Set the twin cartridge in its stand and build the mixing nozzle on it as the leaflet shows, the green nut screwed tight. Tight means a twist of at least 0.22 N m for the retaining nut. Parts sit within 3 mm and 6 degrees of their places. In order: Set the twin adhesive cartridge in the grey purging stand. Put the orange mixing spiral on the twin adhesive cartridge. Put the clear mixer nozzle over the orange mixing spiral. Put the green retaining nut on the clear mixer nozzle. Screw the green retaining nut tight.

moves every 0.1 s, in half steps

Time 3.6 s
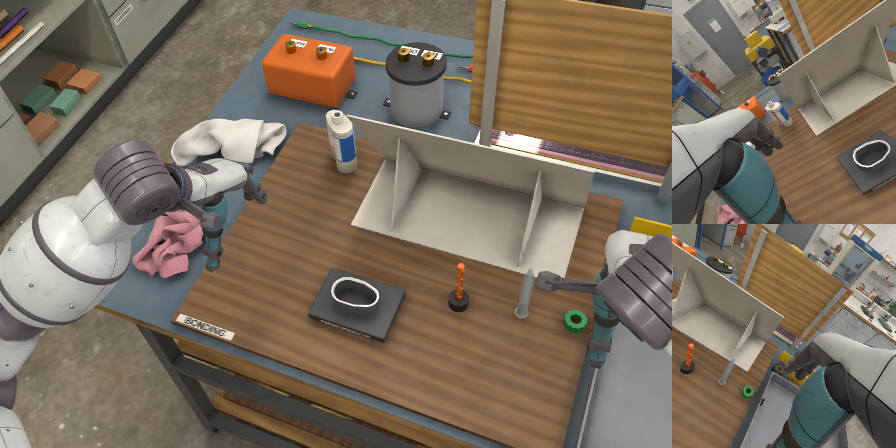C552 R570698367500600501541499591119t521486652i530630654m506630655e628691262 L440712419500600499459499409119t522514652i530370654m506370654e343721356

hold
B501502500
B502507500
B504513500
B506520500
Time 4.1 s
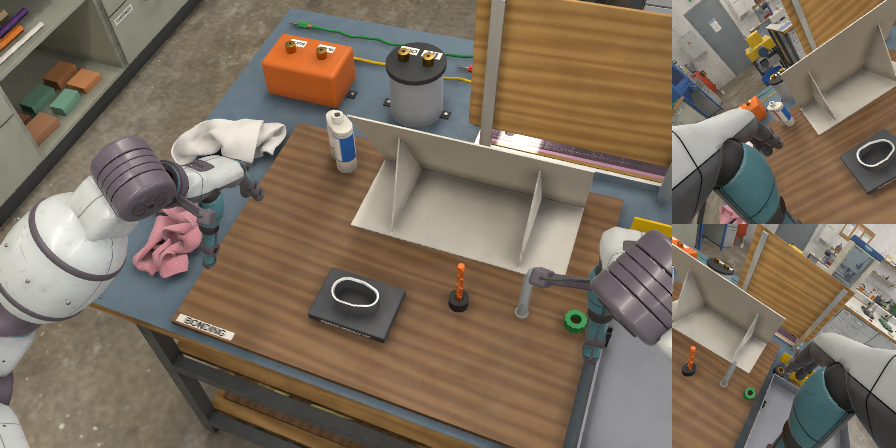C552 R567698369500600501541499591119t521486652i530630654m506630655e626691263 L438711421500600500459500409119t522514652i530370654m506370654e341721358

B508525501
B510530501
B511533501
B511535500
B511535500
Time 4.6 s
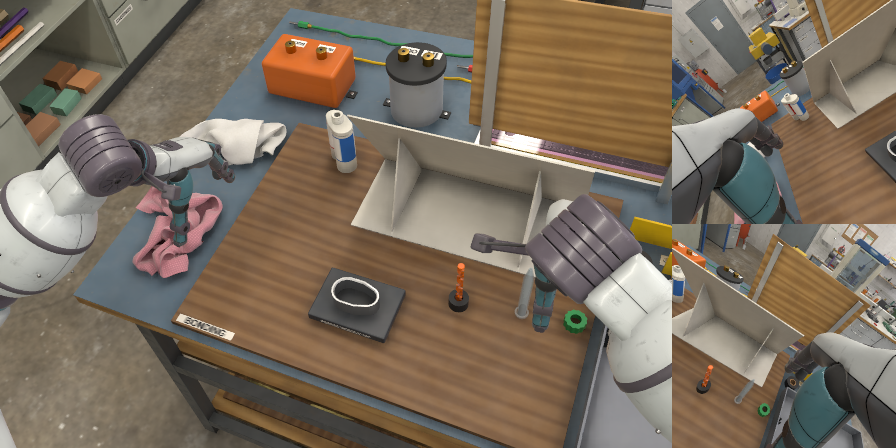C552 R554698381500600501540499591119t521486652i530630654m506630655e613691275 L424712433500600499460499409119t522514652i530370654m506370654e328721369

B511534501
B510532501
B509529501
B508524500
B506518500
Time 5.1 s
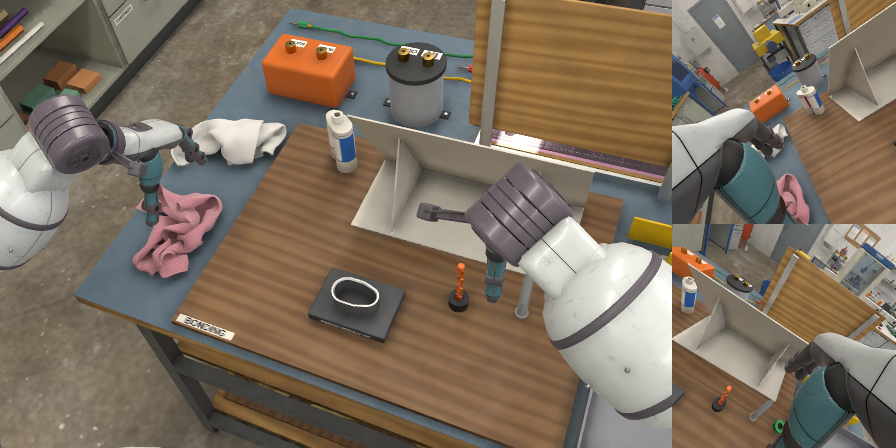C552 R541698392500600500540499592119t521486652i530630654m506630655e600691287 L411712444500600499460499408119t522514652i530370654m506370654e315721380

B504512500
hold
hold
hold
L515502511500496498500t500497501i500503501m500503500 B500500500
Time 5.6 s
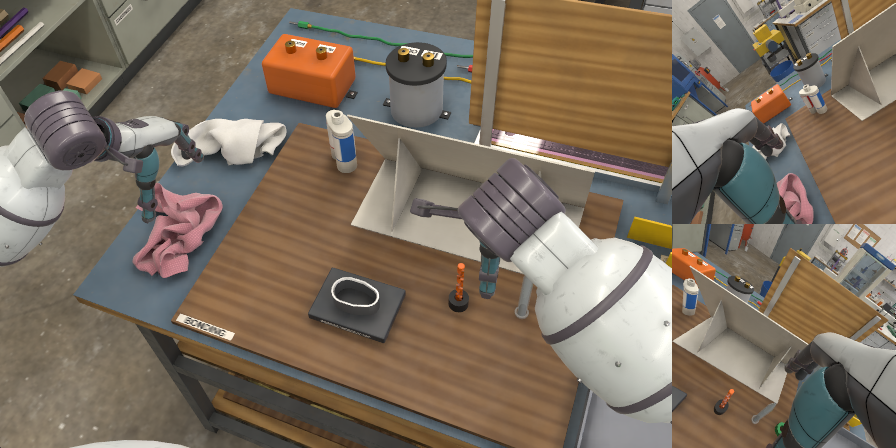C552 R540698393500600501540499592119t521486652i530630654m506630655e598691289 L410711445500600499460500408119t522514652i530370654m506370654e313721382

L527506529499490494500t500496501i500505501m500505500
L544512549498482490500t500496501m500505500
L560516562499476488500t500496501i500505500m500505500
L571518568499472488500i500501500m500501500
L576516571499470488500t500491502i500504501m500502500
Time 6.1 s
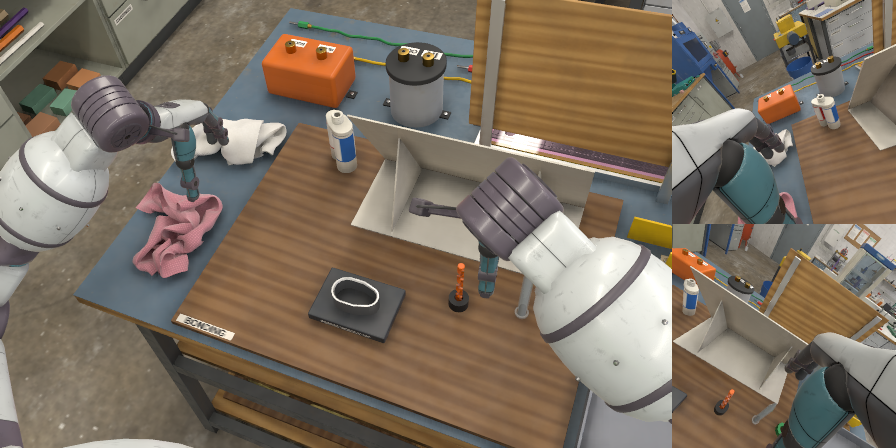C552 R540698394500600501540499592119t521486652i530630654m506630655e598691289 L425715460510599498479500402111t522508653i530377655m506376654e327726391

L577516572501470485500t500499500i500501500
L577516572501470485500t500499500i500501500
L575518573503470485500t500493501i500505501m500504500e580510533
L577518572503470487500t500501499i500500499m500502500e579508529
L577516572505470486500t500499500i500501500e583508528
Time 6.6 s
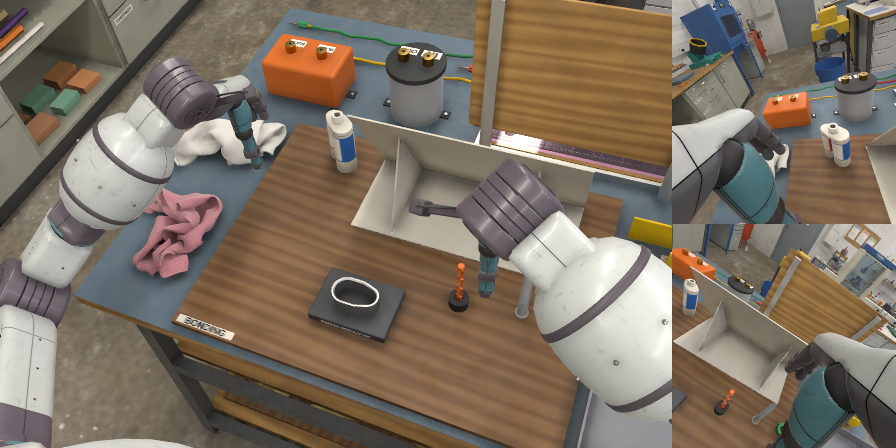C552 R539698394500600501540499592119t521486652i530630654m506630655e598691289 L445719479523597501506500400102t522502654i530381655m506379654e349729401

L578518572505470486500t500494500i500504500m500503500e586510525
L577518572505470485500t500502499i500498500m500499500e585508521
L577518572505470485500m500499500e584504517
L576518570507470486500
L576516570507470486500
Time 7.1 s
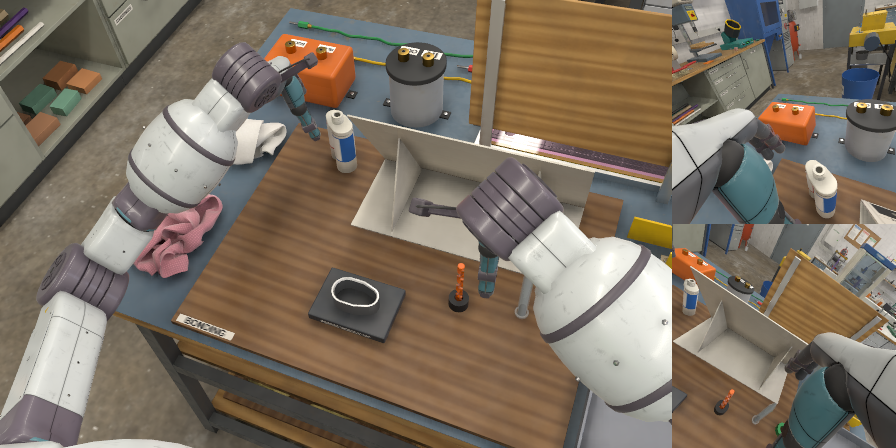C552 R539698394500600501540499592119t521486652i530630654m506630655e598691289 L464723496532594510530500404105t522505653i530379655m506379654e373730407

L573520567507472488500t500501500
L565526559506474488500
L544532539506482492500
L521534520
L503524505504496499500e497510497
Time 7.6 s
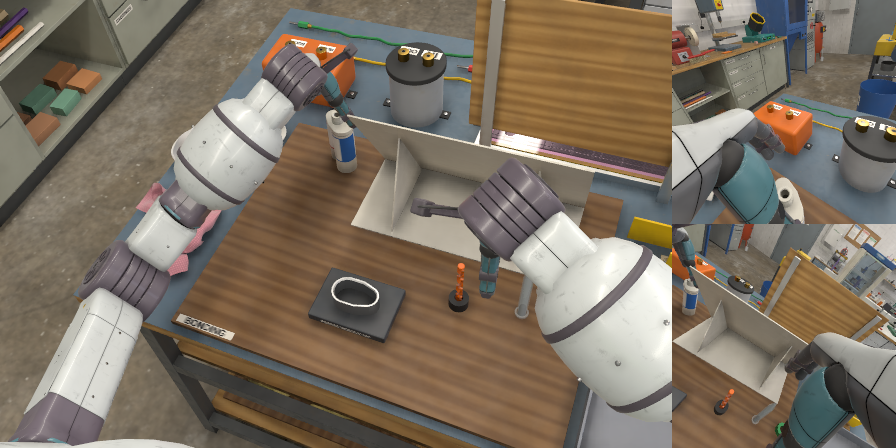C552 R540698394500600501540499592119t521486652i530630654m506630655e598691289 L478731509537591519546500411107t521506653i530379655m506379654e390731408

hold
hold
hold
L502518501t500497500i500501500m500502500
L500538502t500494500i500504500m500505500
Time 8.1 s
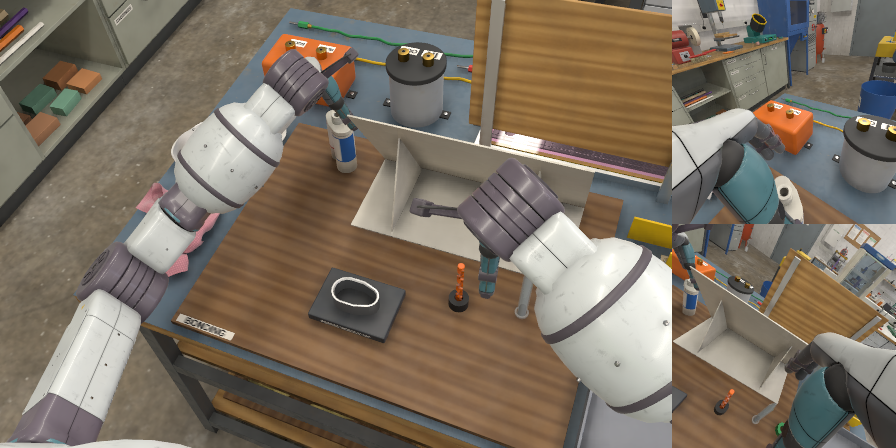C552 R540698394500600501540499592119t521486652i530630654m506630655e598691289 L478734509537591520547500412104t522504653i530379655m506379654e389731407

L500558500m500505500
L500564500t500494500i500504500m500505500
L500558500t500494500i500504500m500505500
L500544500t500494500i500504500m500505500
L502522500t500494500i500504500m500505500e493506497
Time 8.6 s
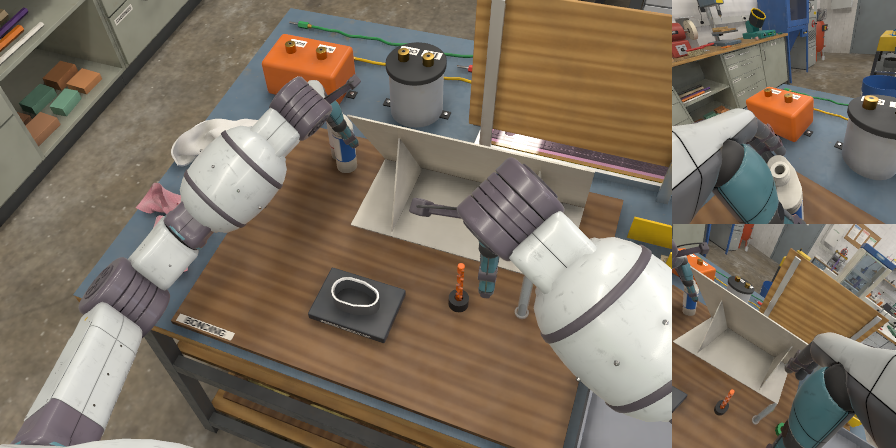C552 R539698394500600501540499592119t521486652i530630654m506630655e598691289 L478747509537591520547500412089t522496653i530386655m506387654e387739405

Lt500495500i500504500m500505500
Lt500495500i500504500m500505500
Lt500495500i500504500m500505500
Lt500496500i500504500m500505500
Lt500496500i500504500m500505500
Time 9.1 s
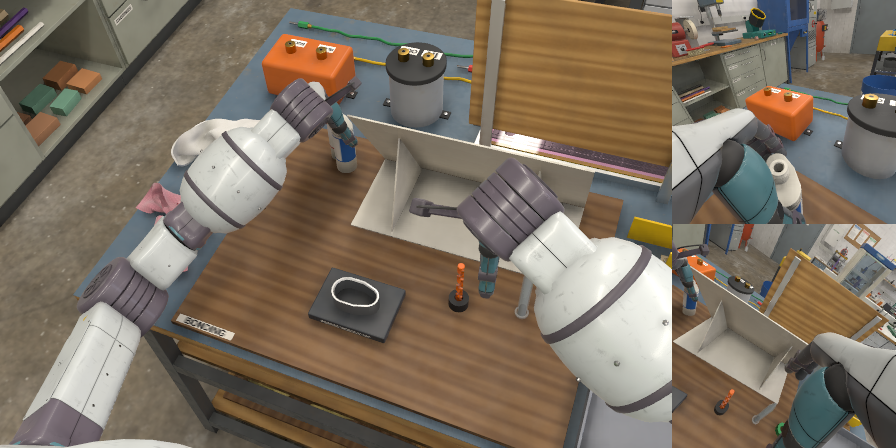C552 R540698394500600501540499592119t521486652i530630654m506630655e598691289 L478748509537591520547500412075t522489653i530392655m506395654e387739405

Lt500501500i500504500m500505500
Li500504500m499500500
Li500504500m500499500
Li500504500m500499500
Li500504500
Lt500499500i501500500
L500498500t500487500i500507500m500504500
L500482500t501475498i500514499m500508499
L500462498500502500500t502468495i499520497m500511498
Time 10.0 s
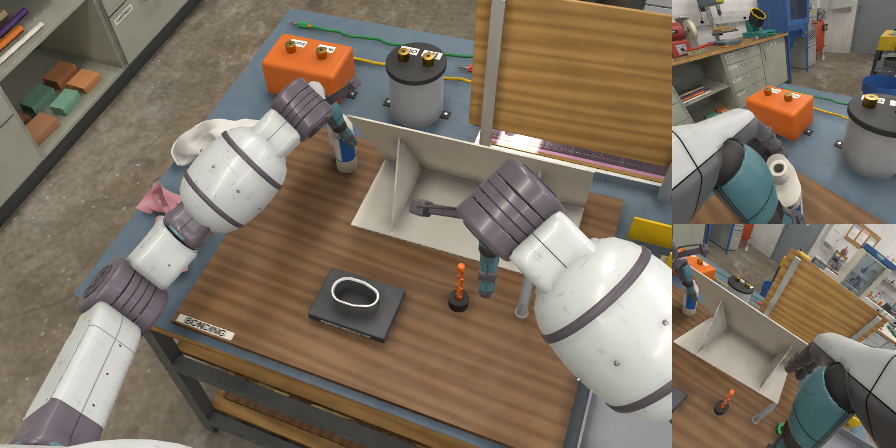C552 R539698394500600501540499592119t521486652i530630654m506630655e598691289 L478747509537591520547500412069t521487653i530399655m506396655e387739405

L495446489500510500500
L490440474500518500500t502469495i499522497m501513498
L483450455500534500500m501513498
L480466439500548500500e424508491
L476478434500552498500e417510489
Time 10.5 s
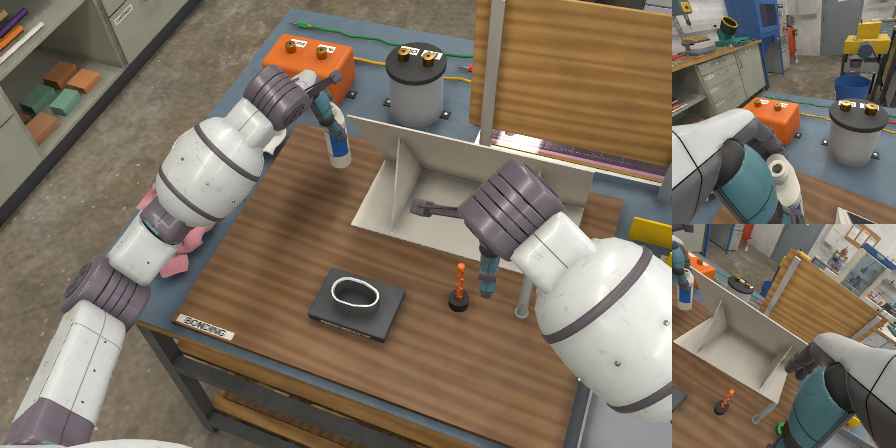C552 R540698394500600501540499592119t521486652i530630654m506630655e598691289 L476736502540591513530501405067t521486653i530400655m505397654e377737405

L478476431500554498500
L479476429498556499500
L479476429498556500500
L480478431498554500500
L482476432498554499500
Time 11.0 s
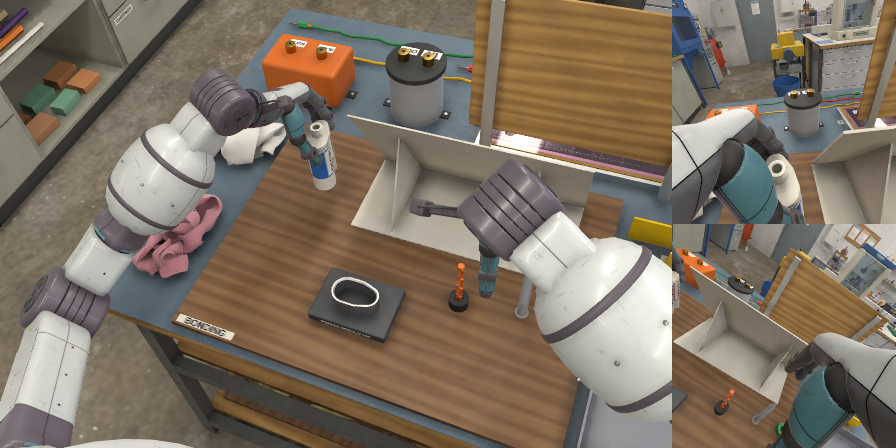C552 R540698394500600501540499592119t521486652i530630654m506630655e598691289 L470729481540591491477501403067t521486653i530400655m505397654e361739402

L484478432498556499500
L486480431498556499500e474494494
L490482432498554499500e483494496
L494484432498554500500
L501488432498556500500
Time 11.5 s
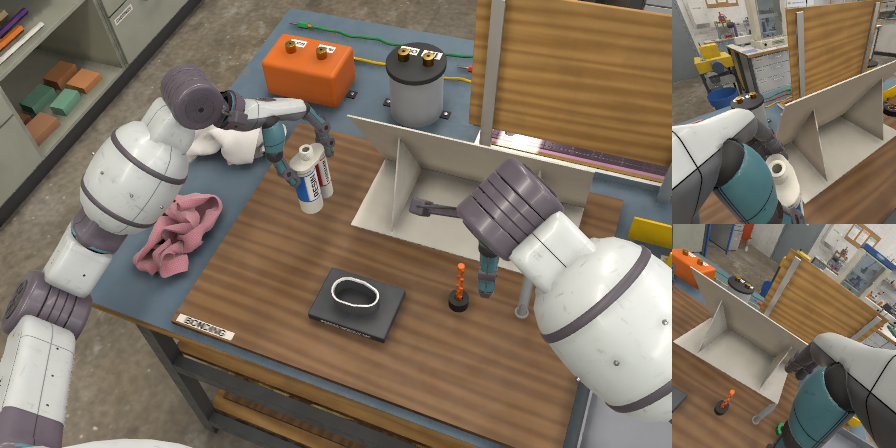C552 R539698394500600501540499592119t521486652i530630654m506630655e598691289 L467725462531591473434500425067t521486653i530400655m505397654e355738400

L505488433498556500500
L511492434498554500500
L515494433498554500500
L521498433498554500500
L528502434498556500500
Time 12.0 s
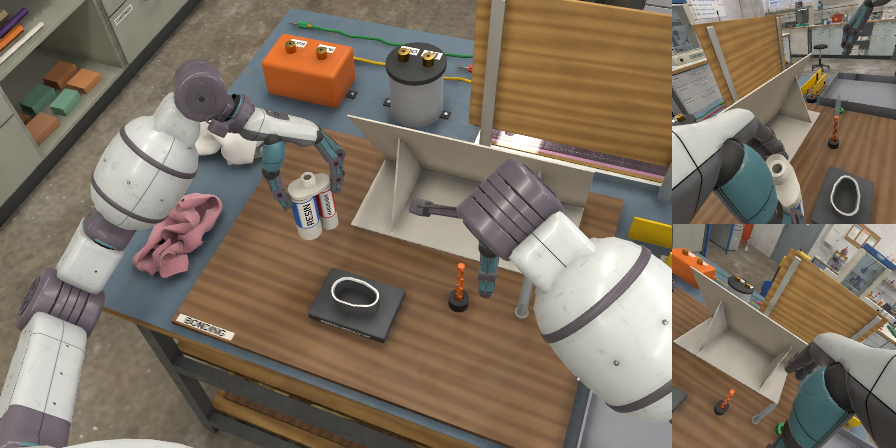C552 R539698394500600501540499592119t521486652i530630654m506630655e598691289 L469723444515591462406500465067t521486653i530400655m505397654e361738402

L536508434498556500500
L542510435498554500500t503468495
L544512434498554500500
L546512434498554500500e559486513
L547514436499552502500e543466517
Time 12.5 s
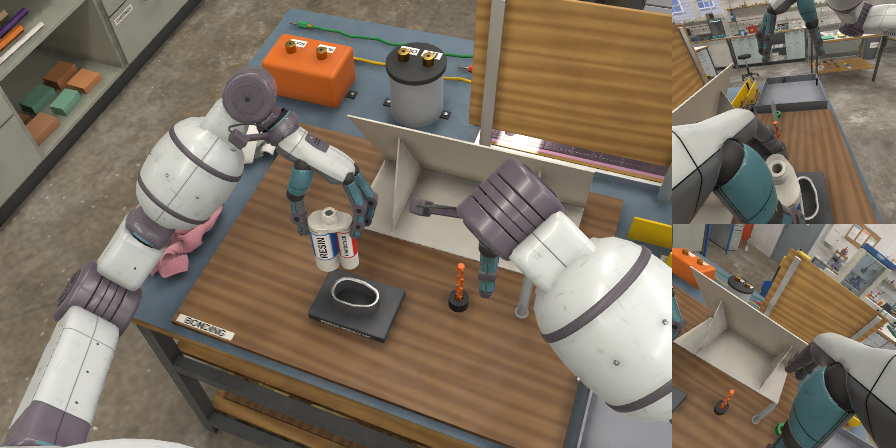C552 R540698394500600501540499592119t521486652i530630654m506630655e598691289 L478726426495591459401501514067t522486653i530400655m505397654e377738405

L542516441499548502500e535460517
L529522456498534500500e525480509
L515524478498518500500e515500501
L506518492498508500500
hold
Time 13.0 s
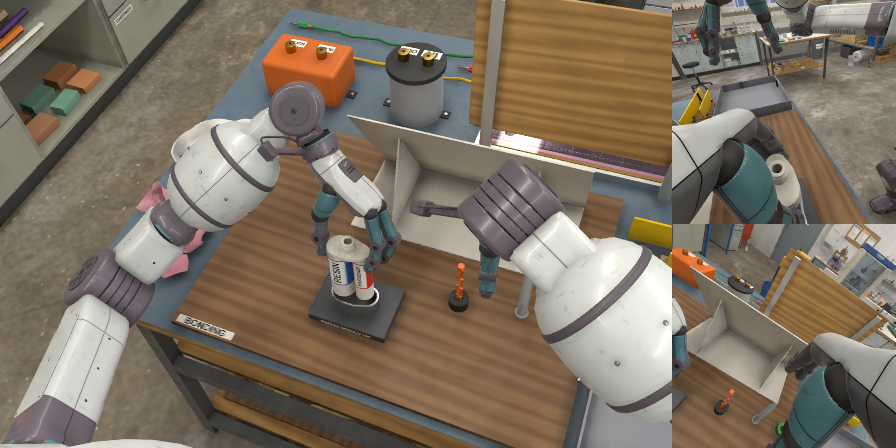C552 R540698394500600501540499592119t521486652i530630654m506630655e598691289 L484732416483591461408500540067t522486653i530400655m505397654e382734406

hold
hold
L503504495503500497500
L503512493507500496500
L503516493
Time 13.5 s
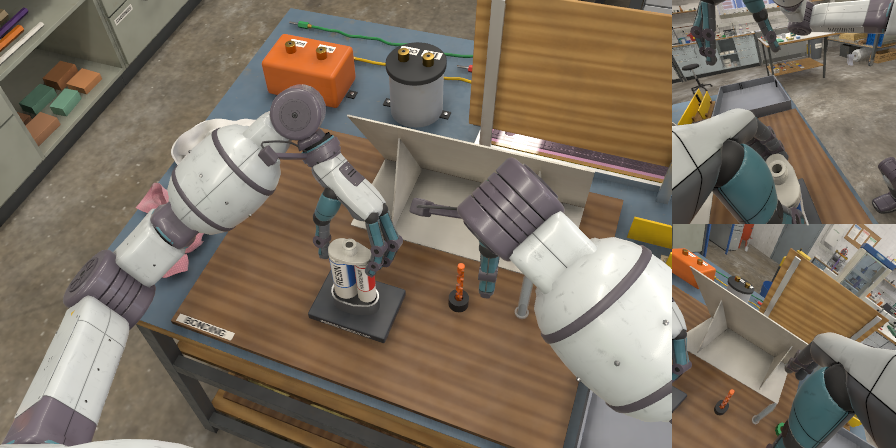C552 R540698394500600501540499592119t521486652i530630654m506630655e598691289 L484733416484592463408500540067t522486653i530400655m505397654e382735406

L501514498
L500516500
L500520500
L502524500
L502522500
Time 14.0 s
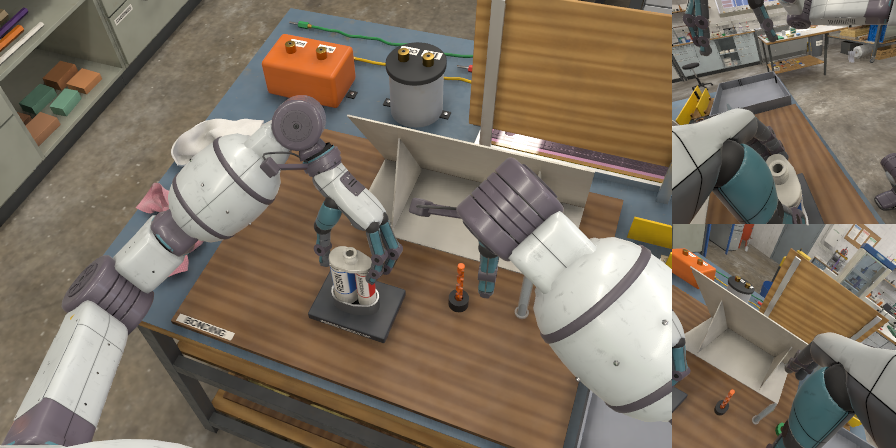C552 R539698394500600501540499592119t521486652i530630654m506630655e598691289 L484738415484592464408500540067t523486653i530400655m505398654e381738405

L502522500
L501520498
L502510500
hold
hold
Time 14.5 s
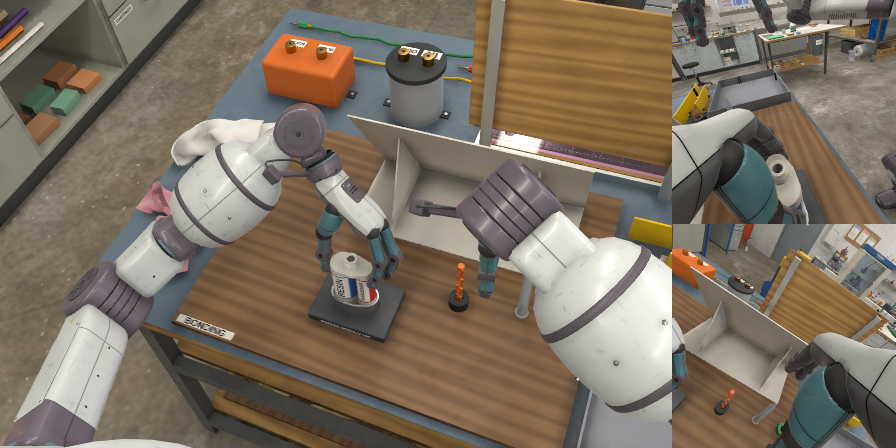C552 R539698394500600501540499592119t521486652i530630654m506630655e598691289 L484742416484592464408500540067t523486653i530400655m505398654e380740404

hold
Ri499500500m500492500 Lt500468495i499520497m501511498
Ri496500500m500468494
Ri493500499m501438471
Ri493500499m502435445
Rm502459451
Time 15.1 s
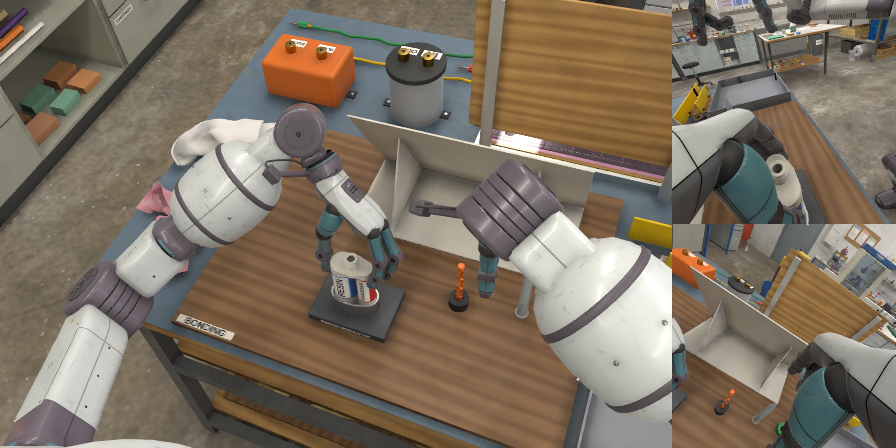C552 R539698394500600501540499592089t521486652i523629653m507561615e598691289 L484742416484592464408500540067t523486653i530400655m505398654e380740404

Rm502485471
Rm501497491
Rm501499493
hold
Lt499468494
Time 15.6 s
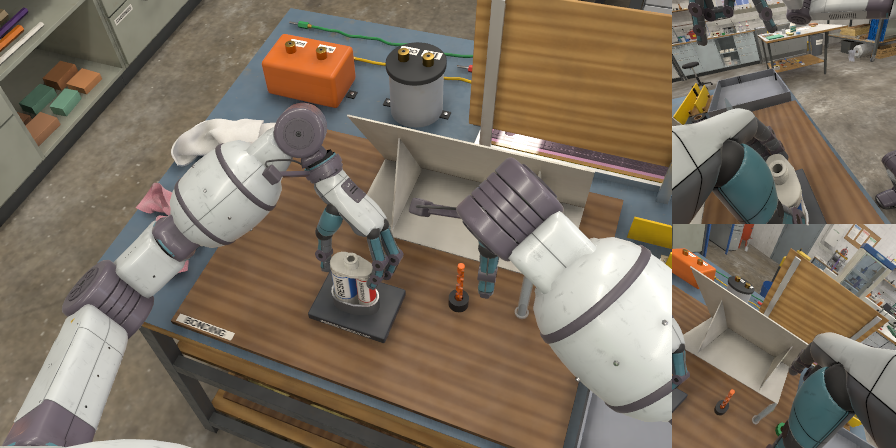C552 R539698394500600501540499592086t521486652i522629653m509555594e598691289 L484742416484592464408500540067t523486653i530400655m505398654e380740404

hold
hold
hold
hold
R500514500503508503500t500503501i500490502 L501502498t500482498i500511499m501506499
R499530502506518507500t500506501i500487502 Lt500498500i500501500m500501500
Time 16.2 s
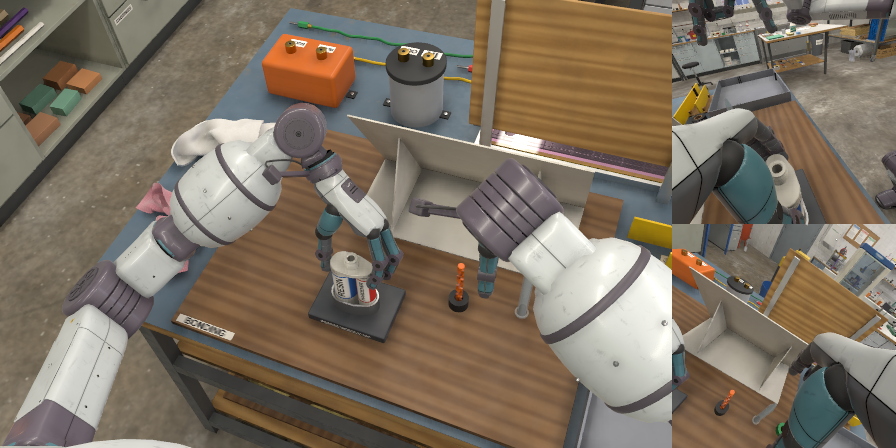C552 R539699394499600501542499591084t521487652i522628653m509555593e598692289 L484742415484592464408500540067t522487653i530400655m505398654e380740404

R497552505509530512500t500509501i500485501 L502502500500498500500t500501500i500499500m500499500
R495566505512538518500t500511500i500488500
R495576505515542519500t500511500i500489500 L500502500500498500500t500499500i500499500m500498500
R493578506517544519500t500511500i500489500e502542491 Lt500499500i500498500m500498500
R491580506518546516500t500511500i500489500e503542493 Lt500503500i500495500m500495500
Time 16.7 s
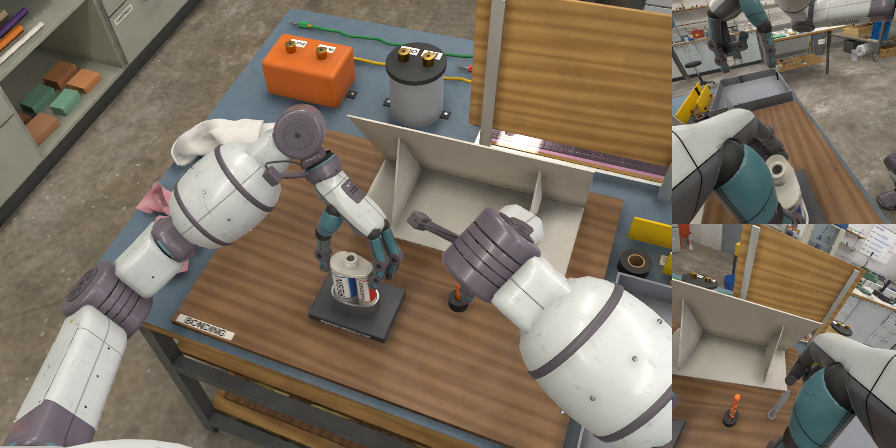C552 R537716396487598515570498571058t522502653i522606654m509555593e599702287 L485742415485592464408500539072t521490653i530399655m505396654e380740404

R491580504518546516500t500511500i500489500e495546503 L500500500500498498500t500506500i500491500m500492500
R491582504520546514500t500511500i500489500e495552505 L500490500t500510500i500489500m500490500
R489580507521546511500t500511500i500489500e491554512 L498476500t500510500i500489500m500489500
R486578511521542510500t500511500i500496500e483556524 L500460498t500509500i500489500m501489500
R486568520516538508500t500510500i500496500e481550533 L498444500t500506500
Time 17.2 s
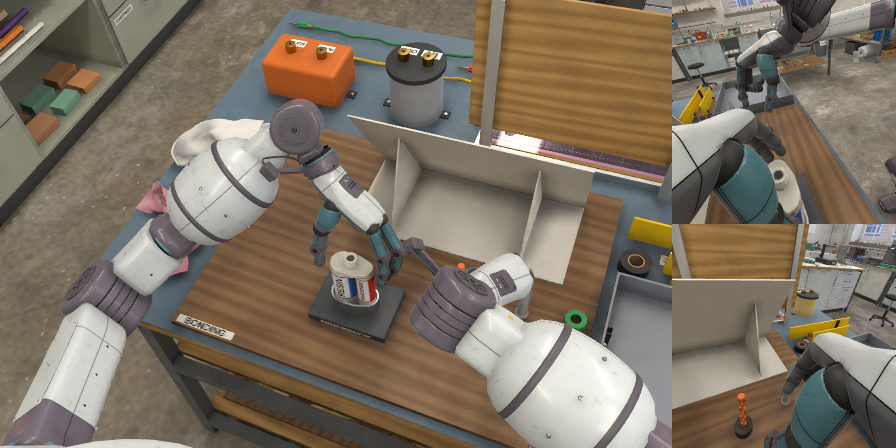C552 R535734398485592537592499540036t522517653i522591654m509555593e597716289 L485739415486592464407501538095t521500653i530386655m505384654e380738405

R486548528512524506500t500501500i500498500 L492430500500496502500m500497500
R489526531505512503500t501509499i502486498m500500497 L479420499500488500500
R492510520t499500500i500499500m499500500 L449432493502470500500m500501500e432474499
Rt500504500 L420454490502454500500e381488485
Rm500500502 L403466488500446500500
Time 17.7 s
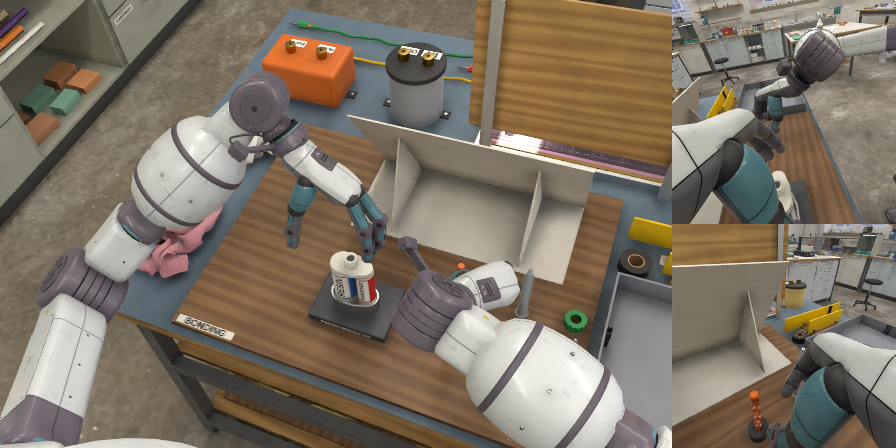C552 R533743405487588545597501525023t522526653i523584654m508555592e593721295 L478722415491593463403499524105t521505653i530380655m506379654e368731405

L401472488500444500500
L405474489502444500500
R502500501 L407474489500444500500
L405474487500444500500
L403474488500444500500
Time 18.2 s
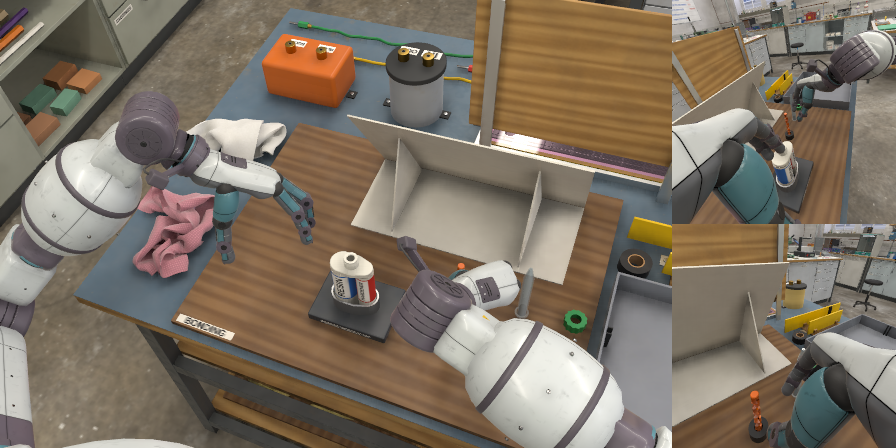C552 R533743404487588545597501526025t522527653i522588654m509555593e593721295 L453714412509593465404499472105t521505653i530380655m506380654e331728393

L404472485502444500500
L407472487502446500500e376444418
L407472487500446502500
L407472487500446502500
L412474486500446502500
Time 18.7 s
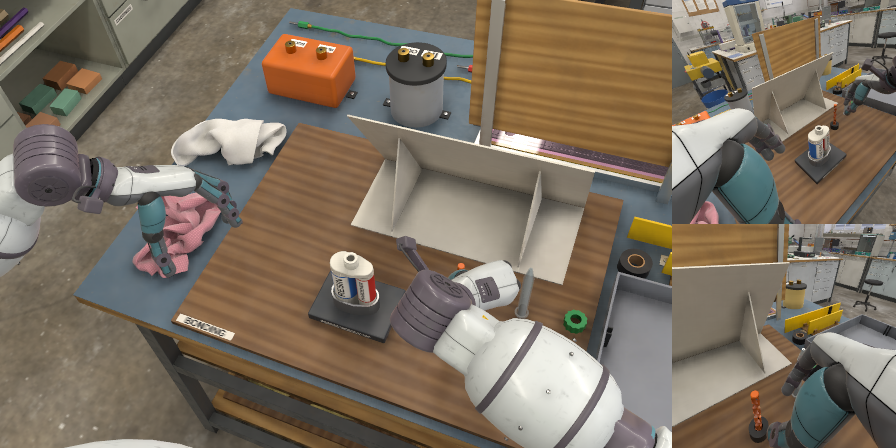C552 R532743404487588545597501526025t522527653i522588654m509555593e593721295 L426706409526594477434500425105t521505653i530380655m506380654e299713371

L419476486500452500500
L438482490500462500500
L458488495500474502500
L479496499500488502500
hold
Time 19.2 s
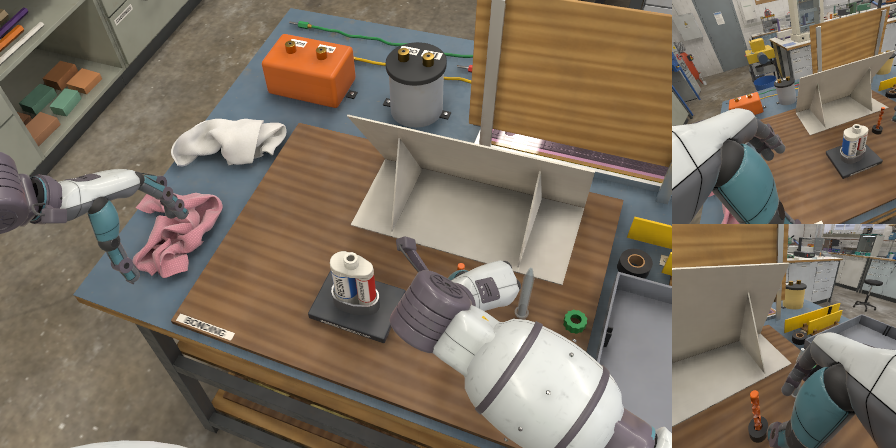C552 R532743404488588545597501526025t522527653i522588654m509555593e593721295 L412702407531594486460500409105t521505653i530380655m506380654e285699353

hold
hold
R497502513t500502500i500499500
R494506526t500505500i501496500
R491508533
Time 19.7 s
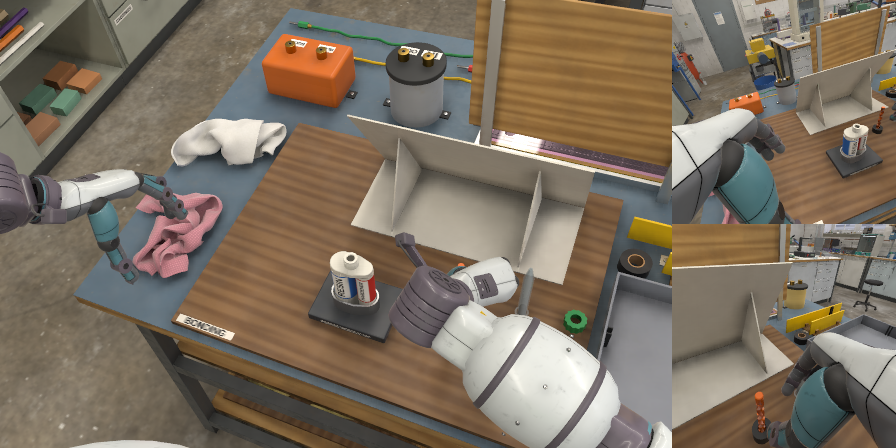C552 R532743407488588545597501525022t522528653i522587655m509555593e592722298 L412702407531594486459500409105t521505653i530380655m506380654e285699353

R490508535t499504500i500496500
R491506533t500504500i500496500
R492504527e490494521
R493502516t500504500i500496500e496492511
Rt500503500i501496500e497500505
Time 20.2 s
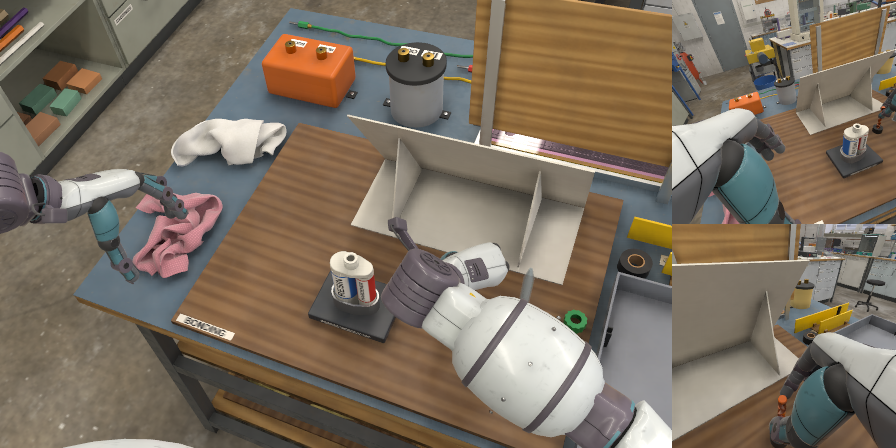C552 R530745415488588545597500526014t522534653i523582655m509555593e589721304 L412702408531594486459500409105t521505653i530380655m506380654e285699353

Rt500503500
Rt500504500i501496500
Ri500496500
Rt500504500
Rt500504500i500496500
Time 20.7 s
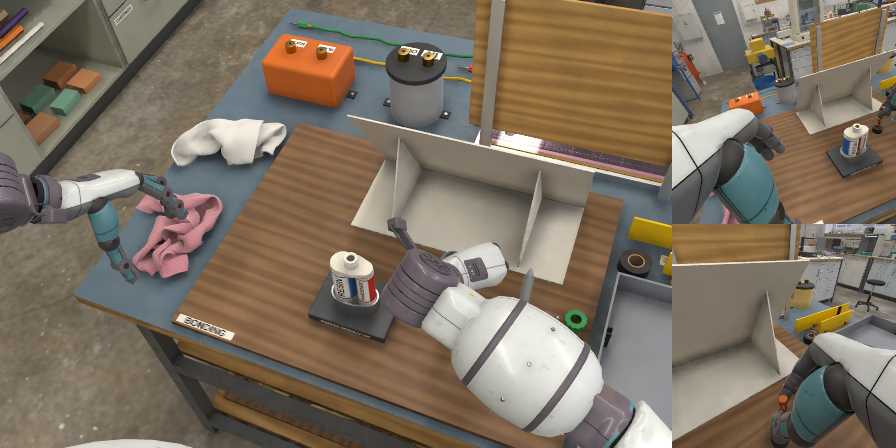C552 R530745415488588545597500526006t522539653i524576655m509555593e589722304 L412702408531594486459500409105t521505653i530380655m506380654e285699353

Rt499504500i500496500
Rt499504500
Rt500504500i501496500
R500498500t501500500i500499500
R500482500t501504499i501496499m500500499
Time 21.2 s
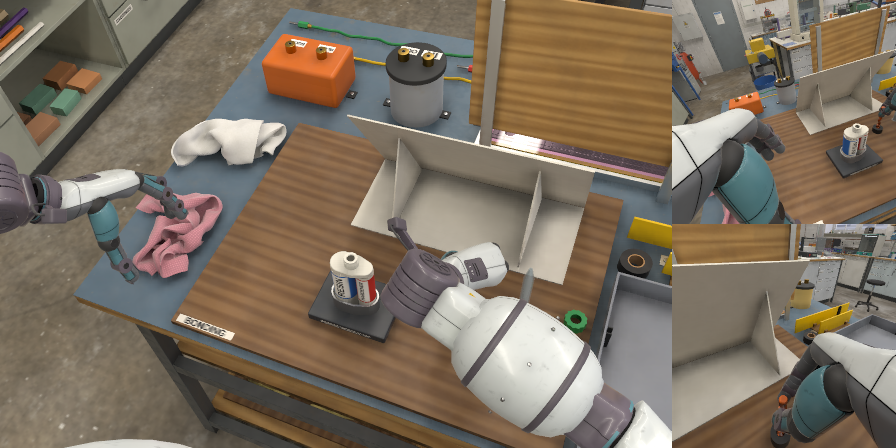C552 R530745415488588545597500526000t521543653i524572655m509555593e589722304 L412702408531594486459500409105t521505653i530380655m506380654e285699353

R500464500t501508497i501492497m500499496
R496448501t501511496i502489496
R488440501500496500500m500500496e497468515
R464434502500488500500t501511497m500500496e493464524
R441436502500482500500m500500496e487466532
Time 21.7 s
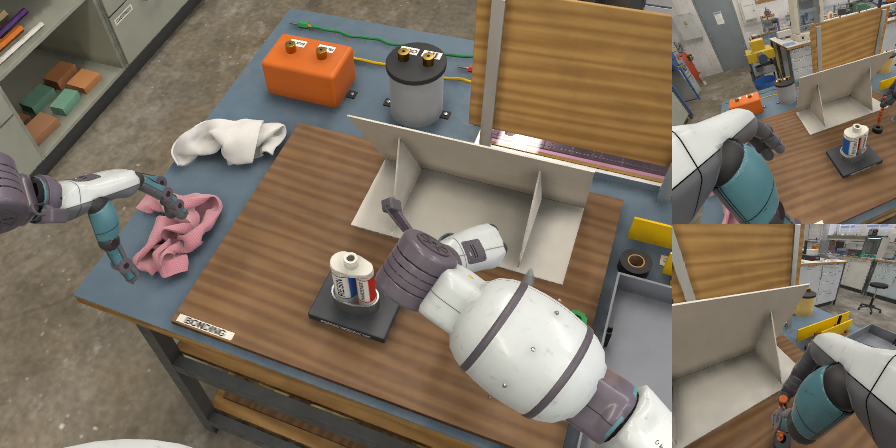C552 R528733415487588545596500527000t522544652i525571654m509554589e589716307 L412702408531594486459500409105t521505653i530380655m506380654e285699353

R424438501500480500500i501490497m500500496e479470542
R420436502500478500500m500500496e477470542
R420436502500476500500e475470543 L500500500
R420434502500476500500m500500496e480446538
R420438502500476500500e481432533
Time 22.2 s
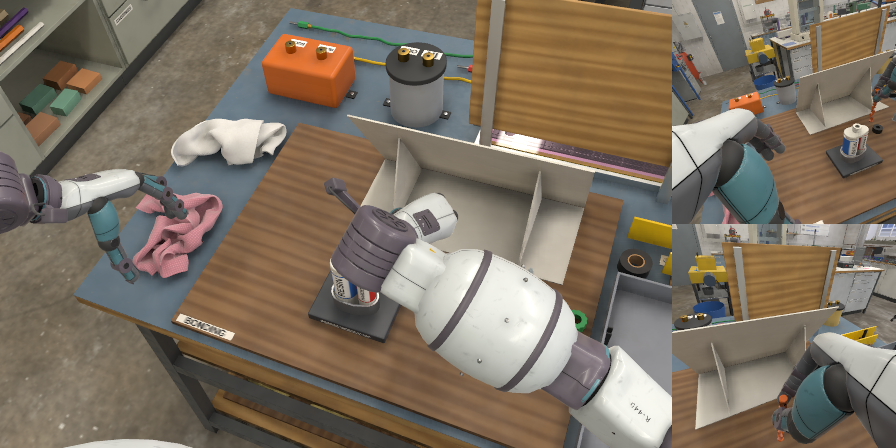C552 R507716415478588542589500546000t522544653i524571655m509554583e583706318 L412702408531594486459500409105t521505653i530380655m506380654e285699353

R423436504500476500500e475440535
R425440503500478502500m500501498e473460535
R433450501500480502500e473474533
R451474501500484502500e482486521
R469496501500490502500
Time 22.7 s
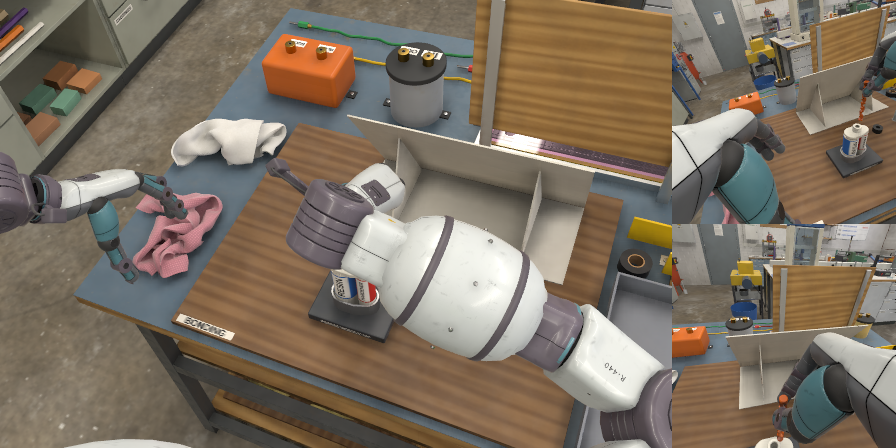C552 R487701416471588537578500563000t522544653i524571655m509555579e576695327 L411702408531594486459500409105t521505653i530380655m506380654e285699353

R488508501
hold
R500500500
hold
hold
hold
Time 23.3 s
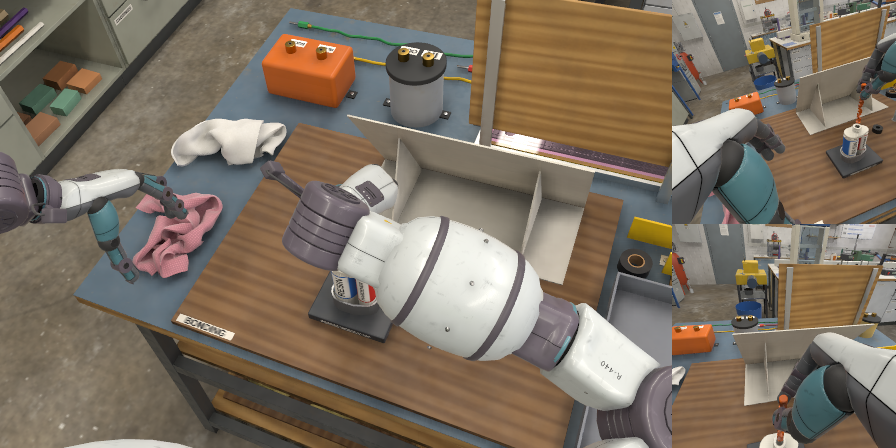C552 R485702416469588536577500564000t522544653i524571655m509555579e576696327 L412702408531594486459500409105t521505653i530380655m506380654e285699353

R500508498
R499516496
R500520498
R500518500
R500518500
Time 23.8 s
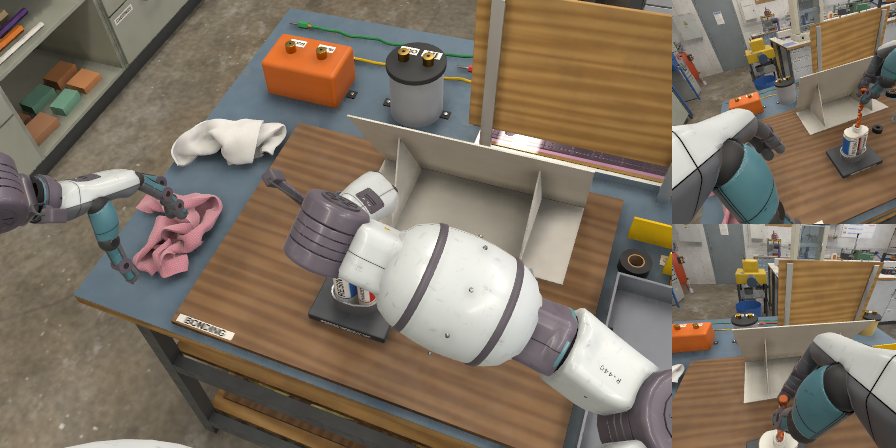C552 R485706415469588536577500564000t522544653i524571655m509555579e576698327 L412702408531594486459500409105t521505653i530380655m506380654e285699353

R500518500
R500520500
R500518500
R500512500
hold
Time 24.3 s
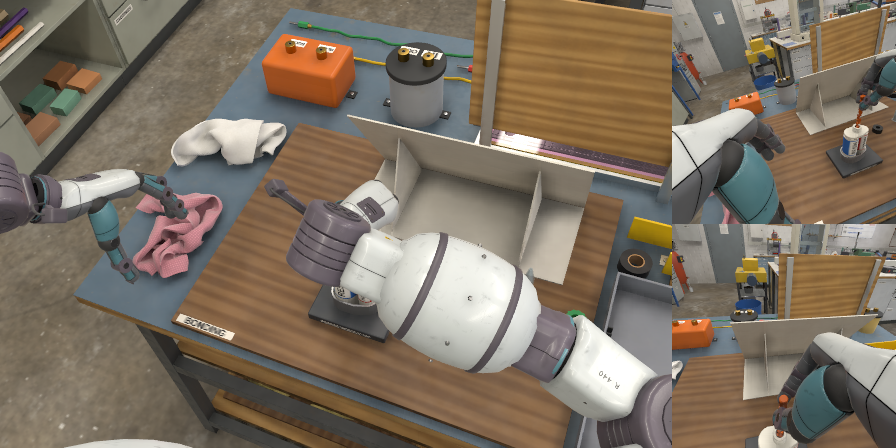C552 R485710415469588536577500564000t522544653i524571655m509555579e577701326 L412702408531594486459500409105t521505653i530380655m506380654e285699353

hold
Rt500508498i501492497
Rt500503499i500497499
R500500500500498500500t500499500i500501500
hold
R500502500500498500500t500499500i500501500
R502502500t500499500i500501500
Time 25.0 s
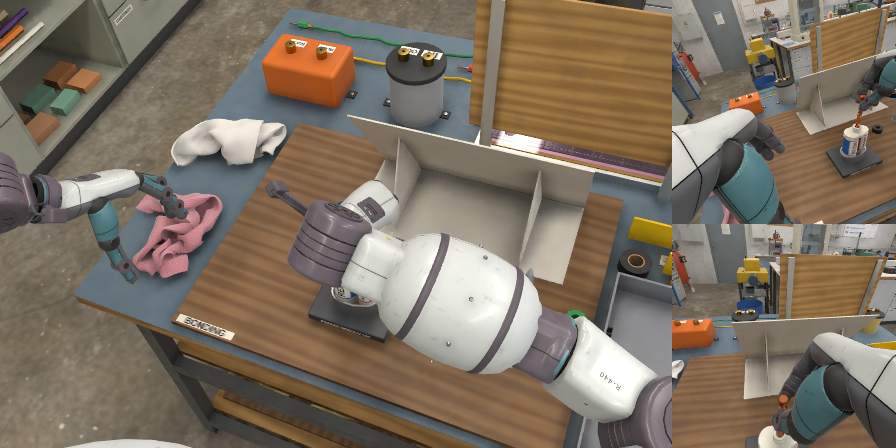C552 R485710415469588536576500565001t521543653i524573655m509555579e577701326 L412702408531594486459500409105t521505653i530380655m506380654e285699353

R508500492t500497500i499503500
R516496482t500493500i499508500m500500502e518494479
R532494468t500490500i498510500m500497505e529494465
R548496458500502500500t500488500i498512500m500499509e538498450
R567514462500508500500t500488500i498511500m500500505e545514438
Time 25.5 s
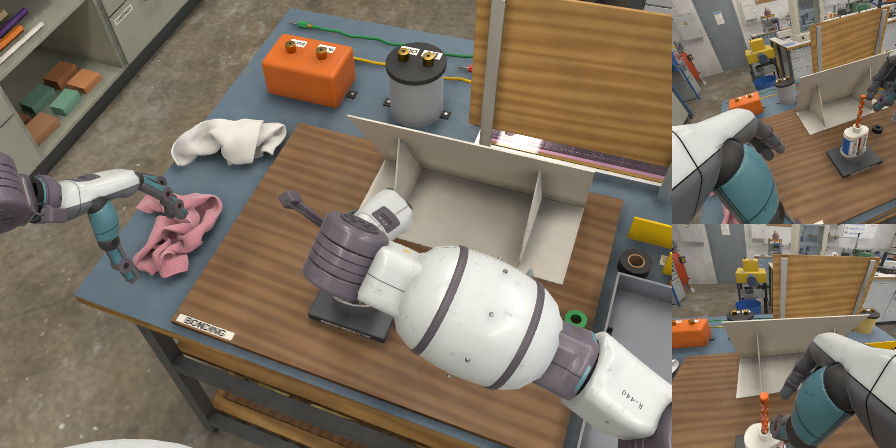C552 R491710409469588536576500565015t521533653i523583655m509553584e582701319 L411702408531594486459500409105t521505653i530380655m506380654e285699353

R581532471500512500500t500491500i499509500m500500503e544522432
R590548479498516500500m500500503e543526428
R592550480498516500500m500500506e540522425
R592550480500516498500
R592548479500518498500
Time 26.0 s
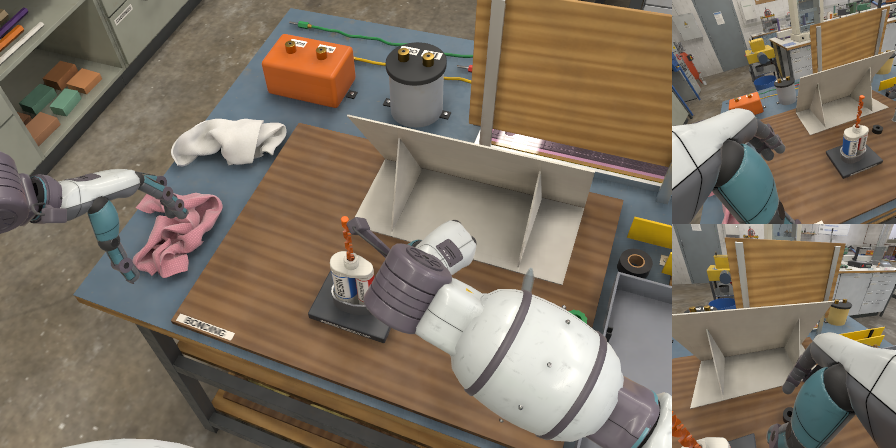C552 R514721403474588540584500554029t521524653i522592655m509554592e594707299 L412702408531594486459500409105t521505653i530380655m506380654e285698353

R592548480500518500500
R592550481500518500500e527518424
R592550481500518500500e525512424
R592550480500516498500e518512430
R592550480500516498500e517514430
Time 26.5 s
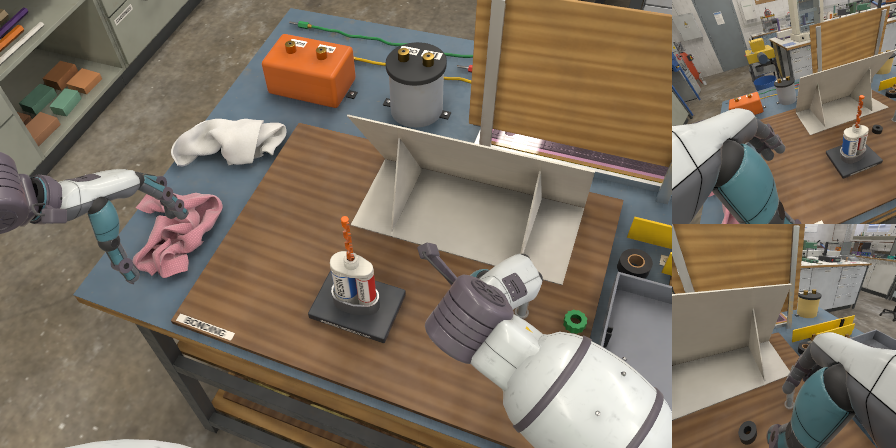C552 R539734398481588543591500540029t521524653i522592655m509554592e600712279 L412702408531594486459500409105t521505653i530380655m506380654e285699353

R590550481500518500500e515512433
R587548486500518500500e511512442
R577544496500516500500e507508459
R546534514
R517522527500504498500
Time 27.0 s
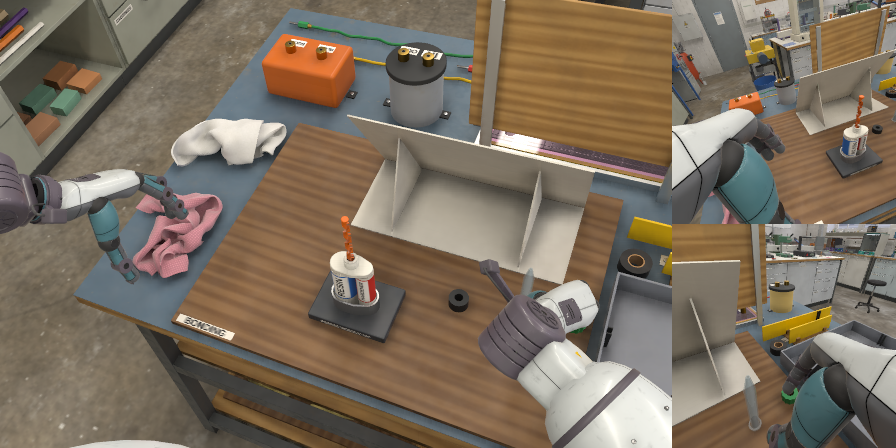C552 R560746396486588545596501528029t521524653i522592655m509554592e602715267 L412702407531594486459500409105t521505653i530380655m506380654e285699353

R499508523
R498502509
hold
hold
hold
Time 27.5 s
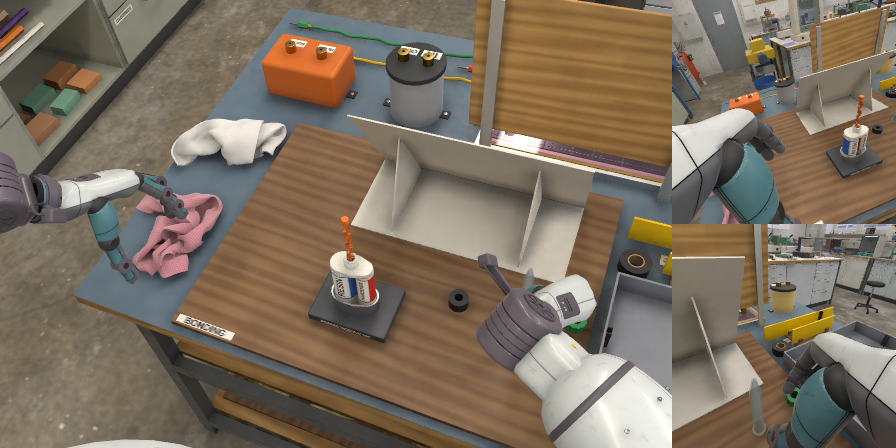C552 R560747398487588545596500527029t521524653i522592655m509554592e602716270 L412702407531594486459500409105t521505653i530380655m506380654e285699353

R497504513t500502500i500498500
R494506526t500505500i500494500
R491508533
R492508535t500504500i501494500
R491506531t500504500i501494500
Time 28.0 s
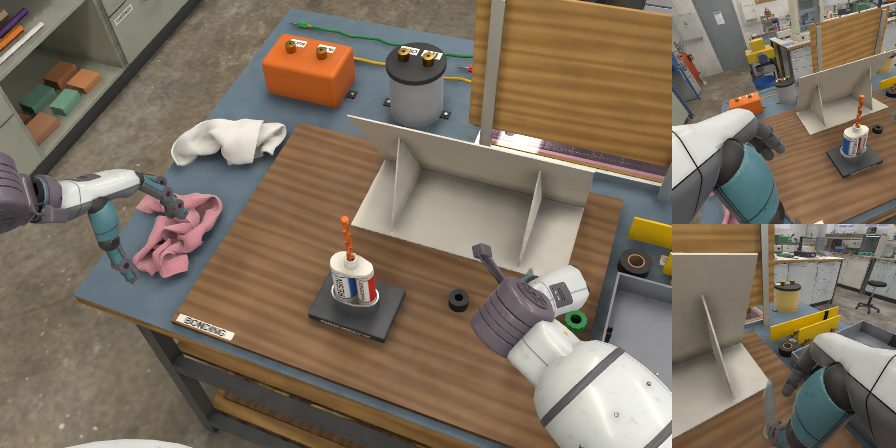C552 R558748405487588545596500527021t521529653i522586655m509554592e600718276 L412702408531594486459500409105t521505653i530380655m506380654e285699353

R493504524i501494500
R495502515t500503500i500494500
Rt500504500i500495500
Rt500504500i501495500
Rt500504500i501494500
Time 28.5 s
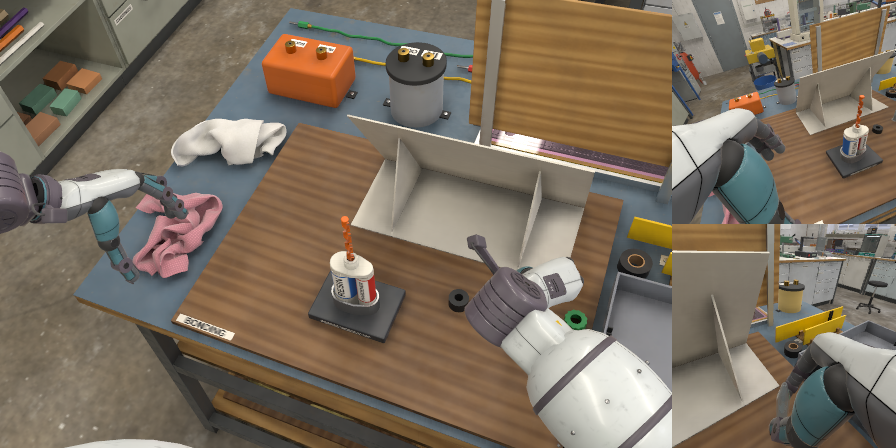C552 R557749408487588545596500527012t521534653i523578655m509554592e599719280 L412702408531594486459500409105t521505653i530380655m506380654e285699353

Rt500504500i501494500
Rt500504500i500495500
Rt500504500i501494500
Rt499500500i500498500
Rt500504499i501495498m500500499
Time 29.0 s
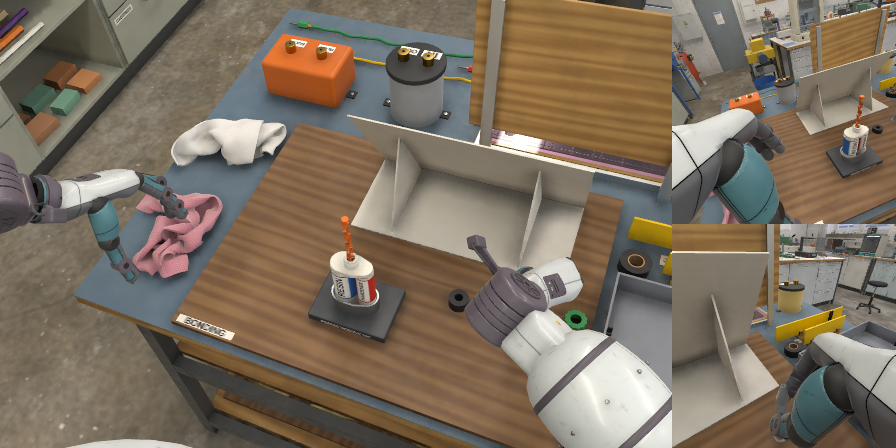C552 R557749408487588545596500527006t521537654i524572656m509554592e599719280 L412702408531594486459500409105t521505653i530380655m506380654e285699353

Rt501509498i501491497m500500496
R500496500t502513497i502489496
R500480500t501512497m500500496
R500462500t501513497i502488496m500500496e501482504
R498446500m500500496e502472508
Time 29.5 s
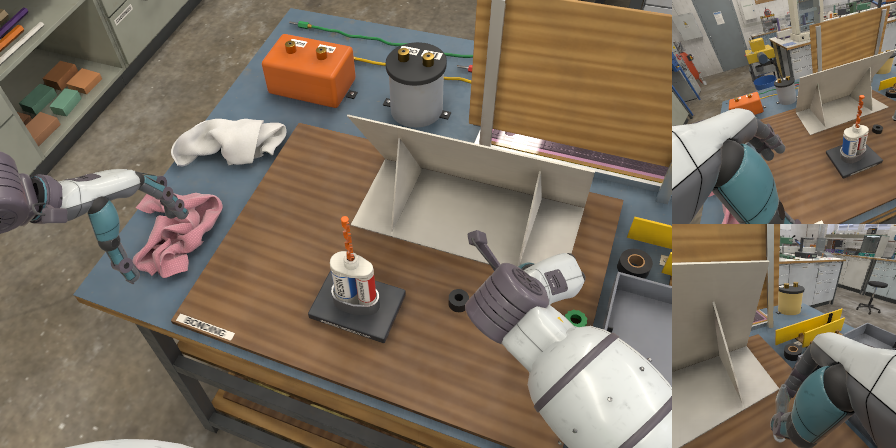C552 R557745408487588545596500527004t521538653i525571655m509554587e599717280 L412702408531594486459500409105t521505653i530380655m506380654e285699353

R492436500m500500496e501472512
R466432504500494500500m500500496e494476528
R440430508500490500500e491474541
R424430508498488500500t502512497m500500496e487472550
R418432509498486500500e482472556
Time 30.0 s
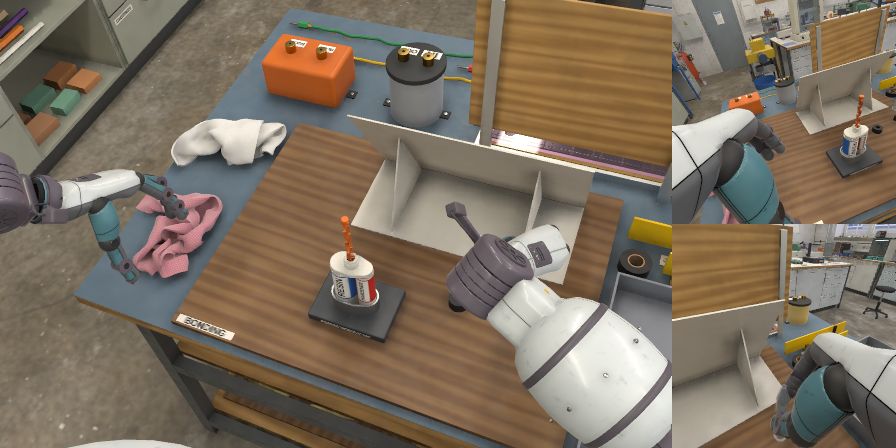C552 R546727409485588545594500533004t521539653i524571655m509554582e598710288 L412702408531594486459500409105t521505653i530380655m506380654e285699353

R418430509500484500500e480470556
R418432509500486500500m500501498e480468556
R418432509500486500500
R418430511500486500500
R418432509498484500500
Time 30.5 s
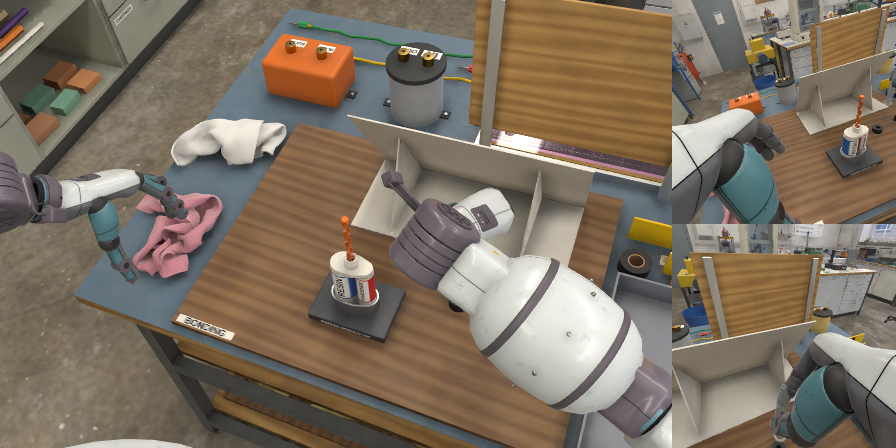C552 R524709412479588542589499545004t521538653i524571655m509555578e592702304 L412702408531594486459500409105t521505653i530380655m506380654e285699353

R418430509499484502500e468460557
R418432509500486500500e464456558
R418430509500486500500e468436547
R418430509500486500500e466424541
R420430509500486502500e464432539
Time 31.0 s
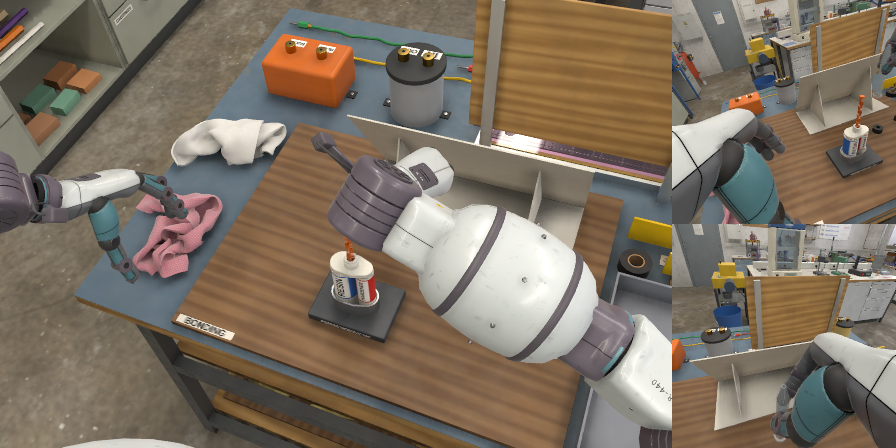C552 R502690414474588539583500556004t521538653i524571655m509555578e582687318 L412702408531594486459500409105t521505653i530380655m506380654e285699353

R422434508500486502500e463432533
R428440509500486500500e465426525
R446466505500490500500e475450516
R466494502500494502500
R486508501
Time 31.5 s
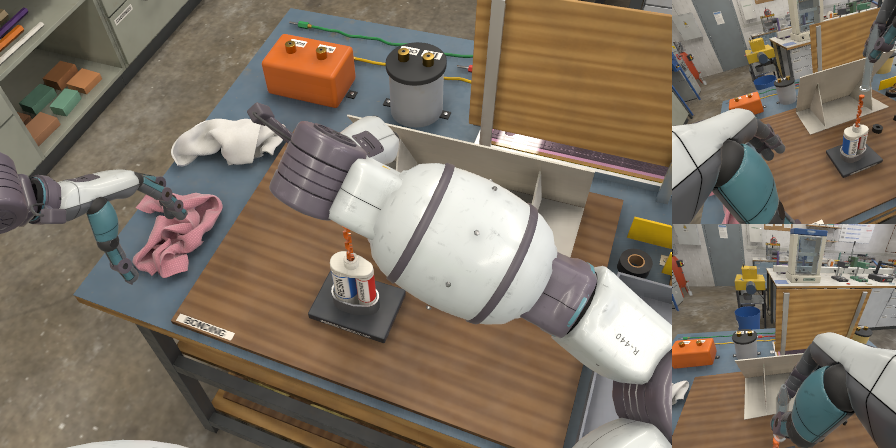C552 R486680415470589536577500564004t521538653i524571655m509555578e575673325 L411702407531594486459500409105t521505653i530380655m506380654e285699353

hold
hold
R500498500
R500500500
R500510502497500503500
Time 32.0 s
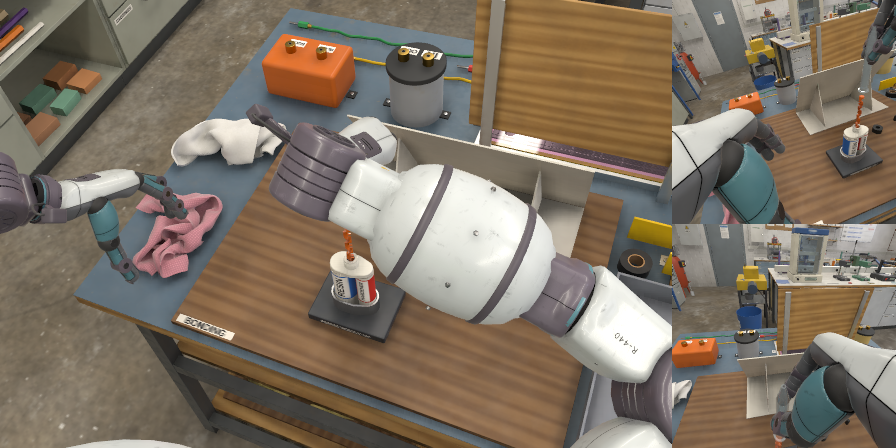C552 R485680416469588536576500564004t521538653i524571655m509555578e574674325 L412702407531594486459500409105t521505653i530380655m506380654e285699353

R503518503493500506500
R505522503
R502522501
R500528500
R500540500
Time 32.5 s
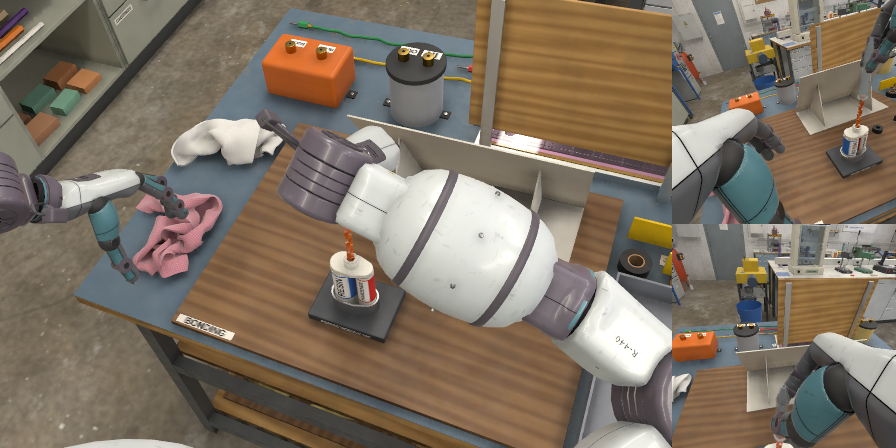C552 R486685416467588533576504564004t521538653i524571655m509555578e575678325 L412702408531594486459500409105t521505653i530380655m506380654e285699353

R500552500e509528496
R500560502e507526496
R500562500e509532496
R500562500t503512497e509534496
R500556500e507532496
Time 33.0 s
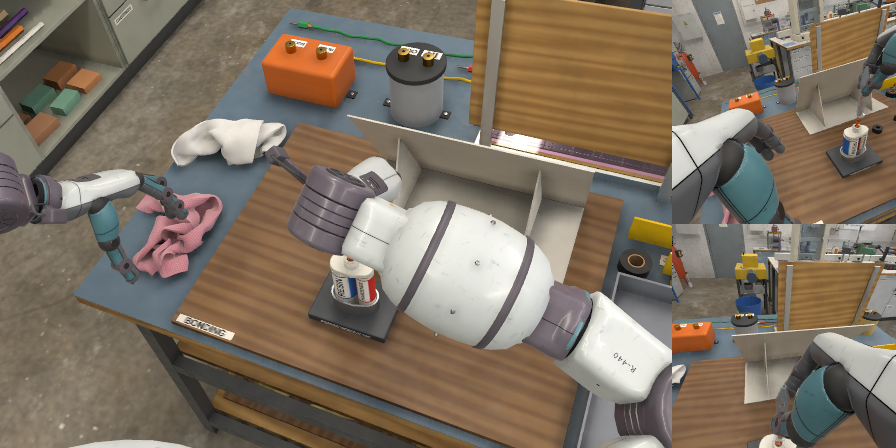C552 R486699416467589533576504564004t521538653i524571655m509555578e578686324 L412702408531594486459500409105t521505653i530380655m506380654e285699353

R500548500e505526497
R500540498e505522497
R500526500e503512497
R500516500e500508500
hold
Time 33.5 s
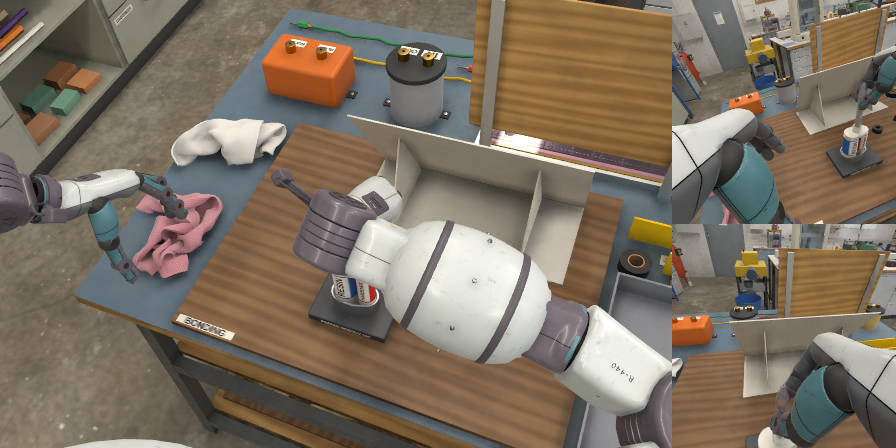C552 R486710416467588533576504564005t522538653i524571655m509555578e579691324 L412702408531594486459500409105t521505653i530380655m506380654e285699353

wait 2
Rt501510498i501492498
Rt500503499i500497499
R500502500498498500500t500499500i500501500
hold
R500502502500498500500t500499500i500501500
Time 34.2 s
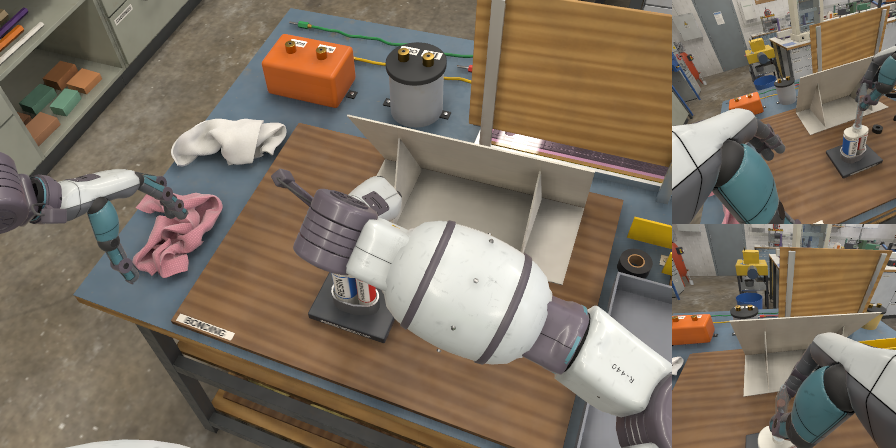C552 R486710416467589532576505565007t522536654i524572655m509555578e579691323 L412702408531594486459500409105t521505653i530380655m506380654e285699353

R502502500i500501500
R508500492t500497500i499503500
R518498481t500494500i499510500m500499503
R533494468500498500500t499491500i498513500m500499505
R550496460500496500500t499490500i498513500m500497507e542500441
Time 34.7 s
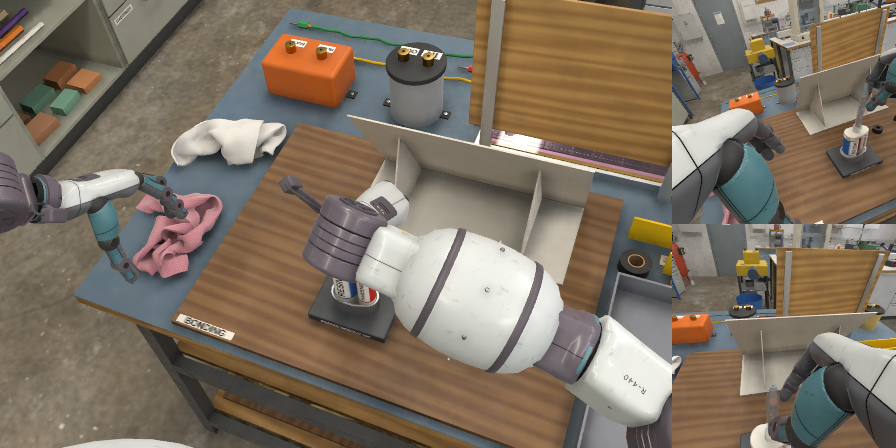C552 R489710412467589532575504566016t522531654i523580655m509555581e582692319 L411702408531594486459500409105t521505653i530380655m506380654e285699353

R572514467500492498500t499490500i498512500m500500509
R590534481499488496500t500490500i499511500m500500507
R599548491500484498500t500489500i499511500m499501507
R601550493500482498500i500509500e548536398
R601548493501484498500t500496500e540526400
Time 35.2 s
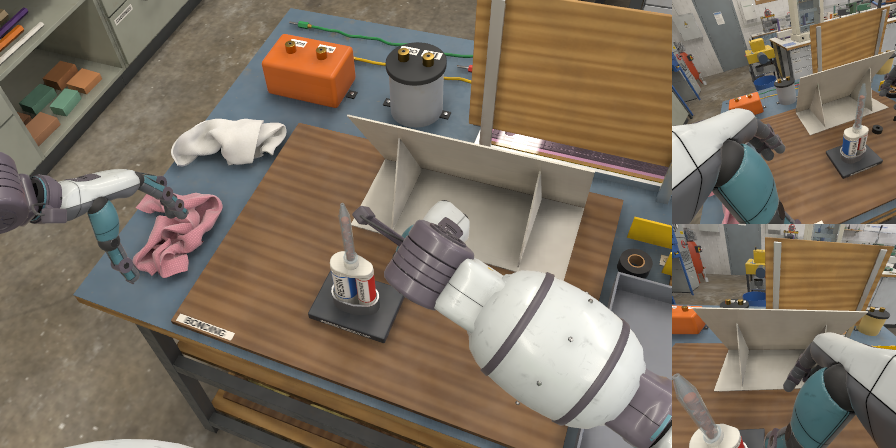C552 R512718407465590528567503574040t521516654i521598655m508554592e596699296 L412702408531594486459500409105t521505653i530380655m506380654e285699353

R599546493501484496500e537528403
R599548491501484496500t500501500e528526409
R599550493500484498500e523522414
R599548493500484498500e518516420
R599550493500484498500e515516425
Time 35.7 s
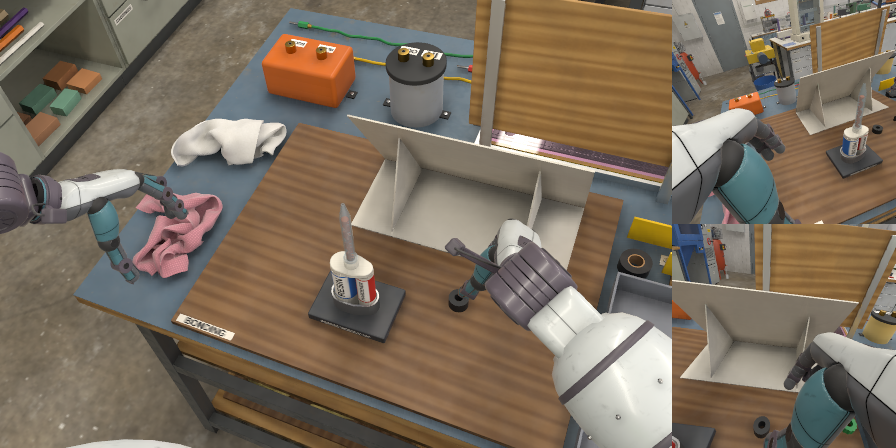C552 R538731404465591522555501583041t521516654i522600655m508554593e602705272 L412702408531594486459500409105t521505653i530380655m506380654e285699353

R599546493501484498500e511514432
R599548493501484498500e508514439
R599548493500484498500e506510447
R599548493500486498500e503508460
R599550493500486498500e502512465
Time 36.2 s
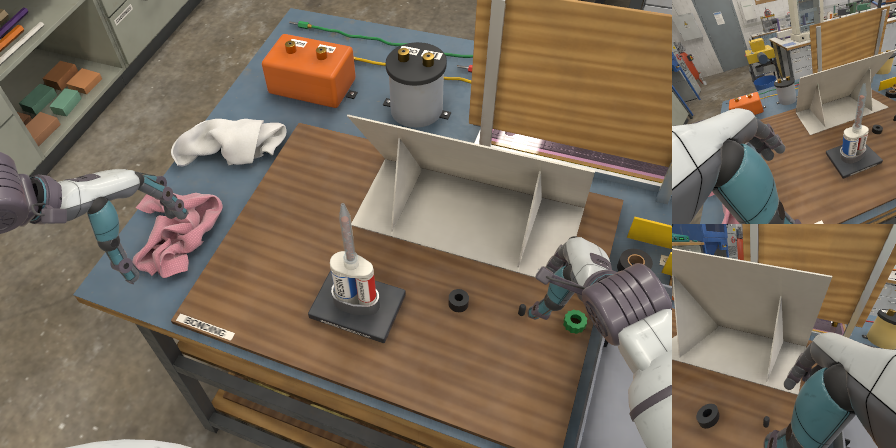C552 R564744402464592517542500591041t521516654i522600655m508554593e604708258 L412702408531594486459500409105t521505653i530380655m506380654e285699353

R597550494500484498500e500514475
R593550493500484498500e500512484
R581550495500486498500e500510490
R547548499500492498500
R511540504500496498500
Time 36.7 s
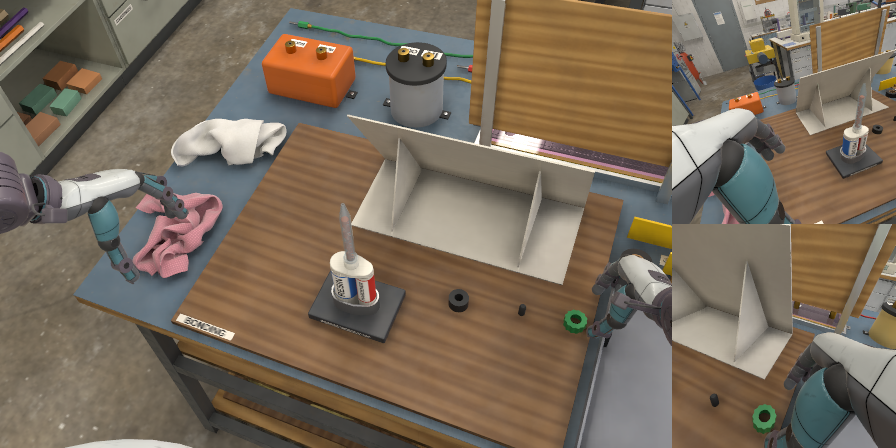C552 R586757401463592511530500595041t521516654i522600655m508554593e604711254 L412702408531594486459500409105t521505653i530380655m506380654e285699353

R495524503
hold
hold
hold
R486512503t500501500i500499500
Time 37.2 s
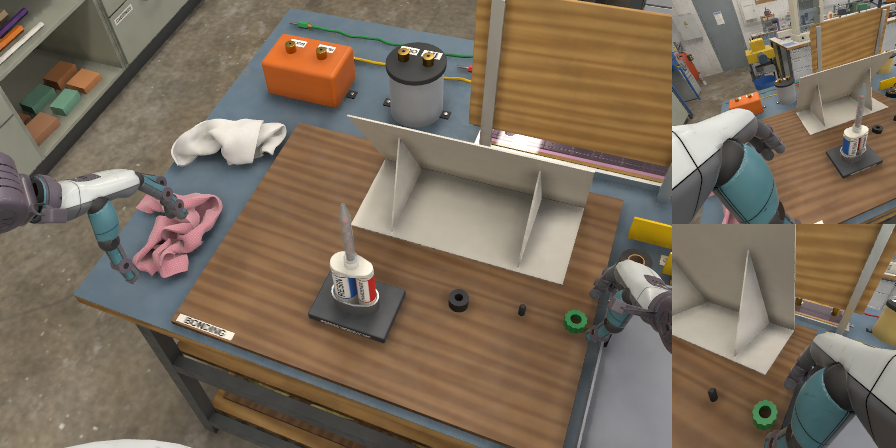C552 R585760401464593511529500596041t521516654i522600655m508554593e604712255 L412702408531594486459500409105t521505653i530380655m506380654e285699353

R474526504t500505500i500496500
R470534505
R479530505i500495500
R488520503t500504500i500494500
Rt500504500i500494500
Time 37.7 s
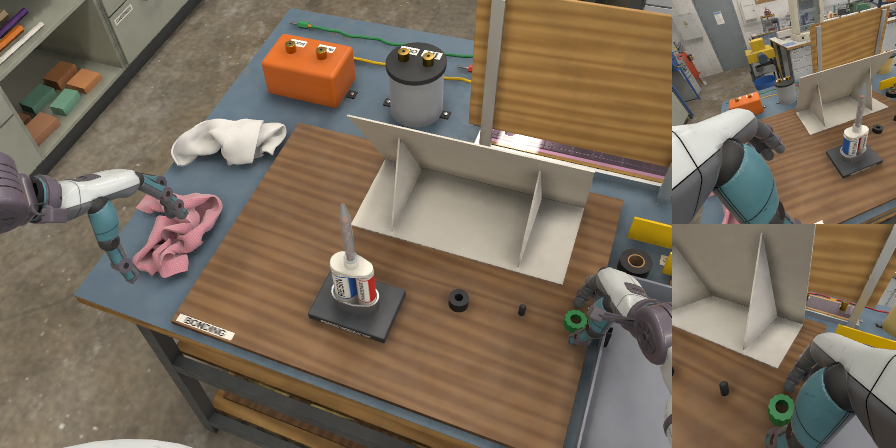C552 R580767402464593511529500596034t521521654i522595655m508554593e604715256 L412702408531594486459500409105t521505653i530380655m506380654e285699353

Ri500493500
Rt500504500i500493500
Rt500505500i501493500
Rt500505500i501493500
Rt500505500i501493500
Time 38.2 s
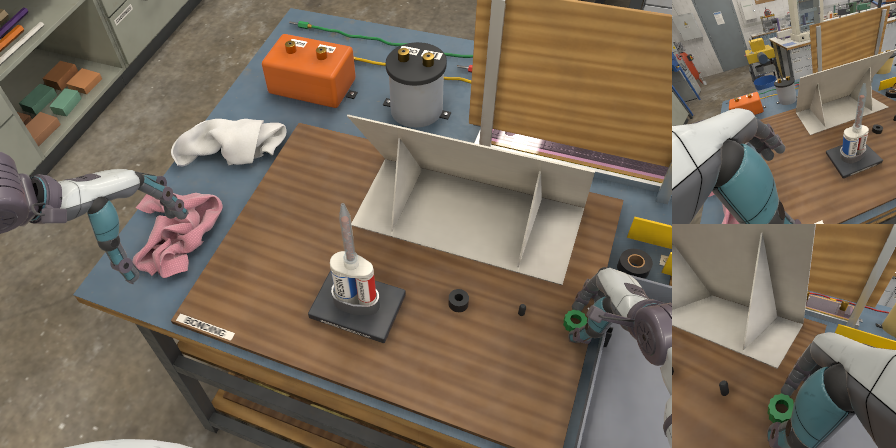C552 R580767402464593511530500596022t521527654i523585655m508554593e604715256 L412702408531594486459500409105t521505653i530380655m506380654e285699353

Rt500505500i500493500
Rt500502499i500497499
Rt501506498i501494498m500500499
Rt501510498i502490497m501500496
Rt501513497i502488497
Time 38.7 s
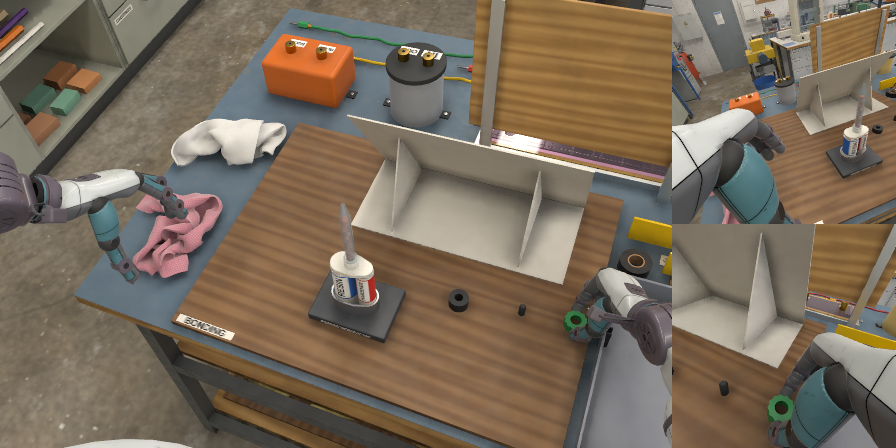C552 R580767402464593511530500596019t521529653i523581655m508554591e604715256 L412702408531594486459500409105t521505653i530380655m506380654e285699353

R500496500m500500496
R500480500i501488497m500500496
R496462501500498500500t501512498m500500496
R482444504500492500500m500500496
R464436506500484500500e501480520
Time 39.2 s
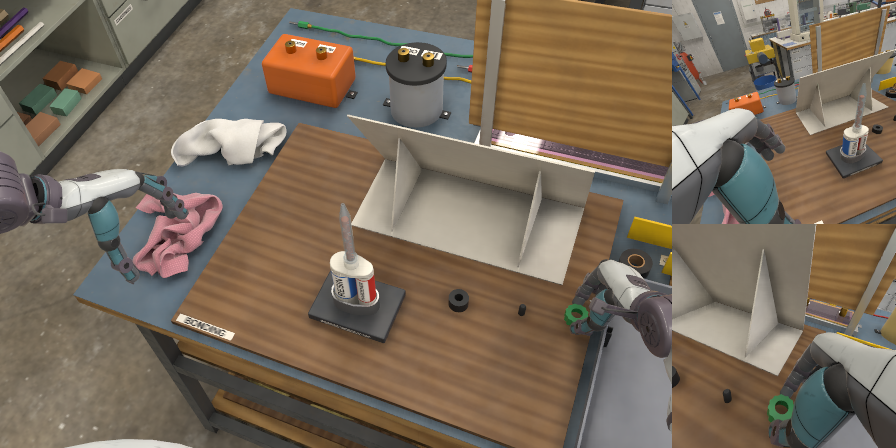C552 R578760402464593510527500596018t521530653i523581655m509554585e604713257 L412702408531594486459500409105t521505653i530380655m506380654e285699353

R445430511500472500500m500500496e500478533
R429430514500464500500
R420432517500460500500m500500496
R418430517500460502500
R417428515499460502500m500501498
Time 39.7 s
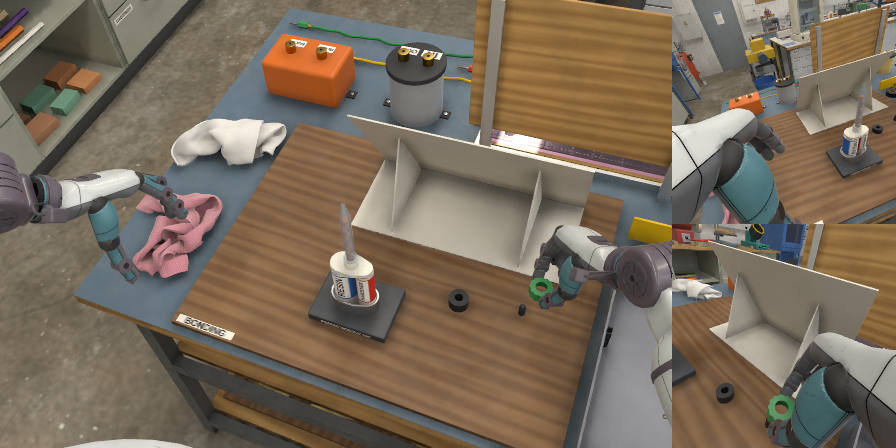C552 R560741406463593499497499600018t521530653i523581655m509554580e603709268 L412702408531594486459500409105t521505653i530380655m506380654e285699353

R417430515498460500500e486484571
R417430515500460500500e483480576
R416430518500460502500e479480579
R418430517499460502500
R418430517498460500500
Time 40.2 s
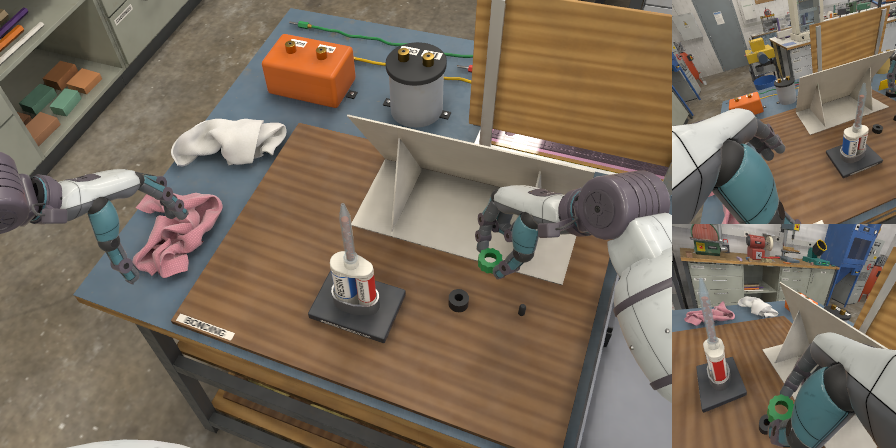C552 R540725409465593487465499594018t521530653i523581655m509555579e598705288 L412702407531594486459500409105t521505653i530380655m506380654e285699353

R417430515500460500500
R417430515500460502500e459472590
R415432516498460500500e455470587
R415432516498460500500e449466588
R413434514500460500500e443466589
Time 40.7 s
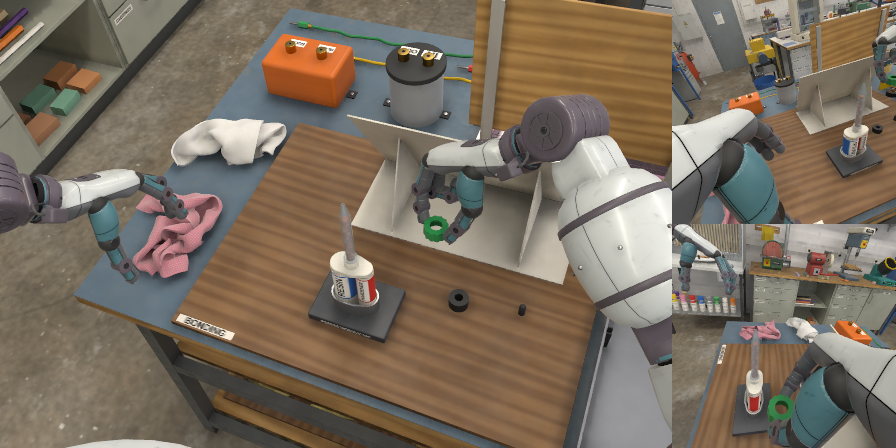C552 R519706412472593475433500575018t521530653i523581655m509555579e587698312 L412702407531594486459500409105t521505653i530380655m506380654e285699353

R411434515500460500500e435464591
R409438515500460500500e430464586
R408444518498460500500e420464589
R409454515498462500500e420470578
R415472514500466500500e426474569
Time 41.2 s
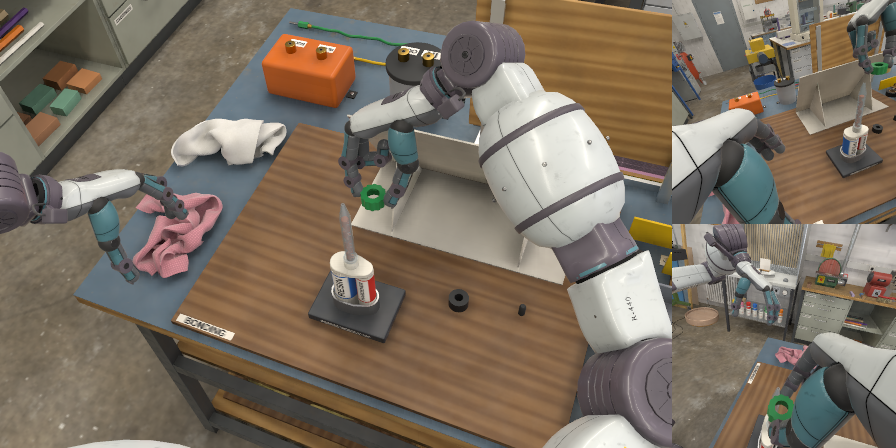C552 R493689416484593466410500543018t521530653i523581655m509555579e568689335 L412702408531594486459500409105t521505653i530380655m506380654e285699353

R439490510500476500500 Le500498498
R464512506500486500500
R486508503
R498508499
hold
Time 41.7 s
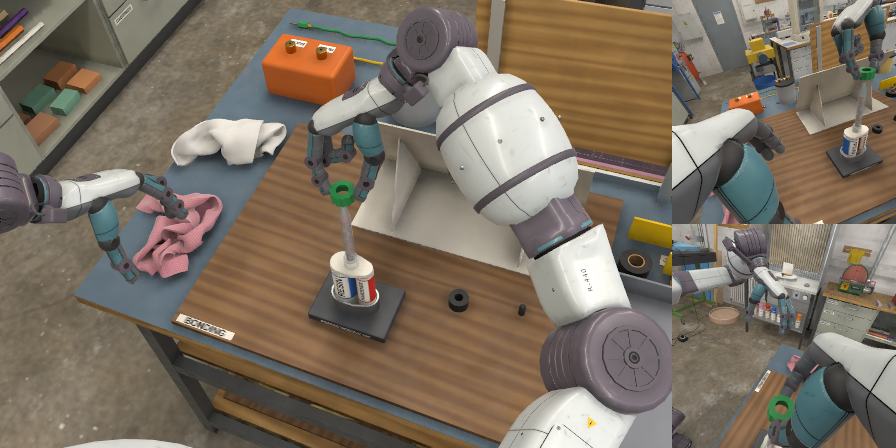C552 R484689418488593465405500531018t521530653i523581655m509555579e561687341 L412702408531594486459500409105t521505653i530380655m506380654e285699353

hold
R498500500
hold
hold
R498500500
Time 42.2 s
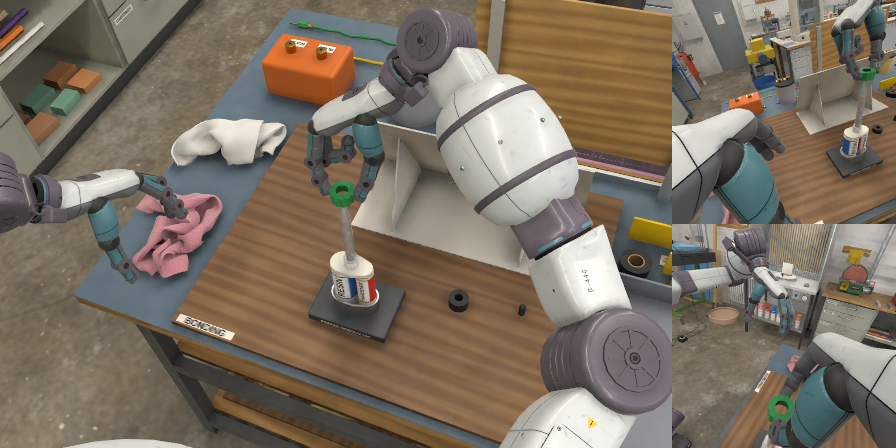C552 R484689418488593465405500531018t521530653i523581655m509555579e561687341 L412702408531594486459500409105t521505653i530380655m506380654e285699353

hold
hold
hold
R500512498500500498500
R499524496
R499534496
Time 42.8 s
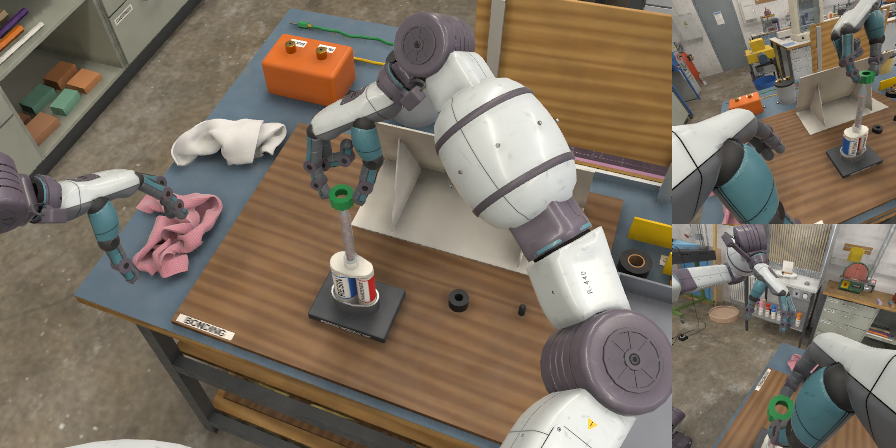C552 R484692417489593464405501531018t521530653i523581655m509555579e561688341 L412702408531594486459500409105t521505653i530380655m506380654e285699353

R501536498
R500538498
R500542500
R500552500
R500564500
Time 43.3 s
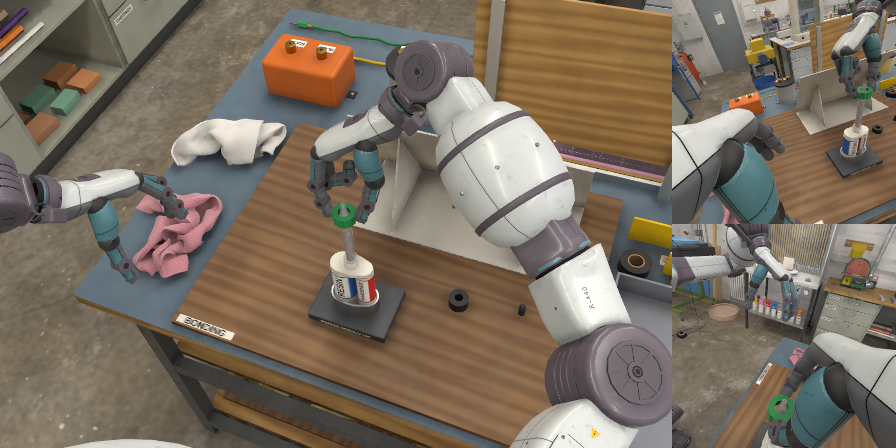C552 R484701417489593464405501531018t521530653i523581655m509555579e563696340 L412702408531594486459500409105t521505653i530380655m506380654e285699353

R500572500e514534489
R502574501
R500570500
R500566500
R500552500
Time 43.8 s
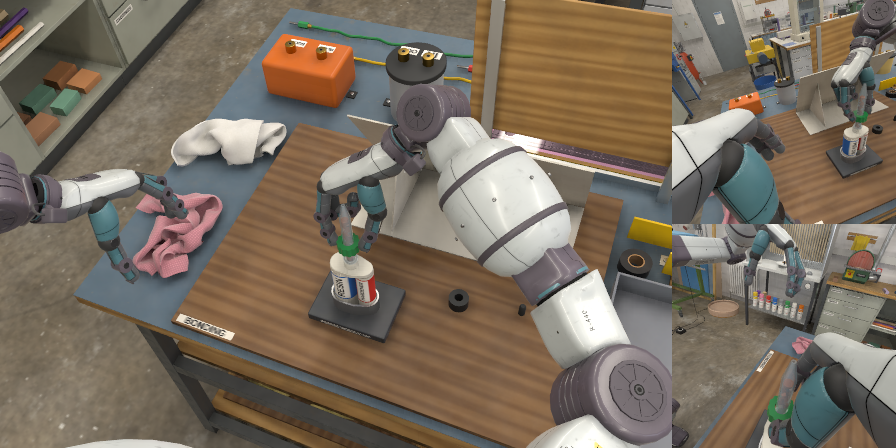C552 R484720417489593464405501531018t521530653i523581655m509555579e566706338 L412702408531594486459500409105t521505653i530380655m506380654e285699353

R500536500
R500524500
R500520500
R500512500
hold
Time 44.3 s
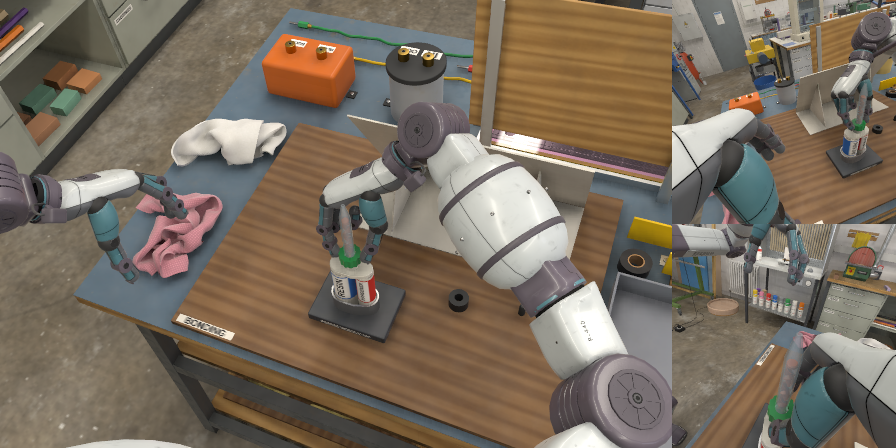C552 R483728417489593464405500531018t521530653i523581655m509555579e566710337 L412702408531594486459500409105t521505653i530380655m506380654e285699353

hold
hold
hold
hold
hold
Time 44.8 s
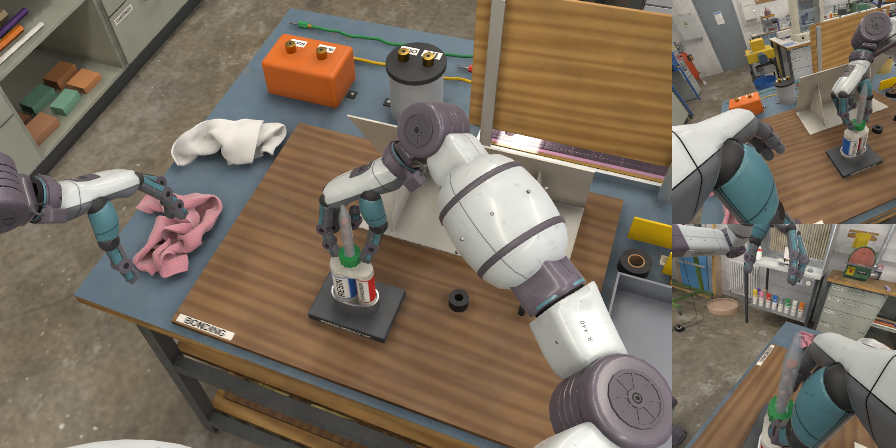C552 R483728417489593464405500531018t521530653i523581655m509555579e566710337 L412702408531594486459500409105t521505653i530380655m506380654e285699353

R502502500500516500500e519494483
R504502499500534500500
R507502496500550500500
R509502496500562500500
R509502496502566500500e560488432
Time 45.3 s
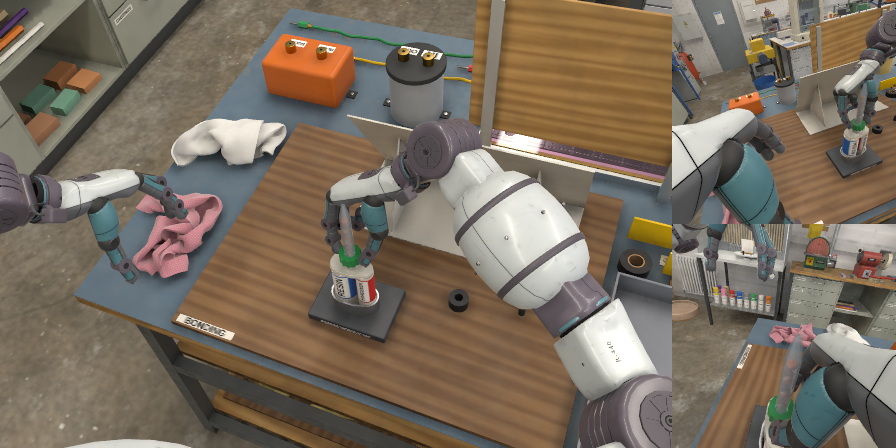C552 R484728417480593468417501555018t521530653i523582655m509555579e575709328 L412702408531594486459500409105t521505653i530380655m506380654e285699353

R507502496502564500500e553484436
R507504494500560500500e544480444
R507504494500556502500e538478450
R507504494502554500500
R505504495502552500500
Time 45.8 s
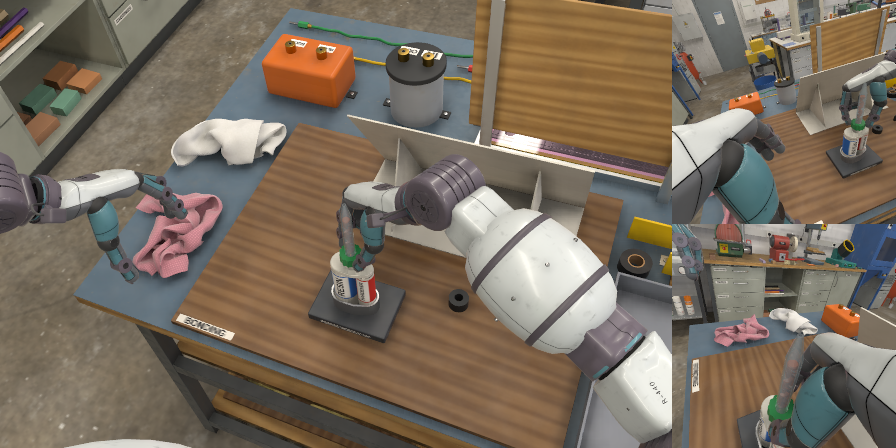C552 R485728417466593483457501590018t521530653i523582655m509555579e585703315 L411702408531594486459500409105t521505653i530380655m506380654e285699353

R505504495500550500500
R505504495500550500500
R505504495500550498500
R503504493500550498500e501478498
R503504493500552498500
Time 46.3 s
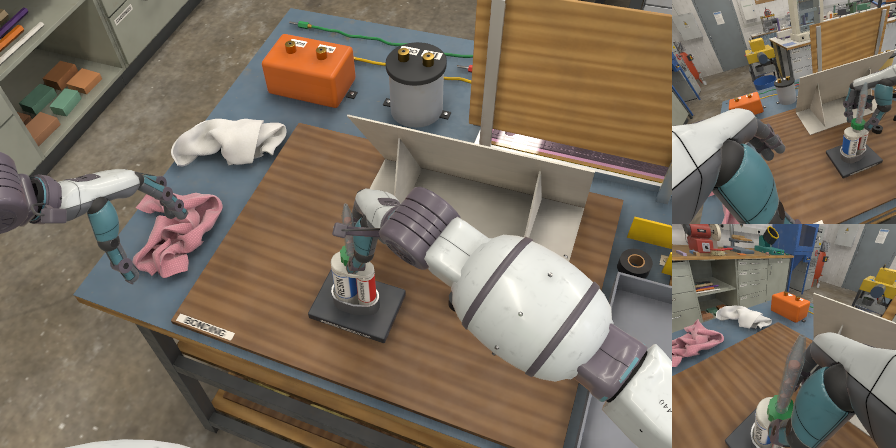C552 R486728417462593502506501600018t522530653i523582655m509555579e588698310 L412702408531594486459500409105t521505653i530380655m506380654e285699353

R503504493500554498500
R501504494500556498500
R501504494500558498500e479478532
R500504492500562498500
R498504492500564498500
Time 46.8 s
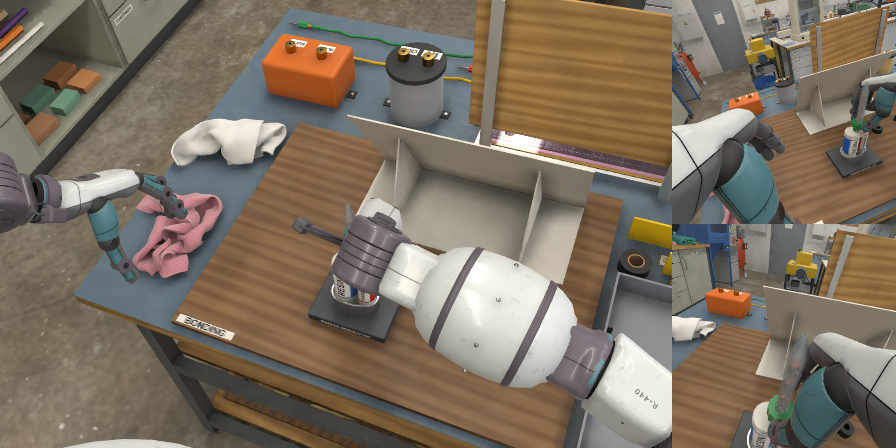C552 R486728416468592520554501584018t522530653i523581655m509555579e584694316 L412702408531594486459500409105t521505653i530380655m506380654e285698353

R496504493498566499500e448478566
R494504493497568497500e443478571
R494504493497570497500e431460574
R492504494497570497500e427424566
R493504496497568497500e421400558
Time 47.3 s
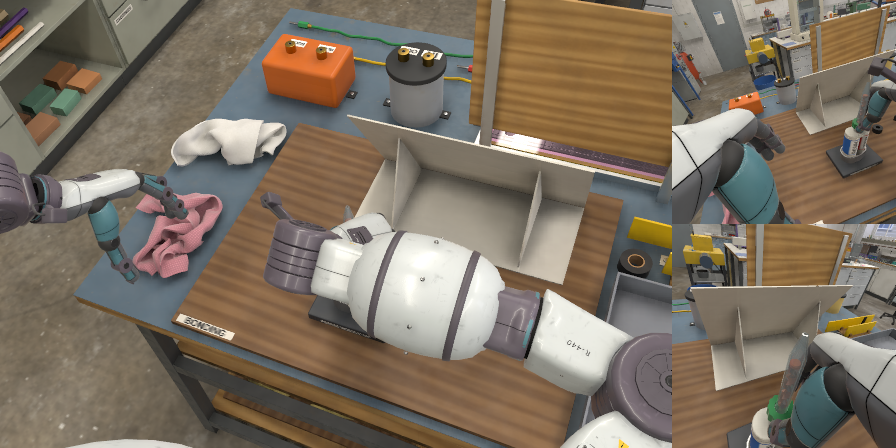C552 R486728415484592535593502537018t522530653i523581655m509555579e570685333 L412702408531594486459500409105t521505653i530380655m506380654e285699354

R495502495497564497500e421398547
R495502497497556497500e429414537
R498502499497542497500e443442528
R500502500498524499500
hold
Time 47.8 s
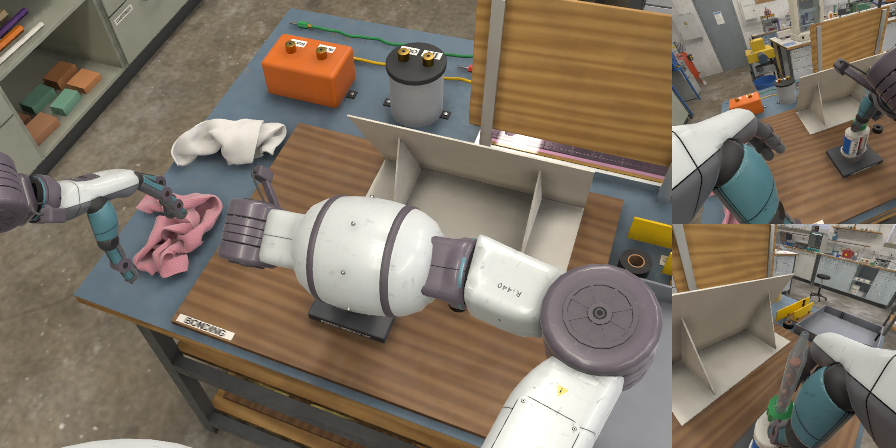C552 R485728414501593538600501495019t522529653i523581655m509555579e555667341 L411702408531594486459500409105t521505653i530380655m506380654e285699353

hold
hold
hold
Rt499513497m500501500
Rt499509498i501491498e498492499
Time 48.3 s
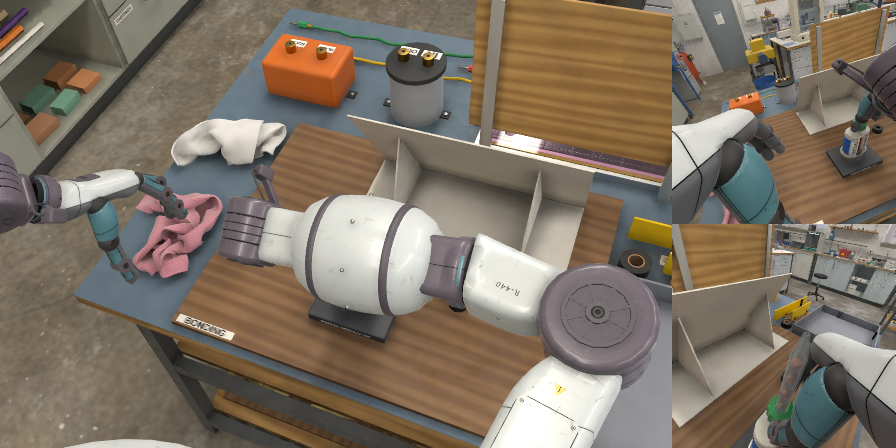C552 R485728414501593537600501495019t522529653i523581655m509555579e555667341 L411702408531594486459500409105t521505653i530380655m506380654e285699353

Rt500503499i501497499m500501500
R502502500500496500500t501500500i500501500m500499500e498476492
R502502500502480500500t501500500m500499500e511462477
R504502501504462499500t499500500
R506502501504440501500t499500500i499501500
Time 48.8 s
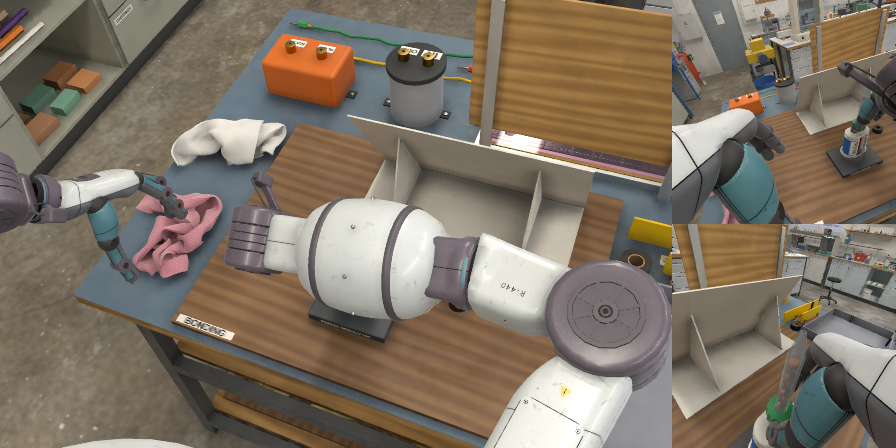C552 R485729414498593538600501504021t523527653i523582655m509555579e557661337 L411702408531594486459500409105t521505653i530380655m506380654e285699353

R509500502507424503500t499498500i499504500
R509500502507420504500t499495500i499509500m500499504
R507498503507422504500t499495500m500500507
R505498505507426504500t499498500m500500507e579538418
R503498505505430505500t500501500m500500508
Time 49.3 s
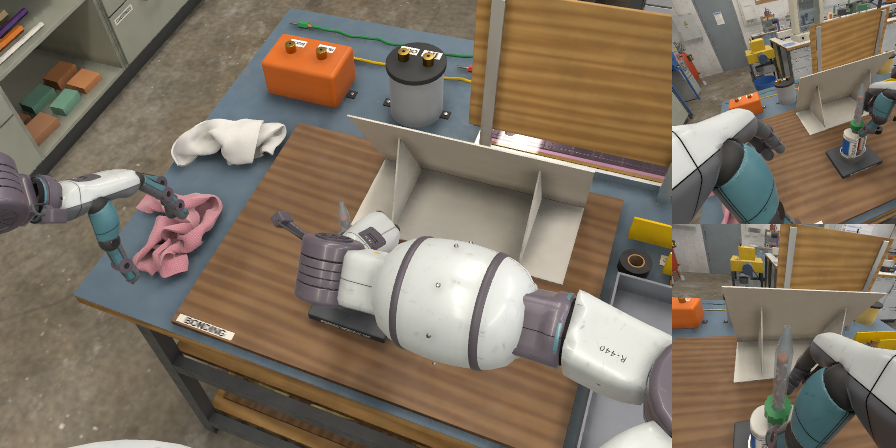C552 R486729415471591530573500568030t522522653i522591655m509555585e578668318 L412702407531594486459500409105t521505653i530380655m506380654e285699353

R503498505506434507500t500503500m500500507e556536431
R503498505506438507500m500500506
R503498503504444507500
R501498504502448508500e528526463
R501496506504450507500
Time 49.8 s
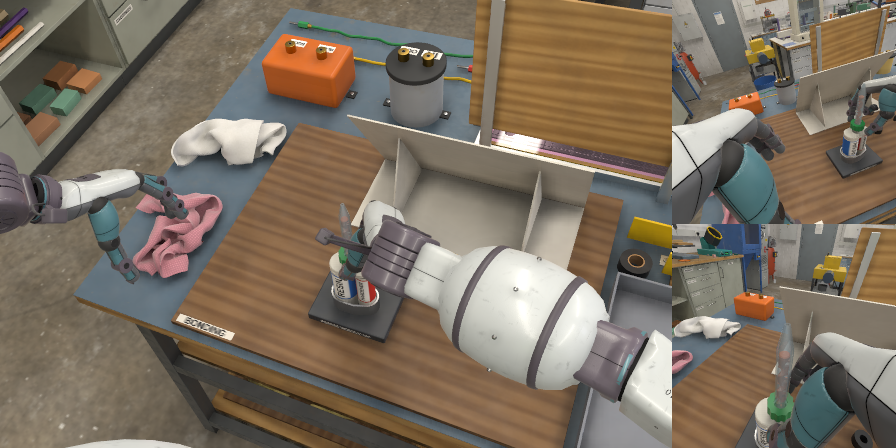C552 R485729415456589512529501596028t522525653i522591655m509554592e588675305 L412702407531594486459500409105t521505653i530380655m506380654e285699353

R501498506503452505500
R501496506503456505500e510518489
R501496506503458505500
R499496506501458506500
R499500506499456504500
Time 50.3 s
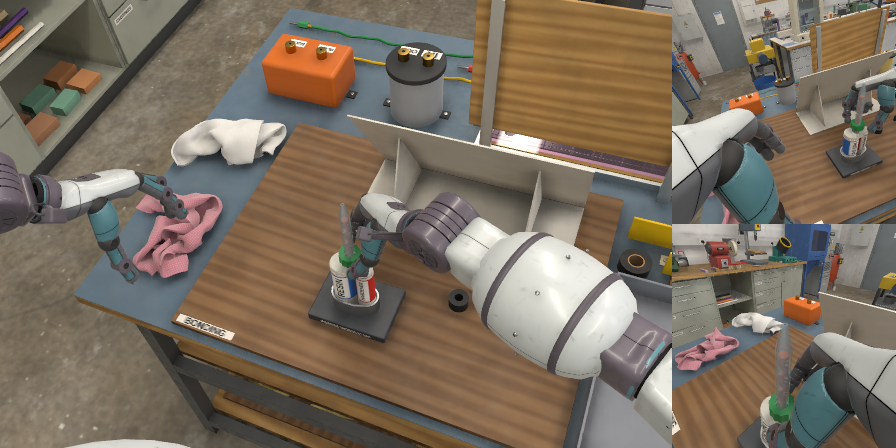C552 R485729416452588497493500600028t522525653i522591655m509554593e590681304 L412702407531594486459500409105t521505653i530380655m506380654e285699353

R499498506501456504500
R497500507501454504500
R497500505500450502500e479542542
R497500505500448502500
R493498506500442502500
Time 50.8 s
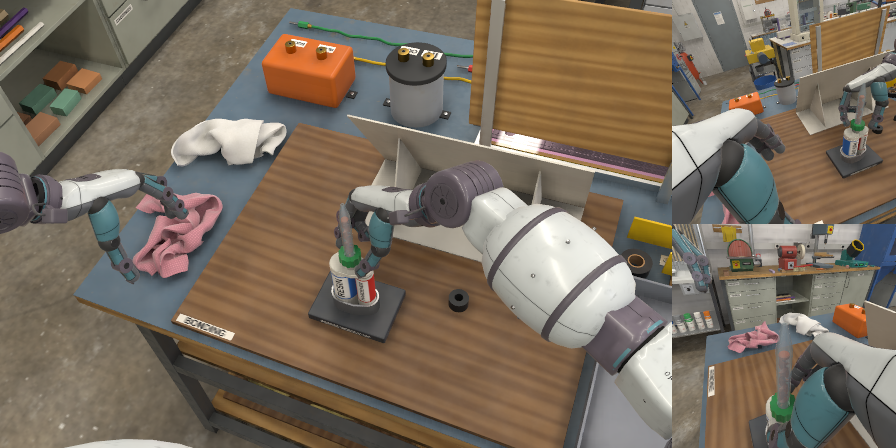C552 R485729416457587475448499586028t522525653i522591655m509554593e586693314 L412702408531594486459500409105t521505653i530380655m506380654e285699353

R493500506498436500500
R494500508498428500500e434524585
R491500506498426500500e422512590
R491500504500432498500e423506582
R492498502500444498500e431502565
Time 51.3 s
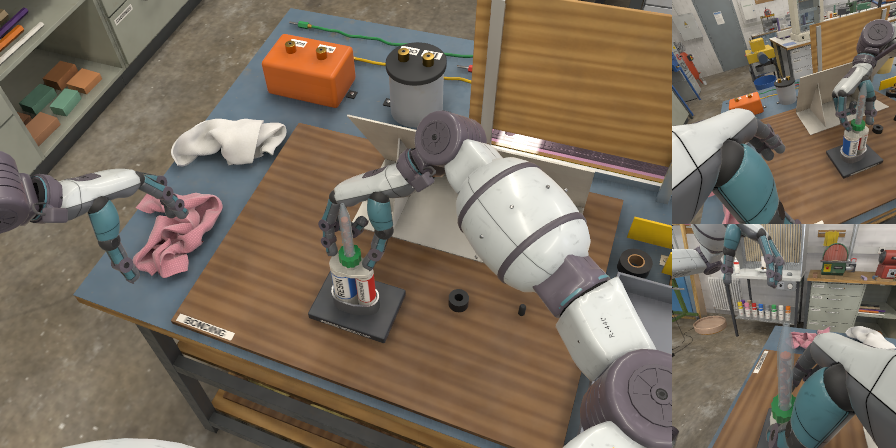C552 R484729417479587455408499540028t522525653i522591655m509554593e570699334 L412702408531594486459500409105t521505653i530380655m506380654e285699354

R496500501500466498500e456496541
hold
hold
hold
Rt500502500i500498500
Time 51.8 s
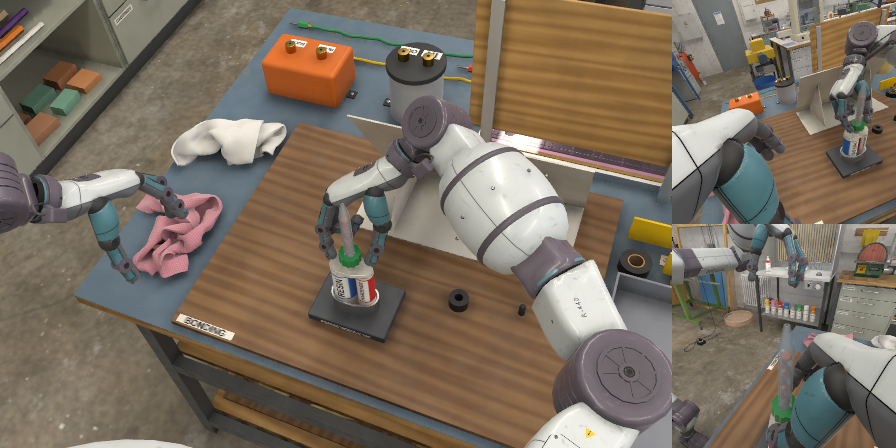C552 R484729417487587452403499526028t522525653i522591655m509554593e564699339 L412702408531594486459500409105t521505653i530380655m506380654e285699354

R500502502500502500500t499505500i500495500
hold
R502500500500504500500t500505500i501495500
Rt500504500i501495500
Rt500504500i500499500
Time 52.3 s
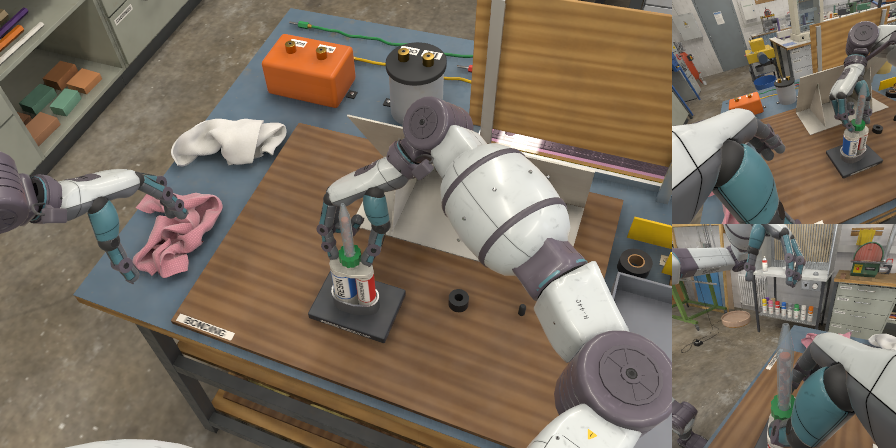C552 R484729417486587452404499528020t521530653i523586655m509554593e565699338 L412702408531594486459500409105t521505653i530380655m506380654e285699353

R500500500500502500500t500500499i500499500
R500500500500506500500t501506498i501493498m500500499
R504500499500518500500t501512497i502485497m500499496
R506500499500534500500t502518496i503482495
R507500496500552500500i502483496m500500496e560494439
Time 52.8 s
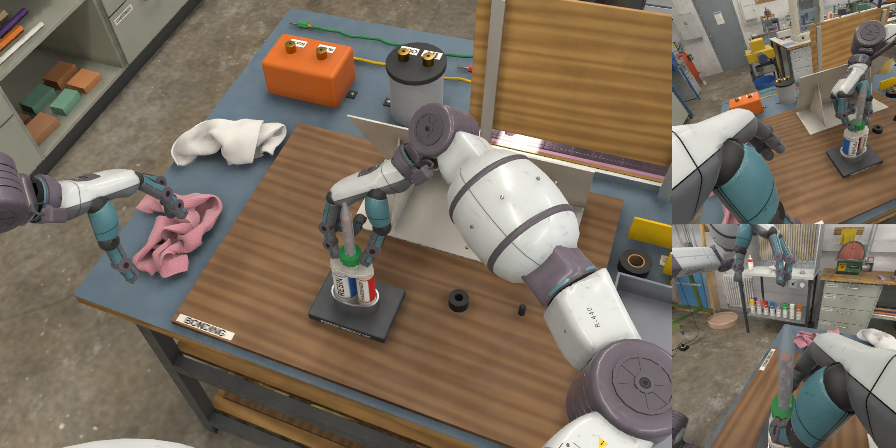C552 R484729417480587455408500540017t521532653i523584655m509554590e569700334 L411702408531594486459500409105t521505653i530380655m506380654e285699353

R507500496500566500500m500500496e570486424
R509500494500570500500m500500496e569480418
R507502494500566502500m500500496e561474420
R507500494502560501500m500500496
R505502495502556500500
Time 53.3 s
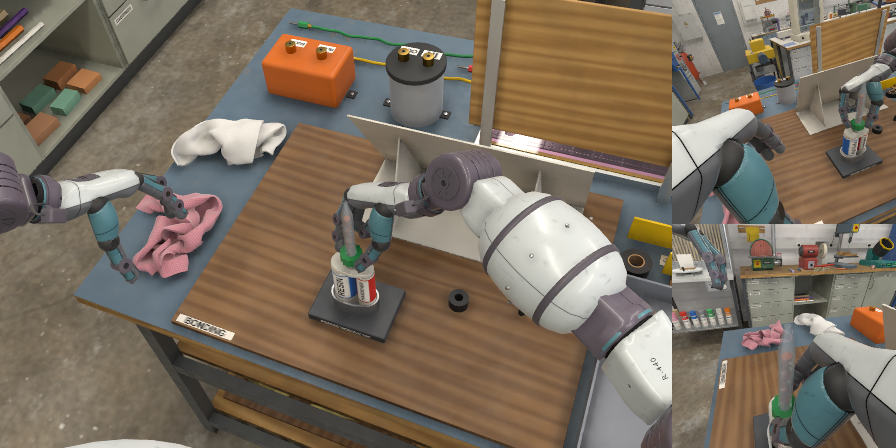C552 R485729417458587472445500583016t521533653i523584655m509554584e585693315 L412702408531594486459500409105t521505653i530380655m506380654e285698353

R505502495500552500500m500500496
R505502495500550500500
R505502495500546500500e516446463
R503502495502544500500m500502498
R503502495502542500500
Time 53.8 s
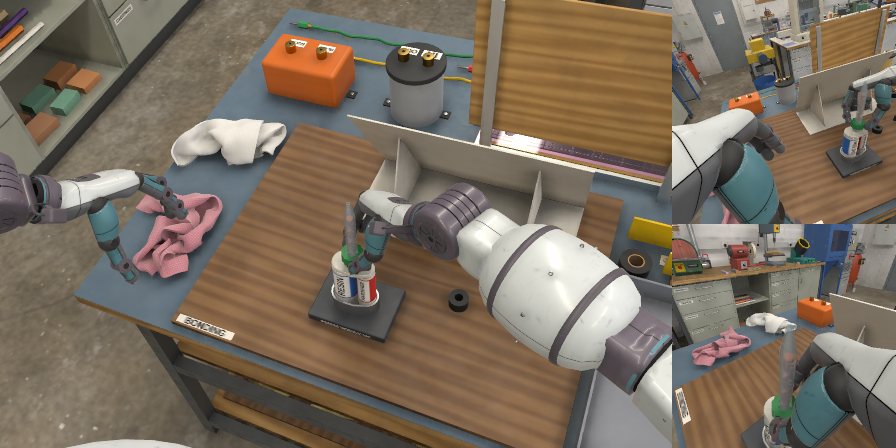C552 R485729416450586493485500599016t521533653i523584655m509554580e590681305 L412702408531594486459500409105t521505653i530380655m506380654e285699353

R503502493500542500500
R503502493500544498500
R501504494500544498500
R499504494500546498500
R501504496500548498500e486484518
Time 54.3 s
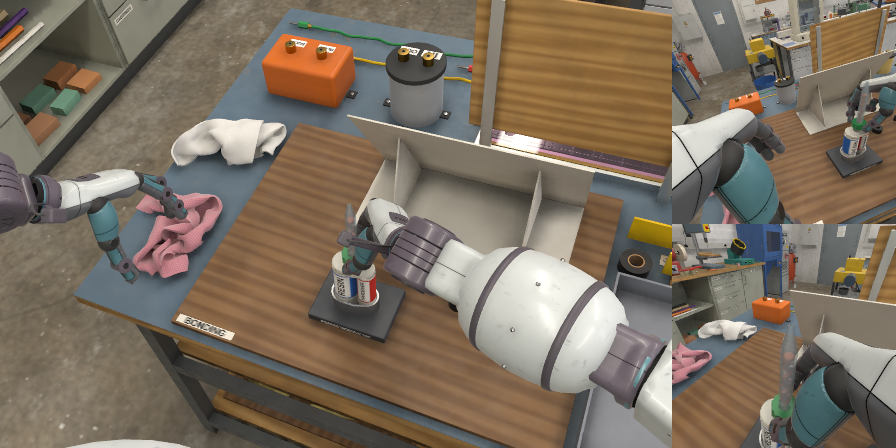C552 R485729416451586513525500597017t522533653i523584655m509556578e590675303 L412702408531594486459500409105t521505653i530380655m506380654e285699353

R501504494500552498500
R499504494500556498500
R496504493498562499500e461478554
R496504493498566499500e450468565
R496504493499570496500e434468579
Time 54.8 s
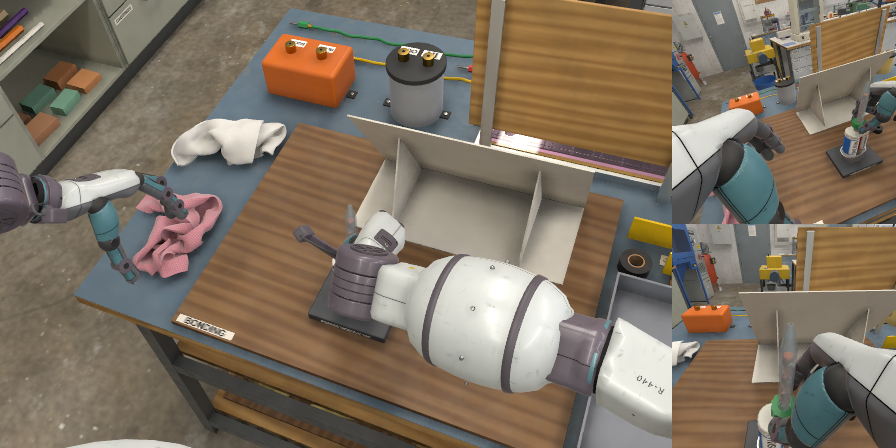C552 R485729415463586535570501572017t523532653i523584655m509556578e582670313 L412702408531594486459500409105t521505653i530380655m506380654e285699353

R494504493499574496500e421472591
R492504494497576497500e411476595
R492502494497574497500e412482588
R495502495497562497500e424490571
R495502497497546497500
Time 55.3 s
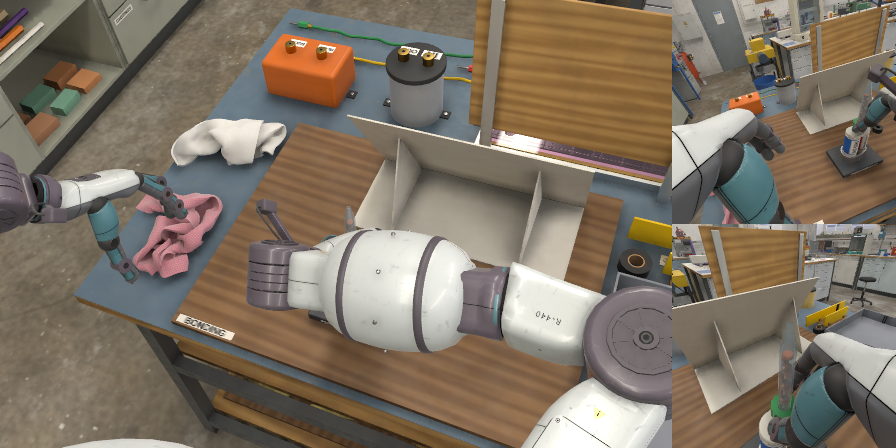C552 R485729415489586550598501521017t523532653i523584654m509556578e563665334 L411702408531594486459500409105t521505653i530380655m506380654e285699354

R500502498497524497500
R501502498498508499500
hold
Rt499517496
hold
Rt499513497i502488497
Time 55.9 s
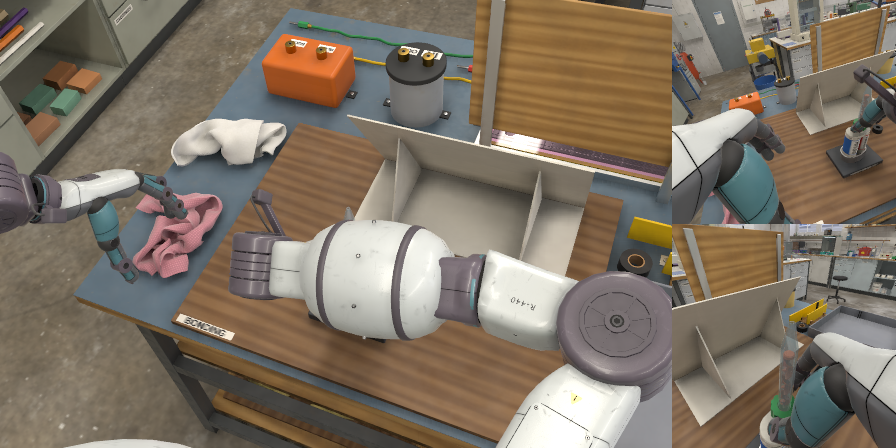C552 R485729415497586551600500505018t523532653i523583654m509556578e559665338 L411702408531594486459500409105t521505653i530380655m506380654e285699353

Rt500504499i501496499
R502502500500496498500t500499500i500501500
R504502499500482498500
R504502501498464500500
R507502503498446500500t499500500i499501500e564502442
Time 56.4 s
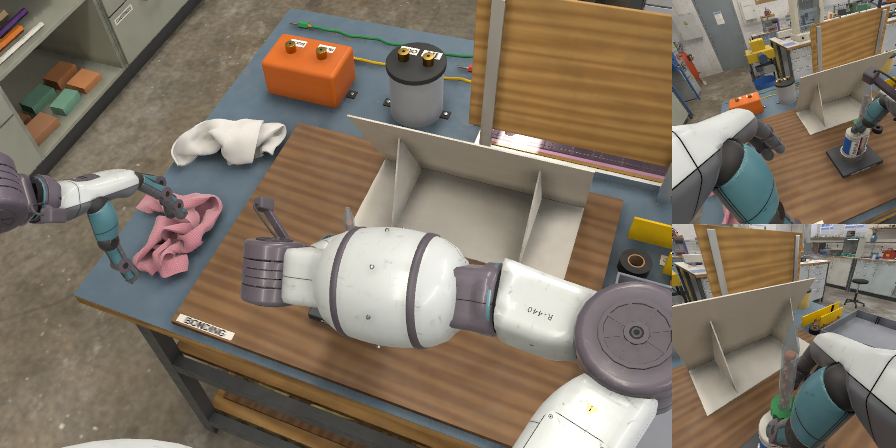C552 R485730415491587549598500517021t524529653i523585655m509556578e563666334 L411702408531594486459500409105t521505653i530380655m506380654e285699353

R509502502500432502500t499498500i499503500
R509498502502428501500t498495500i499506500m500499504e584514412
R509498504500428502500m500498508e580522411
R506498507500432502500t498496500m500498509e569522418
R504500507500434502500t499499500m500499509e557528429
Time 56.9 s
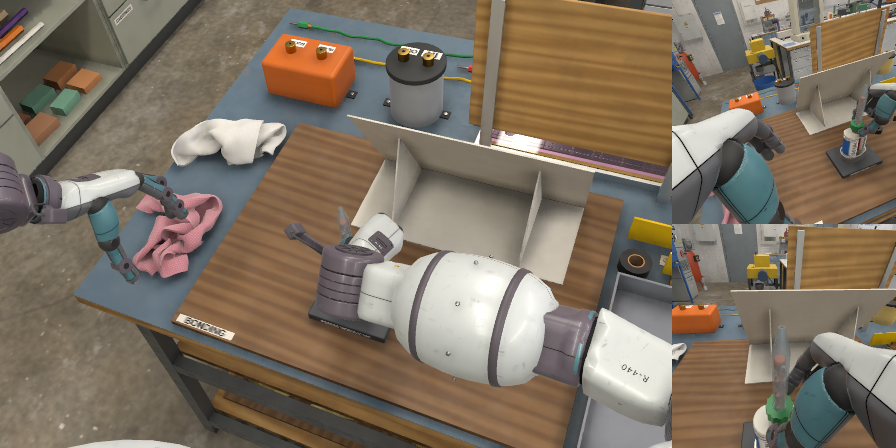C552 R485730415464587533567500574028t522524653i522591655m509554587e581669315 L412702407531594486459500409105t521505653i530380655m506380654e285699353

R503498505502438501500t499500500m500500507e547524438
R503498505503442503500t500501500
R503498503501446504500t500501500
R503498505501448504500e518512471
R501498506501452504500
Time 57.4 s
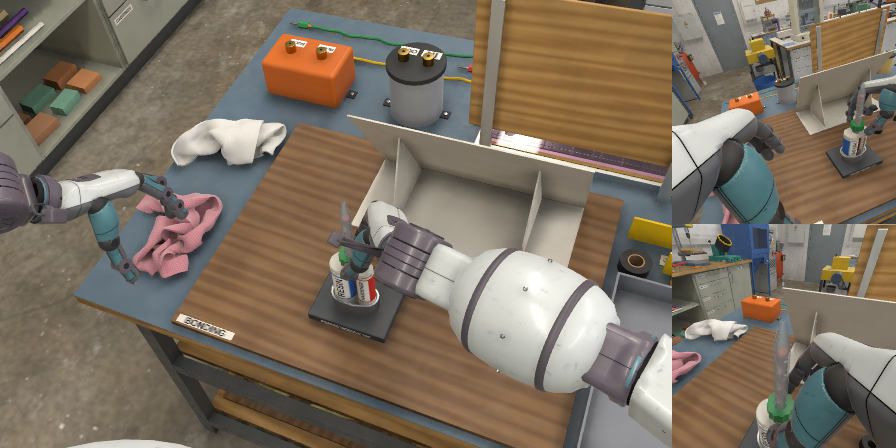C552 R485730416453587513528501596027t522525653i522591655m509554592e589674304 L412702407531594486459500409105t521505653i530380655m506380654e285699353

R499498506502454501500
R499498506502456501500
R501498506500458502500e501520506
R501498506501458504500
R499498504500458502500
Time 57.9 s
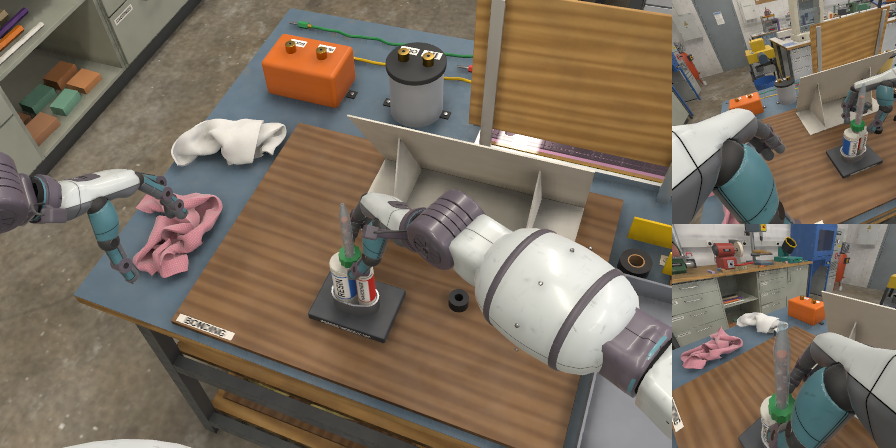C552 R485730416451587494489500599027t522525653i522591655m509554592e589678304 L412702408531594486459500409105t521505653i530380655m506380654e285698353

R499500504500456502500
R497498507500454502500
R497500507500450502500e481546541
R497498507500446502500
R495498505500442502500
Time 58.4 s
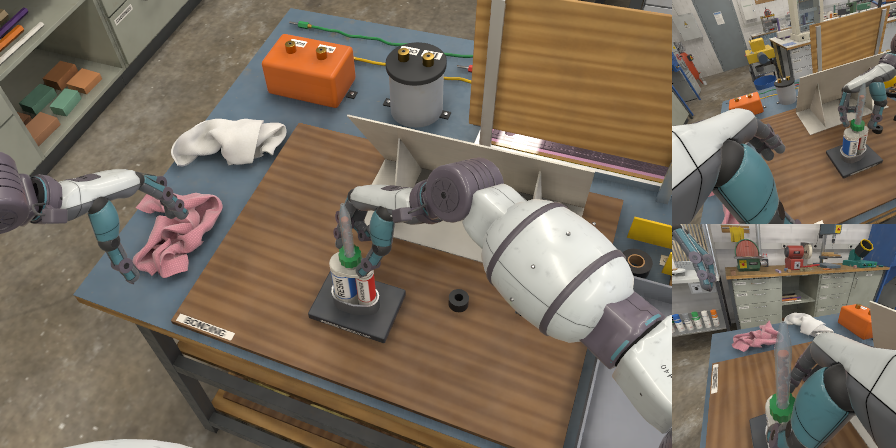C552 R485730416457587475448500586027t522525653i522591655m509554592e586690314 L412702408531594486459500409105t521505653i530380655m506380654e285699353

R493500506500436500500
R491500506500428500500e435528583
R491500506498424500500e423516590
R491500504498432500500e423508584
R493502504498444499500e431506565
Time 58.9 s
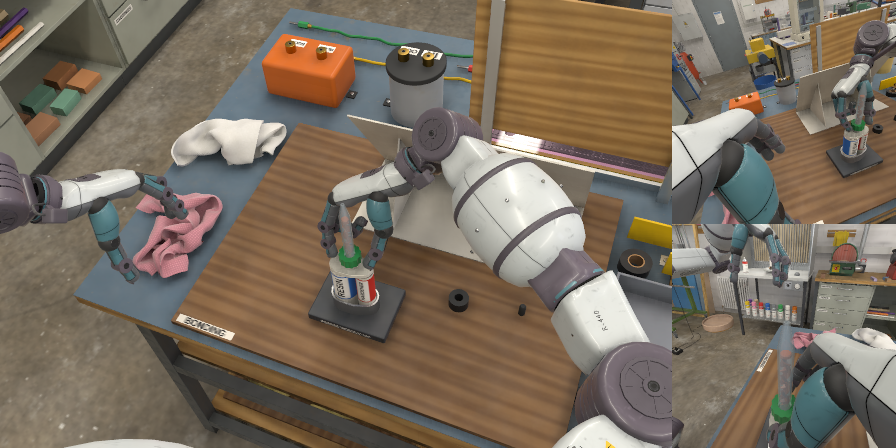C552 R484730417481587454407499536027t522525653i522591655m509554592e570698334 L412702408531594486459500409105t521505653i530380655m506380654e285699354

R496498501500466498500e456500541
hold
hold
hold
R500502500t500502500i500499500
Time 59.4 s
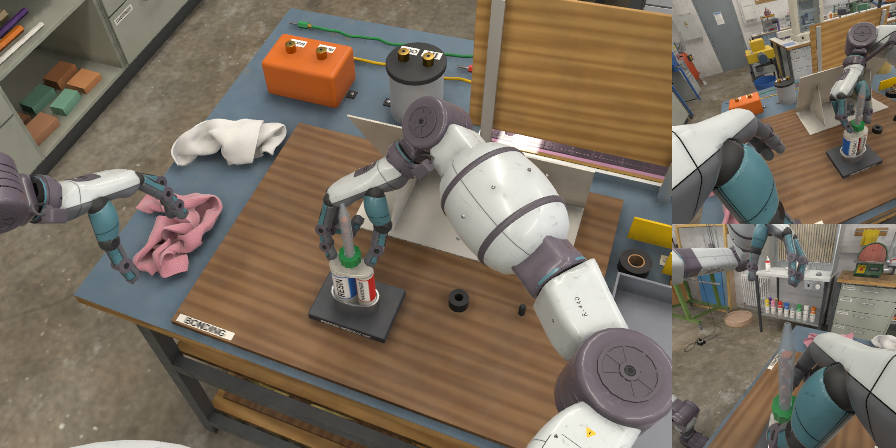C552 R484729416487587452403499526027t522525653i522591655m509554592e565698339 L412702407531594486459500409105t521505653i530380655m506380654e285699354

R500502500500502498500t500505500i501495500
hold
R502500500500502500500t500505500i501495500
R502500500500502500500t499504500i500496500
R500500500500504500500t500504500i500501500
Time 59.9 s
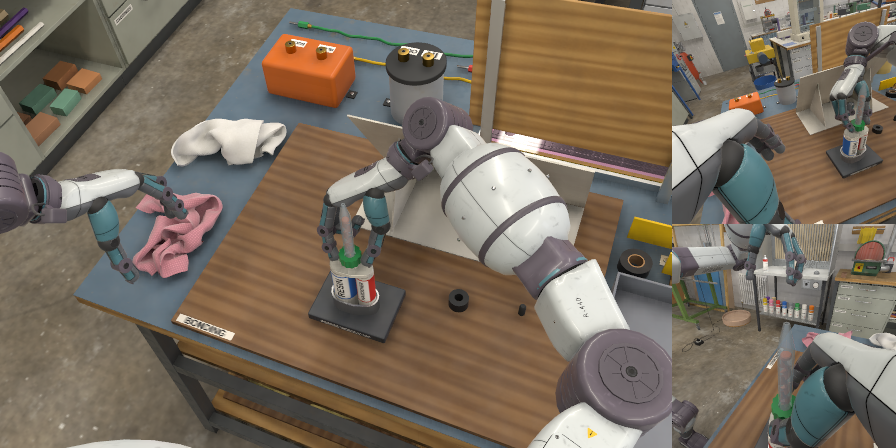C552 R484730417486587452404500528019t522531653i523586655m509554592e565698338 L412702408531594486459500409105t521505653i530380655m506380654e285699353

Rt500504500
R502500500500506500500t501505499i501494499
R502500500500518500500t501511497i502486497m500500497
R504500499500534500500t501516495i502481495m500499496e540496462
R505500497500552500500i502483496
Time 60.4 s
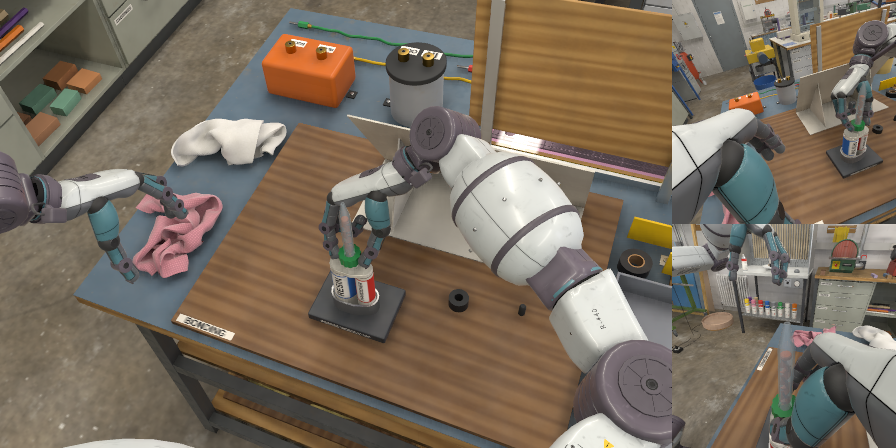C552 R484730417478587455411501545016t521533653i523584654m509554589e570698334 L411702408531594486459500409105t521505653i530380655m506380654e285699353

R509500496500566502500t502517495i502483496m500500496e572484422
R509500494500568502500m500500496e571476416 Le501494496
R509500494502566501500m500500496e559468420
R505500495502562500500m500500496
R505502495500556500500
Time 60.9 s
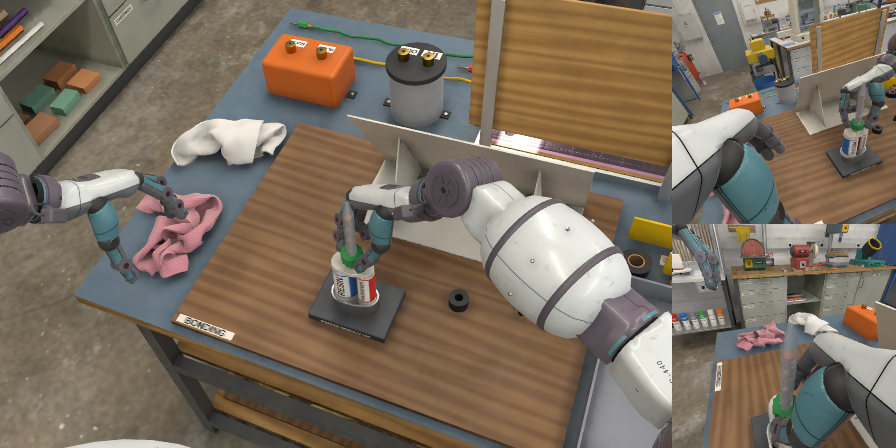C552 R485730416458587472445500584015t520534652i523585654m509553584e585691315 L412702407531594486459500409105t521505653i530380655m506380654e285698353

R505502495500552500500t503516496m500500496
R505500495502548500500
R503500495502546500500e514444462
R503502495500544500500m500501498
R503502495500542498500
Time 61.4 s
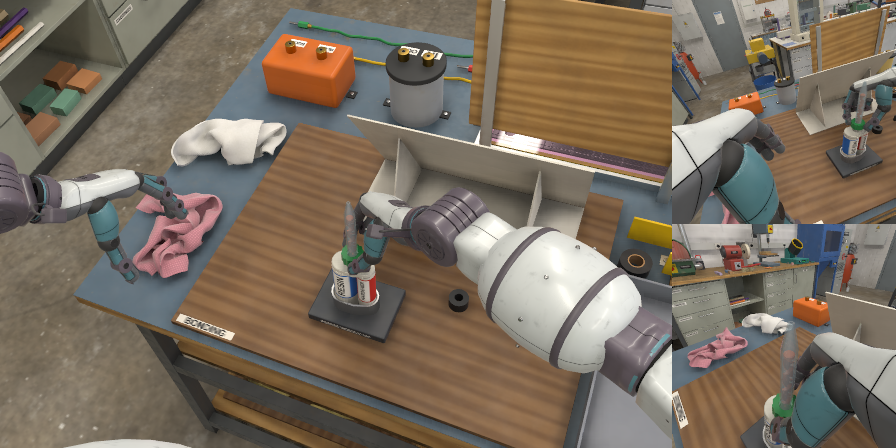C552 R485730416450586493485500599015t521534652i523585654m509554580e589679304 L412702408531594486459500409105t521505653i530380655m506380654e285698353

R503502495500542498500e498446482
R503502495500542498500m500502499
R503502493500544498500
R501504494500546498500
R501504494500548498500
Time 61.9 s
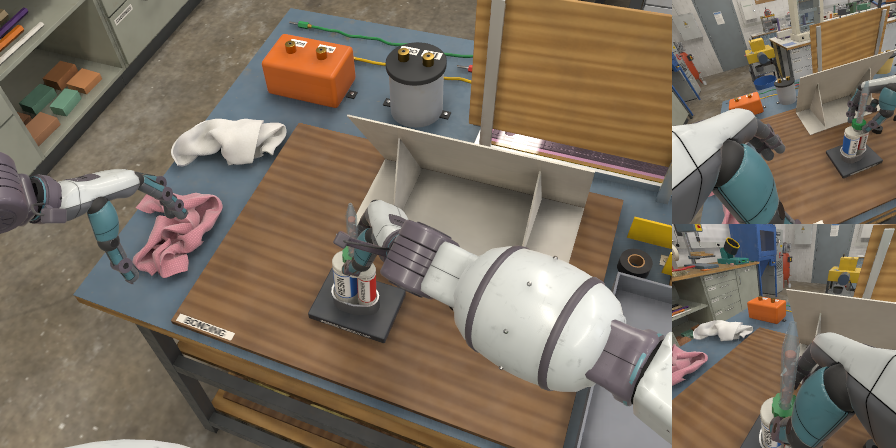C552 R485729415451586514528500596017t522534652i523585654m509556578e589670302 L411702408531594486459500409105t521505653i530380655m506380654e285698353

R501504494500552498500e483488524
R499504494500556498500
R498502492500562498500e462476550
R498502492500566498500e449470563
R496502493497572497500e434468579
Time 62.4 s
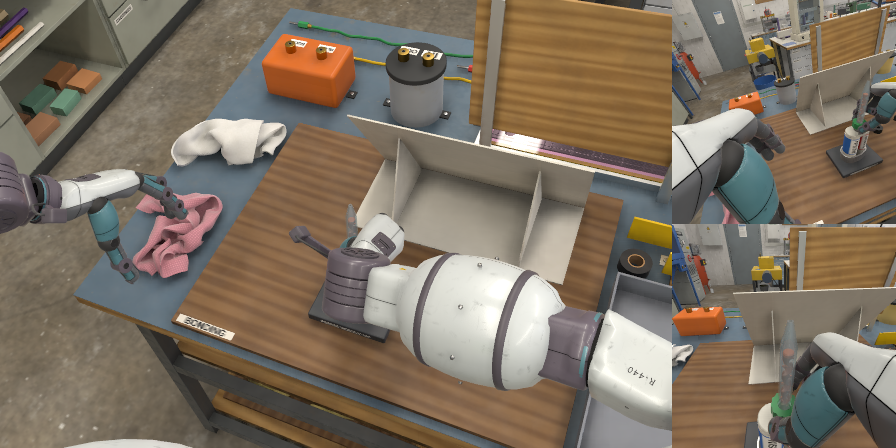C552 R485730415465586538574500567017t523533653i523584654m509556578e581666312 L411702408531594486459500409105t521505653i530380655m506380654e285699353

R494502493497574497500e420468589
R494502493497576497500e412472590
R494502493497574497500e409480587
R495502495497562497500e422490572
R497502495497546497500
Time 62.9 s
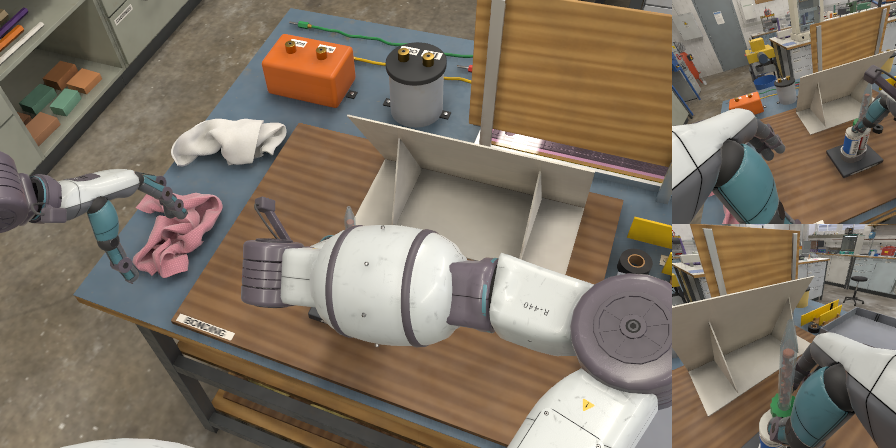C552 R485730415493586551599501512018t524532653i523584654m509556578e561661333 L411702408531594486459500409105t521505653i530380655m506380654e285699353

R499502496498526499500
Rt499517496i502485496
hold
hold
R504502499500498498500t499513497i502489497
R504502499500494498500t499505499i500496499
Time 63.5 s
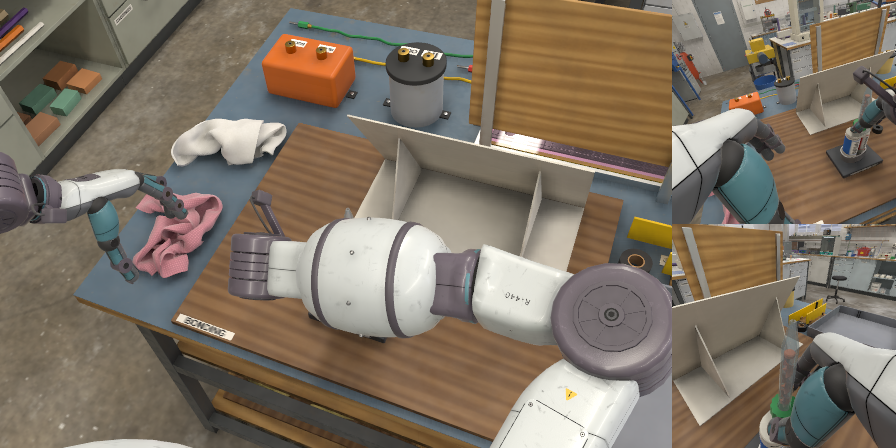C552 R485730414497586550600500505018t524531653i523583654m509556578e557661337 L411702408531594486459500409105t521505653i530380655m506380654e285698353

R504502499500482500500t500499500i500501500
R506502501498466500500e541496464
R509502502500446500500i500501500
R509500504500432500500t499500500i500501500e583510423
R509500504500426502500t499498500i499503500e588518412
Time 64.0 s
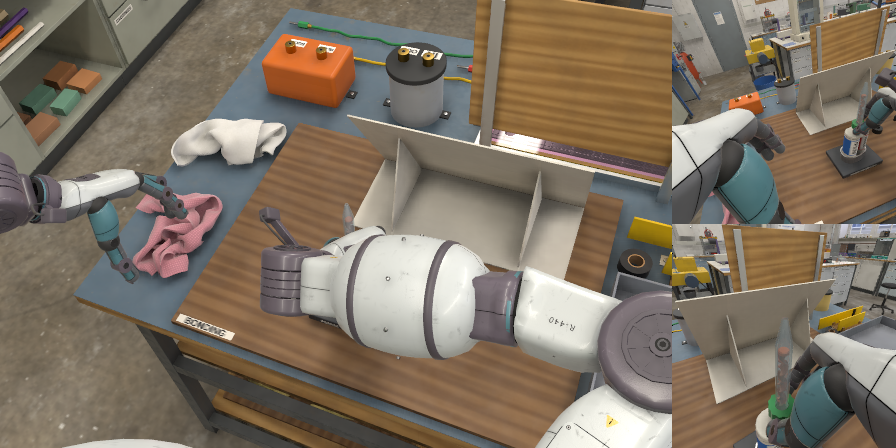C552 R485730414484587547594499533021t524529653i523585654m509556578e569662327 L412702408531594486459500409105t521505653i530380655m506380654e285698353

R507498504500428502500t499496500i499504500e582524413
R507498504500432502500
R505498505503434503500e559528427
R503498505503438503500t499499500i500501500m500499506
R501496506501440504500i500501500m500499507
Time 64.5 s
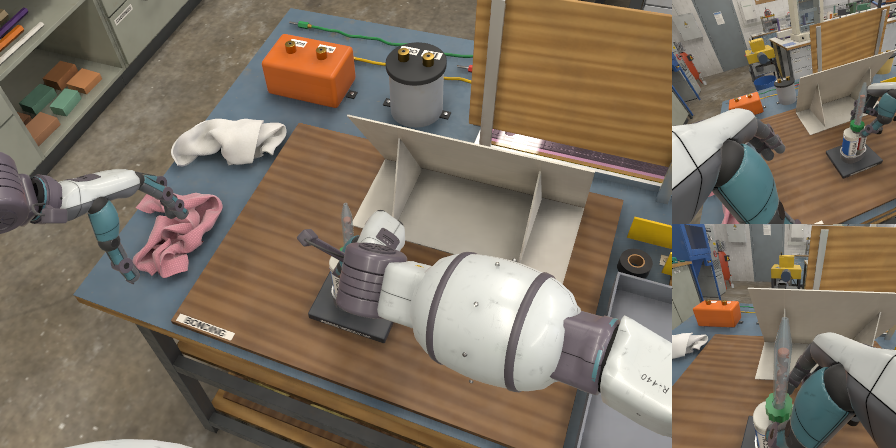C552 R485730415460587529559500581027t523525653i522589654m509556578e584667308 L412702408531594486459500409105t521505653i530380655m506380654e285698353

R501498506500444502500t499500500i500501500m500500507e528514461
R504498507502448501500t499500500m499500507
R501496506503452503500i500501500m499500507
R501496506503454503500m500499506
R501496506503456503500e503510497
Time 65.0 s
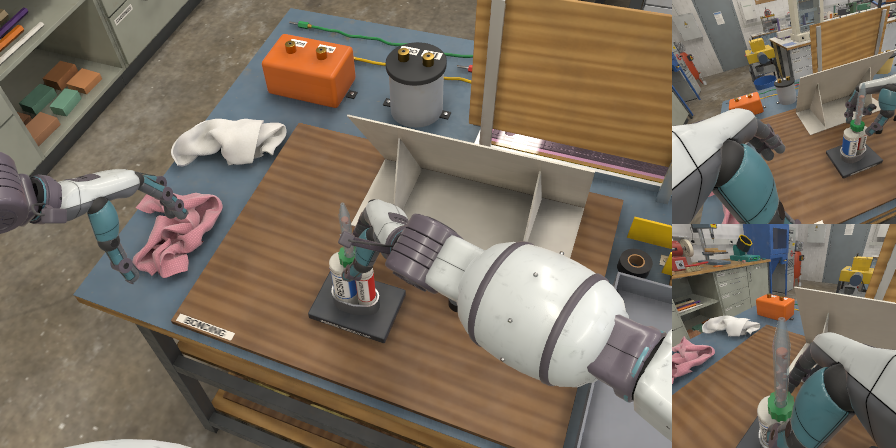C552 R485730415451587506513501599028t522525653i522591654m508555591e588670303 L412702408531594486459500409105t521505653i530380655m506380654e285698353

R501496506502458501500
R499496506502458501500m500500501
R499498506500456502500
R499500506500456502500
R497500507500454502500
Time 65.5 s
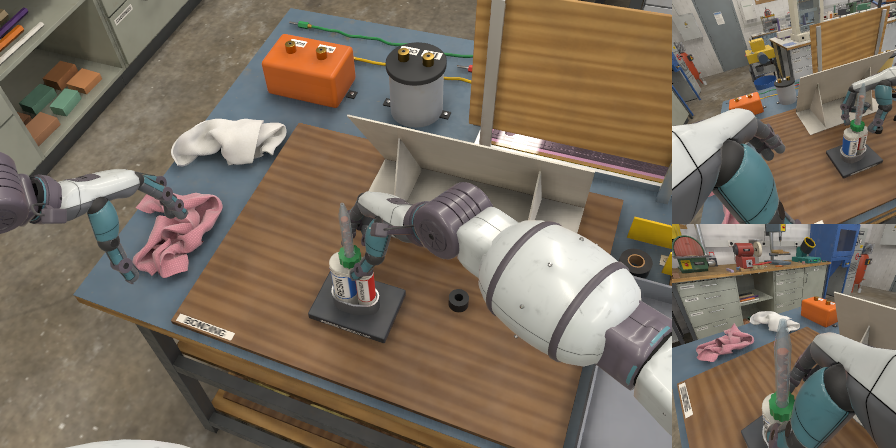C552 R485730416452587487474500597028t522525653i522591654m509554593e589680306 L412702408531594486459500409105t521505653i530380655m506380654e285699353

R497500505500450502500
R497498505500446502500e476552549
R496498507500442502500
R494498508500436500500
R493502506498428500500e436530585
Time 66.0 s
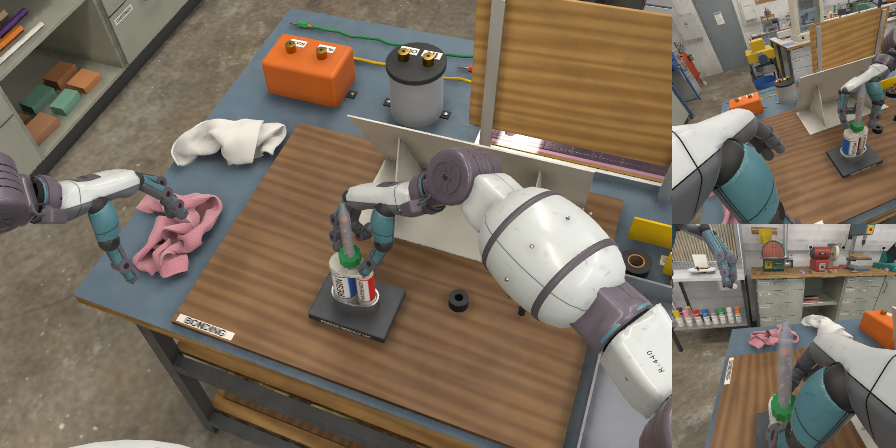C552 R485730416464587466430499572028t522525653i522591654m509554593e581693320 L412702407531594486459500409105t521505653i530380655m506380654e285699353

R491502506498424500500e424518588
R491500504500432500500e423510584
R493500504500444498500e432504567
R498500500500468498500
R500498500500488498500
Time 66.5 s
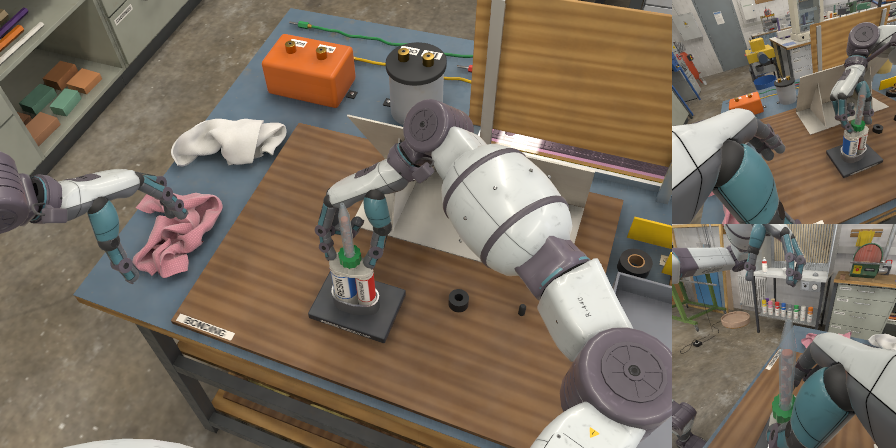C552 R484730416485587453404499528028t522525653i522591654m509554593e565697338 L411702408531594486459500409105t521505653i530380655m506380654e285699353

hold
hold
hold
hold
R499500502t499504500i500498500
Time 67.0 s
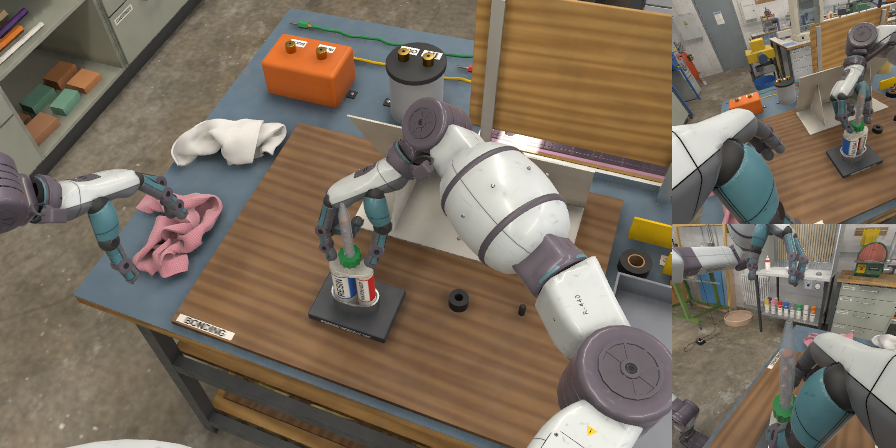C552 R484730416487587452403500526028t522525653i522591654m509554593e565696338 L412702408531594486459500409105t521505653i530380655m506380654e285699353

R499500502500502500500t499505500i500496500
hold
R500502500500502500500t500504500i500496500
R500500500500502500500t500504500i500496500
R500500500500504500500t500504500
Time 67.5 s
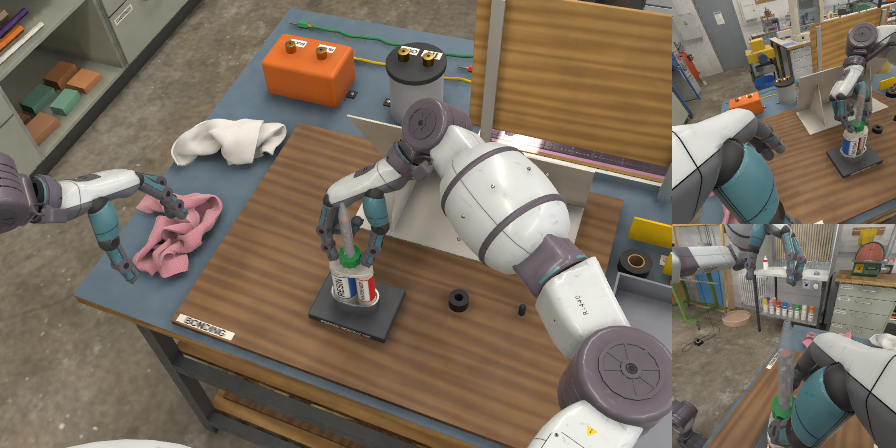C552 R484730417486587452404500528019t521531653i522587655m509554593e565696338 L412702408531594486459500409105t521505653i530380655m506380654e285699353

Rt500499500i500501500
R500500500500504500500t501506499i501495499m500500499
R502500500500518500500t501513497i502488497m500499496
R504500499500534500500t502518495i503483496
R507500496500552500500i502485496m500500496e560490439
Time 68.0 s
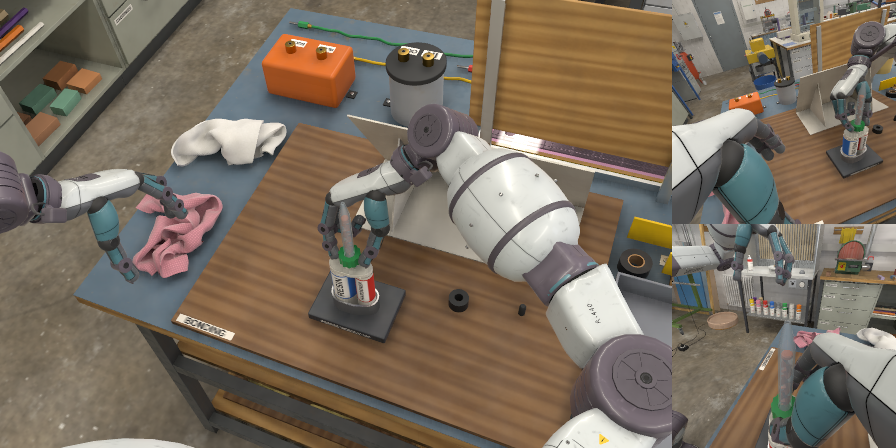C552 R484730417480587454409500540016t521533653i523585654m509554590e570696334 L411702408531594486459500409105t521505653i530380655m506380654e285699353

R507500496500566500500t502517496i502484496m500500496e570480422
R509500496500568500500m500500496e567474419
R507500494500566502500m500500496e558468423
R505500495502560501500m500500496
R505502495502556500500
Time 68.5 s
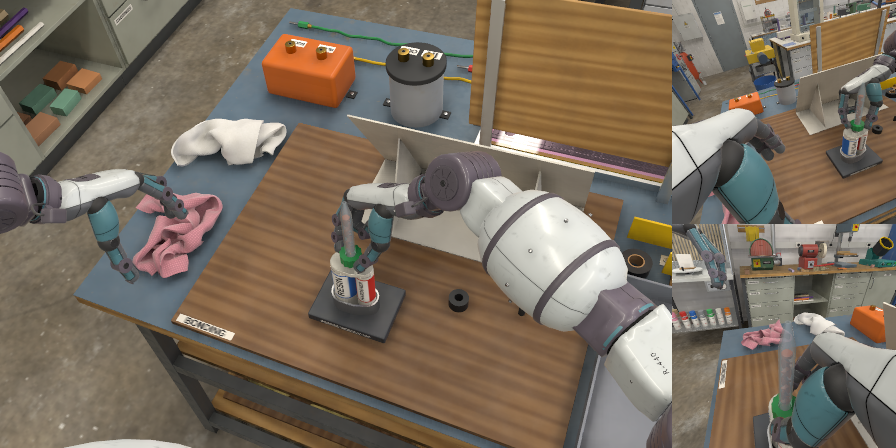C552 R484730417460586470441501581016t520533653i523585654m509554584e585689315 L412702408531594486459500409105t521505653i530380655m506380654e285698353

R505500495502552500500t503516496m500500496
R503500495500548500500e515442459
R503502495500544500500
R503502495502542500500m500501498
R503500495502542500500
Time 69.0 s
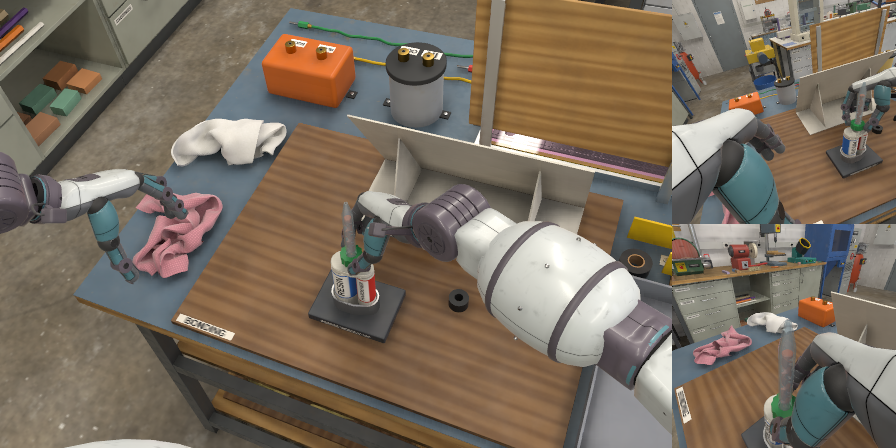C552 R485730416450586490481500598016t521533653i523585654m509554580e589675305 L412702408531594486459500409105t521505653i530380655m506380654e285698353

R501502496500542498500e494440483
R501502496500542498500
R501502496500542498500
R501502496500544498500
R501504494500548498500e489486513
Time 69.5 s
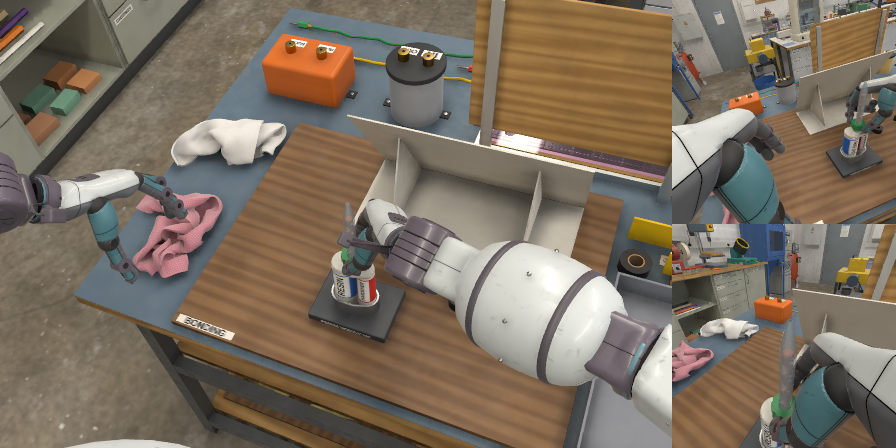C552 R485730416451586509519500598016t521533653i523585654m509555579e587665302 L411702408531594486459500409105t521505653i530380655m506380654e285699353

R499502494500552500500
R499502494500556500500e475482533
R499502494500562498500
R496502493498566499500
R494504493498570499500e432470578
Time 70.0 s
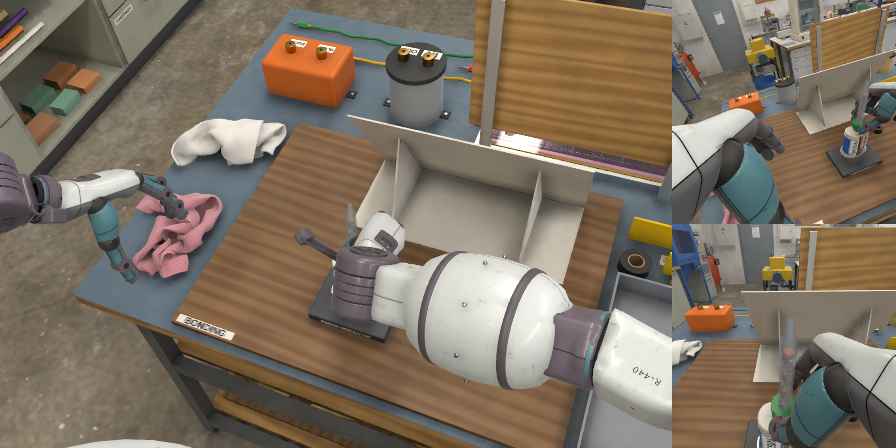C552 R485730415461586533564500577016t522533653i523584654m509555579e580661312 L412702408531594486459500409105t521505653i530380655m506380654e285699353

R494502493497574497500e418466587
R492502494497576497500e406470592
R492504494497576497500e404478588
R493502496497564497500e416486573
R495502495495548497500
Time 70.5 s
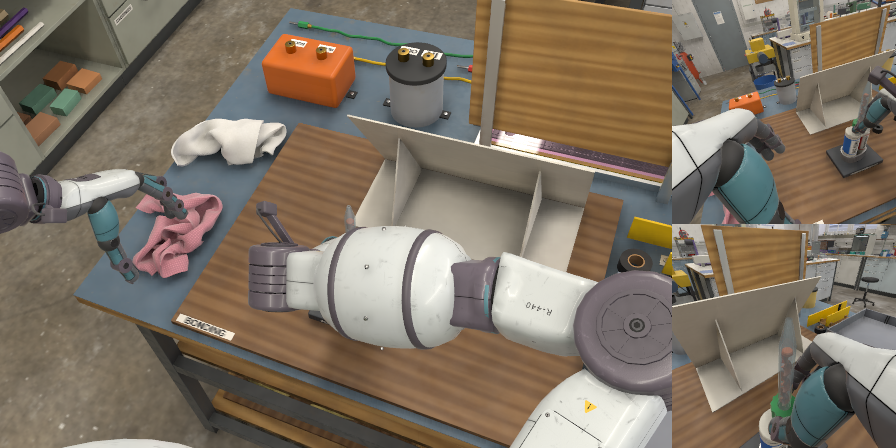C552 R485730415491586551598501517016t522533653i523584654m509555579e560655332 L411702408531594486459500409105t521505653i530380655m506380654e285699353

R497502497498528499500
hold
R502502500498502499500
hold
Rt501513497i501488497m500501500
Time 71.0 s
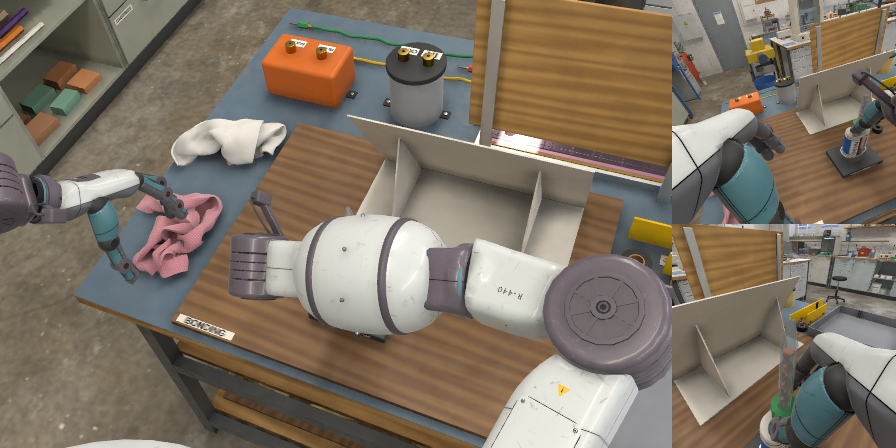C552 R485730415497586551600500505017t522533653i523584654m509555579e555655336 L412702407531594486459500409105t521505653i530380655m506380654e285698353

Rt500504499i500496499m500501500
R502502500500494500500t500499500i500501500m500499500
R504502499500482500500m500499500
R504502499498466500500i500501500e537498467
R507502503498446500500t499500500i500501500
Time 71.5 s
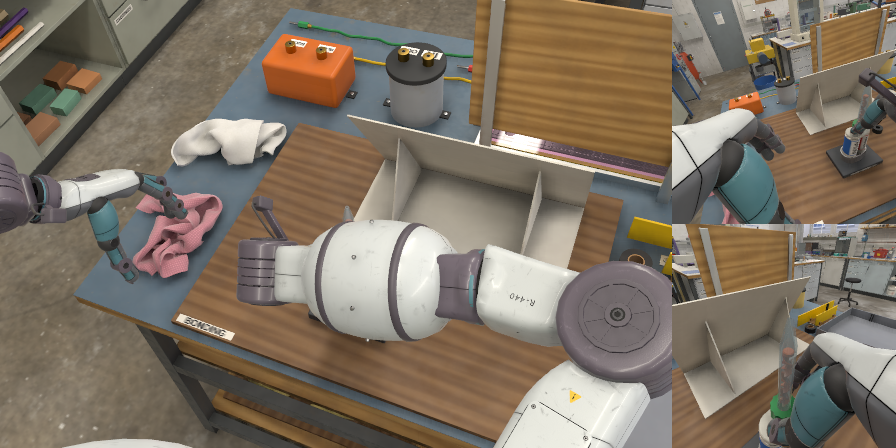C552 R485730415492587549599500517020t523530653i523586654m509555579e559655333 L411702408531594486459500409105t521505653i530380655m506380654e285698353

R509500502500432500500t499498500i500503500e583512425
R511500502500428502500t499496500i500504500e587520416
R509498504500430502500i500502500e583526417
R505498505500432502500e572530423
R503498505501434504500
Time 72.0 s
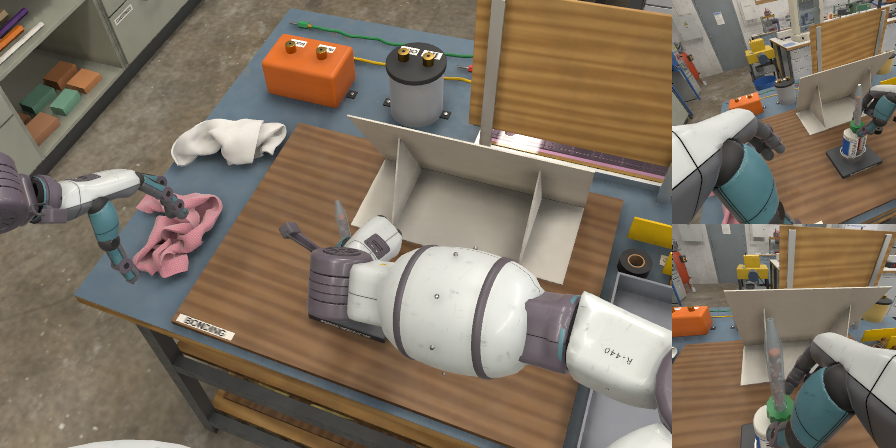C552 R485730415466587535572500570025t522526653i523589654m509555579e578660314 L412701407531594486459500409105t521505653i530380655m506380654e285698353

R503500505501438504500t500499500m500500504e549526439
R504498507503442503500t499499500i499501500m500500507
R503498505503446503500i499502500m500501509e529512458
R503498505501448504500m500500508
R501496506500452502500m500500507
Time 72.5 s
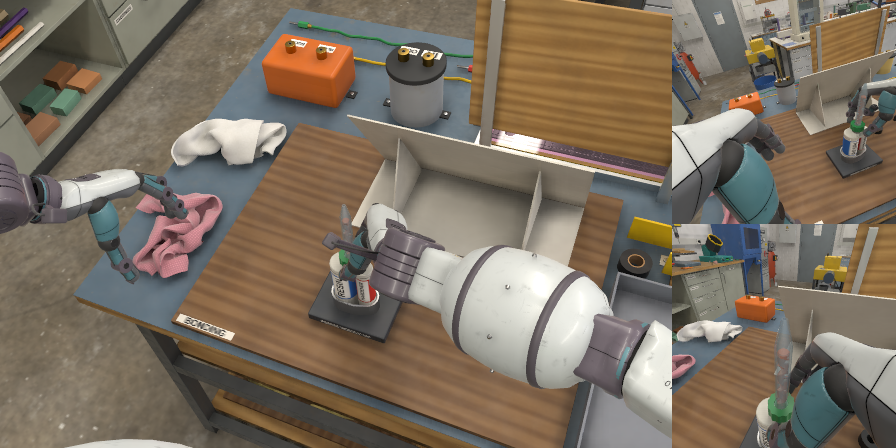C552 R485731416453587514528501596027t522525653i522590654m509555588e586664303 L412702408531594486459500409105t521505653i530380655m506380654e285698353

R499496506502454501500
R499498506502456501500
R501498506501458504500m500500502
R501498506501458504500
R501498506500458502500e503552520
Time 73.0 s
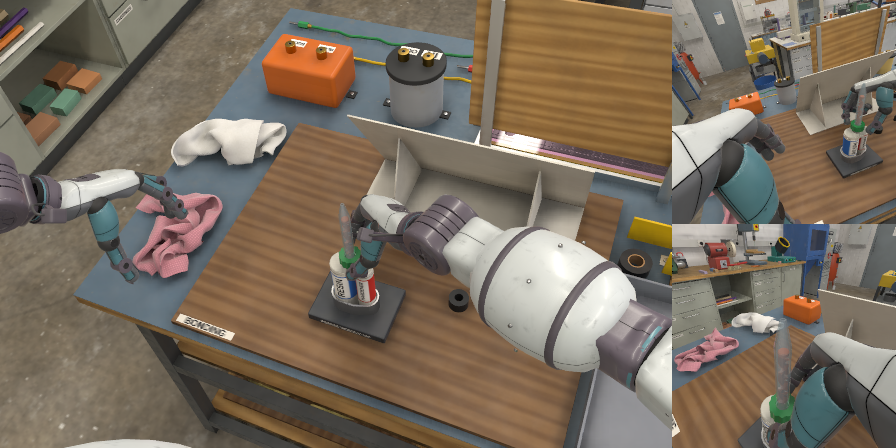C552 R485730416451587495490500599027t522525653i522591654m509554593e588670304 L412702408531594486459500409105t521505653i530380655m506380654e285698353

R499498504500456502500
R497498505500454502500
R497500507500452502500e487560540
R496500507500448502500 Le500500500
R495500505500442502500
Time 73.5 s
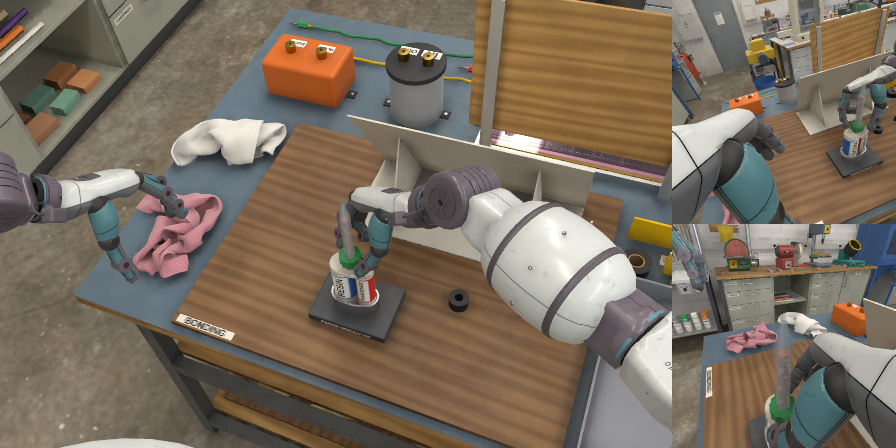C552 R485730417457587475449499586027t522525653i522591654m509554593e585685313 L412701408531594486459500409105t521505653i530380655m506380654e285698353

R495504505498434500500e453548573
R494498508498428500500
R489498507500424500500e423524592
R490500502500430500500e423514584
R492498502498442500500e430504568
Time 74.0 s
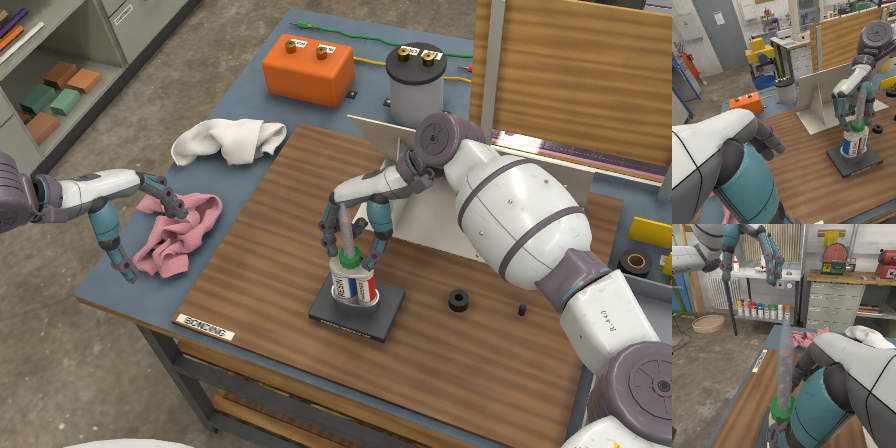C552 R484730417477587457411499545027t522525653i522591654m509554593e570694334 L412702408531594486459500409105t521505653i530380655m506380654e285699353

R496500501498466499500e456502539
hold
hold
hold
R502500500t500502500
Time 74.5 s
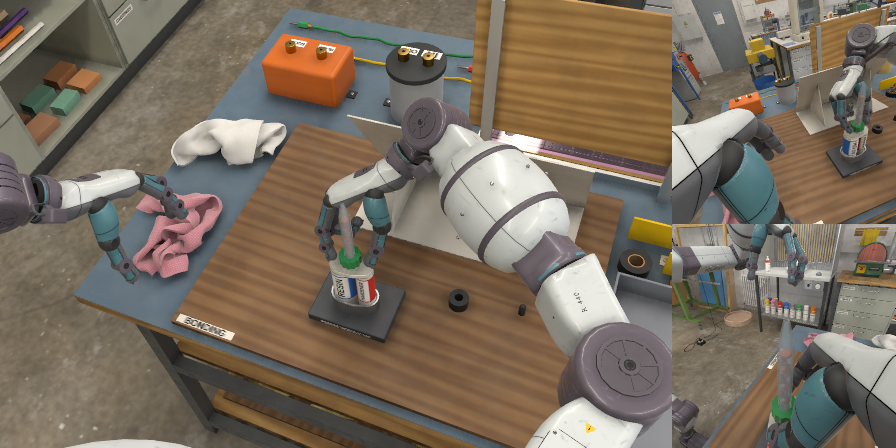C552 R484730417486587452403499526027t522525653i522591654m509554593e565695339 L412702407531594486459500409105t521505653i530380655m506380654e285698353

R502502500500502498500t500505500i500497501
Rt500505500
R502500500500502500500t500505500i501496500
R500500500500502500500t500504500i501494500
R500500500500504500500t500504500i501494500
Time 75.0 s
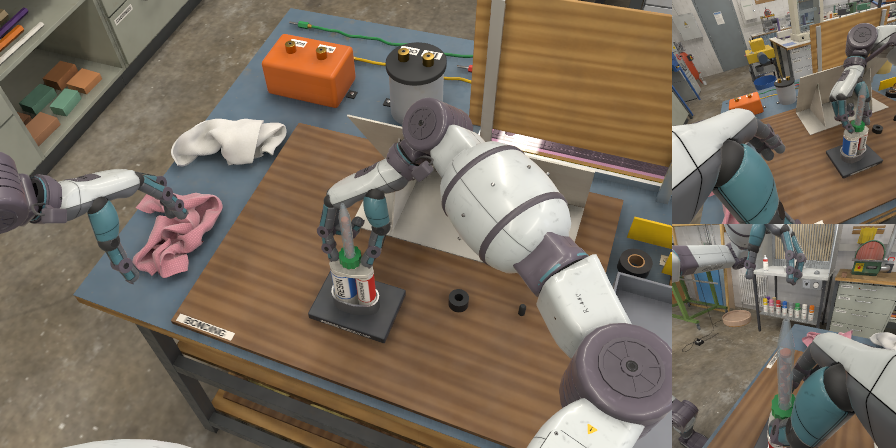C552 R484730417486587452404500528019t522531653i523587655m509554593e565694338 L412702408531594486459500409105t521505653i530380655m506380654e285698353

Rt499500500i500499500
R502500500500504500500t500505499i500495499m500500499
R502500500500518500500t501511497i501489497m500499496
R504500499500534500500t501516496i502484496
R507500496500552500500t501516496i502484496m500499496e561488436
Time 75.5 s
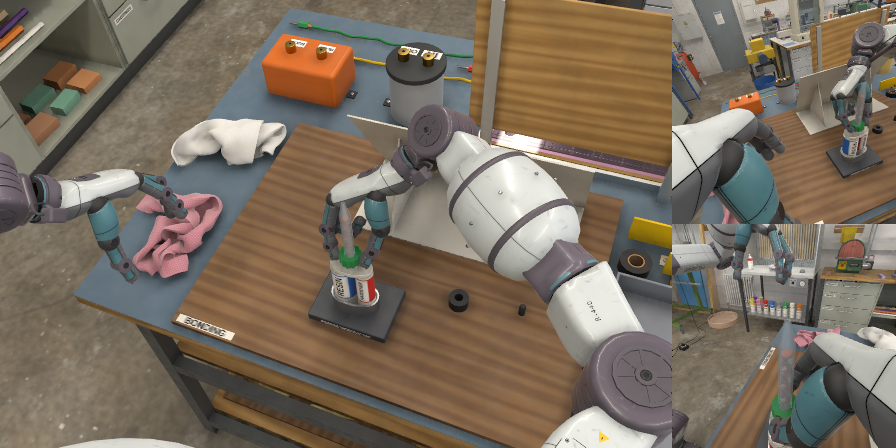C552 R484730417480587454408501540016t521533653i523585655m509554590e569695334 L411702408531594486459500409105t521505653i530380655m506380654e285698353

R509500494500566502500t502516496m500500496e572480421
R509500494500570502500i502484496m500500496e570472414
R507500494502566501500m500500496 Le503504503
R507500494502560500500m500500496
R505502495500556500500
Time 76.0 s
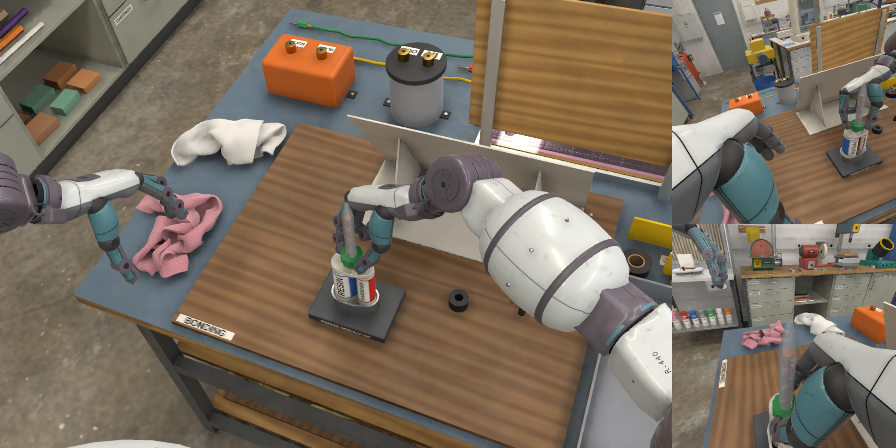C552 R485730416460587470441500580015t521533653i523585655m509554585e585687315 L412702407531594486459500409105t521505653i530380655m506380654e285699353

R503500495500552500500m500500496e523444449
R503502495502548500500
R503502495502544500500e506428464
R503502495500542500500m500501498
R503502495500542500500
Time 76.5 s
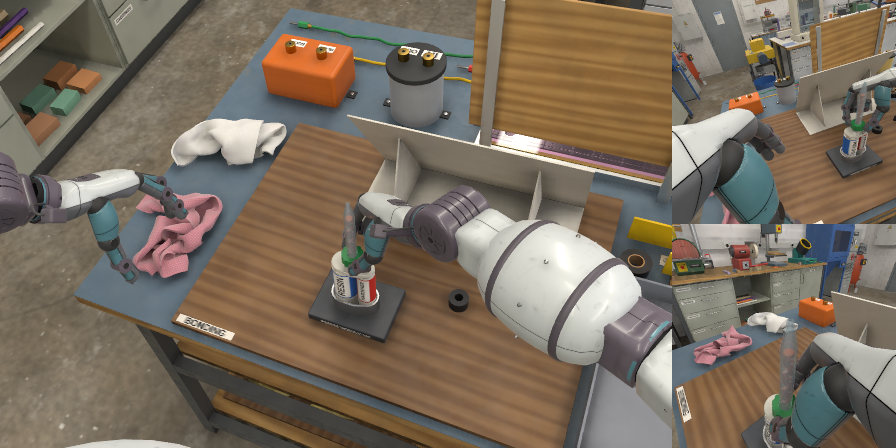C552 R485730416450586492484500599016t522533653i523585655m509554580e588671305 L412702407531594486459500409105t521505653i530380655m506380654e285698353

R503502495500542498500
R503502493500542498500
R503502493500542498500
R501502494500544498500
R501504496500546498500
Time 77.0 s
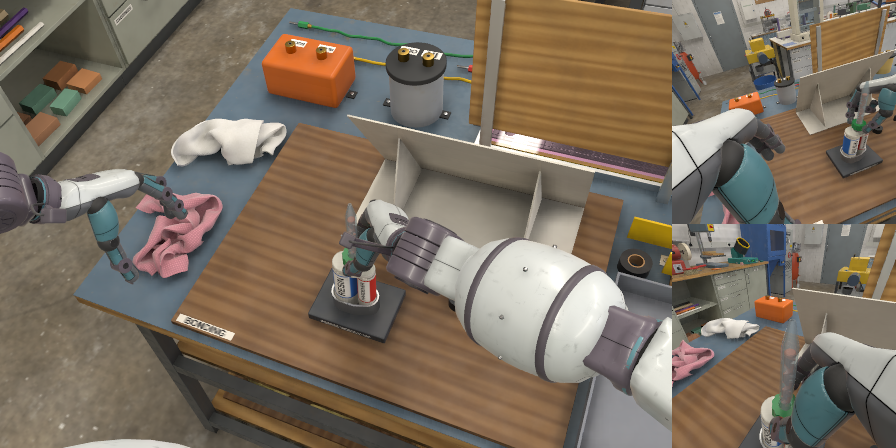C552 R485730415451586511522500598016t522533653i523585655m509555579e585660302 L411702408531594486459500409105t521505653i530380655m506380654e285698353

R501504494500550498500e484490520
R501504494500556498500
R498502492500562498500
R496502493500566498500e452474558
R496502493499570496500
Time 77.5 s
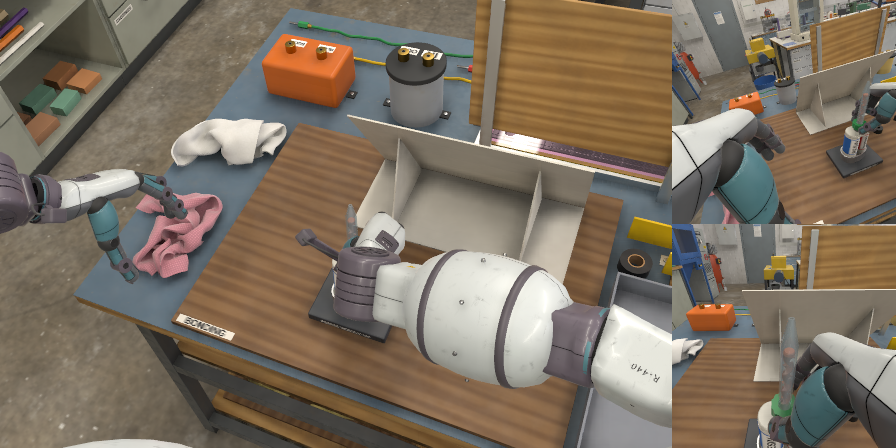C552 R485730415460586532563500578016t523533653i523585655m509555579e579657311 L411702408531594486459500409105t521505653i530380655m506380654e285699353

R496502493497574497500e430498588
R494502493498576499500
R494502493498576499500
R494502493497564497500
R495502495497548497500t498516496m500501499e435494554
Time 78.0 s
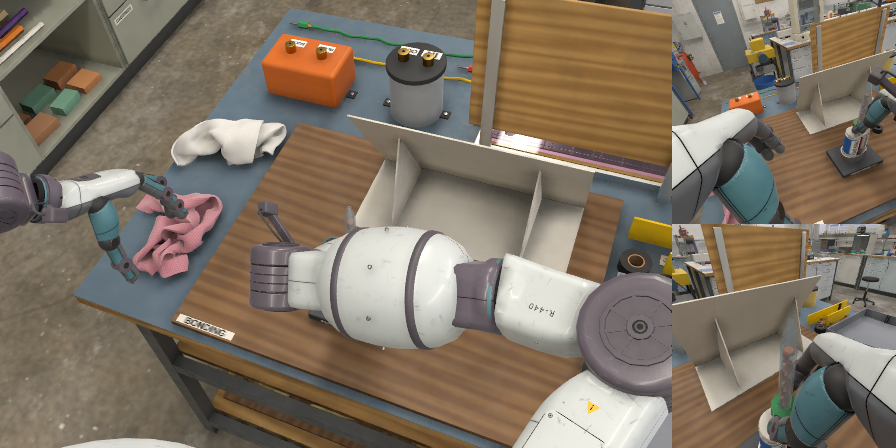C552 R485730415490586550598501517017t524532653i523584654m509555579e560656332 L411702408531594486459500409105t521505653i530380655m506380654e285699353

R499502496498528499500
hold
hold
R504502499500500498500
hold
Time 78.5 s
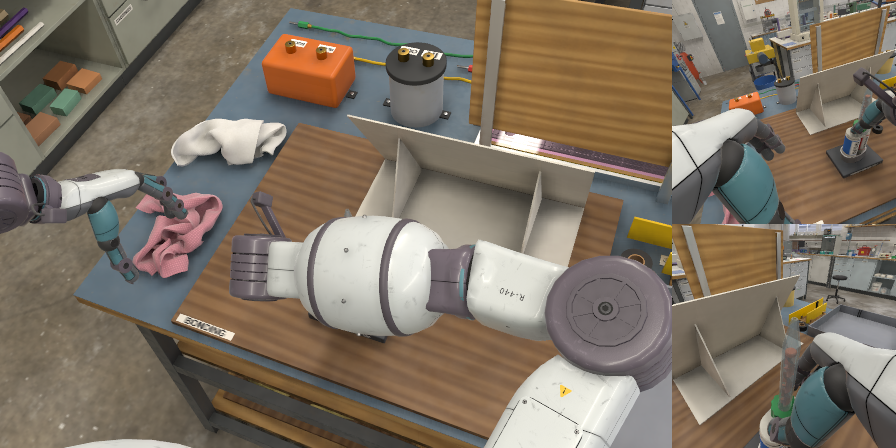C552 R485730414497586550600500505017t523532653i523583654m509556578e555656336 L411702408531594486459500409105t521505653i530380655m506380654e285699353

hold
R504502499498498500500t499513497i502490497
R504502499498494500500t500504499i501496499
R504502501500482500500t500499500i500501500
R506502501500466500500
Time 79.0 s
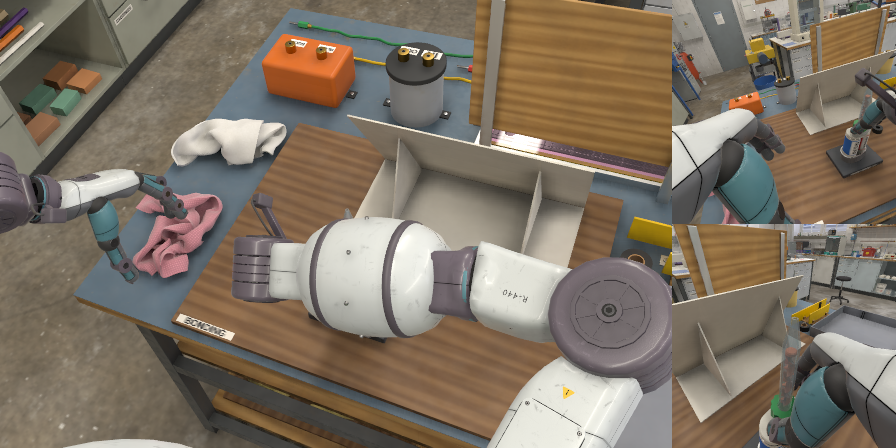C552 R485731414495586550600500510019t524530653i523584654m509556578e557656335 L411702408531594486459500409105t521505653i530380655m506380654e285699353

R509502502500446500500t499500500e564500442
R509500504500432500500t499500500i500501500e583506423
R509498504500426502500t498498500i499503500e587516414
R507500504500428502500t498495500i499506500m500499504e583528417
R505498505502432501500t497495499m500498508
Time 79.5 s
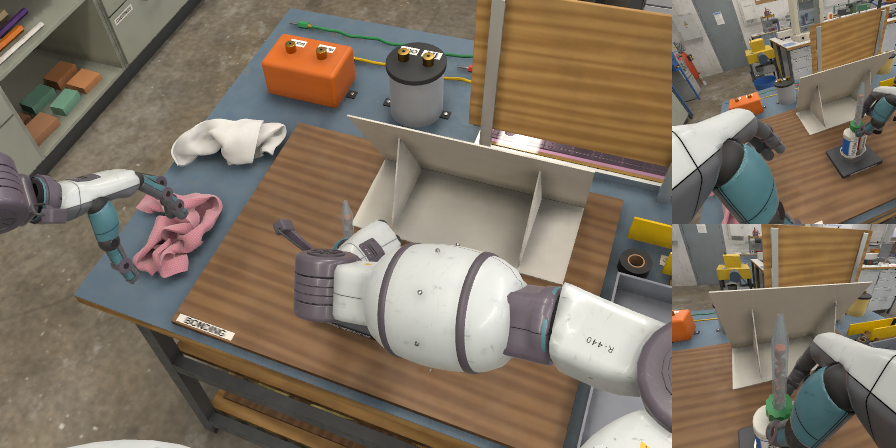C552 R485731415470587539579500561024t523527653i522587654m509556579e575659318 L412702407531594486459500409105t521505653i530380655m506380654e285698353

R505498505502434501500m500499510e563530428
R503498505501438504500t499500500m500499509
R503496505501440504500m499500507e537518448
R503498505503444503500
R503496505503448503500
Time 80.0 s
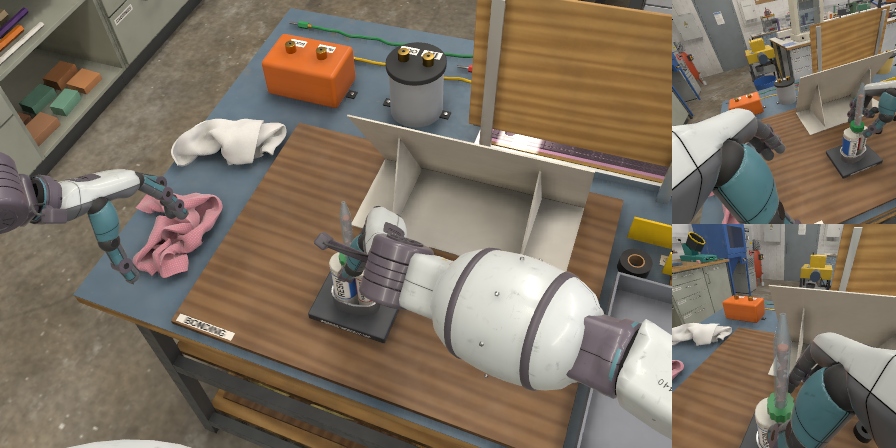C552 R485731415454587518537500593027t521525653i522591654m508554592e586664304 L412702407531594486459500409105t521505653i530380655m506380654e285699353

R501496506503452503500m500501501e512504481
R502496508502454501500
R501496506502456501500
R501496506501458504500
R501496506501458504500
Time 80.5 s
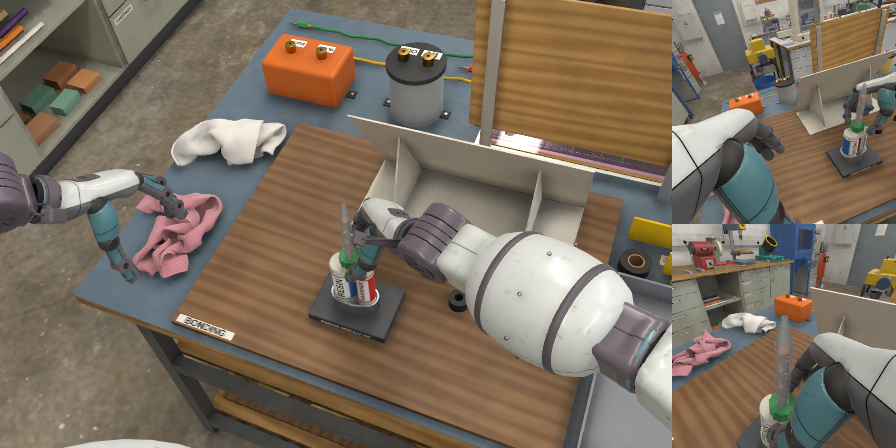C552 R485731416451587500501500600027t521525653i522591654m508554592e587667303 L411702408531594486459500409105t521505653i530380655m506380654e285698353

R502498508502456501500
R499498506502456501500
R497498507500454502500
R497500507500452502500e487558540
R497500507500448502500
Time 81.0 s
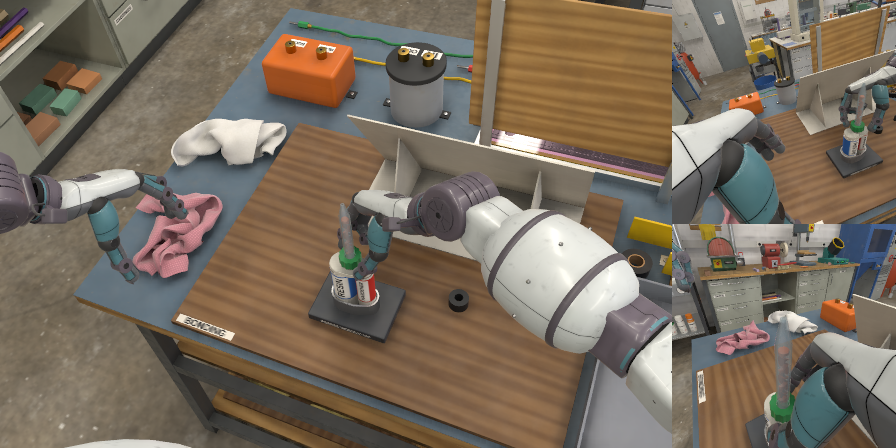C552 R485731416455587479458500591027t521525653i522591654m508554592e587683310 L412702408531594486459500409105t521505653i530380655m506380654e285699353

R495498505500442502500
R495500505500434500500e453546573
R494500508500428500500
R492500508500424500500e424524590
R491502504498430500500e422512586
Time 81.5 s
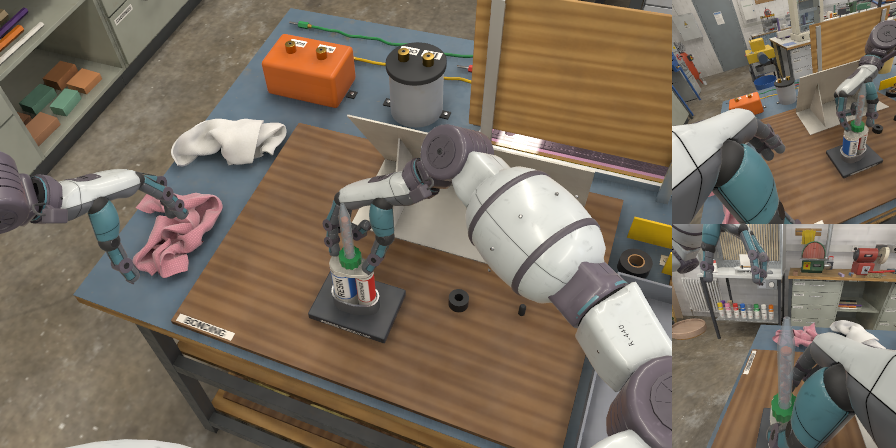C552 R485731416474587458414499551027t521525653i522591654m508554592e574694329 L412702408531594486459500409105t521505653i530380655m506380654e285699353

R493498504498444499500e430504570
R496500501498468499500e456502541
R500498500500488498500
hold
hold
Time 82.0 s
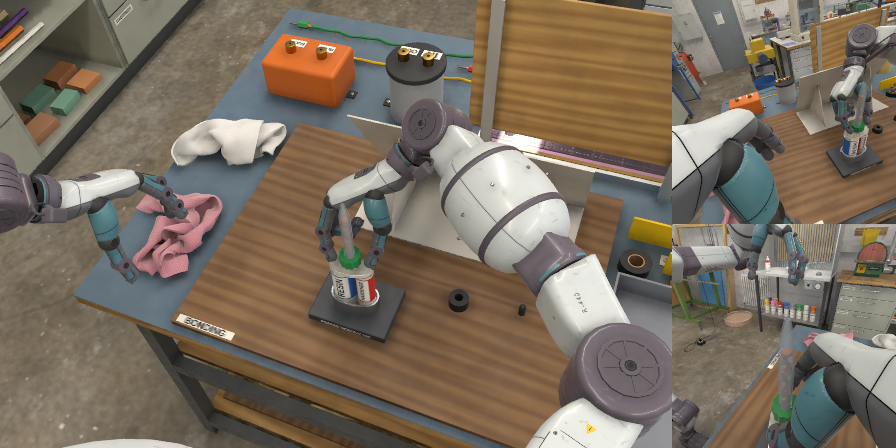C552 R484731416486587452403499526027t521525653i522591654m508554592e565695338 L411702408531594486459500409105t521505653i530380655m506380654e285698353

hold
hold
R500502502
hold
hold
hold
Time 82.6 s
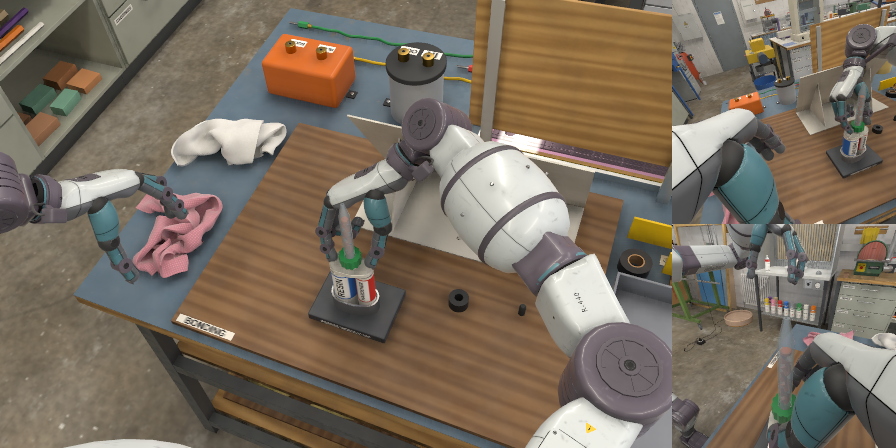C552 R484731417487587452404500526027t521525653i522591654m508554592e565695339 L412702408531594486459500409105t521505653i530380655m506380654e285698353

hold
R499500502t500504500i500497500
R499500502500502500500t500505500i500496500
Rt500505500
R500500500500502500500t500504500i501496500
R500500498500502500500t500504500i501496500
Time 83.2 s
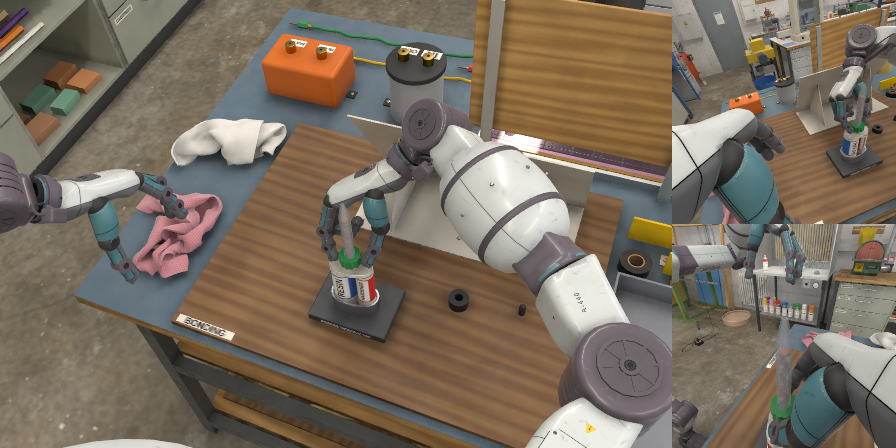C552 R484731417486587452404500528020t522530653i523587655m508554592e565695338 L412702408531594486459500409105t521505653i530380655m506380654e285698353

R500500498500502500500t500499500i501496500
R500500500500502500500t500500499i499500500
R500500500500506500500t500507499i500495499m500500499
R502500500500518500500t501514497i501489497m500500496
R506500499500534500500t502519496i503483496
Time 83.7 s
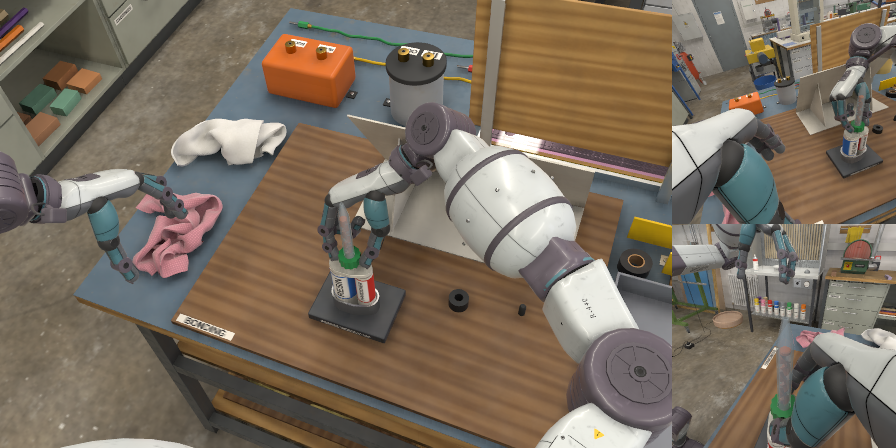C552 R484731417482587453407500537017t521532653i523584654m508555590e567695336 L411702408531594486459500409105t521505653i530380655m506380654e285698353

R507500496500552500500t502517496m500500496e560486439
R509500496500566500500t502517496i502484496m500500496e572476420
R507500496502568501500m500500496e569472416
R507500494502566501500m500500496
R505502495500560502500m500500496
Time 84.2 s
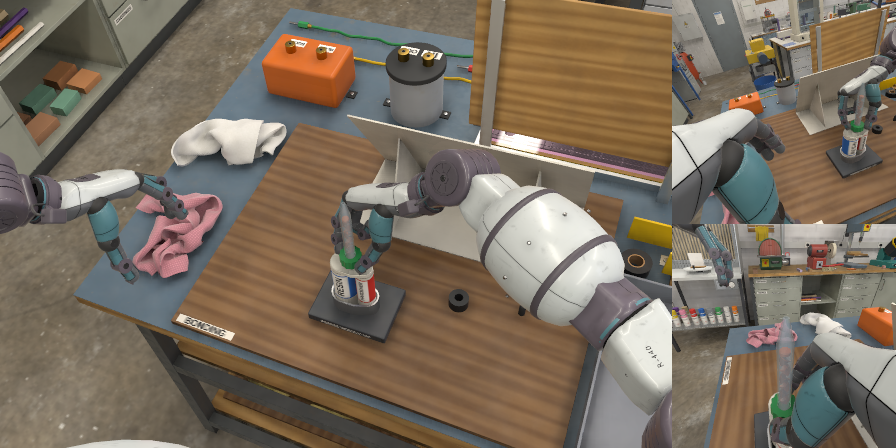C552 R485731417462587468436500577017t521533653i523584654m509555585e582689318 L412702407531594486459500409105t521505653i530380655m506380654e285698353

R505500495500556500500
R505500495502552500500m500500496e523444449
R503500495502548500500
R503502495502544500500e508434463
R503502495500542500500m500501498
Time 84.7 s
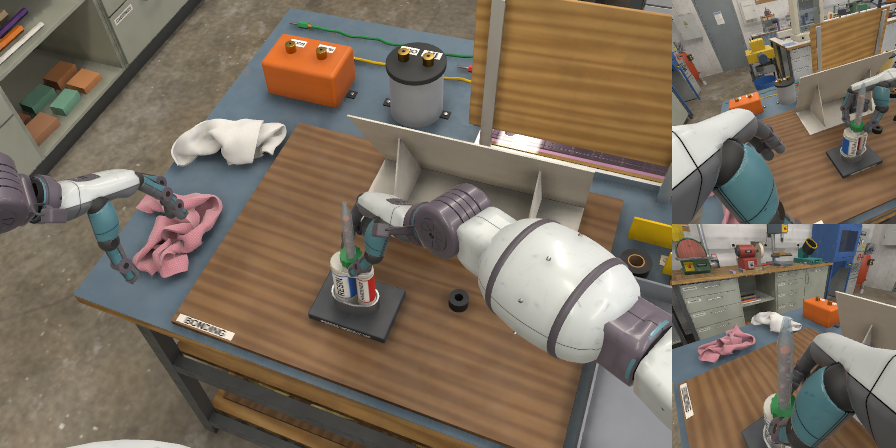C552 R485731416451586488477500597017t521533653i523584654m509555580e588675306 L412702407531594486459500409105t521505653i530380655m506380654e285699353

R503500495500542500500
R503502495500540498500e488428482
R501502496500540498500
R501502496500542498500
R501502496500546498500
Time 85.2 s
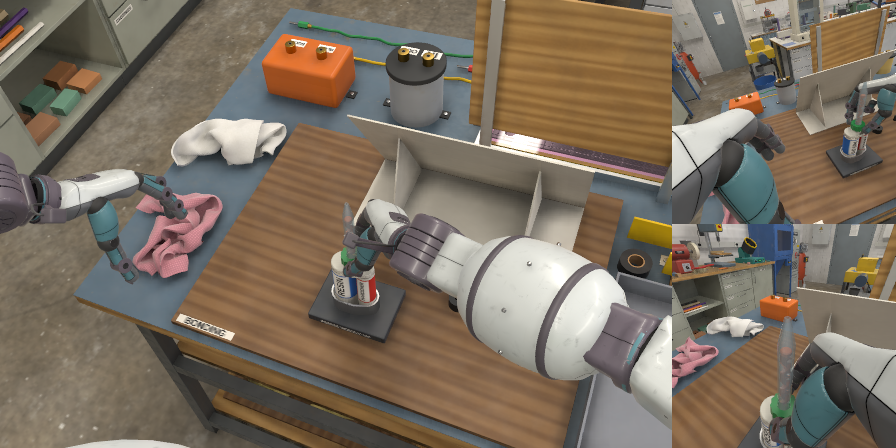C552 R485731416450586507514500599017t522533653i523584654m509556578e585660302 L411702407531594486459500409105t521505653i530380655m506380654e285699353

R501504496500548498500
R499502494500552498500
R499502494500556498500e477488532
R497502495500560498500
R497504495500566498500e449474561
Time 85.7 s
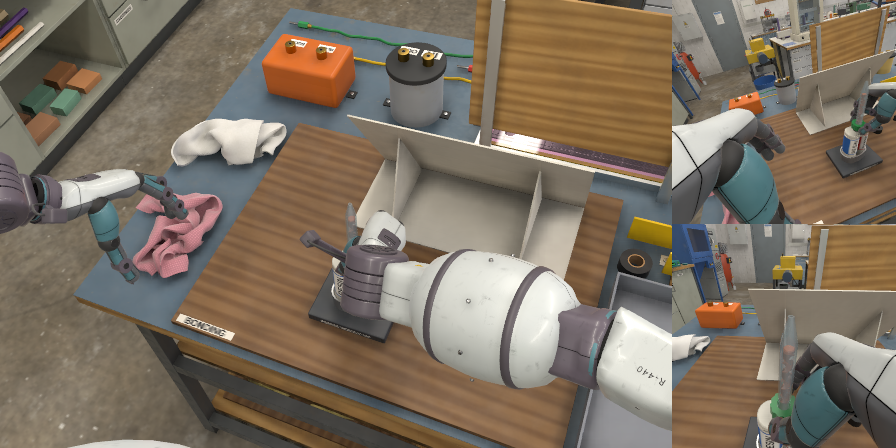C552 R485731415460586532563500578017t522533653i523584654m509556578e581658308 L412702407531594486459500409105t521505653i530380655m506380654e285699353

R494504493500572498500
R494504493498574499500e432502588
R492504494498576499500e422514596
R493504496497576497500e413500592
R493502496497566497500
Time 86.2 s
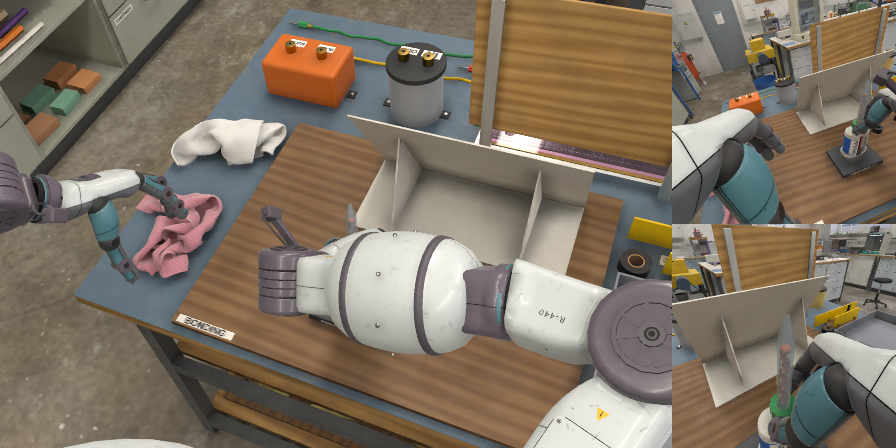C552 R485731415488586550597501522017t523532653i523584654m509556578e564656329 L412702408531594486459500409105t521505653i530380655m506380654e285699353

R493502496495550497500
R497502497497528497500
Rt499517495
R502502500
R502502500498500500500
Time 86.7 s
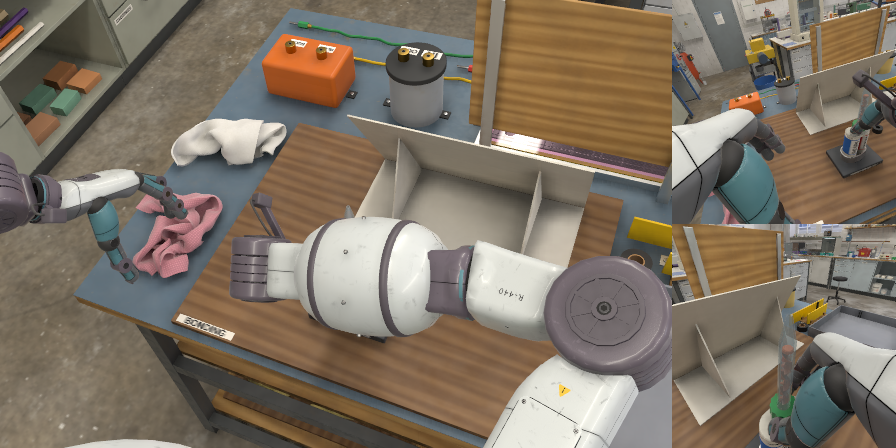C552 R485731415497586551600500505017t523532653i523584654m509556578e555657337 L412702408531594486459500409105t521505653i530380655m506380654e285699353

hold
hold
hold
Rt499512498i501490498
R502502500500496500500t500503500i501498500
R502502500500482500500t500499500i500501500e518492481
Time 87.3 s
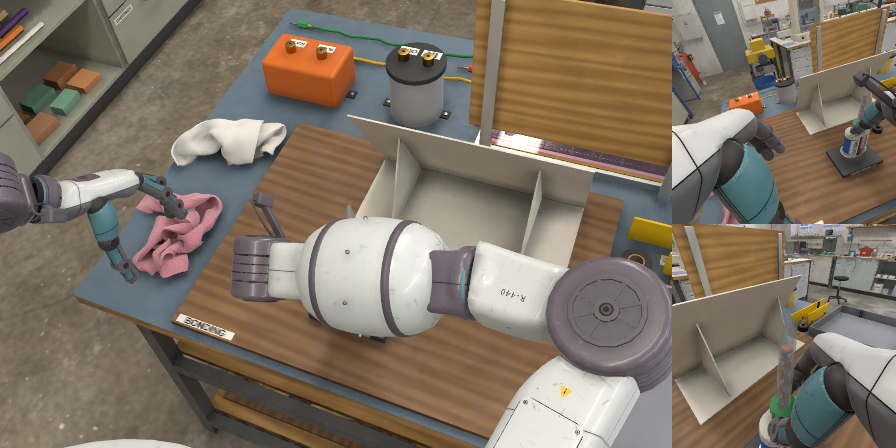C552 R485731415497586551600500506018t523531653i523584654m509556578e556657336 L411702408531594486459500409105t521505653i530380655m506380654e285699353

R504502499498464500500
R509502502498446500500t499500500i499501500
R509502502500432500500t499500500e580514428
R509500504500428500500t499497500i499504500e586518418
R507498504500430502500t499497499e581524417
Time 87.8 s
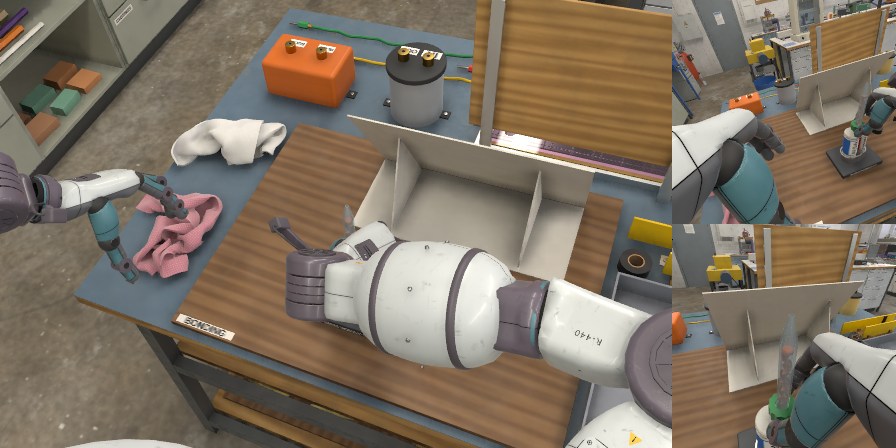C552 R485731415475587543586499551022t523528653i522586655m509556578e571658322 L412702408531594486459500409105t521505653i530380655m506380654e285698353

R507500504501432504500t499497499
R505500505503434503500e559526429
R503498505500438502500m500499504
R503496505500442502500i500501500m500500507
R501498506501446504500t499500501m500500507
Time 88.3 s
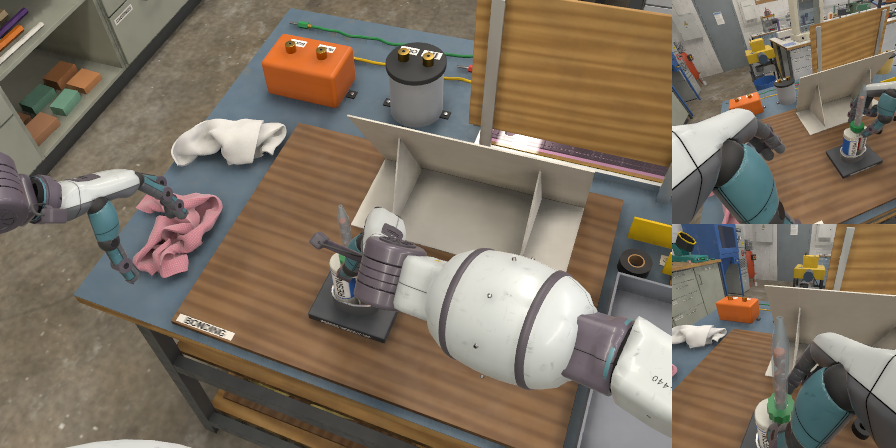C552 R485732416456587520541500591026t522525652i522589654m509555583e584663306 L412702408531594486459500409105t521505653i530380655m506380654e285698353

R501498506501448504500i500501500m500500508e520508471
R501498506501452504500i500501500m500500507
R501496504502454501500m500498505
R501498504502456501500m500500504
R499496506501458504500m500500502
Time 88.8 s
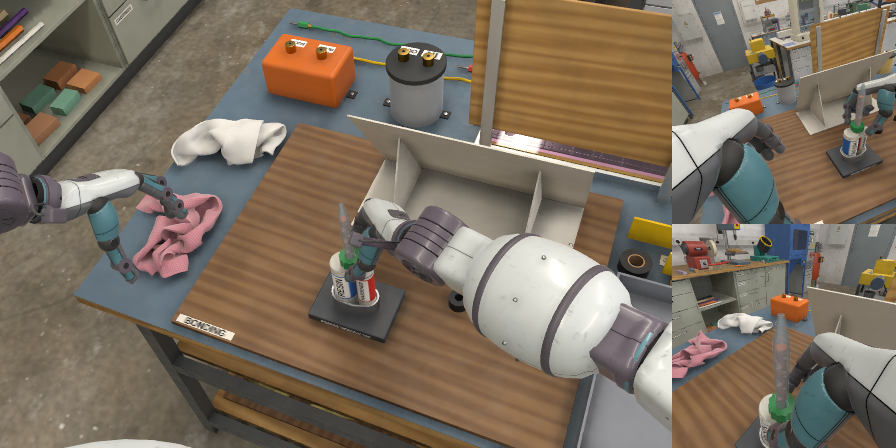C552 R485731416451587500501500600027t521525653i522591654m509554592e587666303 L412702408531594486459500409105t521505653i530380655m506380654e285699353

R499498506501458504500
R499498506500458502500e504550518
R499500506500456502500
R497498505500454502500
R497500505500452502500
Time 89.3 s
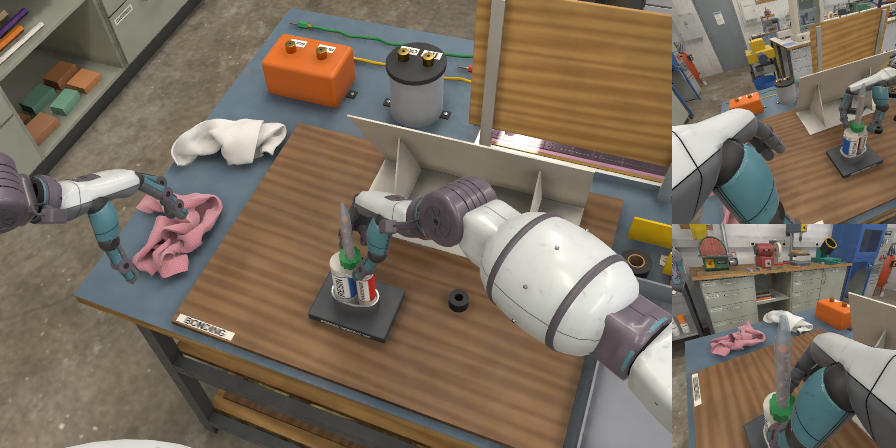C552 R485731416454587481462500593027t521525653i522591654m509554592e587680308 L412702408531594486459500409105t521505653i530380655m506380654e285699353

R497498507500448502500e478556548
R496500507500442502500
R493500506500436500500
R491502506498428500500e436538587
R491500506498424500500e423522592
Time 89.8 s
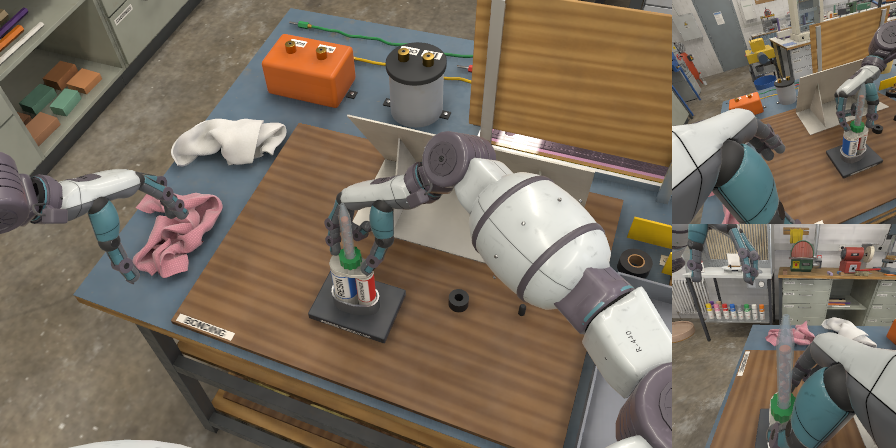C552 R484731417471587460418499557027t521525653i522591654m509554592e578693325 L412702407531594486459500409105t521505653i530380655m506380654e285699354

R491500504498430500500e423512582
R492498502500442498500
R496500499498466499500
hold
R502500501500498498500
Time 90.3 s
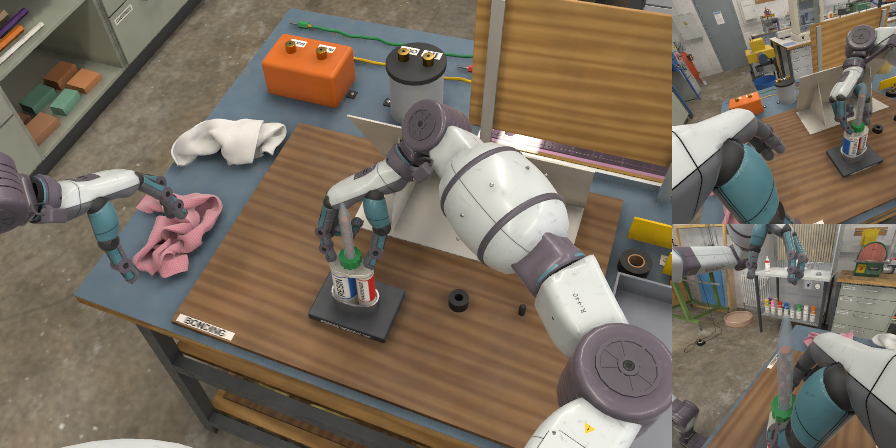C552 R484731417486587452403499526027t521525653i522591654m509554592e565695339 L411702408531594486459500409105t521505653i530380655m506380654e285698353

hold
hold
R500500502t500502500i500499500
R501500504500502500500t500506500i500496500
R501500504500504500500
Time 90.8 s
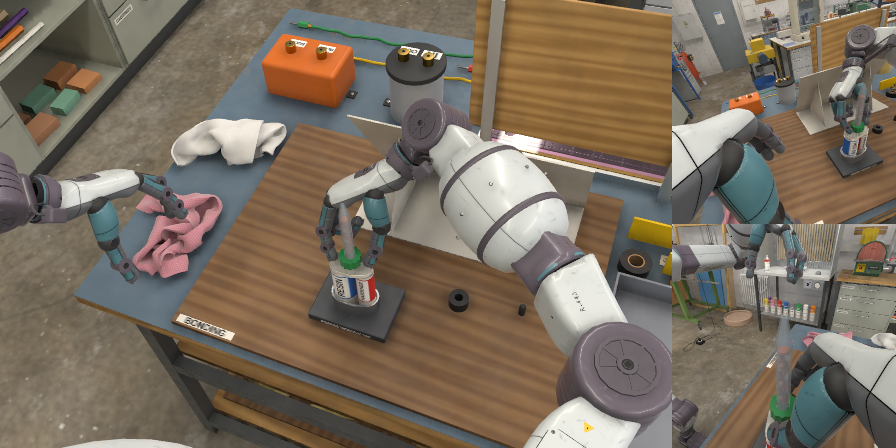C552 R484731417486587452404500527023t522529653i522589655m509554592e564695339 L412702408531594486459500409105t521505653i530380655m506380654e285698353

Rt500505500i500496500
R502500500500502500500t500505500i501496500
R502500500500502500500t500500499i501496500
R500500500500502500500t500501500i500499500
R500500500500502500500t501510498i501490498m500500499
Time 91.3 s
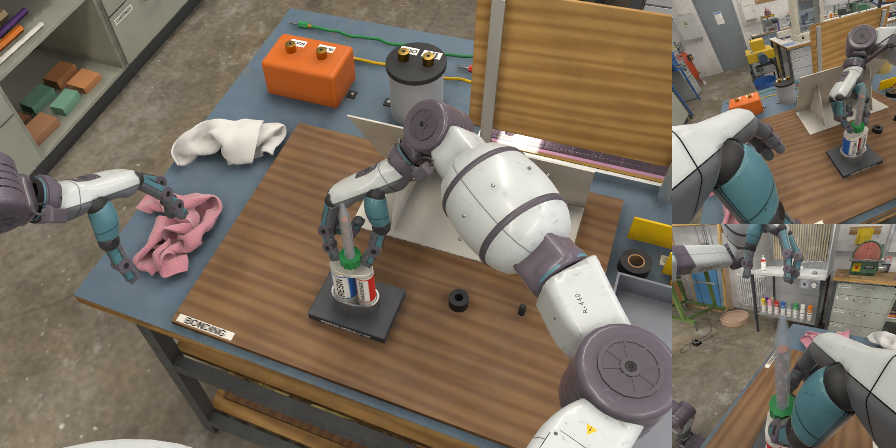C552 R484731418485587452404500529019t522531653i523586655m509554592e565695338 L412702408531594486459500409105t521505653i530380655m506380654e285698353

R500500500500502500500t502522495i503481495m500499496
R500500500500506500500t503529491i504474492
R502500500500516500500m500500496
R504500499500530500500t503528491i504473491m500500496e538492462
R508500498500548500500m500500496
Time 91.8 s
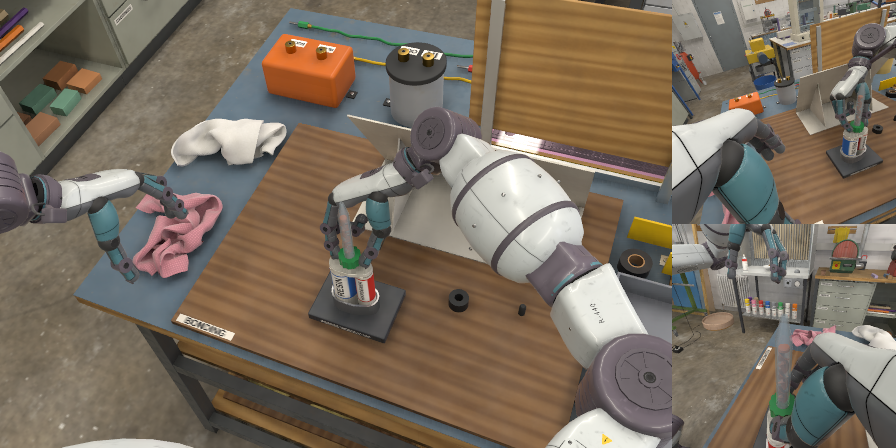C552 R484731418478587455410500544015t521534653i523585654m509554587e569695334 L412702408531594486459500409105t521505653i530380655m506380654e285698353

R509500496500562500500m500500496
R509500494500566500500i504473492m500500496e568480420
R507500494500562502500e558464423
R505500495502558501500m500500496e547460429
R505500495502554500500 Le500496500
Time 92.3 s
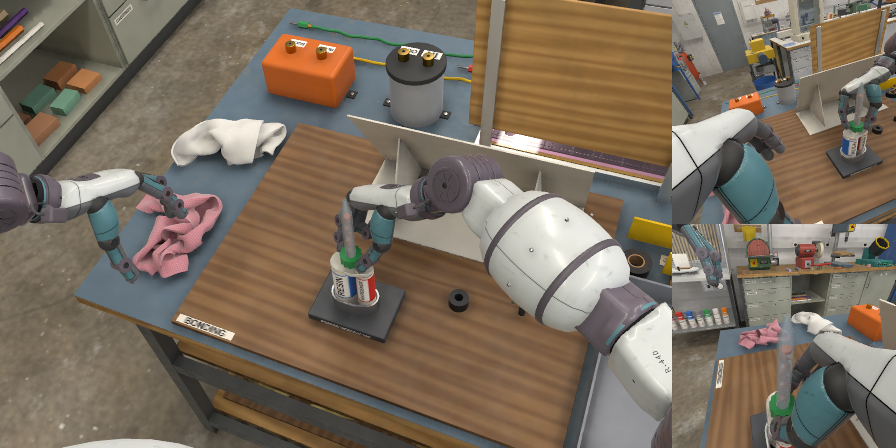C552 R485731417458587473446500584015t521534653i523585655m509554581e584687316 L412701408531594486459500409105t521505653i530380655m506380654e285698353

R504502493502550500500
R503502495500546500500m500502498
R503500495500542500500e510436463
R503502495502540500500
R503502495501540498500
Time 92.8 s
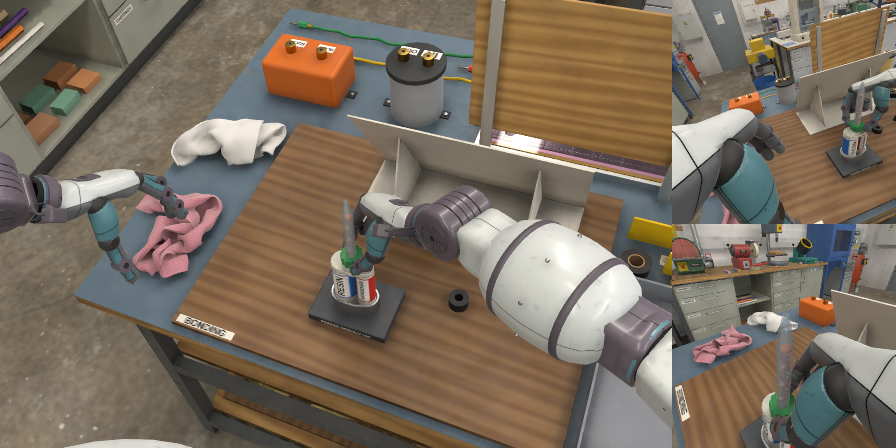C552 R486731417450586492483500599016t521535653i524585655m509556578e588673305 L412702408531594486459500409105t521505653i530380655m506380654e285698353

R503502495500538498500
R501502496500538500500
R501502496500538500500t504526491e488450491
R501502496500540498500
R501502496500542498500
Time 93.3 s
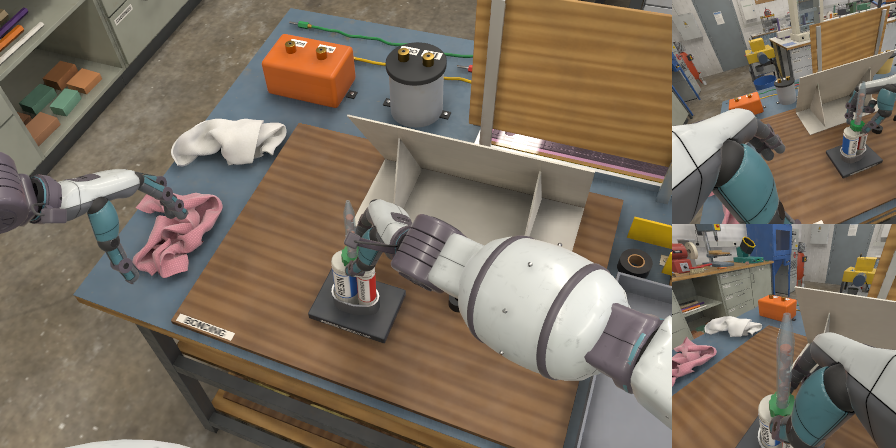C552 R486731416451586509518500598016t522535653i524585655m509556578e585660302 L412702407531594486459500409105t521505653i530380655m506380654e285698353

R501502496500544498500
R499502494500548498500e486494520
R499504494500552498500
R497502495500556498500e470484540
R497502495500562498500
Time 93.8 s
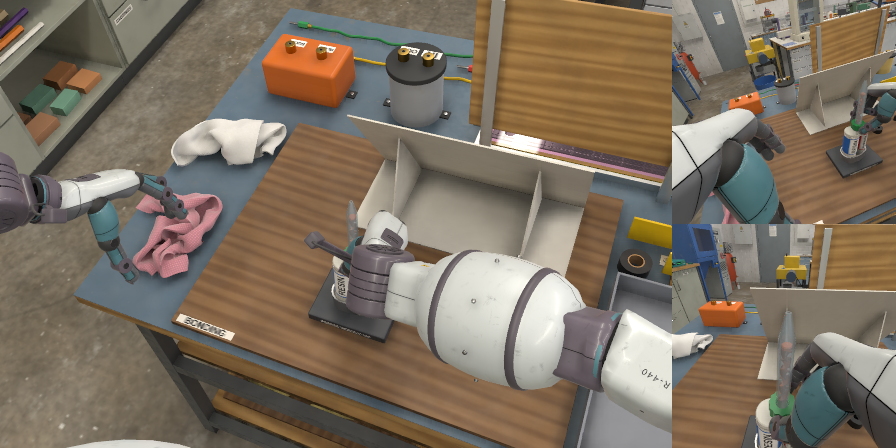C552 R486731415460586531560500580016t522534653i524585655m509556578e582658307 L412702407531594486459500409105t521505653i530380655m506380654e285699353

R494504493500566498500
R492504494500568498500e445502579
R492504494498568499500
R493504496498562499500
R495504497497550497500
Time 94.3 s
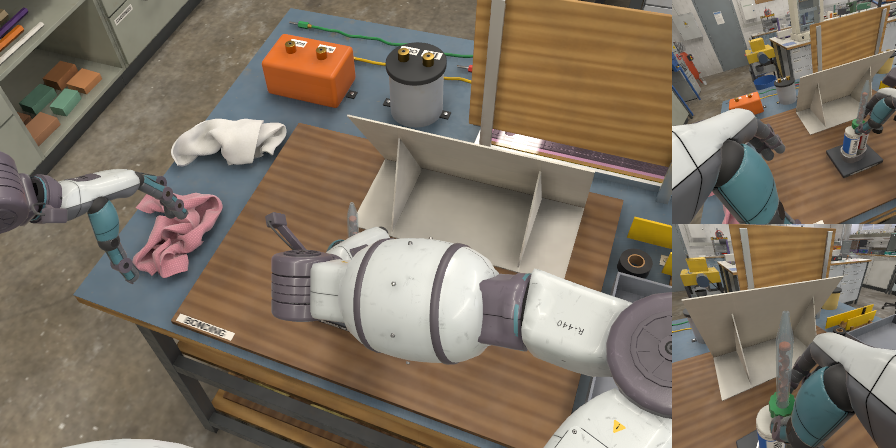C552 R485731415482586548594501534016t521535652i524585655m509556578e568657325 L411702408531594486459500409105t521505653i530380655m506380654e285699353

R497502497497530497500t505526492i503473491
hold
hold
Rt508526493
Rt506520495i502479494
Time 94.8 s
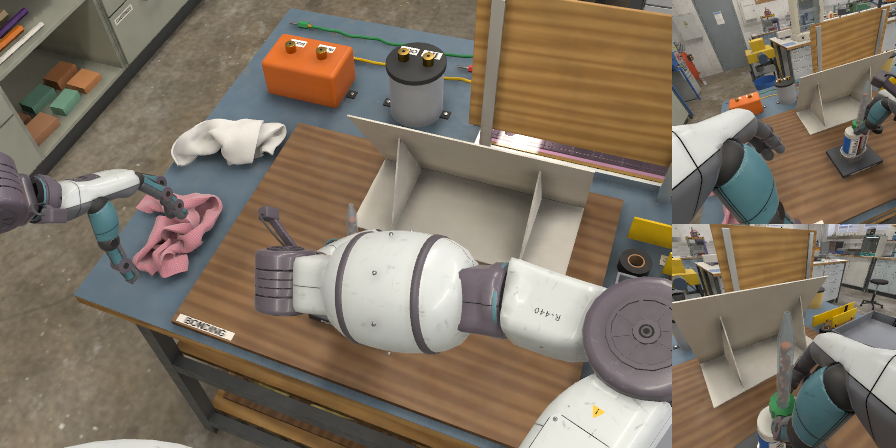C552 R485731415486586549596500527016t520534652i524585655m509556578e563657330 L411702408531594486459500409105t521505653i530380655m506380654e285699353

Rt502507499i501493499
R504504499t499500500i500501500
R504504499498500499500
Rt500500499i500501500
R502504500498498500500t500500499i500501500
Rt500498500i500503500
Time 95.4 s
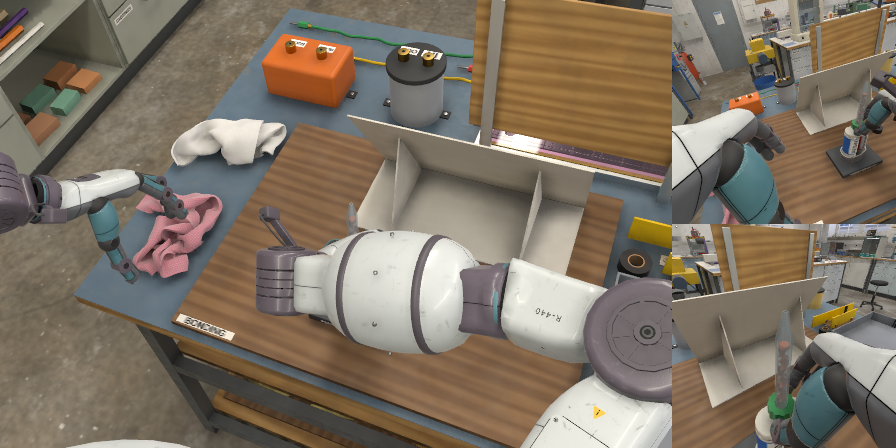C552 R485731414486586549596500527019t520532653i524587655m509556578e563657329 L412702407531594486459500409105t521505653i530380655m506380654e285699353

Rt500493500i499507499m500499504
R500500498t501487501i498509500m500498509
R502500489500498500500t501483500i498511500m500499510
R505498478t502485500i499511500m500499509e509490486
R511494460t501489500i500511500m500500506
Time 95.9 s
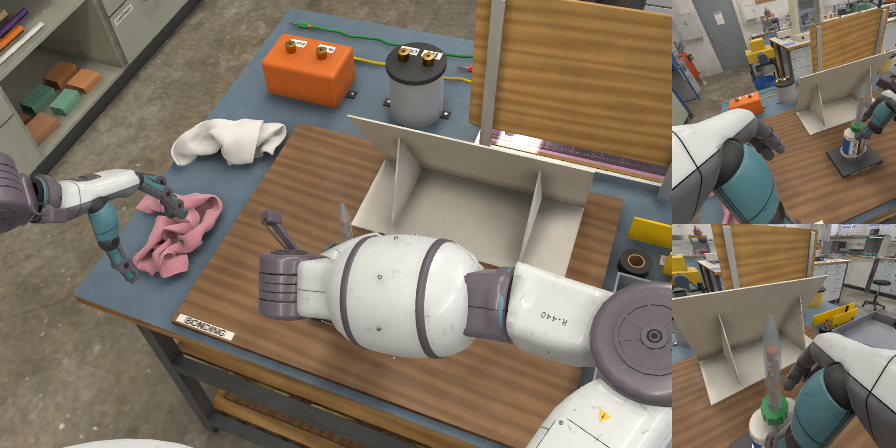C552 R486732412485586548596500529042t521515653i522600655m509554588e565656328 L412702408531594486459500409105t521505653i530380655m506380654e285699353

R518490446500498500500t501492501i500511500m500500504
R532480445500488500500t500492501i500511500e559524445
R547472456500474500500t500493500e585534414
R561466471498460500500i500503500m500500501
R569460486498450500500
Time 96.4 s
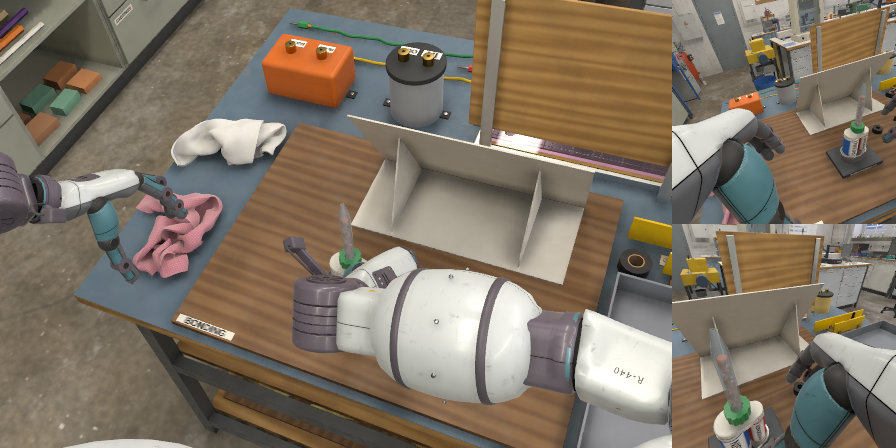C552 R495726400478587545590500544060t521503653i522613655m509554592e581660310 L412702408532594486459500409105t521505653i530380655m506380654e285699353

R570456492500446502500e585530355
R570456492500446502500e571532358
R566456493500448502500e556528370
R563460496500452502500
R551468498502462501500
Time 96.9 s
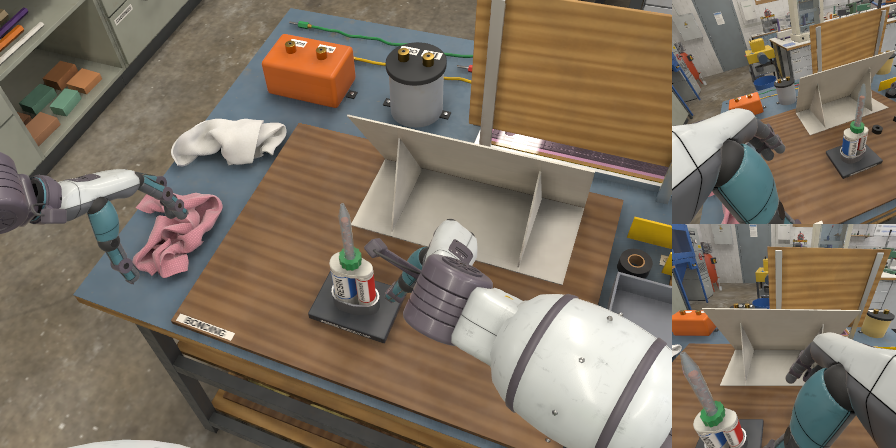C552 R512715397461587529560500580061t521502653i522613655m509554593e597667276 L412702407532594486459500409105t521505653i530380655m506380654e285698353

R535476500503474503500
R516488500
R506496501500496502500
R500500500
hold
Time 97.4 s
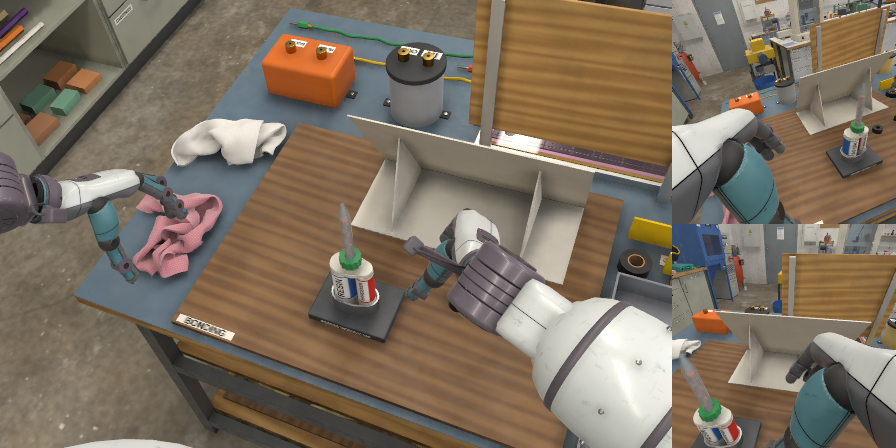C552 R516712397456586525550500587061t521502653i522613655m509554593e600670269 L412702408531594486459500409105t521505653i530380655m506380654e285699353

hold
hold
hold
R500500498
hold
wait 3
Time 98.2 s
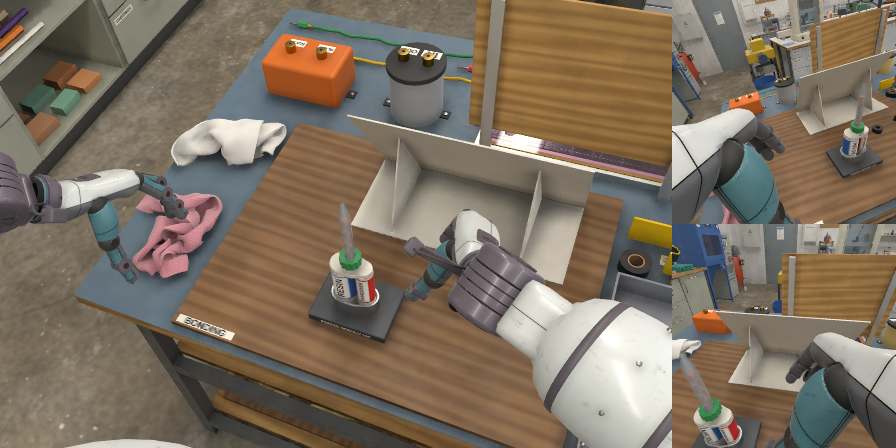C552 R516712397456586525550500587061t521502653i522613655m509554593e600670269 L412702408531594486459500409105t521505653i530380655m506380654e285699353

hold
hold
hold
hold
hold
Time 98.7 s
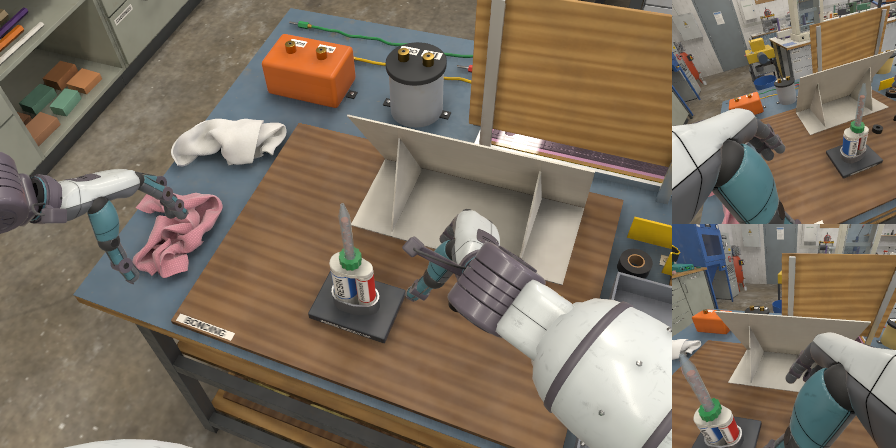C552 R516712397456586525550500587061t521502653i522613655m509554593e600670269 L412702408531594486459500409105t521505653i530380655m506380654e285699353

done
